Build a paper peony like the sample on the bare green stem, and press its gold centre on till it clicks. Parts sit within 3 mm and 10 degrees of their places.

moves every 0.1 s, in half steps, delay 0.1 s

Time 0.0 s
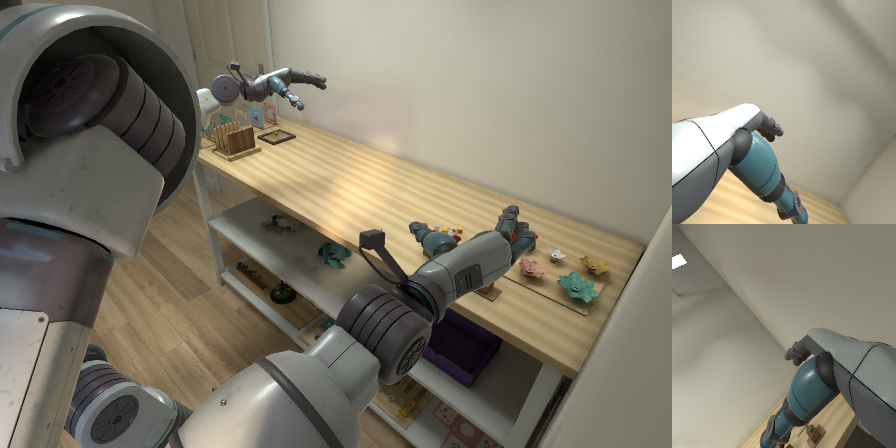C534 R554584375517517597597478487119t521486652i530630654m506630655e433604254 L484581548590528465458526413119t521513652i530370654m506370654e330614492

hold
B501501497
B503504491
B507507481
B510511471
B514515461
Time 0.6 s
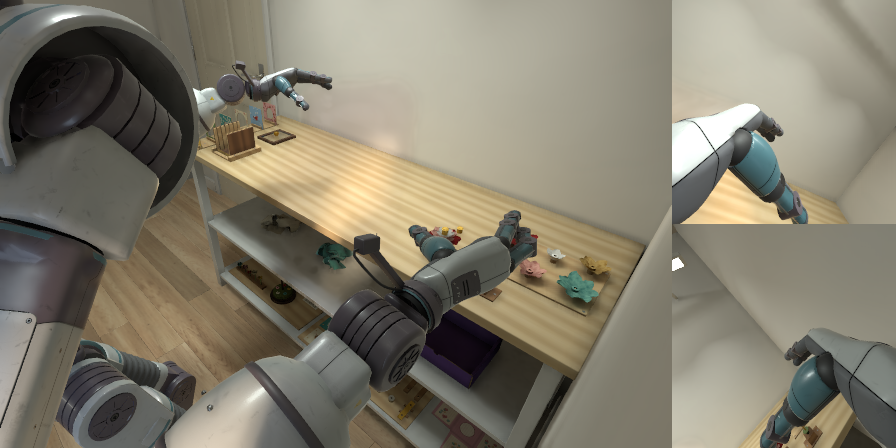C534 R552584370522516596596478482119t521486652i530630654m506630655e426604255 L492581547588528461454526415119t521513652i530370654m506370654e335614498

B517518453
B520520445
B522523438
B525525432
B527527427
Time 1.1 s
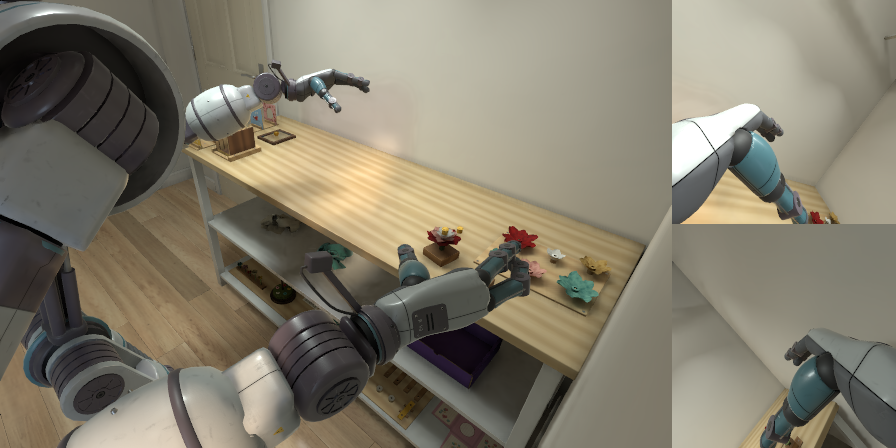C534 R544584352541516590590478463119t521486652i530630654m506630655e396604266 L522581537577528443437526427119t521513652i530370654m506370654e359614523

B528528423
B529529420
B530529419
B530530418
B530530419
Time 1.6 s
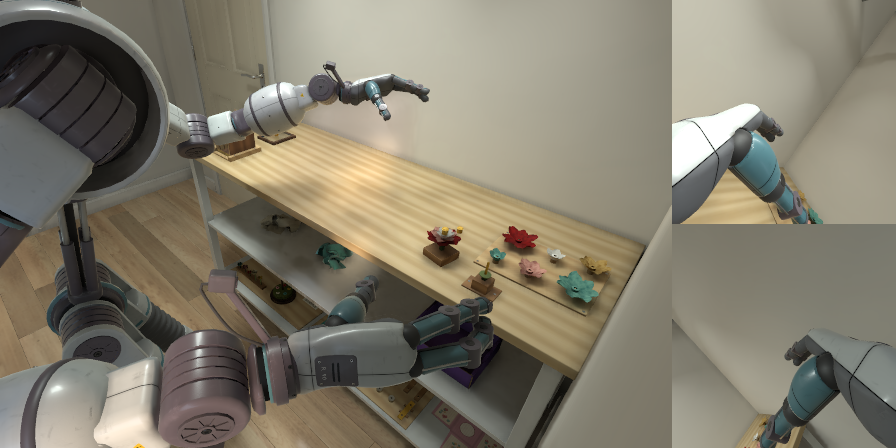C534 R525584331566517574575478438119t521486652i530630654m506630655e359604292 L559581514557528423418526449119t521513652i530370654m506370654e399614548

B529529420
B528527424
B526526428
B524525433
B522522439
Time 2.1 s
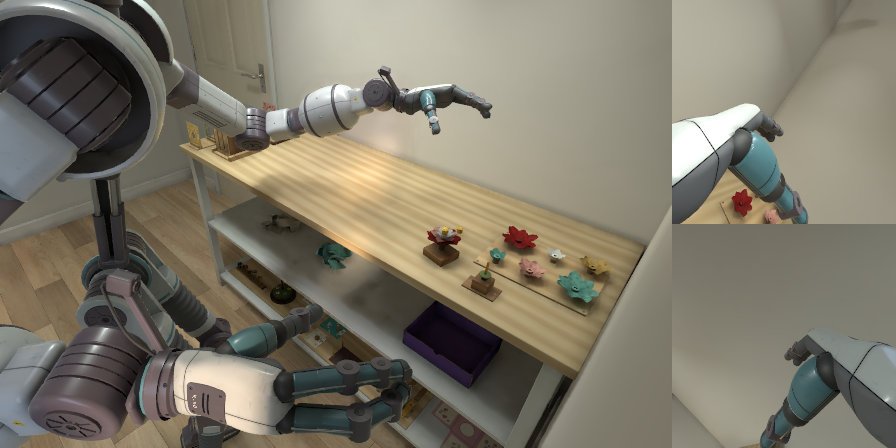C534 R504584316583517552555478420119t521486652i530630654m506630655e333604325 L586581484534528410407526473119t521513652i530370654m506370654e442614560

B520520447
B516517455
B513514463
B510510472
B506507482
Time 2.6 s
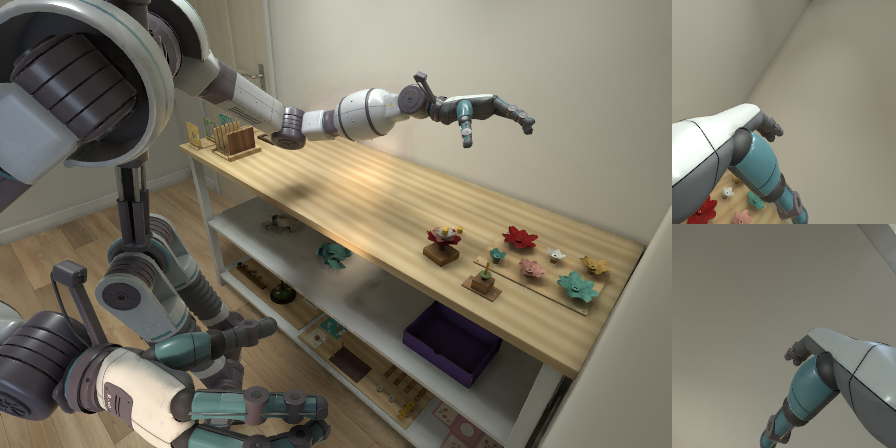C534 R490584311591517538541478412119t521486652i530630654m506630655e322604346 L598581463519528406404526488119t521513652i530370654m506370654e468614561

B502503492
hold
hold
hold
hold
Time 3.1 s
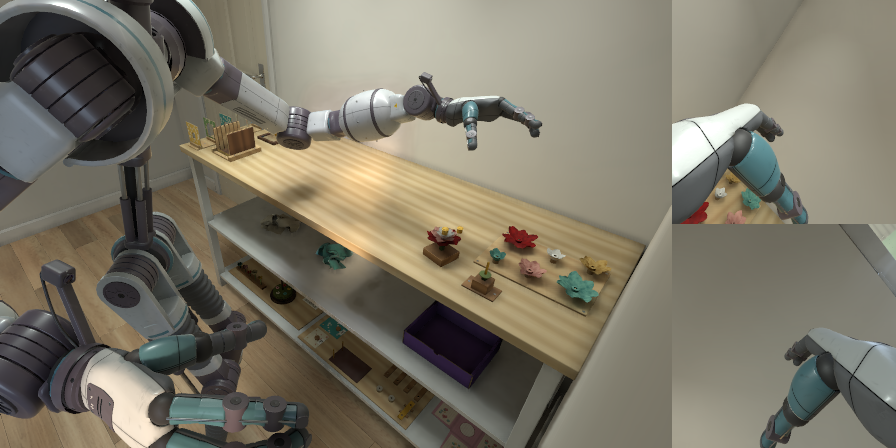C534 R488584310591516537540478411119t521486652i530630654m506630655e321604348 L598581461518528406404526490119t521513652i530370654m506370654e469614561

hold
hold
Li498500500m500515500
Li495500500m500548488
Li493500499m502569459
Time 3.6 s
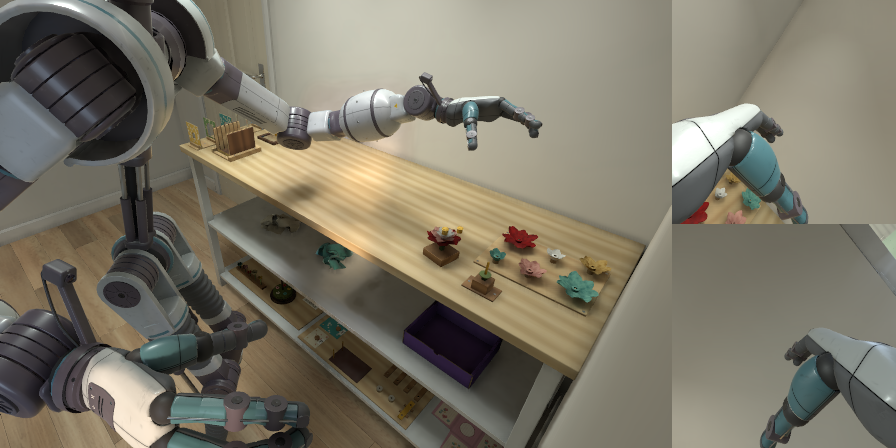C534 R488584310591517537540478411119t521486652i530630654m506630655e321604348 L599581461518528406404526490114t521514652i528371654m506389653e469614561

Li494500499m503557442
Lm503528452
hold
Lm500501493
hold
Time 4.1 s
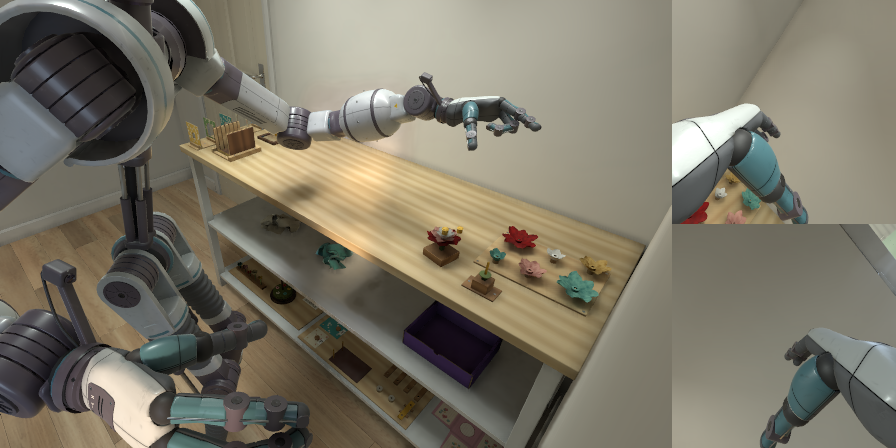C534 R488584310591517537540478411119t521486652i530630654m506630655e321604348 L599581461518528406404526490086t521514652i522371653m508445594e469614561

hold
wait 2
L510518513t500499500i499507502
L524536529503498501500t500496501i499512502
L537556543510496507500t500493502i500514502
L545564550517494512500t500490501i500512500
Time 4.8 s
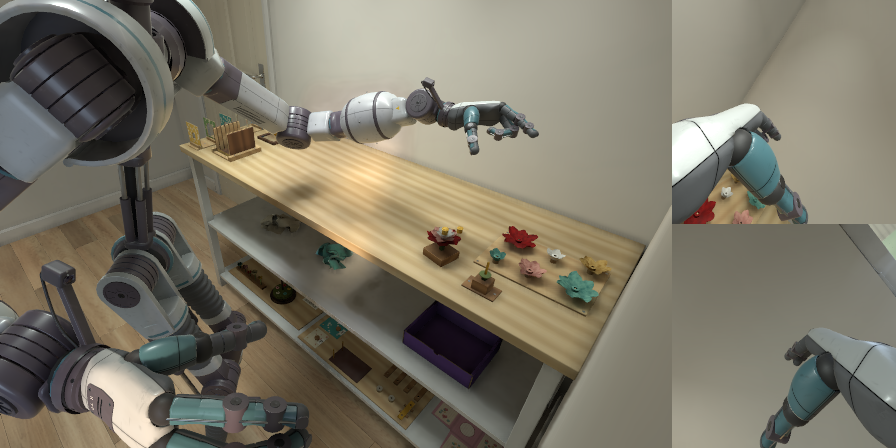C534 R488584310591517537540478411119t521486652i530630654m506630655e321604348 L603588466518531407404525489077t522510653i521382655m508445593e470614562

L548572553524492515500t500489501i500504500
L547574551528488518500t500489500i500504500
L543568546531488519500i500501500
L542568545531488519500t500495501i501511501m500500498
L543570542531488519500t500501500i500501500m500500499
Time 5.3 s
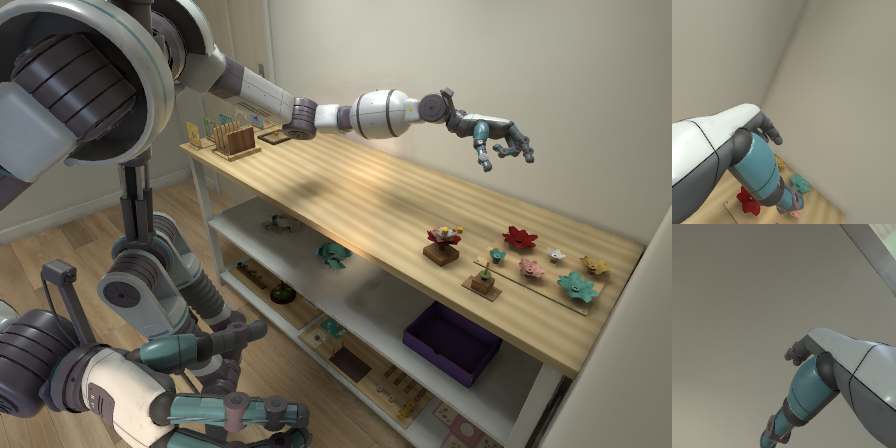C534 R488584310591516537540478411119t521486652i530630654m506630655e322604348 L615608480519555419402512485058t522496654i522390655m508445593e475606565

L545574541531488519500t500499500
L545578537527488516500t500500499e535486475
L543578531524490513500t500499499e530492469
L531570519518494510500t500499500i500504500e523498472
L520548506t500484500i501517500m500500498
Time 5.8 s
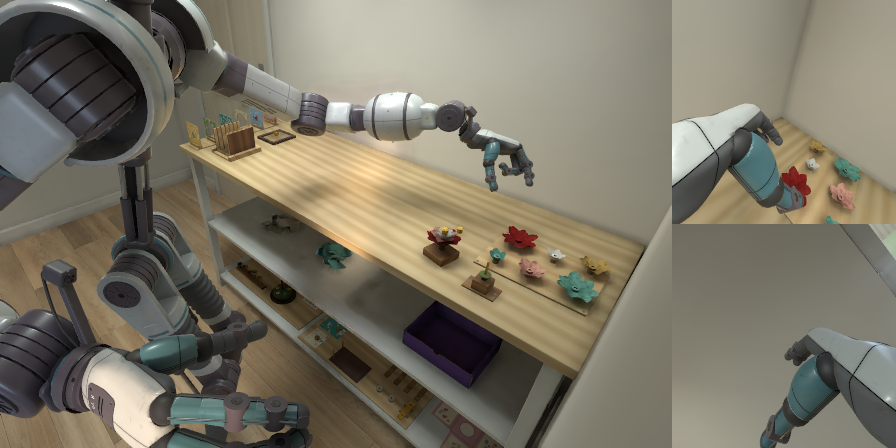C534 R488584310591517537540478411119t521486652i530630654m506630655e322604348 L626628490517573434402503478057t522496653i522390655m508445592e483602559

L507530501t500499500i500499500m500500501
L502508499
hold
hold
hold
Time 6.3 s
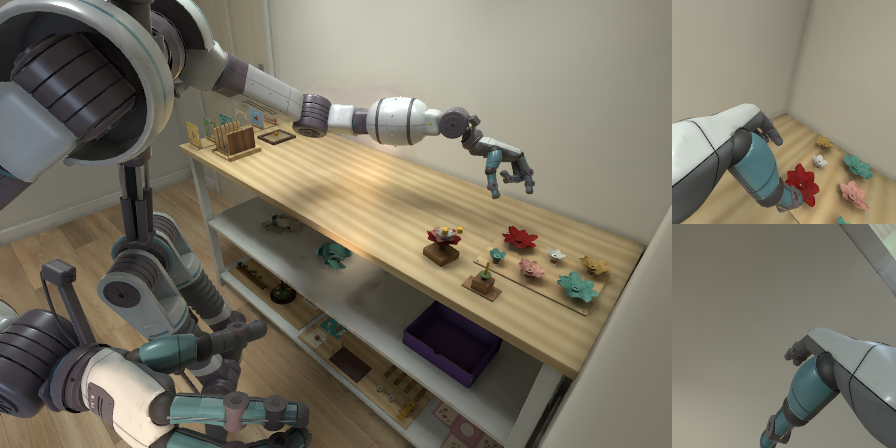C534 R488584310591517537540478411119t521486652i530630654m506630655e321604348 L627632490517574435403503478056t522494653i521390655m508445593e484603557

hold
L504522489
L510544478
L513568466
L516576462
L511570466
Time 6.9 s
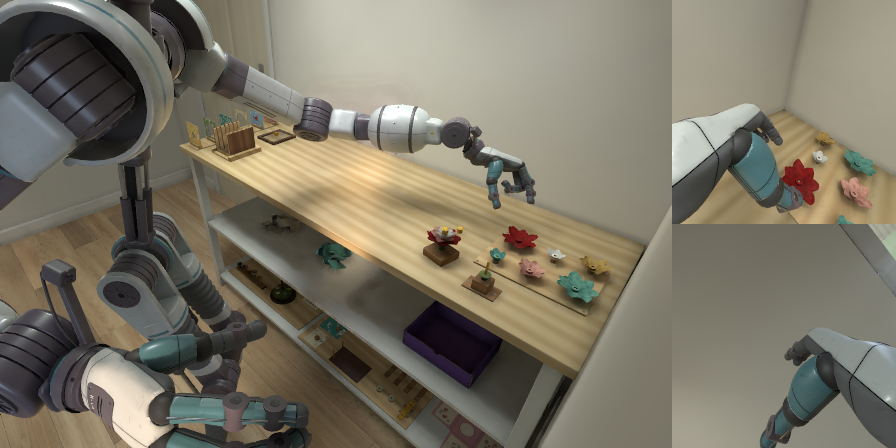C534 R488584310591517537540478411119t521486652i530630654m506630655e322604348 L630643485516574435402502478056t522494653i521390655m508445593e486606550

L509548476500500500500
L504522489
L500508496
L499502503502500499500
hold
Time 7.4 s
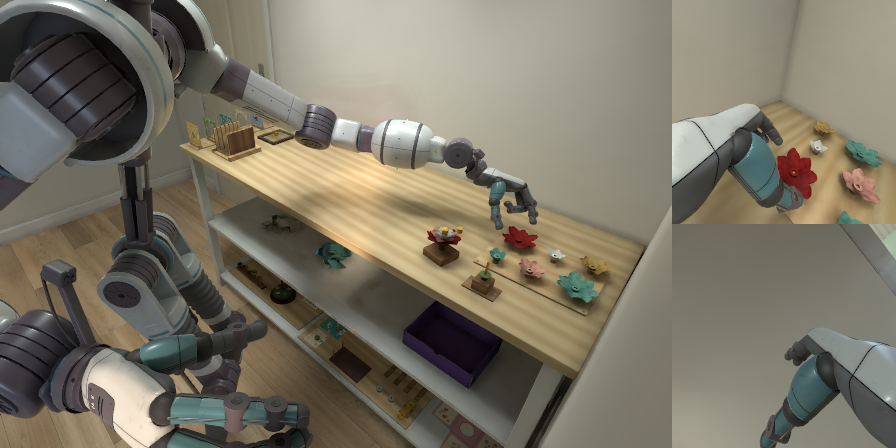C534 R488584310591517537540478411119t521486652i530630654m506630655e321604348 L631652480516574435402502478056t522494653i521390655m508445593e487608546

L501502497
L503508488
L504516479
L503524481
L501526488
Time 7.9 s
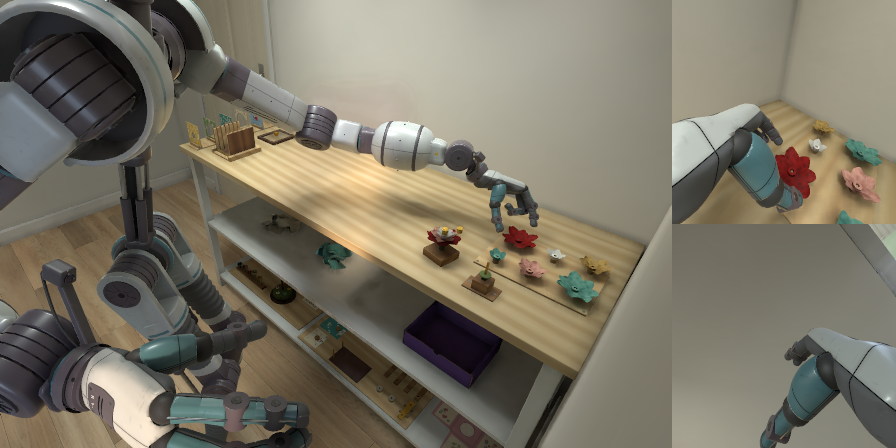C534 R488584310591517537540478411119t521486652i530630654m506630655e321604348 L632653478516575435402503479056t522494653i521390655m508445593e488608544

L500526496
L500522500
L501516502
hold
hold
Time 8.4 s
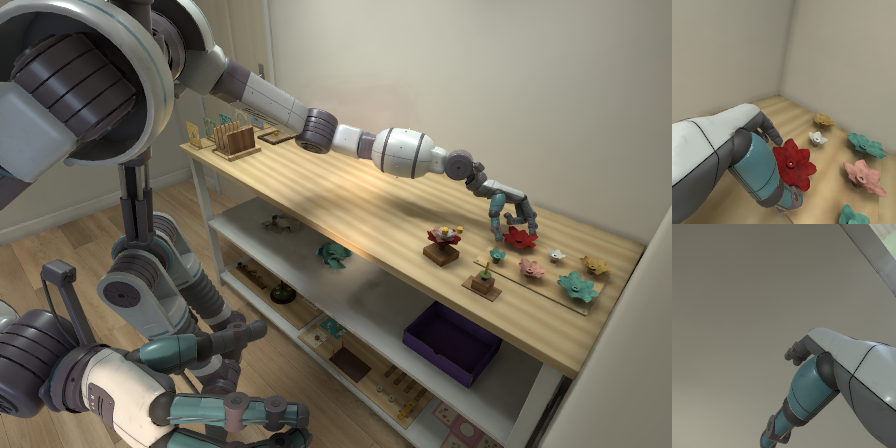C534 R488584310591517537540478411119t521486652i530630654m506630655e321604348 L632660477516575435402503478056t522494653i521390655m508445593e488610541

Lt500498500i500501500
Lt500495500i500505500
Lt500492500i500508500
Lt500489500i500510500
Lt500489500i500511500
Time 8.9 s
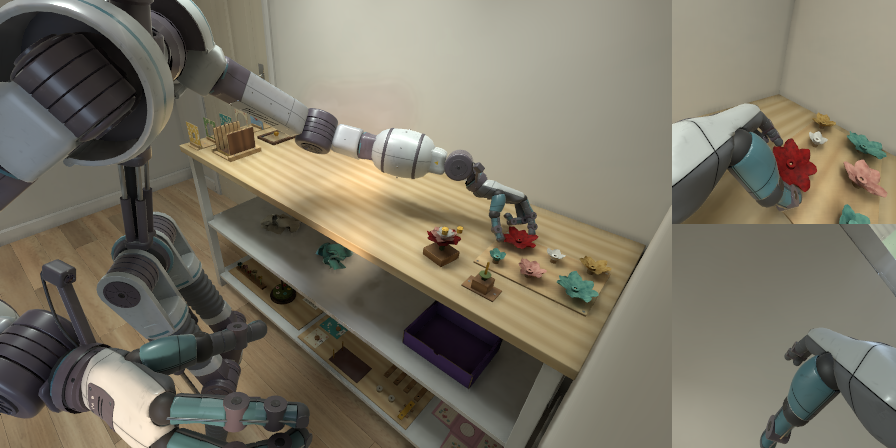C534 R488584310591517537540478411119t521486652i530630654m506630655e321604348 L632660477516575436402503478050t522490653i522394655m508445593e488610541

Lt499500500i500501500m500500499
Lt500501500m500500497
Lm500500496
Lt500498500i500502500
Lm500501498
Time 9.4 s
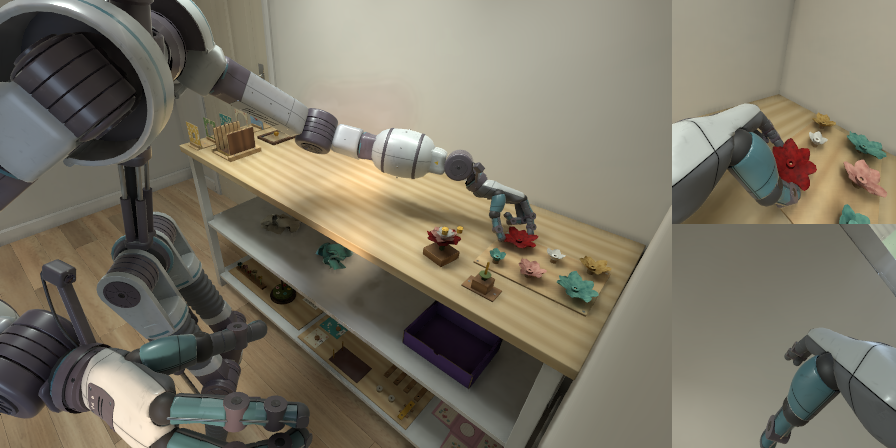C534 R488584310591517537540478411119t521486652i530630654m506630655e321604348 L632660477516575436402503478045t522487653i521398655m508445590e488610541

hold
Li500502500m500500499
Lt500498500
hold
L500496500i500502500
L500490500
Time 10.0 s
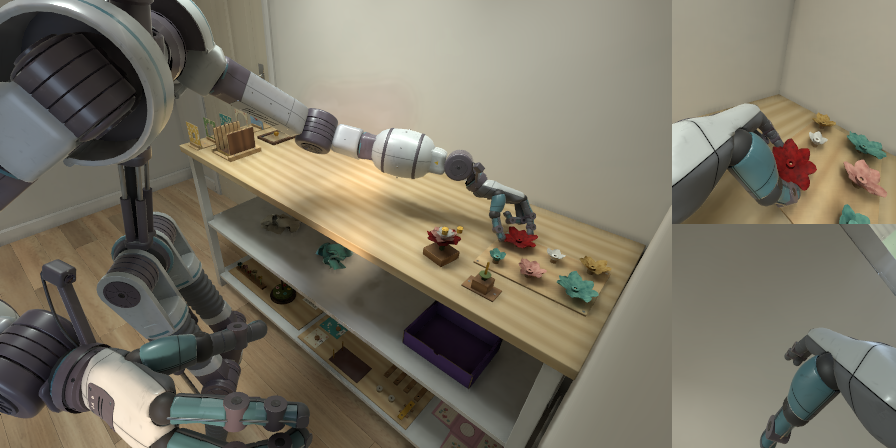C534 R488584310591517537540478411119t521486652i530630654m506630655e321604348 L632660477516575436402503478044t521486653i521398655m508446588e488610541

L500480500e499502503
L499472498
L488466488500498500500
L476460476500496500500t500498500i500502500
L458462455501486502500
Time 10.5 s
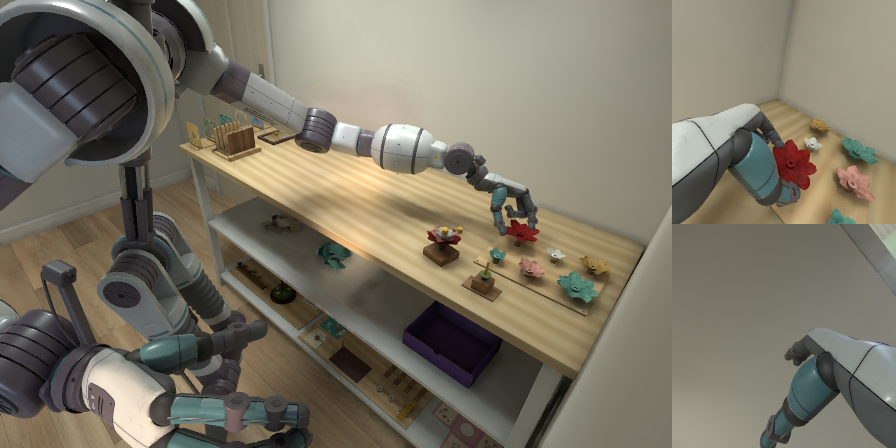C534 R488584310591516537540478411119t521486652i530630654m506630655e321604348 L630653475517575436403503477043t521486653i521399655m508445588e487610543

L443464438503476501500e458550490
L436464432503468501500t500498500
L443466438502466499500
L461474452502474499500e494508496
L476488467500484500500e524456538
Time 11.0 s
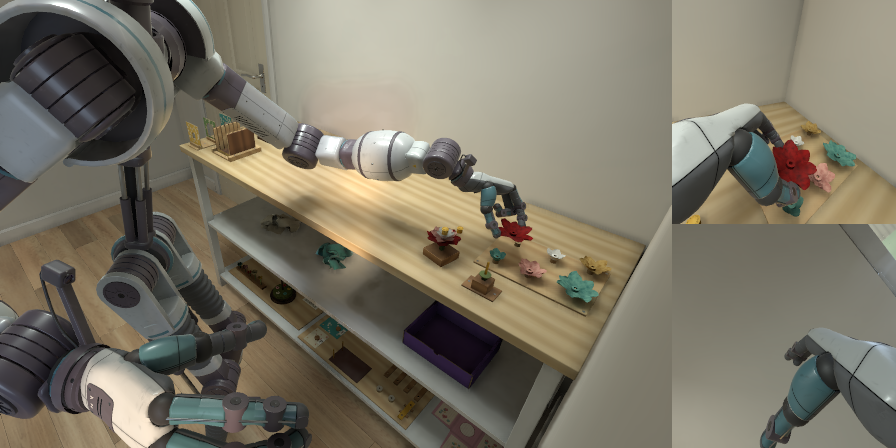C534 R488584310591516537540478411119t521486652i530630654m506630655e321604348 L616643459533575443412504453043t521486653i521399655m508445588e478621540

L486486473500490500500e550410563
L483494477501492502500e564380570
L482496484501492502500e568364559
L480498485500492504500e564368539
L476492480502488504500e563372518
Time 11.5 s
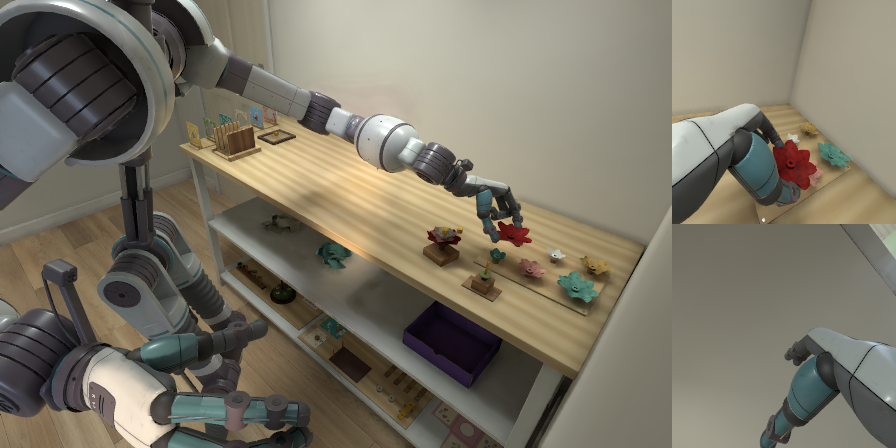C534 R488584310591516537540478411119t521486652i530630654m506630655e322604348 L612640453539575446417504445043t521485653i521399655m508445588e493592555

L459488462502480504500e565384488
L448480449502476504500e556414468
L453480449503484503500e537454466
L466490463503492503500e521482473
L485494481
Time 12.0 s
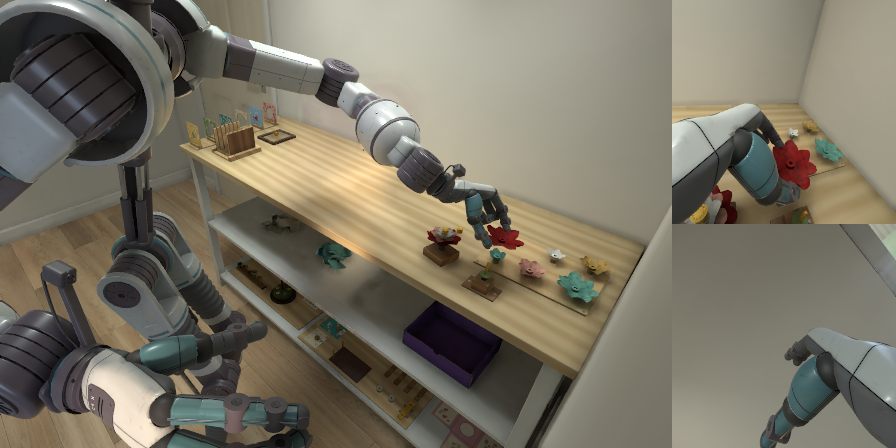C534 R488584310591516537540478411119t521486652i530630654m506630655e322604348 L601637443546576454426504433043t521485653i521399655m508445588e504575549

hold
hold
hold
hold
hold
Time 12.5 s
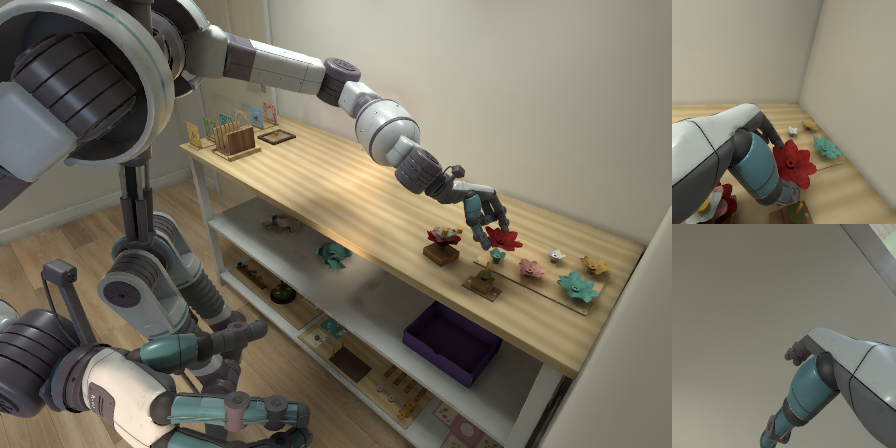C534 R488584310591517537540478411119t521486652i530630654m506630655e322604348 L601637443546576454426504433043t521485653i521399655m508445588e504574549

L499500498
hold
hold
L483500481501500497500e518464487
L465502461501498493500e538428467
L455506450502498490500e551402442
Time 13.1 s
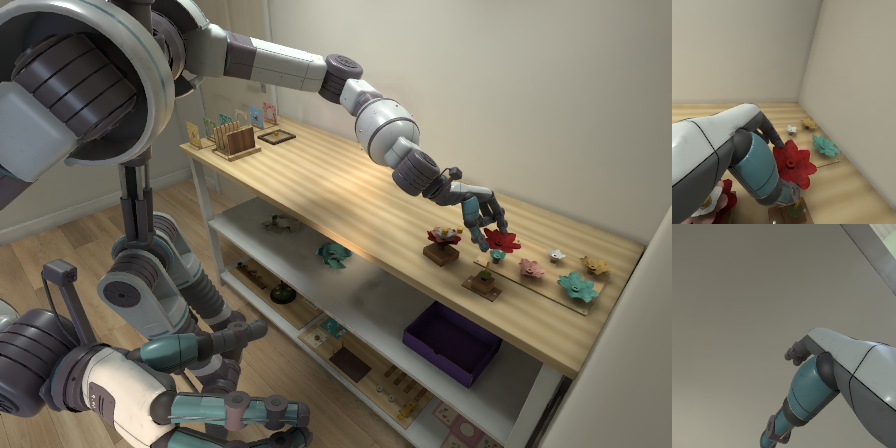C534 R488583310591517537540477411119t521486652i530630654m506630655e322604348 L597637439548575454427506432043t521485653i521399655m508445588e508567545

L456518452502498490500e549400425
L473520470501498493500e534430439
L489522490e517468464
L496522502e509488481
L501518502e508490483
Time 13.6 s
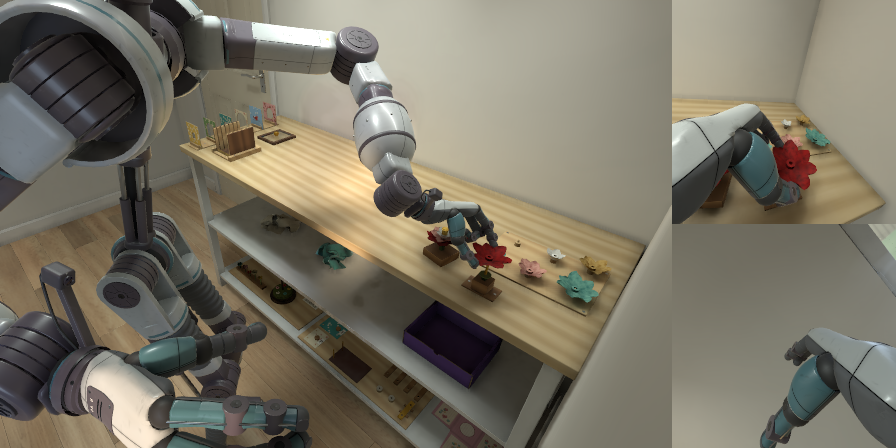C534 R488584310591517537540478411119t521486652i530630654m506630655e321604348 L591642432553572455428510431043t521485653i521399655m508445588e516553533

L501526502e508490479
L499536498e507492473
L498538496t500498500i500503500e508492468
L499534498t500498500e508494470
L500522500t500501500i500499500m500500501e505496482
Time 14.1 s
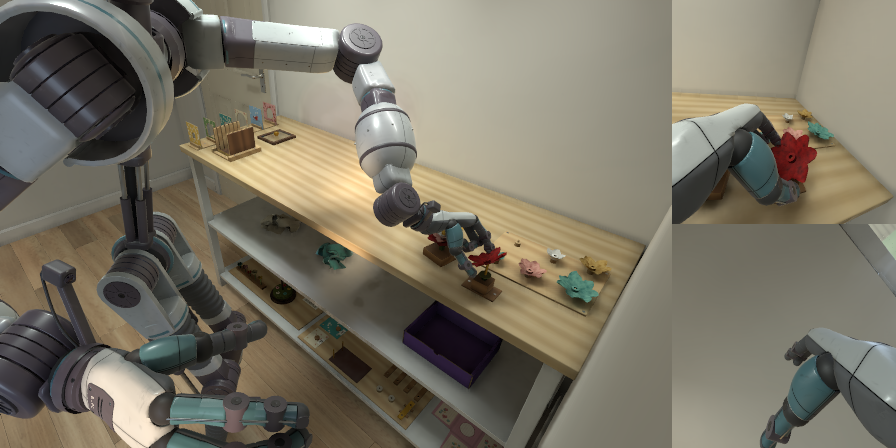C534 R488584310591517537540478411119t521486652i530630654m506630655e322604348 L591650432552572455428510431039t521483653i521402655m508445588e518551526

Lt500507500i500492500m500500503
L501498502t500511500i500488500m500500504
Lt500510500i500490500m500500504
hold
hold
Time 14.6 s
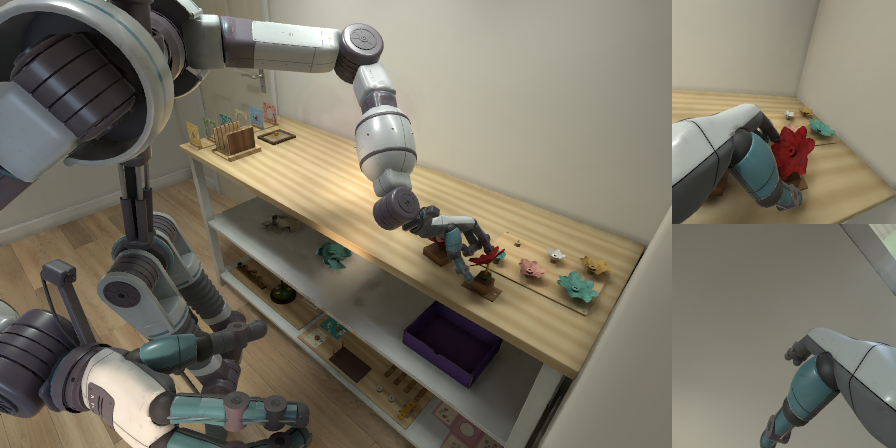C534 R488584310591517537540478411119t521486652i530630654m506630655e321604348 L591651432552573455428510432056t521494653i521390655m508446593e518551526

hold
hold
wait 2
L500494500497500503500t500503500i500497500
L499490503494498507500t500505500i500494500
L500486504495498509500t500505500
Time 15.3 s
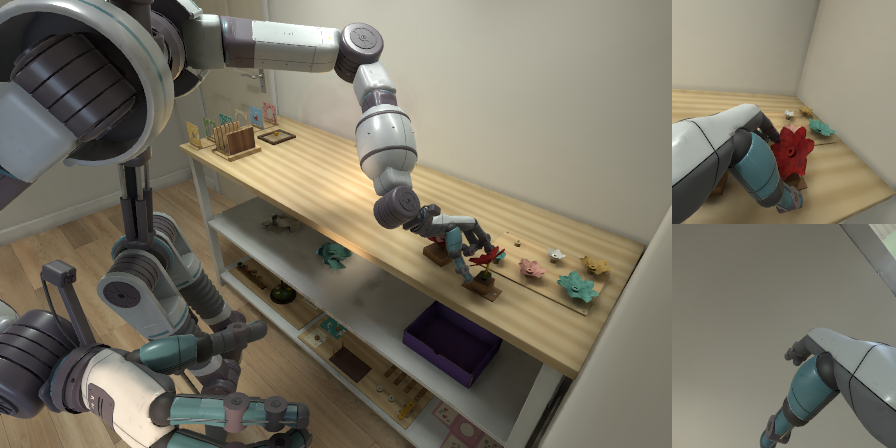C534 R488584310591516537540478411119t521486652i530630654m506630655e321604348 L591650432551573454428507431061t521497654i521387655m508446593e518550527

L497490503495500509500
L499488503493500510500
L499488503493498510500
L502486504493498510500
L500490504495498509500
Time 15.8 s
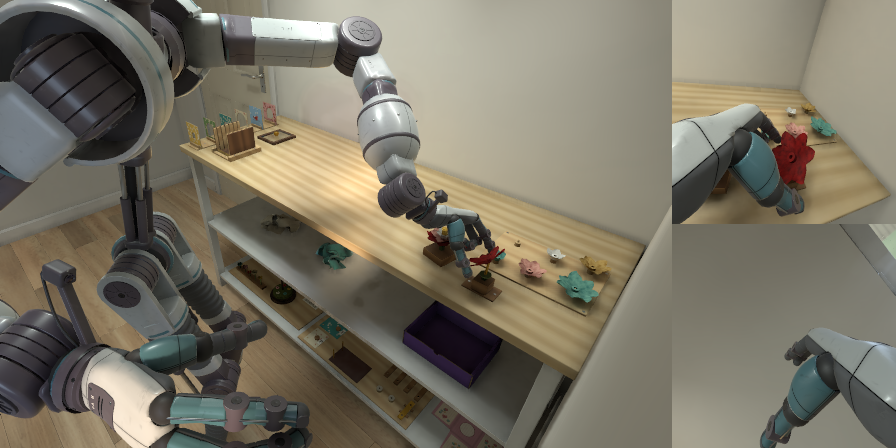C534 R488584310591517537540478411119t521486652i530630654m506630655e321604348 L591647433545574451429497430065t521500653i521384655m508446593e517547531

L501494502498500505500
hold
hold
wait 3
L501500502
hold
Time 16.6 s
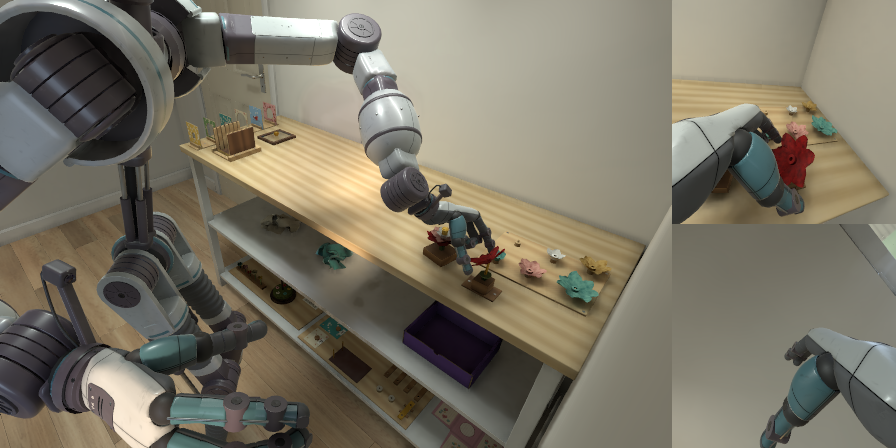C534 R488584310591517537540478411119t521486652i530630654m506630655e322604348 L591646433543575450429494430065t521500653i521384655m508446593e517546531

hold
hold
L500502500t500497500i500502500
Lt500494500i500505500
L499502503499498498500t500491500i500508500
Lt500490500i500510500
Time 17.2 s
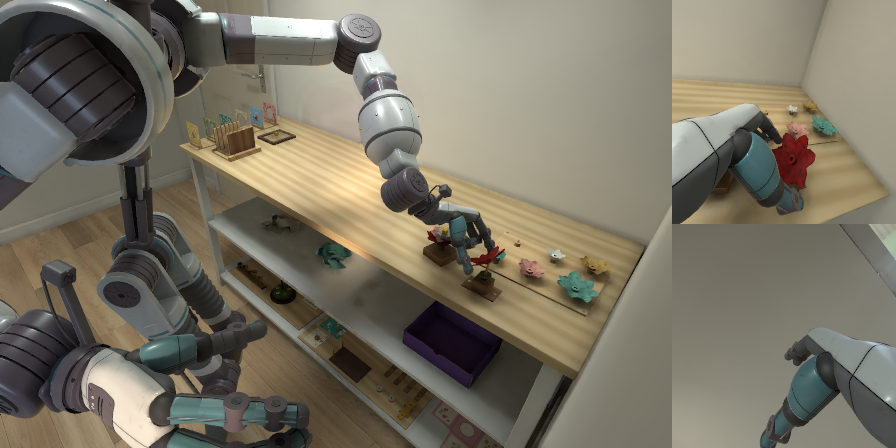C534 R488584310591517537540478411119t521486652i530630654m506630655e322604348 L591647434544575450429495429058t521495653i521389655m508446593e517546532

L500500500500500500500t500489500i500510500
Lt500490500i500510500
Lt500491500i500510500
Lt500502500i501500500
Lt500501500i501500500m500500498
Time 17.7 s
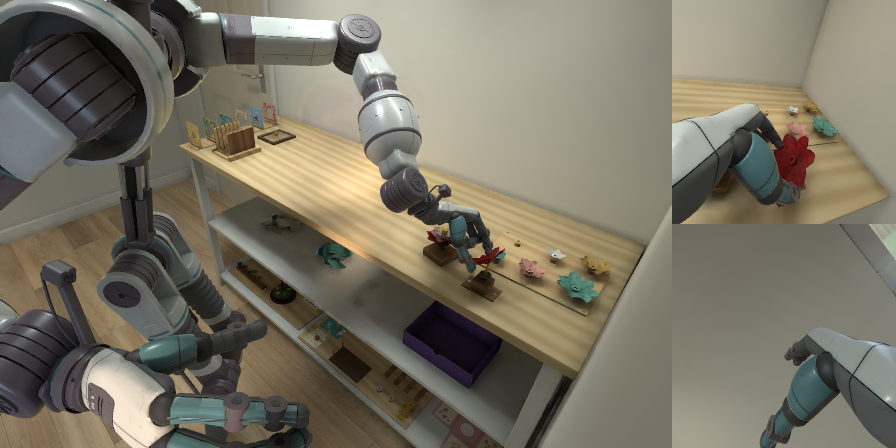C534 R488584310591517537540478411119t521486652i530630654m506630655e321604348 L591647434544575450429495429043t521486654i521399655m508446593e517546532

Lm500500496
Lt500498500i500503500
Lm500500497
hold
Lt500498500
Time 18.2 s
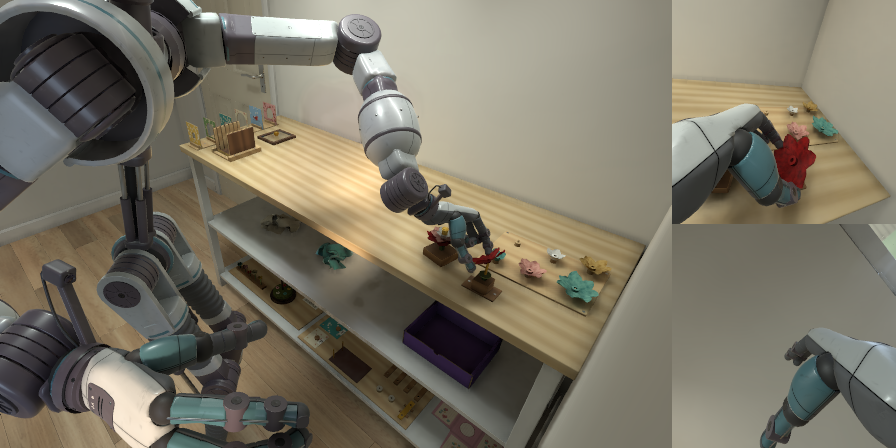C534 R488584310591517537540478411119t521486652i530630654m506630655e321604348 L591647434544575450429495429044t521487654i521399655m508445588e517546532

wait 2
L500496500
L500492500
L500490500
L500490500503500503500
L501490502510500507500
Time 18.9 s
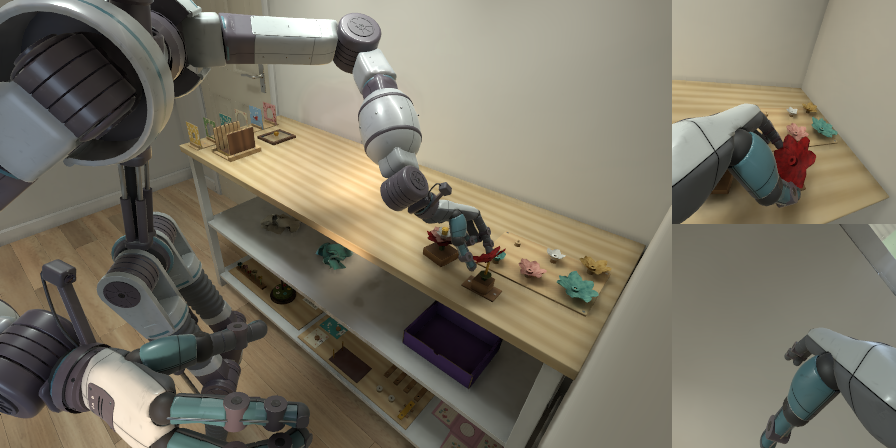C534 R488584310591517537540478411119t521486652i530630654m506630655e321604348 L591645434544575450429495429044t521487654i521400655m508445588e517545532

L503488501516500510500
L504486500522500514500
L507480501528500518500e510464465
L507480501531502519500e508482470
L507484501531502521500e507500473
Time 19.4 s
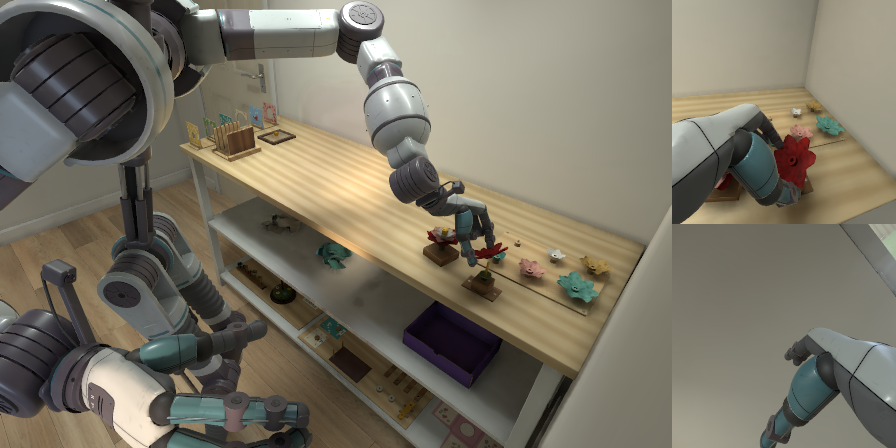C534 R488584310591517537540478411119t521486652i530630654m506630655e322604348 L591641435534587465430499429044t521486654i521400655m508445588e519537525

L508486503531500521500e507506466
L507488501531500519500e508496455
L508490499531500519500e508486444
L507492497531500519500
L507494497531500519500
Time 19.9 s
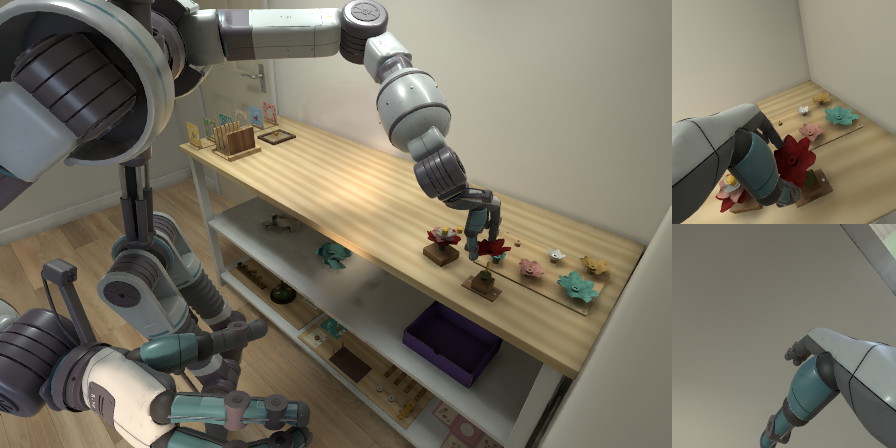C534 R488584310591517537540478411119t521486652i530630654m506630655e322604348 L593639436517598491429506430044t521486654i521400655m508445588e521535513

L508496499530502517500t500498500
L506496499524502513500e505506454
L504496500516500510500
L502500499e501514487
L503496501503500501500
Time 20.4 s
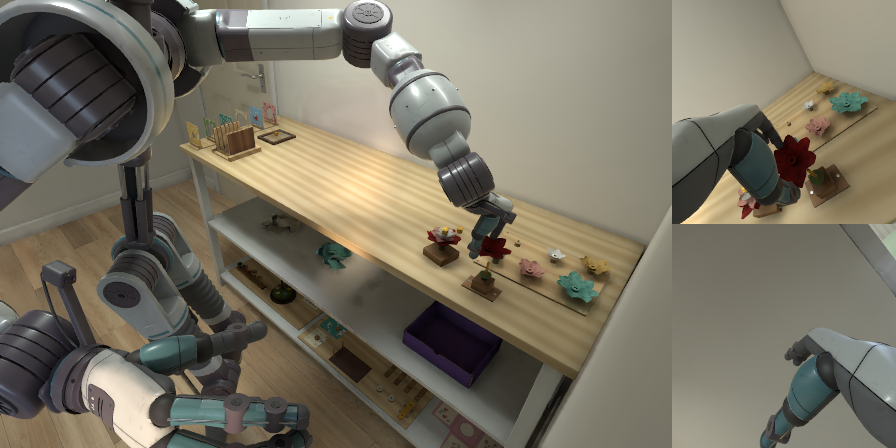C534 R488584310591517537540478411119t521486652i530630654m506630655e321604348 L594638437503599512428511432043t521486654i521400655m508445588e522536502

hold
hold
hold
hold
L499504487500500496500
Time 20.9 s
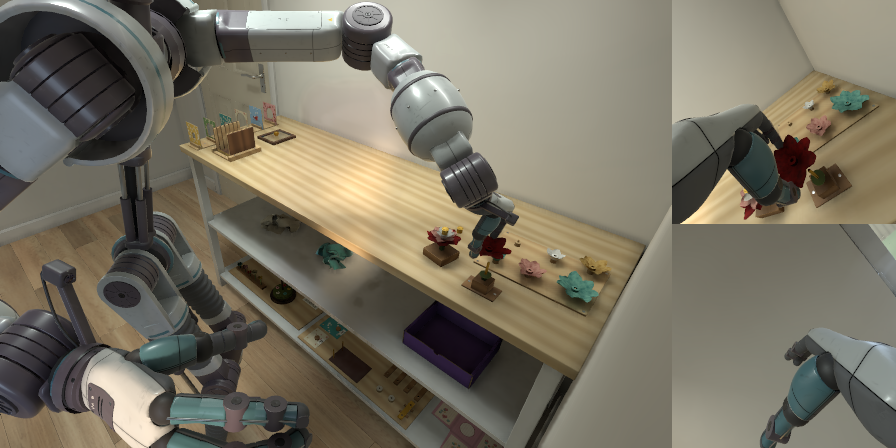C534 R488584310591517537540478411119t521486652i530630654m506630655e322604348 L594638437503599512427511432043t521486654i521400655m508445588e522537502

L496506477499500494500
L493508475499500494500
L495508480499500494500
L498512486
L499512494
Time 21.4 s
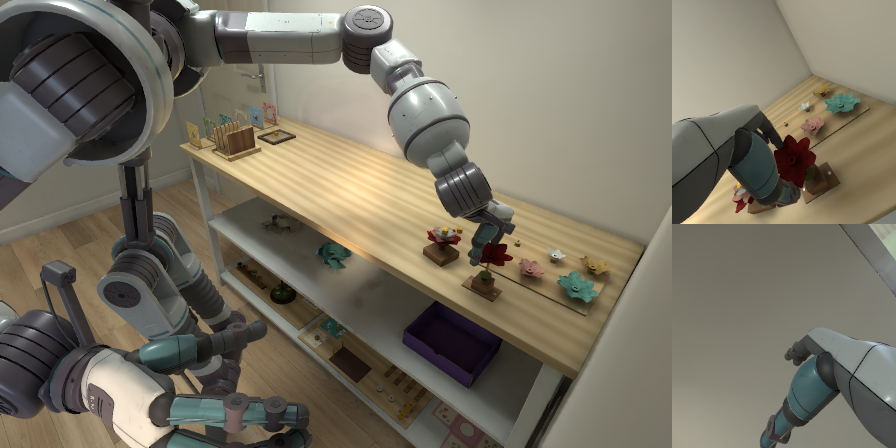C534 R488584310591517537540478411119t521486652i530630654m506630655e322604348 L593640432508599512428514432043t521486654i521400655m508445588e522539498

L499508498
L500504500
hold
hold
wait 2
L500504500
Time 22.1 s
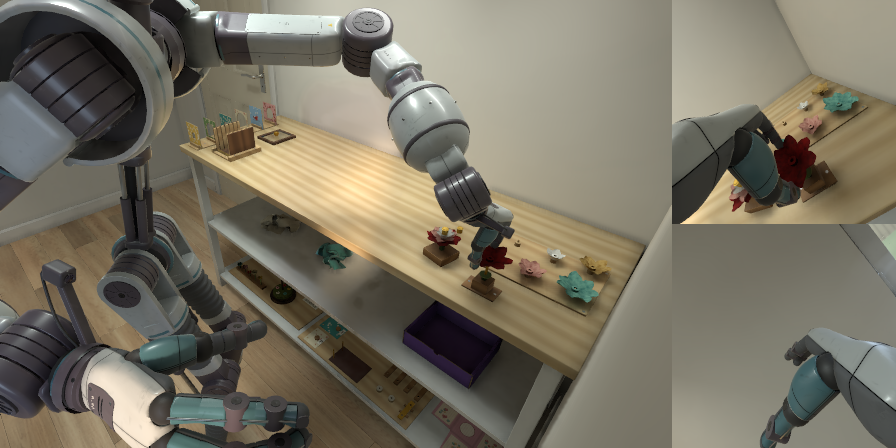C534 R488584310591517537540478411119t521486652i530630654m506630655e322604348 L593641431508599512428514432043t521486654i521400655m508445588e522540498

L500506500
L500508500
L500510500
L500512500e501516506
L499514498e500526511
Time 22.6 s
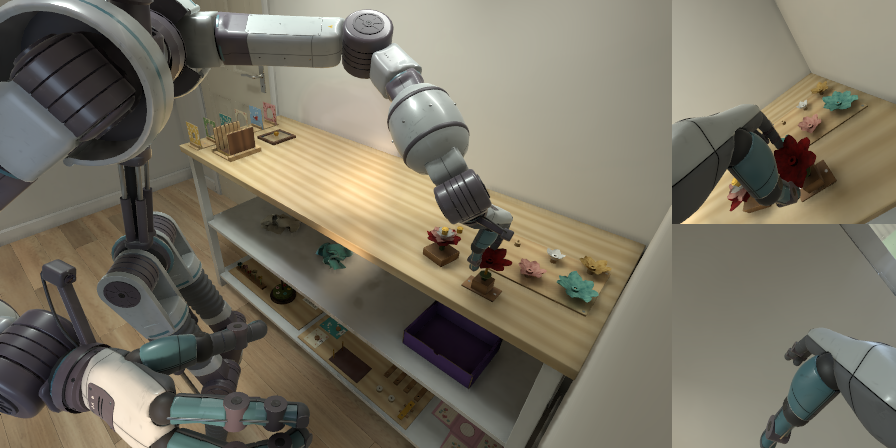C534 R488584310591517537540478411119t521486652i530630654m506630655e322604348 L593643431508599512428514432043t521486654i521400655m508445588e522542498

L500522500t499498500e499536512
L501526502e496532506
L500530500
L500528500t500498500i500502500
L500518500
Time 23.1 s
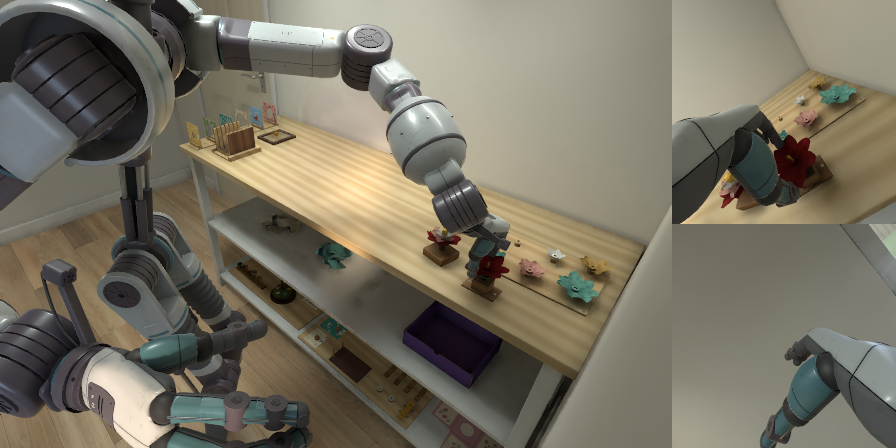C534 R488584310591517537540478411119t521486652i530630654m506630655e322604348 L593649431508599512428514432043t521486654i521400655m508445588e521549498

L500506500
hold
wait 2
Lt500499500i500501500
Lt500501500i500499500
hold
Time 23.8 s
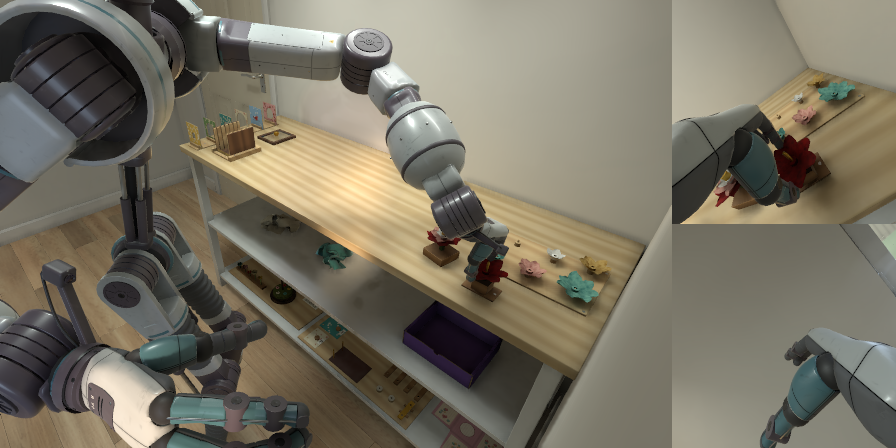C534 R488584310591517537540478411119t521486652i530630654m506630655e321604348 L593651431508599512428514432043t521486654i521400655m508445588e521550498

Lt500502500i500499500
Li500498500
Lt500504500i500496500
Lt500507500i500492500m500500502
Lt500508500i500492500m500500503
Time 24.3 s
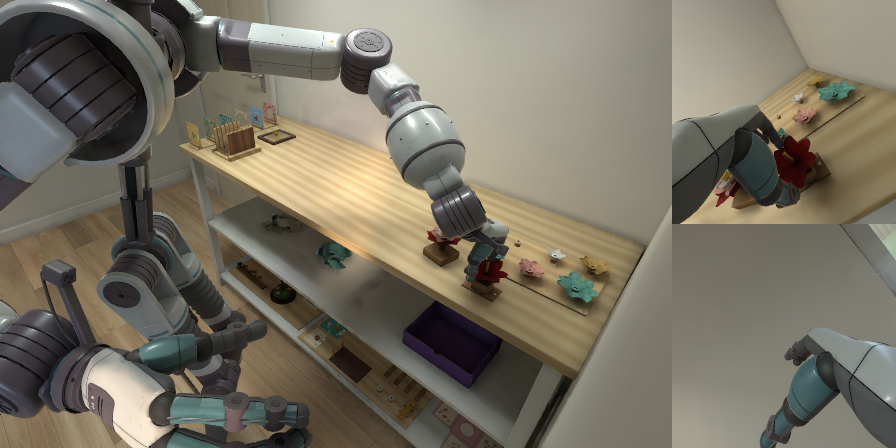C534 R488584310591517537540478411119t521486652i530630654m506630655e321604348 L593651431508599512428514432048t520489654i521396655m508445588e521550498

Lt501505500m500500503
Lm500500503
hold
hold
hold
L500480500
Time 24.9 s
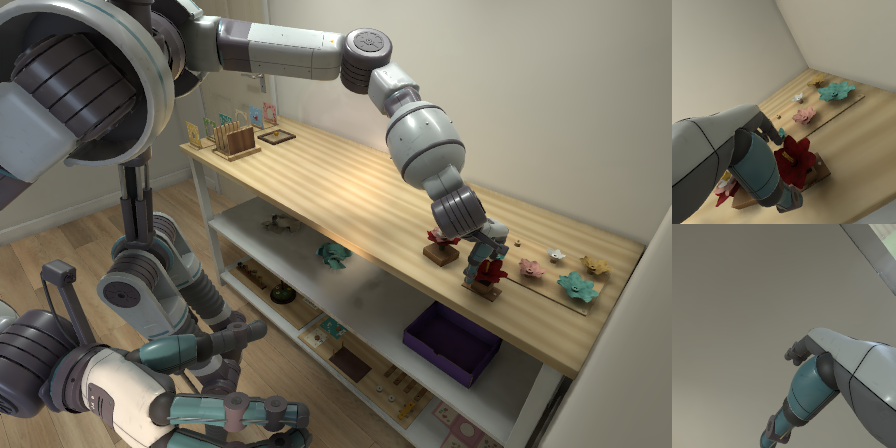C534 R488584310591517537540478411119t521486652i530630654m506630655e321604348 L593651431508599512428514432057t521495654i521389655m508446593e521550498

L503458501t500499500
L509442505496498495500t500496500i500503500
L516446510491494491500t500492500i500506500
L530460517486488484500t500496500i500509500
L538478520482484480500t500497500i500502500
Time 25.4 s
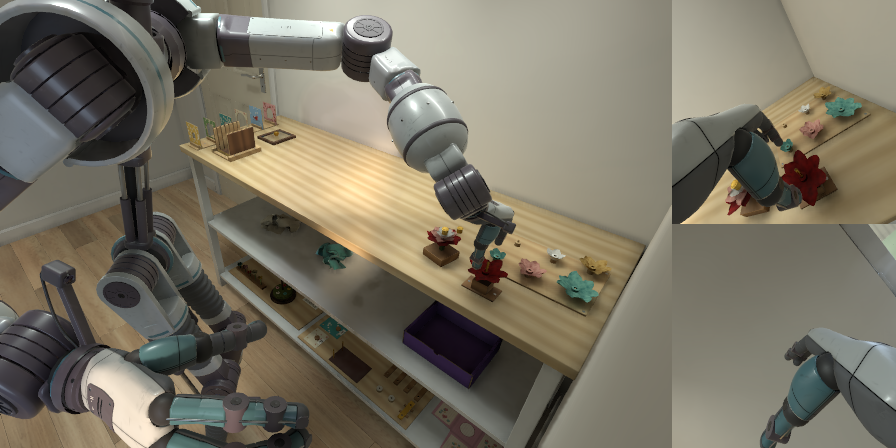C534 R488584310591516537540478411119t521486652i530630654m506630655e321604348 L597638433515599507432515428049t522489654i521395655m508446593e522543503

L539496522479482479500t500497500i500503500
L538502520479484477500
L534508517480484476500t500497500
L532512516480482476500t500499500m500500499
L531514515480482476500m500500501
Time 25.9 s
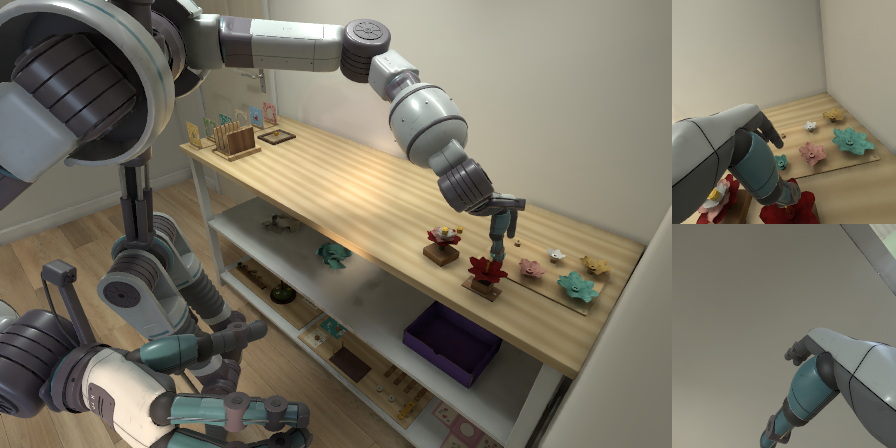C534 R488584310591517537540478411119t521486652i530630654m506630655e321604348 L607639438535593492448513416044t522486654i521398655m508446593e521547509

L531518515480482474500t500499500i500501500m500500499
L531522515480482474500i500502500m500500498
L533524514480484476500i500500499m500500499
L534530511480484476500t500498500i500501500m500500499
L533534509481484478500t500500499i500499500m500500502
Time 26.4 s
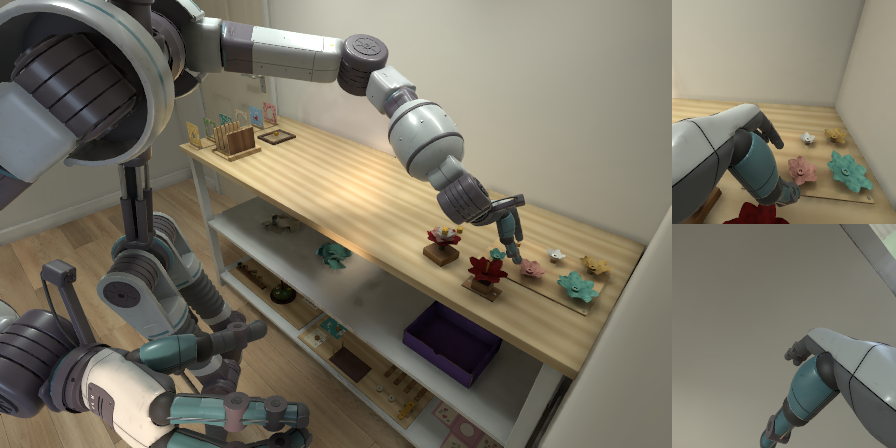C534 R488584310591517537540478411119t521486652i530630654m506630655e321604348 L617644441557581483464506407043t522485654i521399655m508446591e520557511

L528538505486488484500
L523532503493494490500t500501500
L513520499496498495500
hold
hold
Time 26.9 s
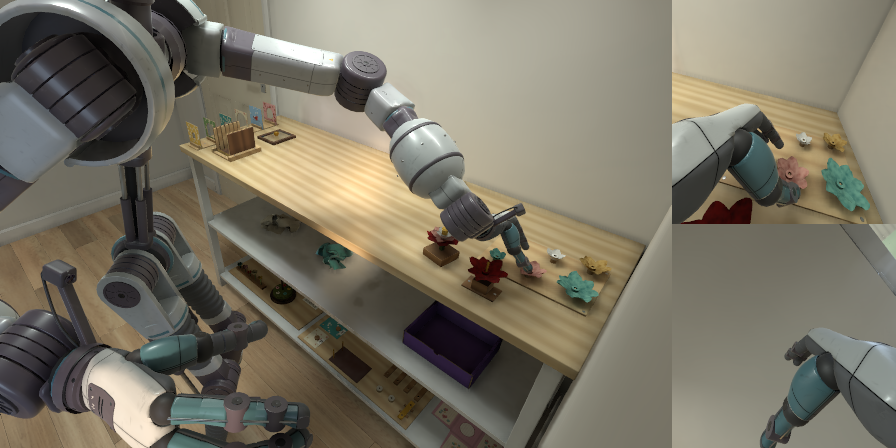C534 R488584310591517537540478411119t521486652i530630654m506630655e322604348 L622650441564574481469502405044t522486653i521398655m508446593e519564508

hold
L510510498
L522520495
L521526493502500499500
L511526495
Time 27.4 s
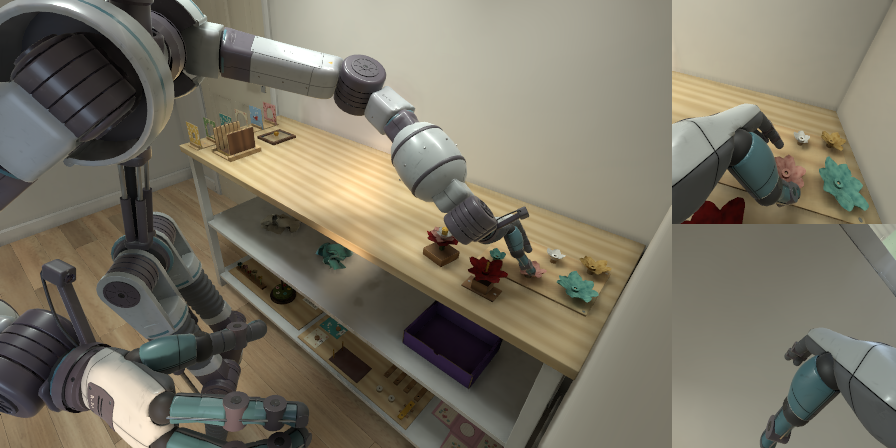C534 R488584310591517537540478411119t521486652i530630654m506630655e321604348 L626653441564574481469502405043t522486653i521398655m508446593e518567504

L503526497
L501522502
L501514502
hold
hold
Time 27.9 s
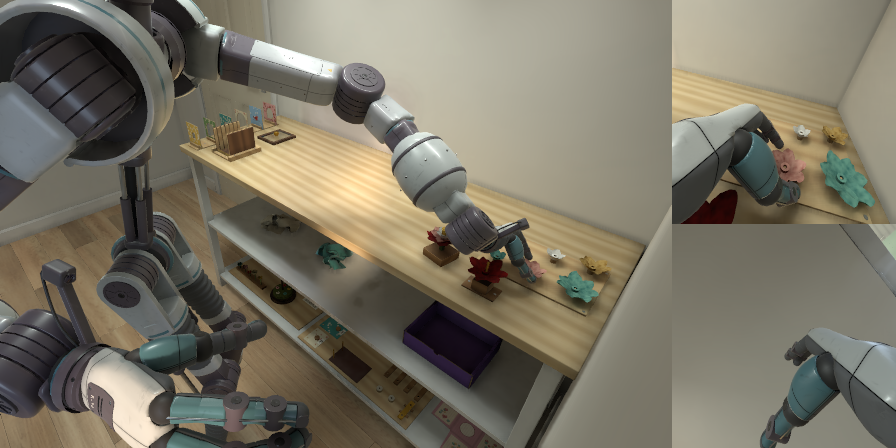C534 R488584310591517537540478411119t521486652i530630654m506630655e321604348 L626658440564574481469503405043t522486653i521398655m508446593e518570501

Lt500498500i500501500
Lt500495500i500505500
Lt499491500i500508500
Lt500489500i501511500
Lt500489500i501511500
Lt500501500i500502500
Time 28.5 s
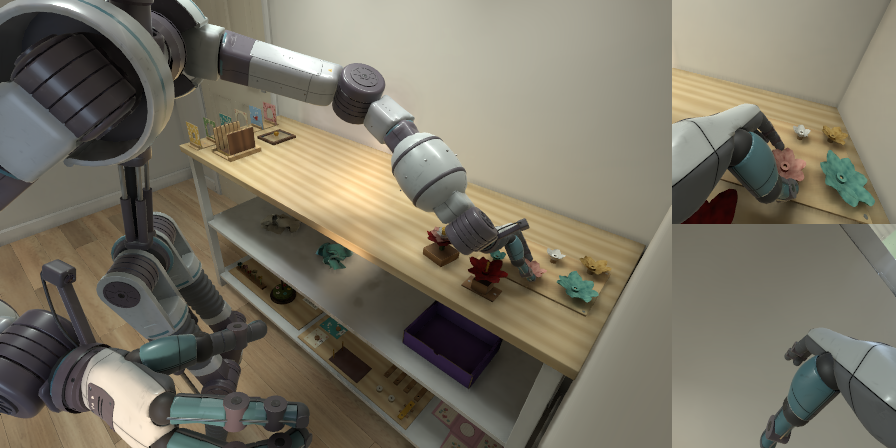C534 R488584310591517537540478411119t521486652i530630654m506630655e321604348 L626658440564574481469503405032t521478654i522406655m508446593e518570501

Lt500501499i500502499m500500498
L500500500m500500497
hold
Lt501498500m500500498
hold
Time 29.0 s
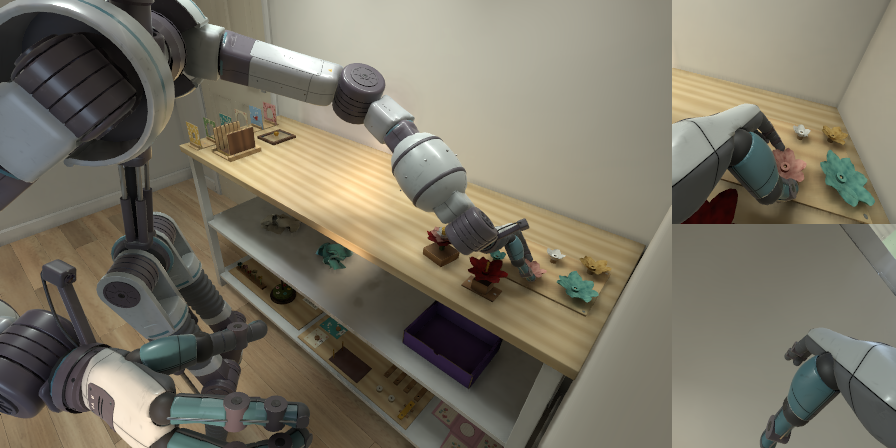C534 R488584310591517537540478411119t521486652i530630654m506630655e321604348 L626658440564574481469503405033t521480653i522407654m509445590e518570501

hold
L500496500t500498500
L500490500
L500480500
L500472500
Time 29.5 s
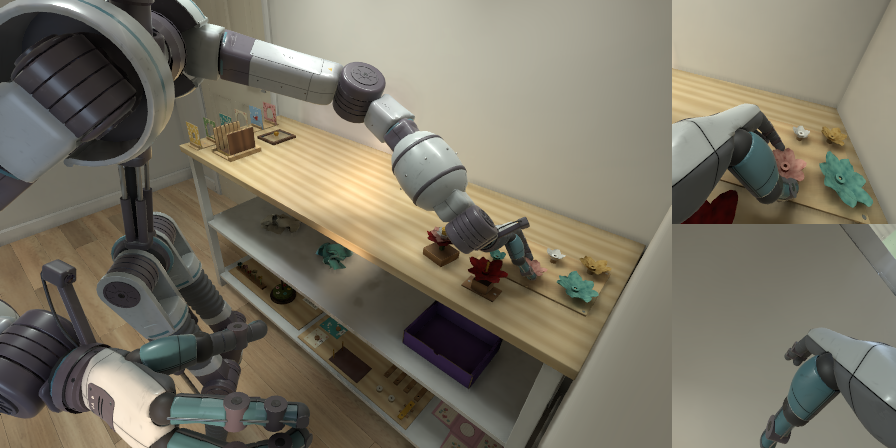C534 R488584310591517537540478411119t521486652i530630654m506630655e321604348 L626656440564574481469503405033t522479653i522407654m509445590e518569502

L495464498
L485458496
L469448490
L454440486500498500500
L446440483
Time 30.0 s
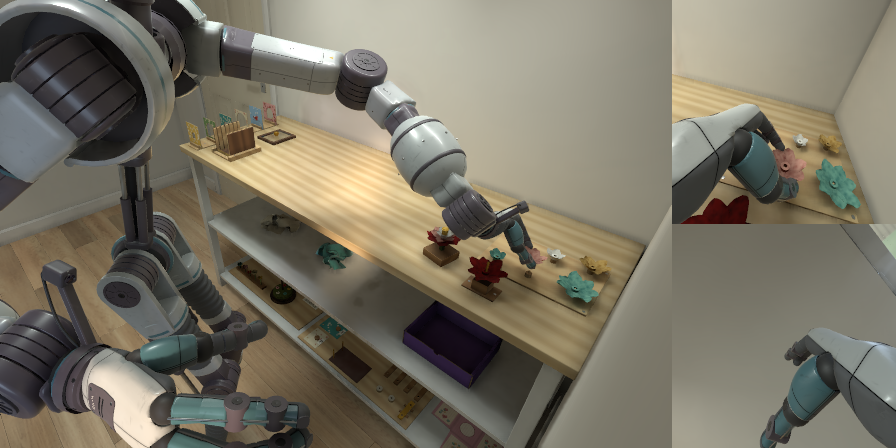C534 R488584310591516537540478411119t521486652i530630654m506630655e321604348 L620643438565574482470503405033t522479653i522407654m509445590e520560508

L444450483501498502500
L453464484
L466478489
L481490493
L495498498
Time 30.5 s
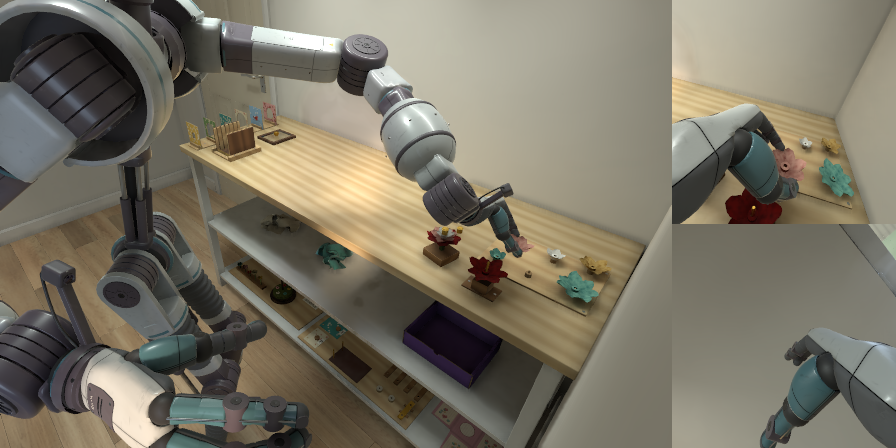C534 R488584310591517537540478411119t521486652i530630654m506630655e321604348 L609635435565574482471503404033t522479653i522407654m509445590e520554511

hold
hold
L484500494
L466502489
L449506484
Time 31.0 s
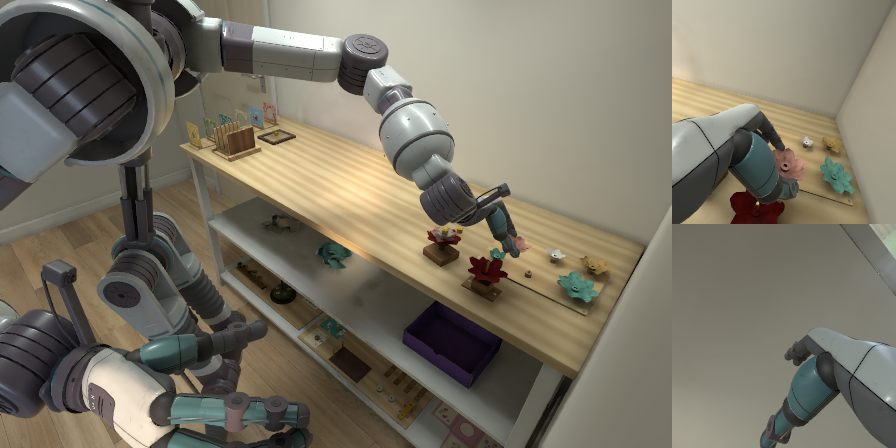C534 R488584310591517537540478411119t521486652i530630654m506630655e321604348 L606635434564574482471503404033t522479653i522407654m509445590e520554511

L439510481503498501500
L445514481
L459518483
L479518492
L493516499
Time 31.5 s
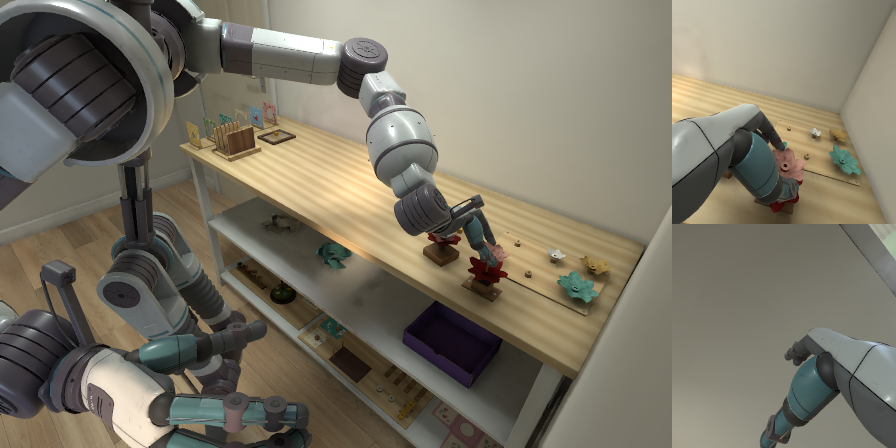C534 R488584310591517537540478411119t521486652i530630654m506630655e321604348 L593639430564575484471503404033t522479653i522407654m509445590e520557510

hold
L500504500
hold
hold
L498504501
L498506501499502498500
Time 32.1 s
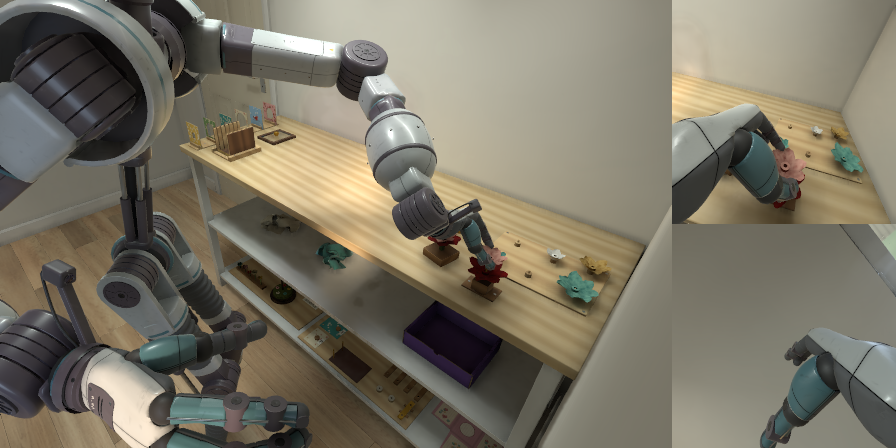C534 R488584310591516537540478411119t521486652i530630654m506630655e321604348 L593640430564575484472504404033t522479653i522407654m509445590e520558510

L498510501
L500510500
L500514500
L499518498
L499522498
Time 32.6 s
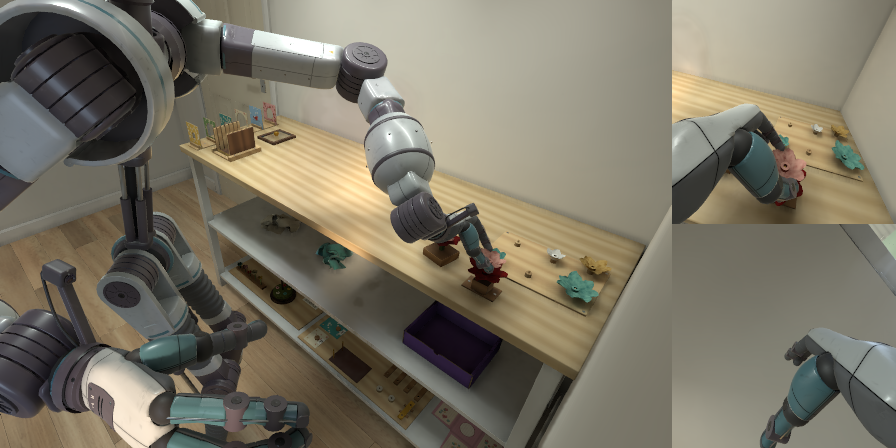C534 R488584310591517537540478411119t521486652i530630654m506630655e321604348 L593644430565574483471503404033t522479653i522407654m509445590e519560509

L500522500
L501514502t500499500i500501500
Lt500501500i500499500
hold
Lt500502500i500498500
hold
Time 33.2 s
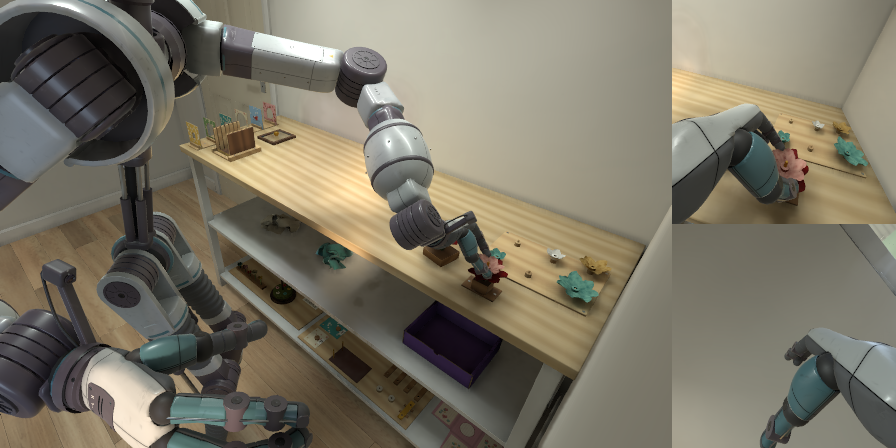C534 R488584310591517537540478411119t521486652i530630654m506630655e321604348 L593647430565574483471503404034t522480653i522406654m509445590e519562509

Lt500504500i500497500
Lt500503500i500496500m500500501
Lm500500502
Lm500500503
hold
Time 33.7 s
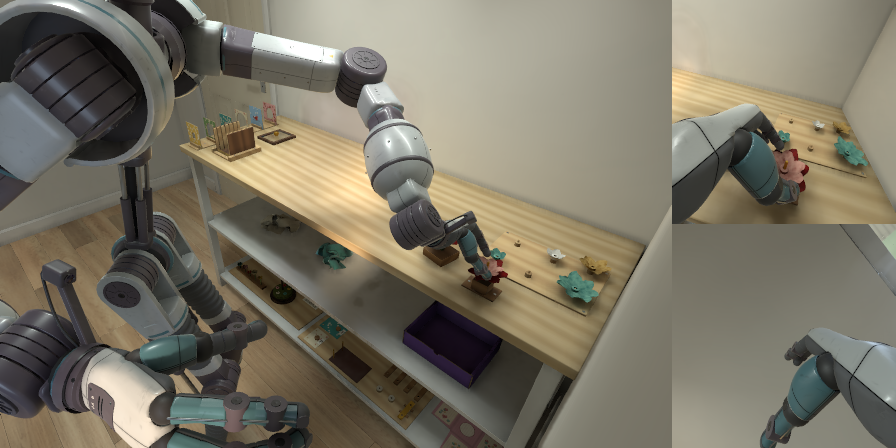C534 R488584310591517537540478411119t521486652i530630654m506630655e321604348 L593647430565574483471503404039t521483653i521401654m509446591e519562509

hold
L500480500
L503462503t500498500i500502500
L524460513500502500500t500494500i500505500
L546478525500506500500
L567492538501516502500i500505500
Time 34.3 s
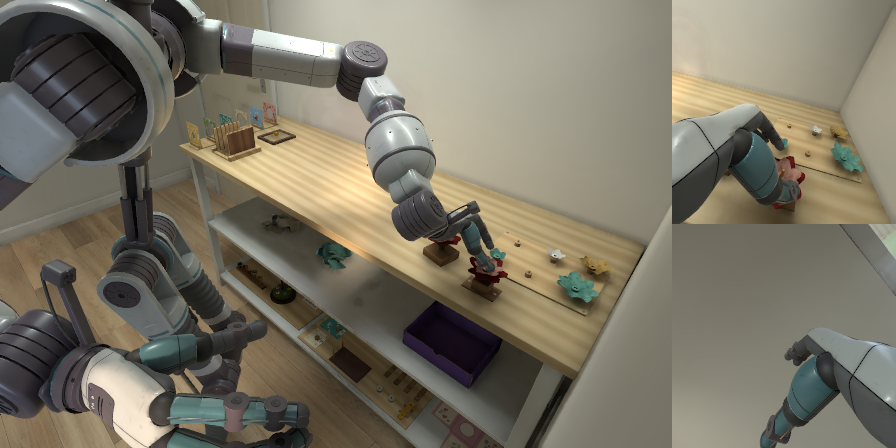C534 R488584310591516537540478411119t521486652i530630654m506630655e321604348 L596640432564574482470503405035t522480653i522404654m509446593e520557512

L582500544500526504500t500496500i500504500
L581504547500532504500t500499500i500501500m500500499
L573508544497534503500t500501500m500500501
L566508538497536503500t500501500i500500501
L565508537500536504500t500499500i500502500m500500499
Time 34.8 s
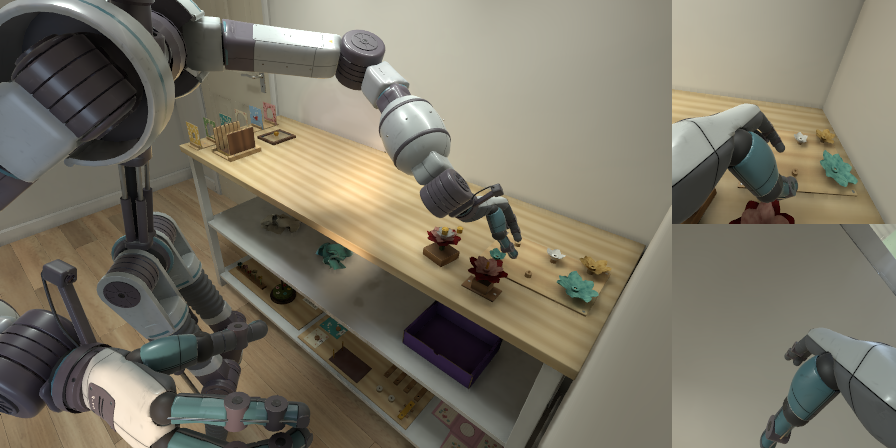C534 R488584310591517537540478411119t521486652i530630654m506630655e321604348 L616641442555577467447502415031t521477653i522407654m509446593e518553525

L566510534500536504500t500499500i500501500m499500500
L567512536499534503500t500498500i500503499m500500499
L568514535499534503500i500501500m500500501
L572518538498534505500i499500500
L574522537498532505500i500499500
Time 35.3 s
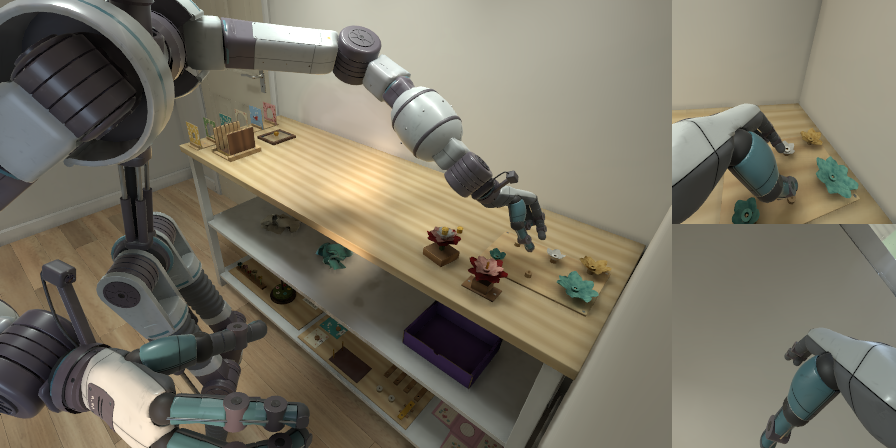C534 R488584310591517537540478411119t521486652i530630654m506630655e321604348 L633645450539579453423500436028t522476653i522409654m508446593e517553529

L575522534499528503500e504526470
L562524525500520500500e503534463
L546522514e501538464
L524516505499502498500e499530478
L509506500
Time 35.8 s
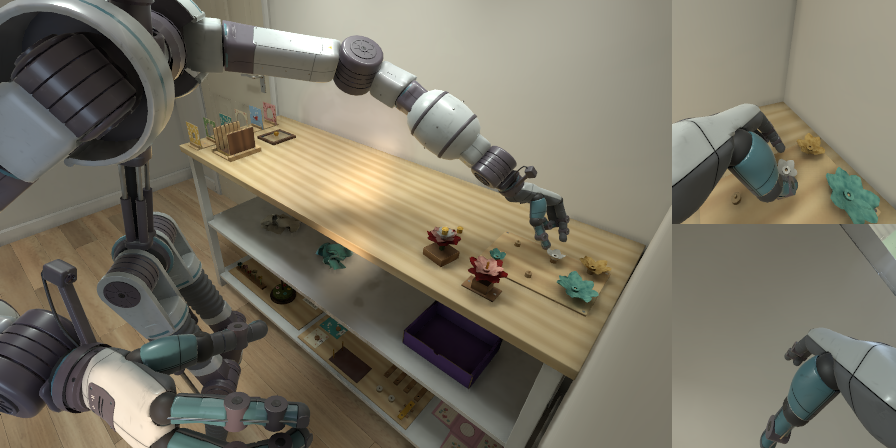C534 R488584310591517537540478411119t521486652i530630654m506630655e322604348 L648650457528580446413497451028t522476653i522408654m508446593e518560521

hold
hold
hold
hold
L504510489501500502500
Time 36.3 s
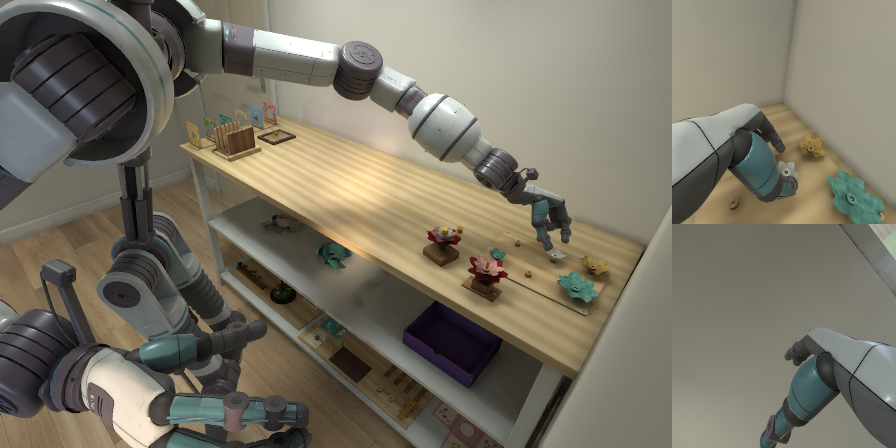C534 R488584310591517537540478411119t521486652i530630654m506630655e321604348 L649651457528579446413498451028t522476653i522408654m508446593e518560521

L509518481
L509526481
L507526490
L503528497
L502524499
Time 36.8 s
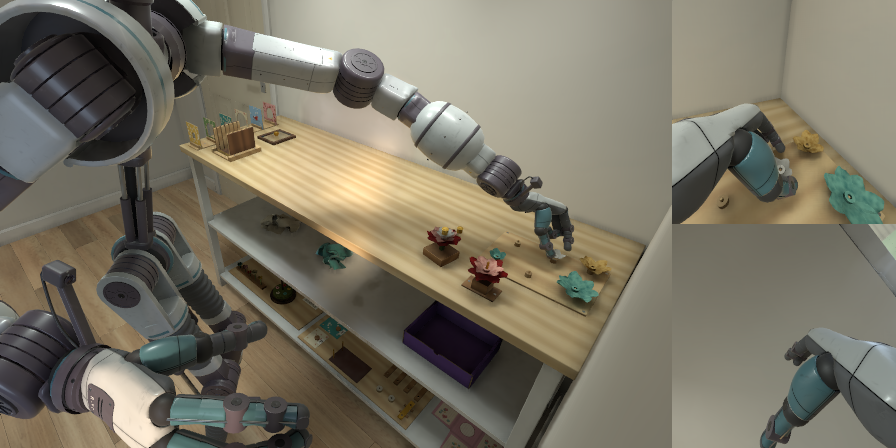C534 R488584310591517537540478411119t521486652i530630654m506630655e322604348 L650656454527580446413497451028t522476653i522408654m508446593e518566514

L501514502
hold
hold
Lt500499500i500501500
Lt500495500i500504500
Lt500492500i501508500
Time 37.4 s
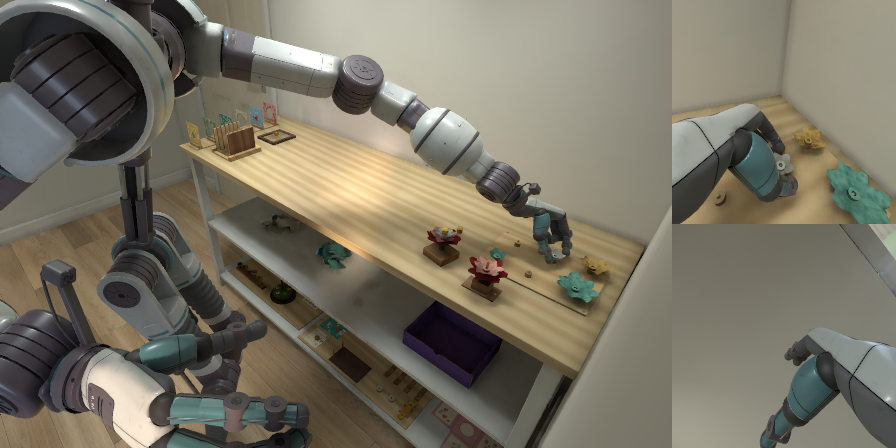C534 R488584310591517537540478411119t521486652i530630654m506630655e321604348 L650659454528580446413497451028t522475653i522409654m508446593e517567513

Lt500489500i501510500
Lt500489500i501511500
Lt500497500i500505500
Lt500502499i500500499m500500499
Lm500500498
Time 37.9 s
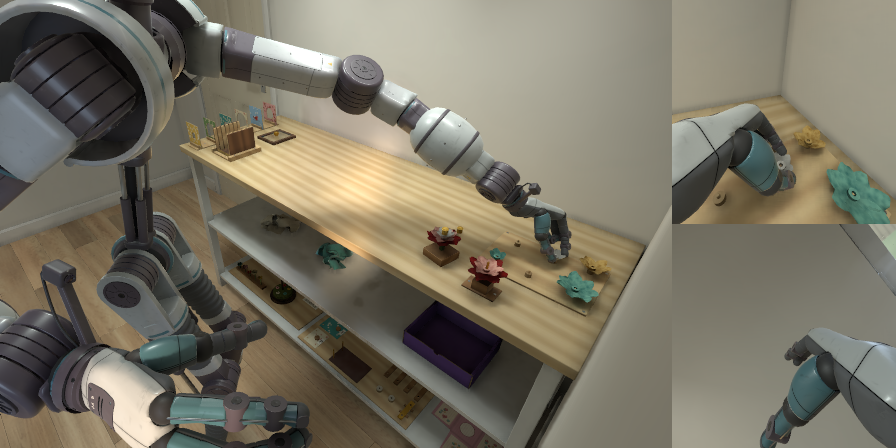C534 R488584310591517537540478411119t521486652i530630654m506630655e321604348 L651659454528580446413497451016t522467654i523416655m508446593e517567513

Lm500500497
Lt500498500i500501500
hold
hold
Lt500499500
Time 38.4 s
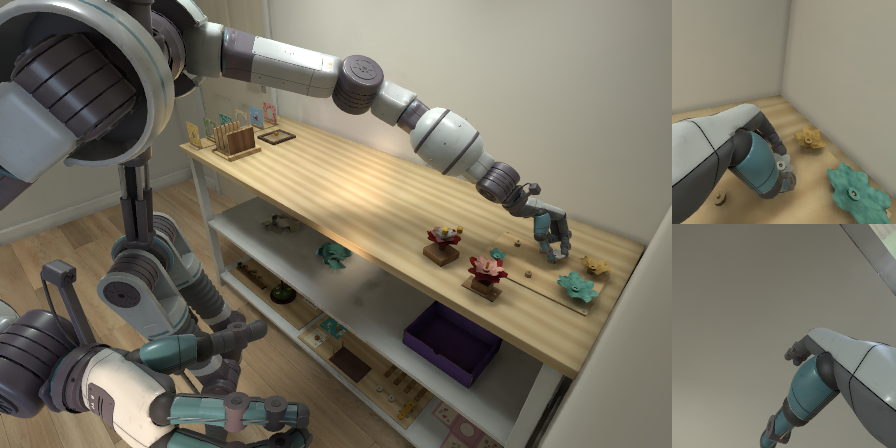C534 R488584310591517537540478411119t521486652i530630654m506630655e321604348 L650659454528580446413497451017t521468653i523416655m509446590e517567513

hold
L500498500
L500496500
L500492500
L500490500
L500484500
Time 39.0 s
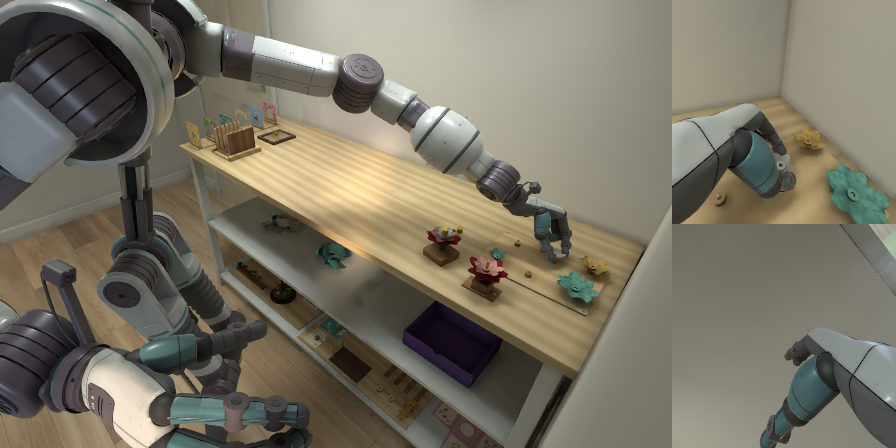C534 R488584310591517537540478411119t521486652i530630654m506630655e321604348 L651657454528580446413497451017t521468653i523416655m509446590e518566513

L497476499
L486468493
L470464487
L445462476500504500500
L427460469502508499500
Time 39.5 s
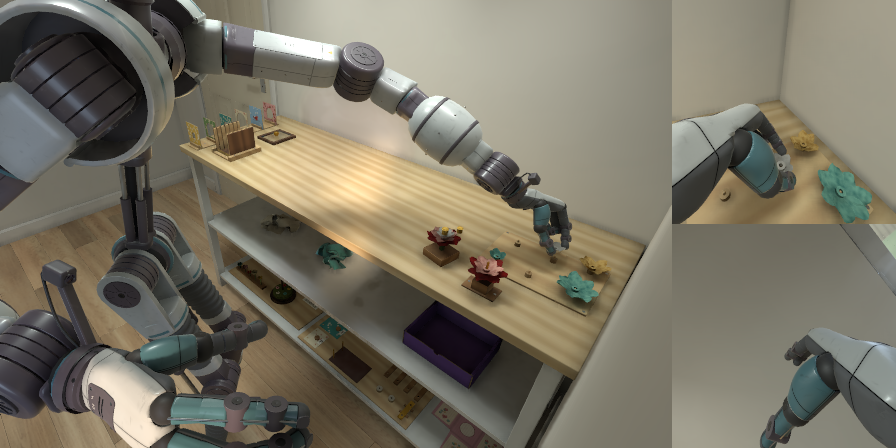C534 R488584310591517537540478411119t521486652i530630654m506630655e321604348 L644649451528580446413498451017t521468653i523416655m509446590e518559523

L415462464503510501500
L412466461503512501500
L411468459503512501500e489466549
L411472459501512502500e489468540
L411474459501512502500e491474535
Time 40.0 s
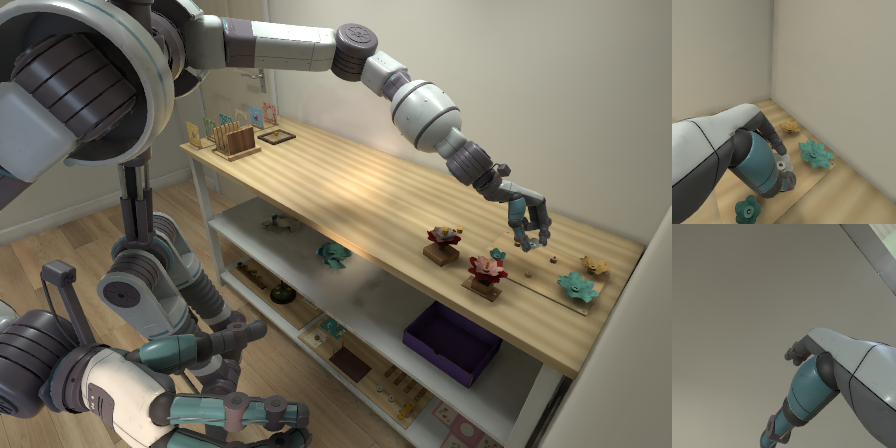C534 R488584310591516537540478411119t521486652i530630654m506630655e321604348 L621640440524581446409500459018t521468653i523416655m509446590e515550537

L417478463501510502500e491480528
L434486471501508502500e493488519
L453488479e496490511
L475498487
L491502495
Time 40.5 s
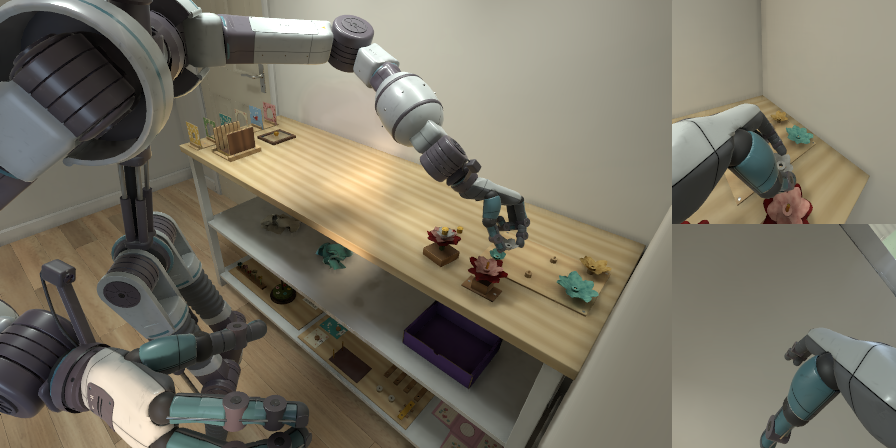C534 R488584310591517537540478411119t521486652i530630654m506630655e321604348 L605636434521581446407500464018t521468653i523416655m509446590e513547542

hold
hold
L481502491
L461504482
L451510478
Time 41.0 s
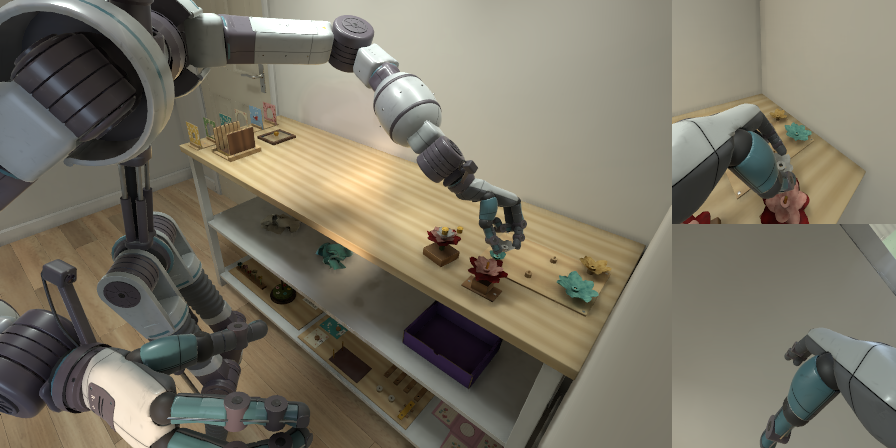C534 R488584310591517537540478411119t521486652i530630654m506630655e321604348 L601637432520581445407499464018t521468653i523416655m509446590e513548543

L454516481
L473520488502500499500
L489520496
L497514499500500500500
hold
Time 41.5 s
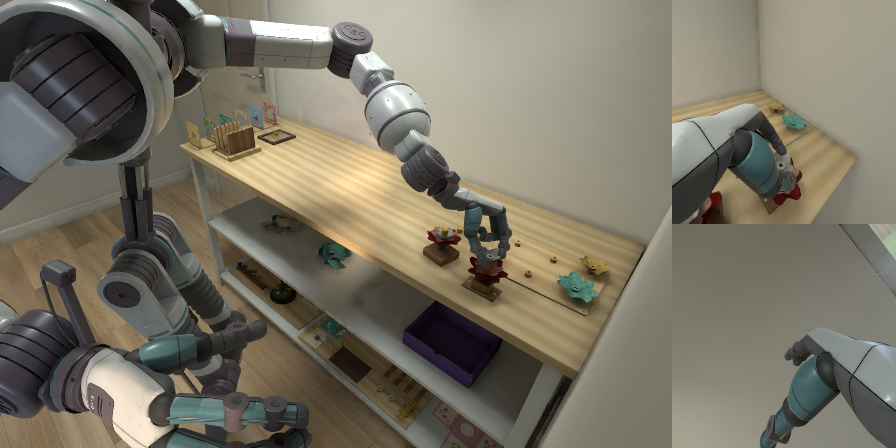C534 R488584310591517537540478411119t521486652i530630654m506630655e321604348 L595641429521582446407500464018t521468653i523416655m509446590e512552543

hold
hold
L500504500
L502508499
L502510499
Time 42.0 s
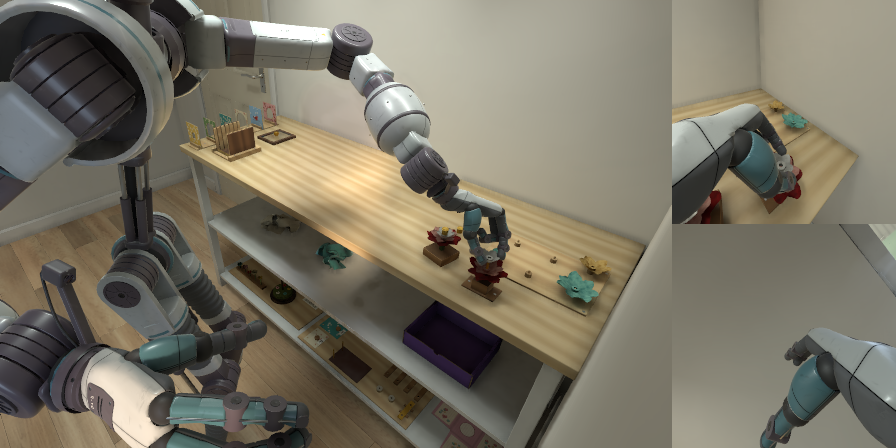C534 R488584310591517537540478411119t521486652i530630654m506630655e321604348 L595642429521582446407500464018t521468653i523416655m509446590e512553543

L500510500501498497500
L500514500e502506495
L498518501500500500500
L500510500i500501500
Lt500501500i500499500
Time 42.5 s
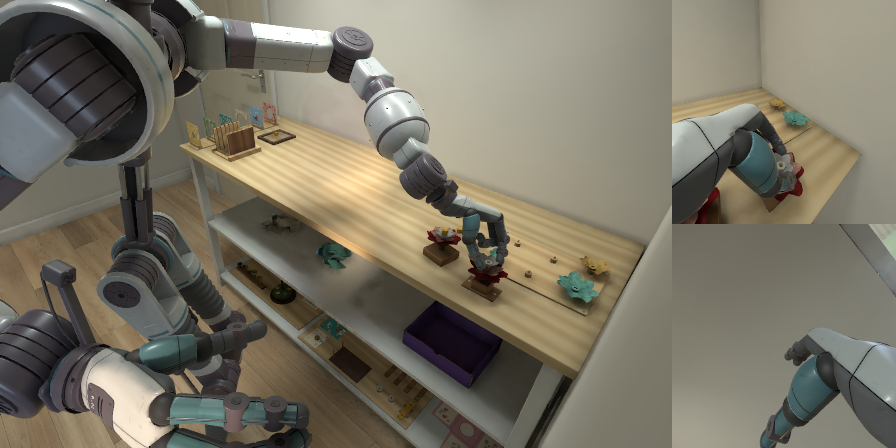C534 R488584310591517537540478411119t521486652i530630654m506630655e321604348 L595645429521582446407501464018t521468653i523416655m509446590e513554542

hold
Lt500502500i500499500
Li500498500
Lt500504500i499496500m500500501
Lm500500502
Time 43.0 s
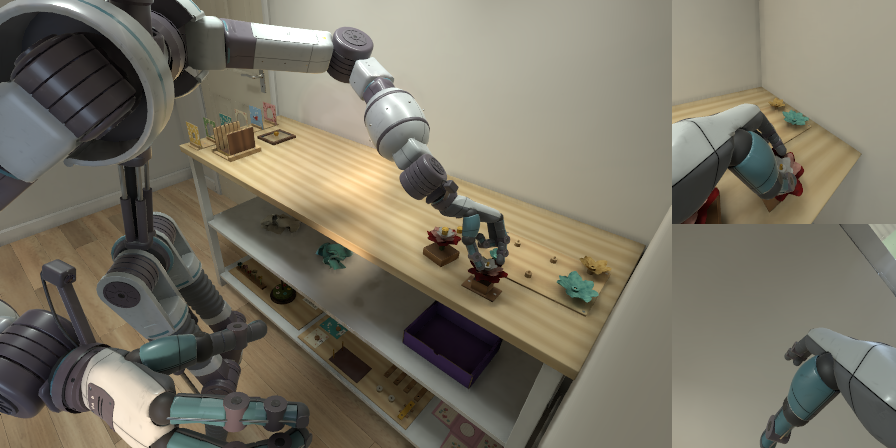C534 R488584310591517537540478411119t521486652i530630654m506630655e321604348 L595645429521582446407501464021t521471653i523413655m509446590e512554542

hold
Lm500500502
hold
hold
hold
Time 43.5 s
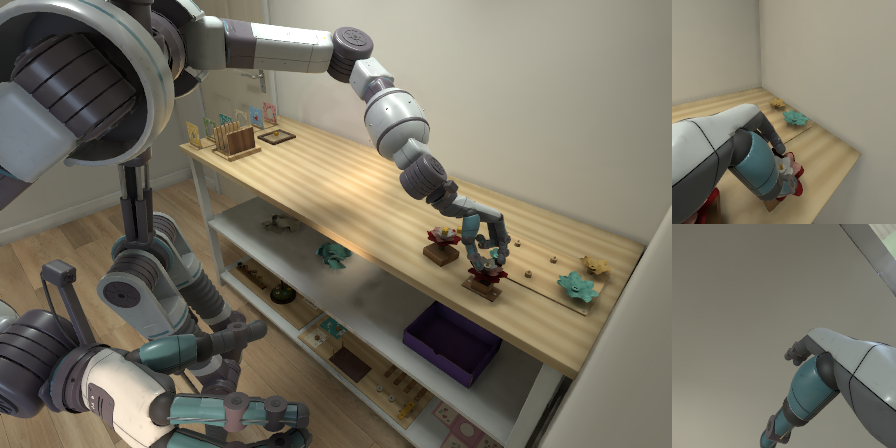C534 R488584310591517537540478411119t521486652i530630654m506630655e321604348 L595645429521582446407501464025t521473653i522411655m509446593e512554542

hold
L500482500
L500460500t500498500i500502500
L501440506t500499500i500501500
L497436517500498500500t500498500i500501500m500500499
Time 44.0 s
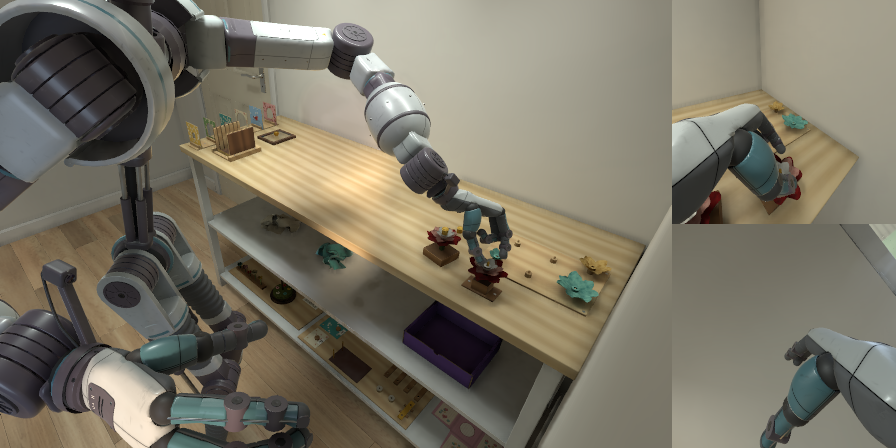C534 R488584310591516537540478411119t521486652i530630654m506630655e321604348 L595638429522581446407501464023t521472653i522412655m509446593e512550544

L489438540500492500500i500501500m500500501e486452537
L483446565501486502500m500500501
L479470584501482502500t500499500i500502500m500500499
L477500594501478502500i500501500m500499500
L477520596501474502500t500499500i500501500e471510553
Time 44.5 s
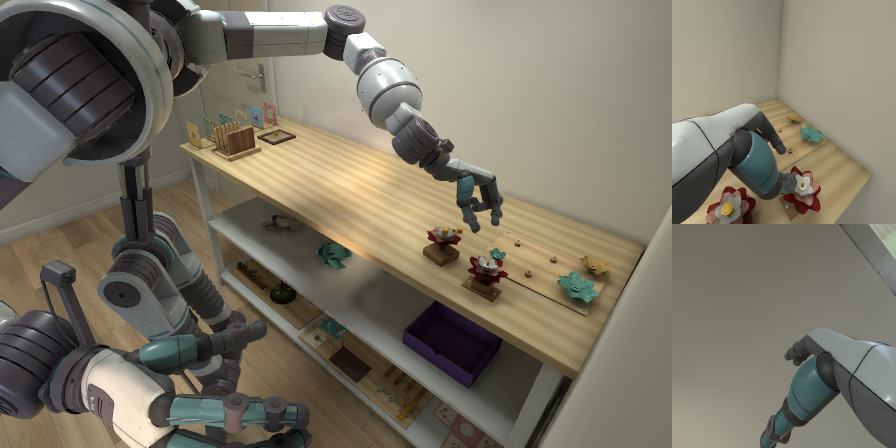C534 R488584310591517537540478411119t521486652i530630654m506630655e321604348 L591627447529582450413501451021t521471653i522413655m509446592e506543557

L478528593502470504500t500499500i500501500m500500499e474512545
L479538589503468503500t499500500m500500501e477520537
L480544588503468501500t500499500i500502500m500500499e477526532
L482548587503470501500m500500501e477526528
L484552586503470503500t500498500m500500499e480528524
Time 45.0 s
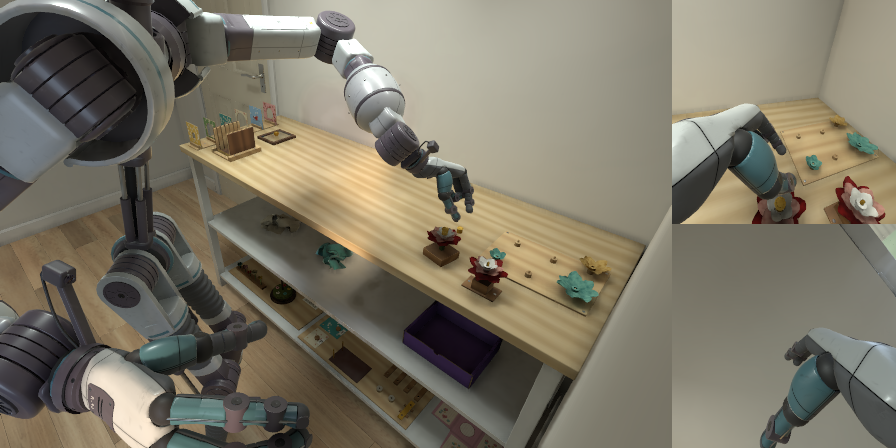C534 R488584310591516537540478411119t521486652i530630654m506630655e321604348 L586637472540583460429500429020t521470653i522414655m509445592e499548568

L487556583503472503500i500501500e481532522
L490558579503474501500t500499500m500500501e480532520
L494560575503478501500e481530515
L500560564501482502500e485530511
L507552545e493526503
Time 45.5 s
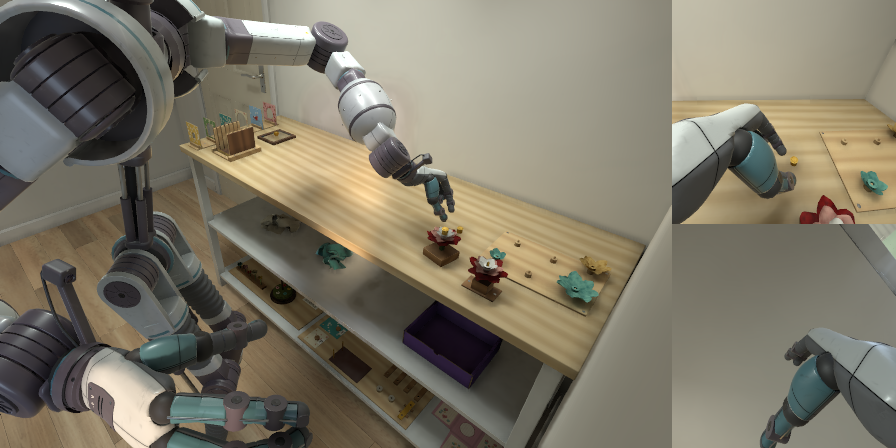C534 R488584310591517537540478411119t521486652i530630654m506630655e322604348 L584652493546584471447500415018t521469653i523415655m509446593e494556572

L513538525500496500500e499518498
L513516509
hold
hold
L500500500
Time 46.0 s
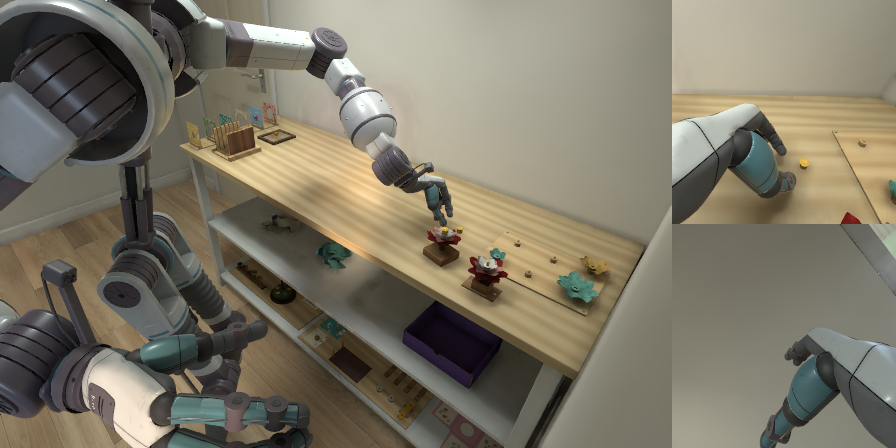C534 R488584310591516537540478411119t521486652i530630654m506630655e322604348 L586657496547584471448500415018t521469653i523415655m509446593e494558572

L502502499
L517510494
L532518488
L538522483
L536520482
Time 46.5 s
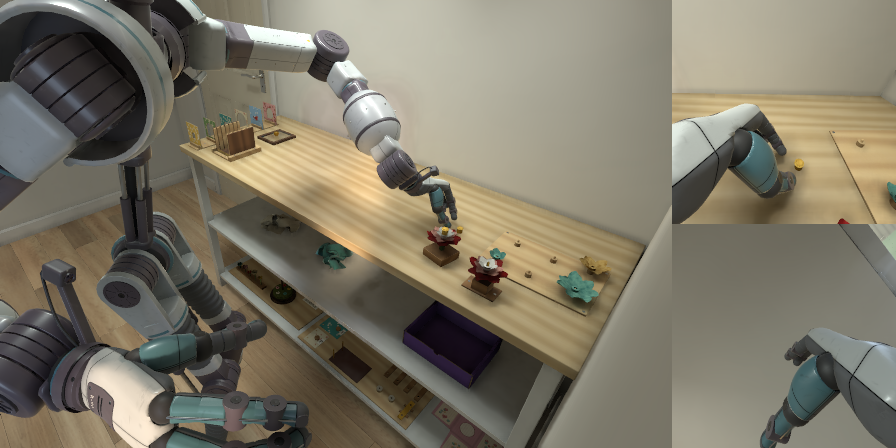C534 R488584310591517537540478411119t521486652i530630654m506630655e322604348 L592661494546584471448500415018t521469653i523415655m509446593e497561568

L528518485
L519518489
L511510495
hold
hold
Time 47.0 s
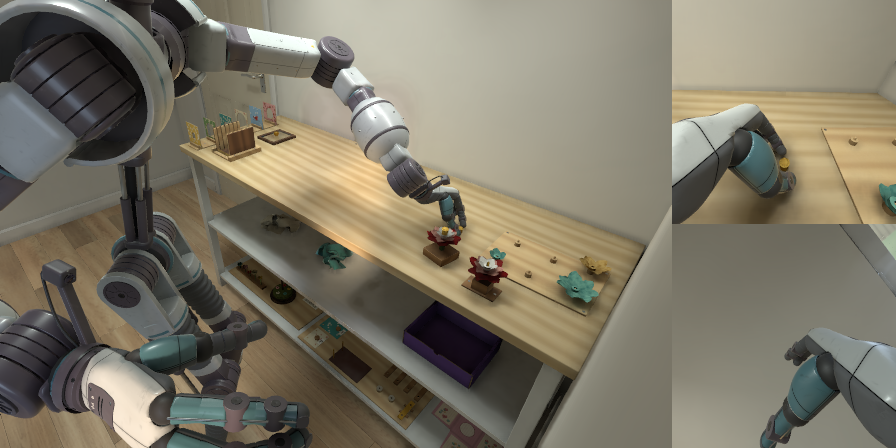C534 R488584310591517537540478411119t521486652i530630654m506630655e321604348 L596664491547584471448500415018t521469653i523415655m509446593e499563563

Lt500499500i500502500
Lt500495500i501505500
Lt500492500i501508500
Lt500489500i501510500
Lt500497499i500503499m500500499
Lt500494498i501507498m500500496
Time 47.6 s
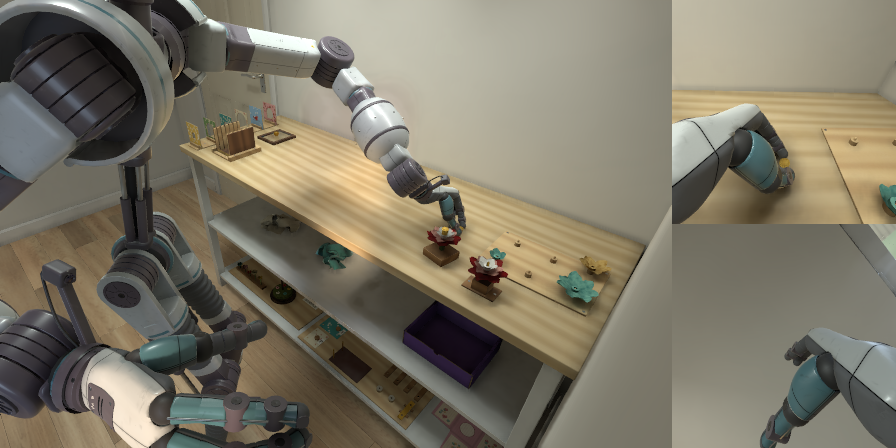C534 R488584310591517537540478411119t521486652i530630654m506630655e321604348 L596664491547584471448500415006t522460653i524424655m509446593e499563563

Lt500493498i501507498
Lm500500496
Lt501494499m500500496
Lt501494498i501506498m500500496
Lt501493498i501507498m500500496
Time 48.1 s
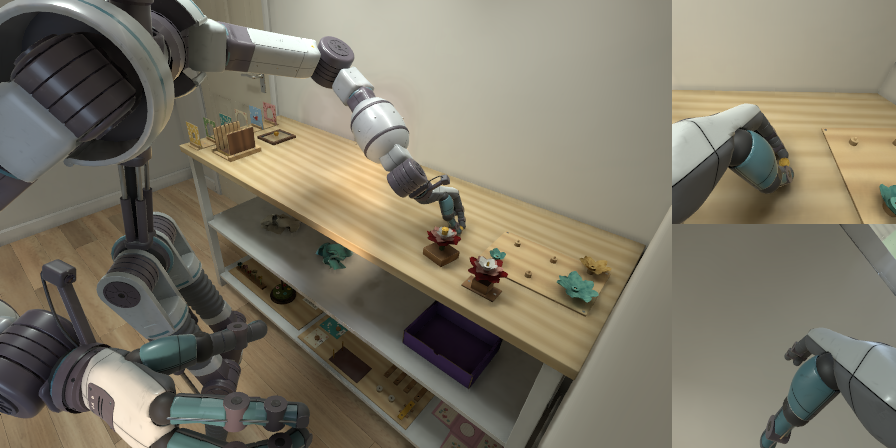C534 R488584310591517537540478411119t521486652i530630654m506630655e321604348 L596664491547584471448500415004t521459653i524425654m509445587e499563563

Lm500500496
L500496500
L500490500m500500496
L500480500
L501472497m500500497
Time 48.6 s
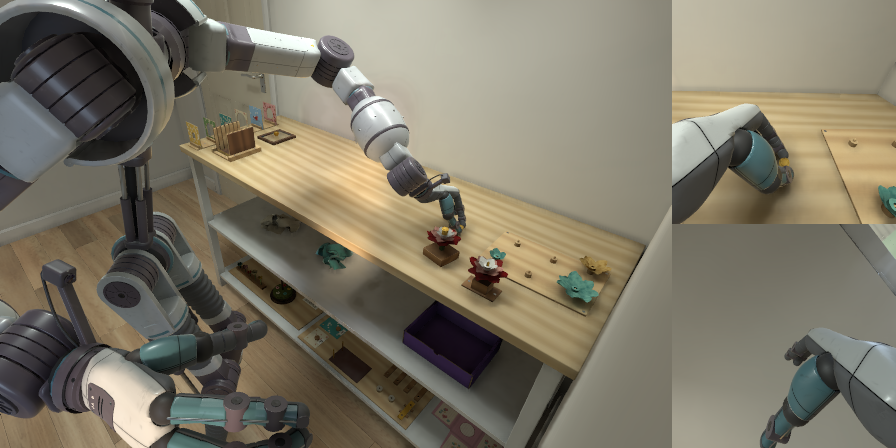C534 R488584310591517537540478411119t521486652i530630654m506630655e321604348 L596662491547584472448500415004t521459653i524425654m509445581e499562564

L499466483500502500500m500499498
L500462465500504500500
L501456438500512500500e518474481
L501454419499522498500e521470478
L499454410499530498500
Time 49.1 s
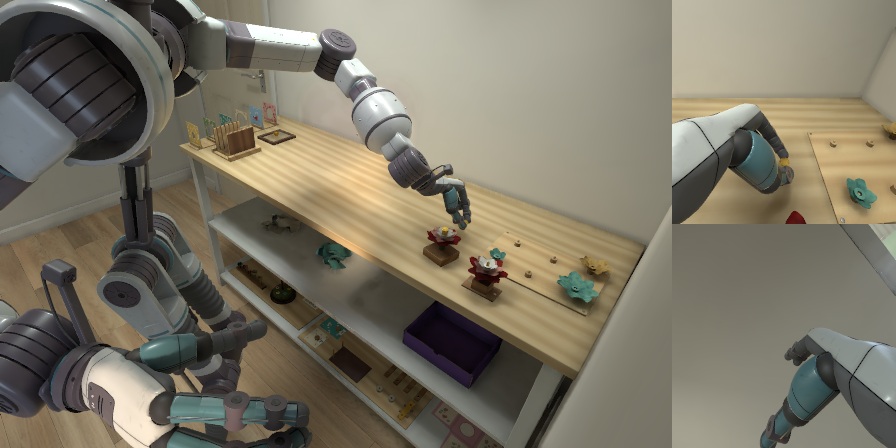C534 R488584310591516537540478411119t521486652i530630654m506630655e322604348 L596651479545583467441500420004t521459653i524425654m509444579e502556561

L497460407497534499500
L500460408497536497500t502492498
L500464408497536497500i501508498e516476477
L499466406497532499500e519476469
L499466410499528498500e520478467
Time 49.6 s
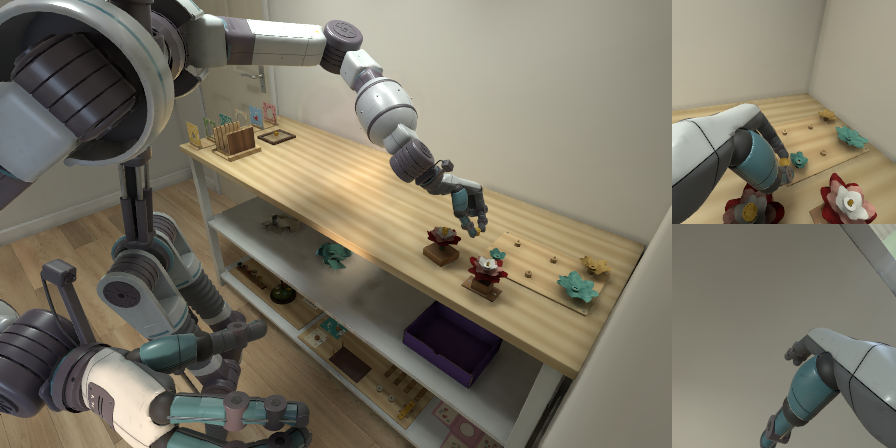C534 R488584310591517537540478411119t521486652i530630654m506630655e322604348 L595641454534582454419500442004t522459653i524425654m509444579e507550555

L498476427499518498500e518488468
L498486448497508499500
L501490473
hold
L500500500500500500500
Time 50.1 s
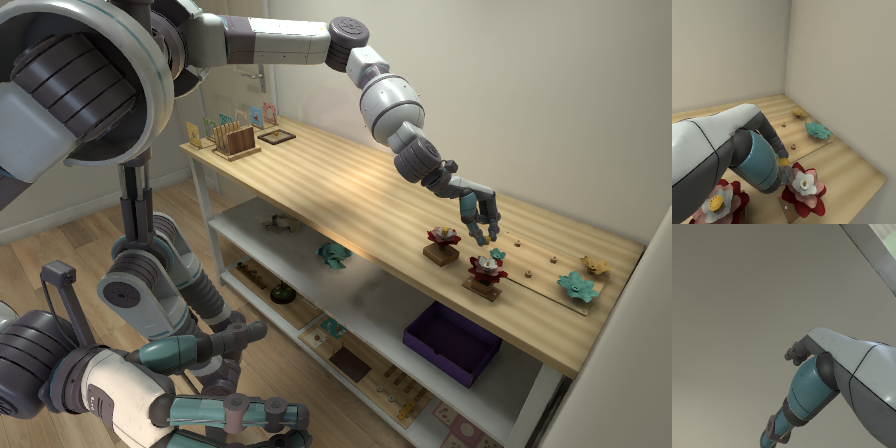C534 R488584310591517537540478411119t521486652i530630654m506630655e321604348 L595637441530582451414501449004t522459653i524426654m509444579e510549549

hold
L500500496
L498502481
L498504461
L497510451
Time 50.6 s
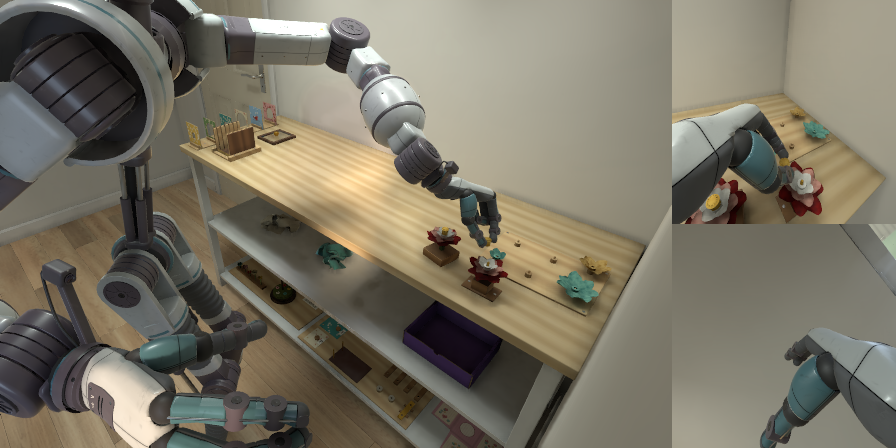C534 R488584310591517537540478411119t521486652i530630654m506630655e322604348 L595637437530582451414501449004t522459653i524426654m509444579e511550546

L497516451
L499520468
L499518487
L500510500497500499500
hold
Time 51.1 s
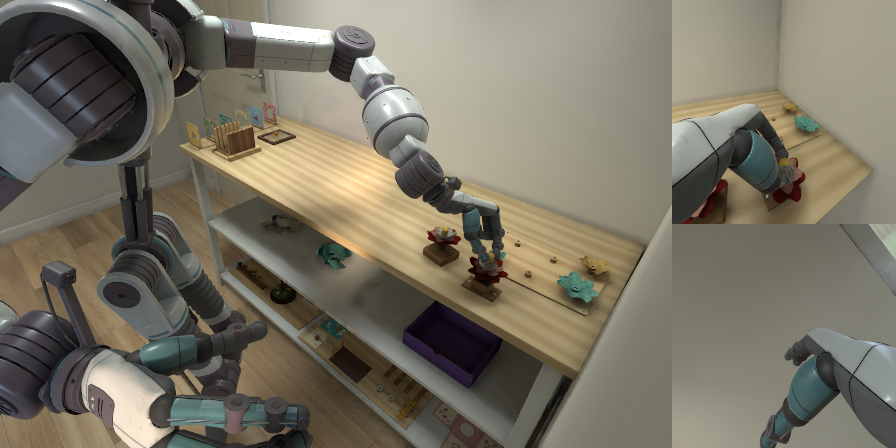C534 R488584310591517537540478411119t521486652i530630654m506630655e322604348 L594641430530581450414500449004t522459653i524426654m509444579e513554540

hold
hold
L499504498503500501500
L499506498
L500508500502500499500
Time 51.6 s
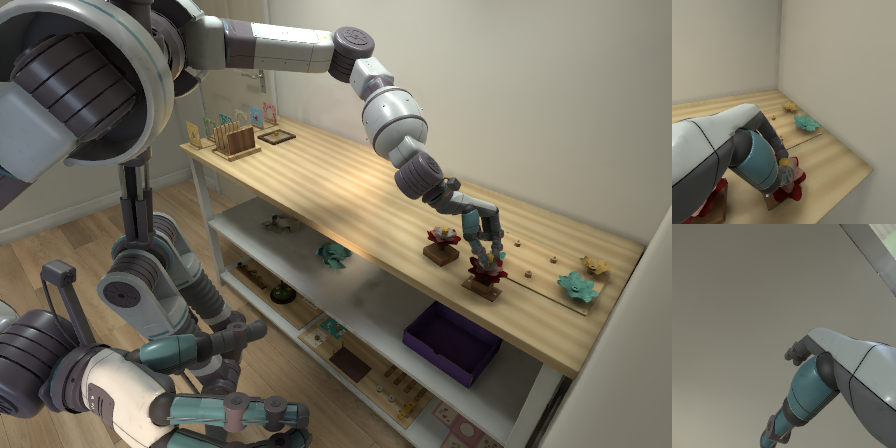C534 R488584310591517537540478411119t521486652i530630654m506630655e321604348 L594642430530582451414500449004t522459653i524426654m509444579e513554539

L501510502t501494499i501506499
L500508500t500498500i500502500
Lt500501500i500499500
hold
Lt500501499
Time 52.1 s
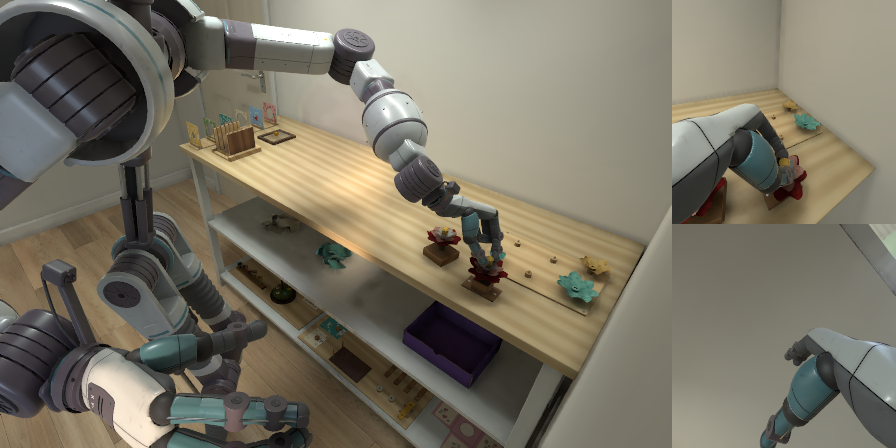C534 R488584310591517537540478411119t521486652i530630654m506630655e321604348 L595643430530582451414501449006t521461653i524424655m509444579e513555539

Lt500501500i500499500
Lt500502500i499498500
Li500498500
Li500498500m500500502
Li500498500m500502505
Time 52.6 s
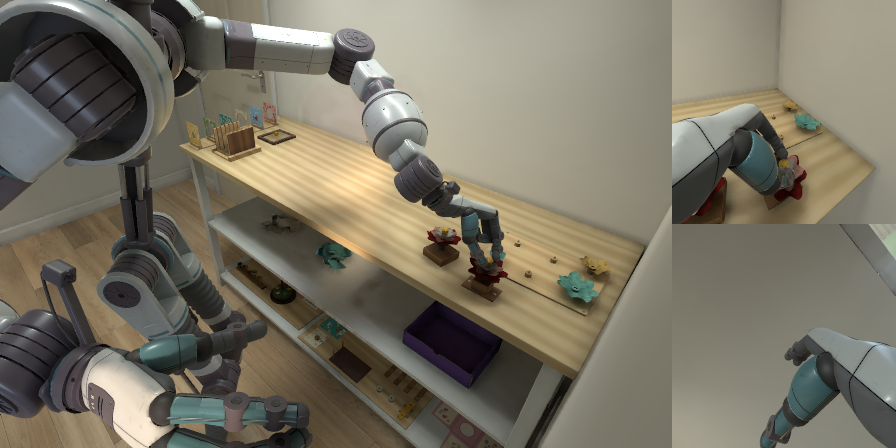C534 R488584310591517537540478411119t521486652i530630654m506630655e321604348 L594643430530582451414501449009t521463653i523422655m509444579e513555539

Lt500501500m500501509
Lm500500506
Lm500500503
Lm500500503
hold
L500498500e503490497
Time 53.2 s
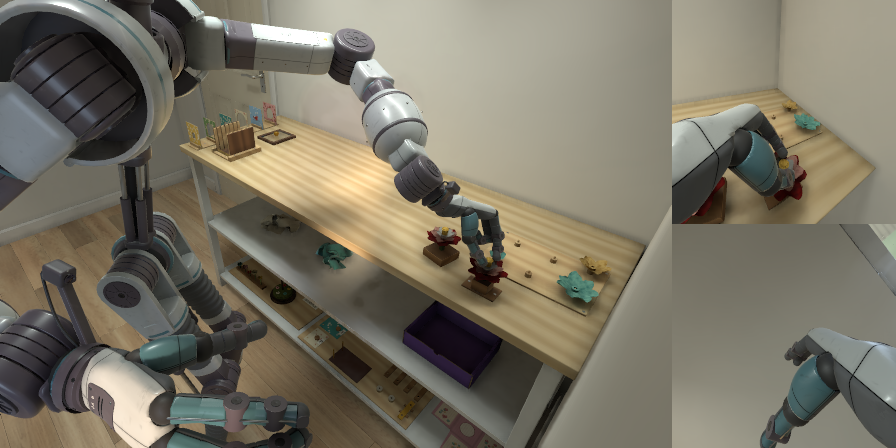C534 R488584310591517537540478411119t521486652i530630654m506630655e321604348 L594643430530582451414501449010t521464653i523420655m509446589e513555539

L499488503m499500503e503484501
L499480503
L499484503m500500503
hold
Lm500500501
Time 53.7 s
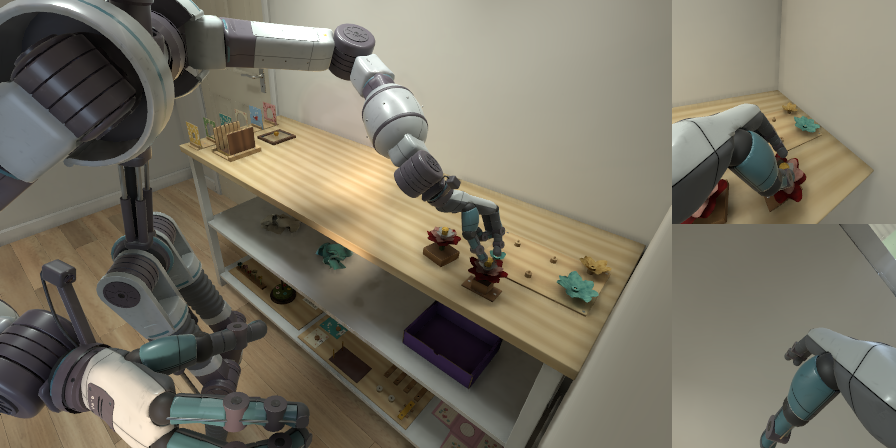C534 R488584310591516537540478411119t521486652i530630654m506630655e321604348 L594640431530582451414501449010t521464653i523420655m509446592e514552540

Li500501500
Lt500497500i500505500
hold
Lt500497500i500505500
Lt500497500i501505500
Li501505500
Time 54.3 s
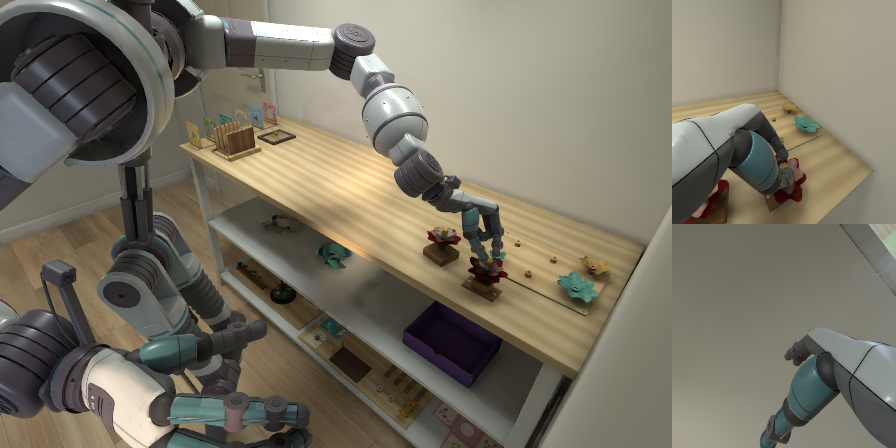C534 R488584310591517537540478411119t521486652i530630654m506630655e321604348 L594640431530582451414501449005t521461653i524426655m508446593e514552540

Lt500497500i501505500
Lt500497500i500505500
Lt500497500i500505500
Lt500497501i500505500
Lt500497501
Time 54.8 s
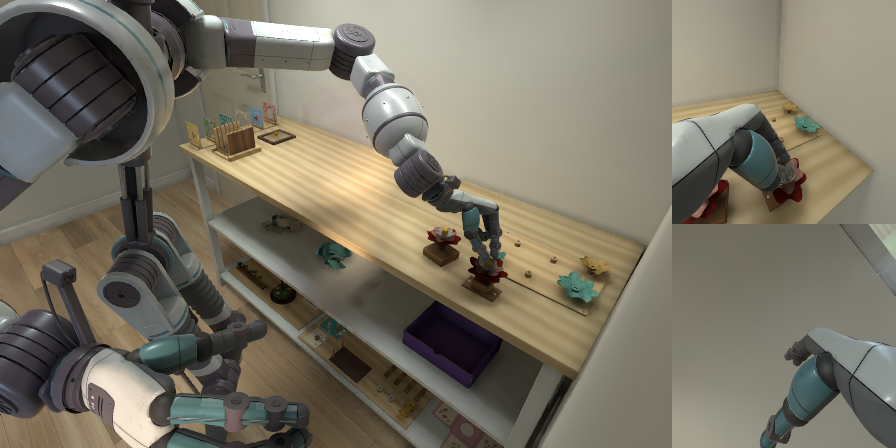C534 R488584310591517537540478411119t521486652i530630654m506630655e321604348 L594640431530582451414501449000t522457653i525433655m508446593e514552540

Lt500496501
Lt500494500
Lt500497499i500501500
Lt501489497i502510497m500500499
Lt501491497i502509497m500501496
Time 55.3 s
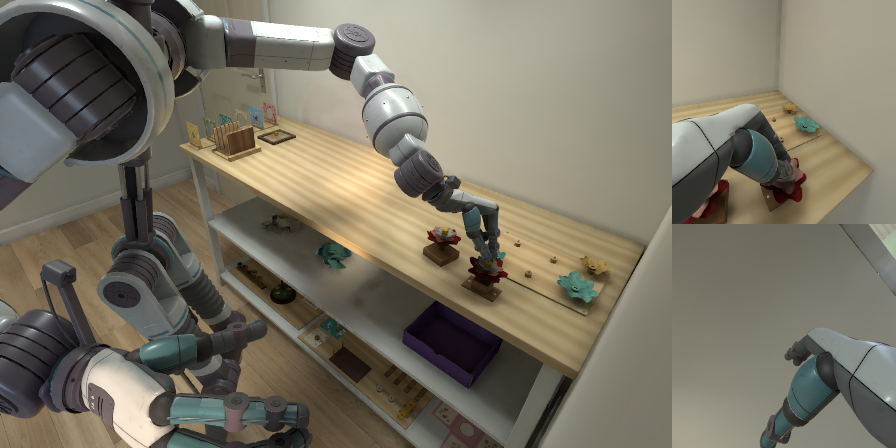C534 R488584310591517537540478411119t521486652i530630654m506630655e321604348 L594640431530582451414501449000t522452654i525435655m508446593e514552540

Lt500494498i501505498
Lt500498499i500499500m500500496
hold
L501504502t500497499m500499500
L501510502t500496499m500500502
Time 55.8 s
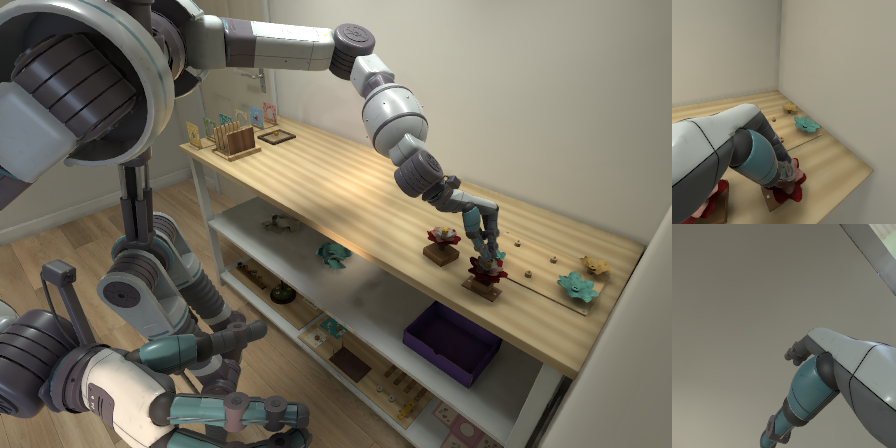C534 R488584310591517537540478411119t521486652i530630654m506630655e321604348 L594641431530582451414501449000t521454654i526438654m508446588e514552540

L500514500
L500514500m500500502
L500514500t500491497i501506498m500499500
L500516500m500500499
L500516500501500502500
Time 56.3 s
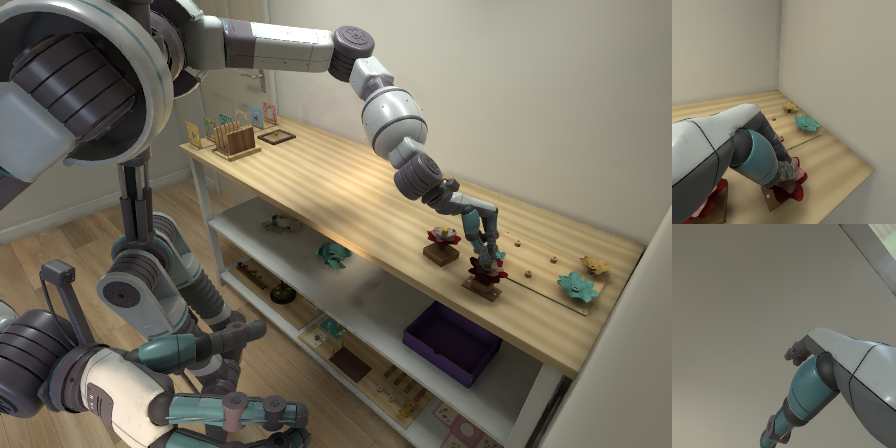C534 R488584310591516537540478411119t521486652i530630654m506630655e321604348 L594642431531582451414502449000t522454654i526438654m508445590e513554539

Lt500491498
hold
hold
L500490500t500490498i500506498
L497476499t500494498i500502499
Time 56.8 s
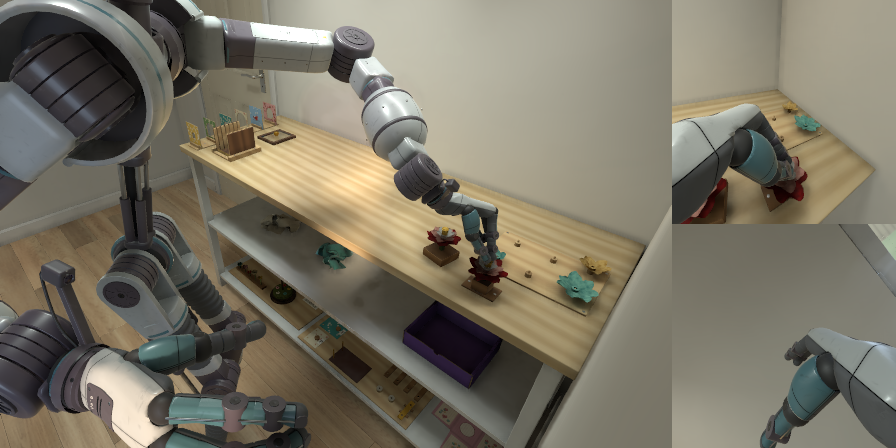C534 R488584310591517537540478411119t521486652i530630654m506630655e321604348 L594642431530582451414501449000t522454654i526439654m508446589e514553540

L493458503t500505499i498489501m500500502
L482448508t500515500i497479502m500500504
L460448518t500517500i497477500
L443452526t500513500
L437458531e480466548
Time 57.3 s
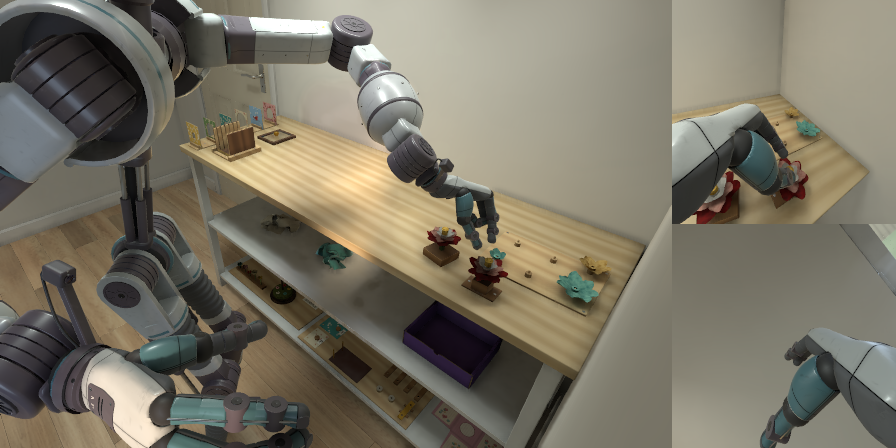C534 R488584310591516537540478411119t521486652i530630654m506630655e321604348 L587630434530582451414501449017t521469654i523416655m508446593e511546547

L439464530e480466544
L452472524
L465482516
L482492508
hold
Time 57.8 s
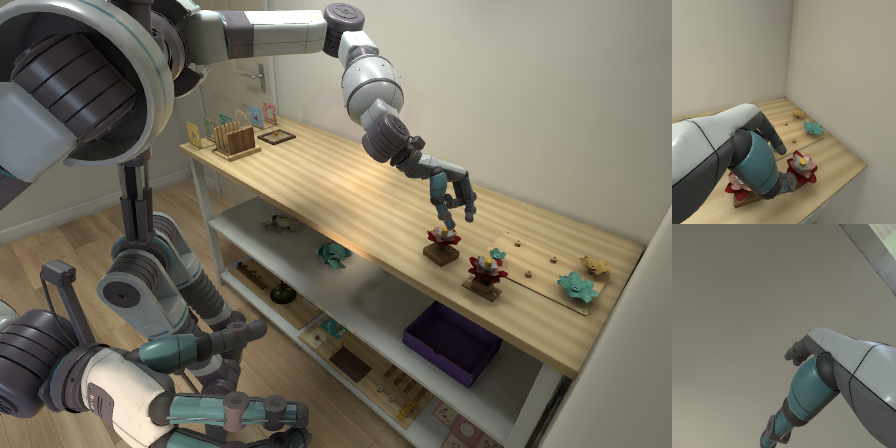C534 R488584310591516537540478411119t521486652i530630654m506630655e321604348 L575623440530582451414501449020t522470653i523414655m508446593e507540556

hold
hold
L500500500
hold
hold
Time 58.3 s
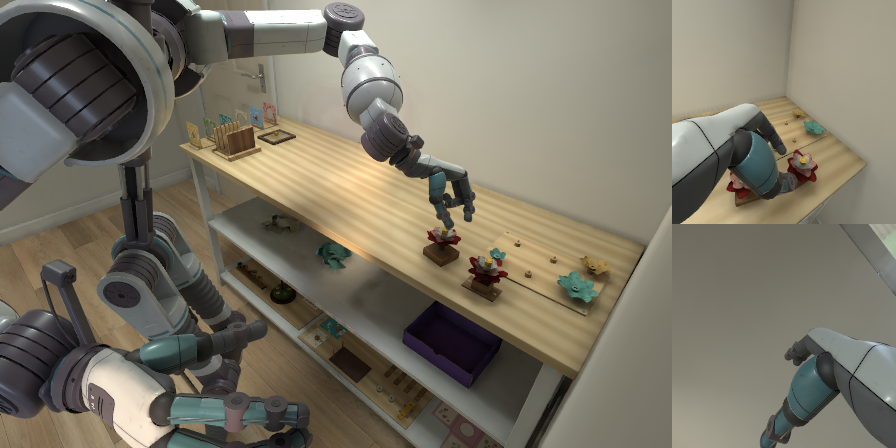C534 R488584310591516537540478411119t521486652i530630654m506630655e321604348 L575623440530582451414501449020t522470653i523414655m508446593e507540556

hold
hold
hold
hold
hold
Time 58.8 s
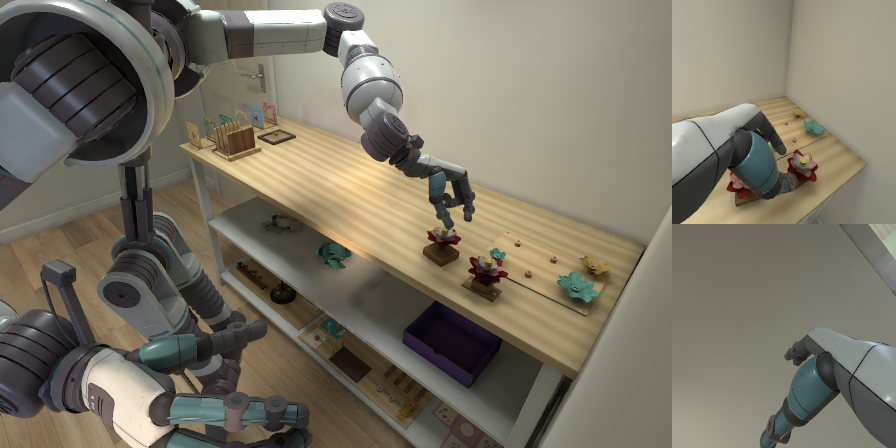C534 R488584310591517537540478411119t521486652i530630654m506630655e321604348 L575623440530582451414501449020t522470653i523414655m508446593e507540556

done
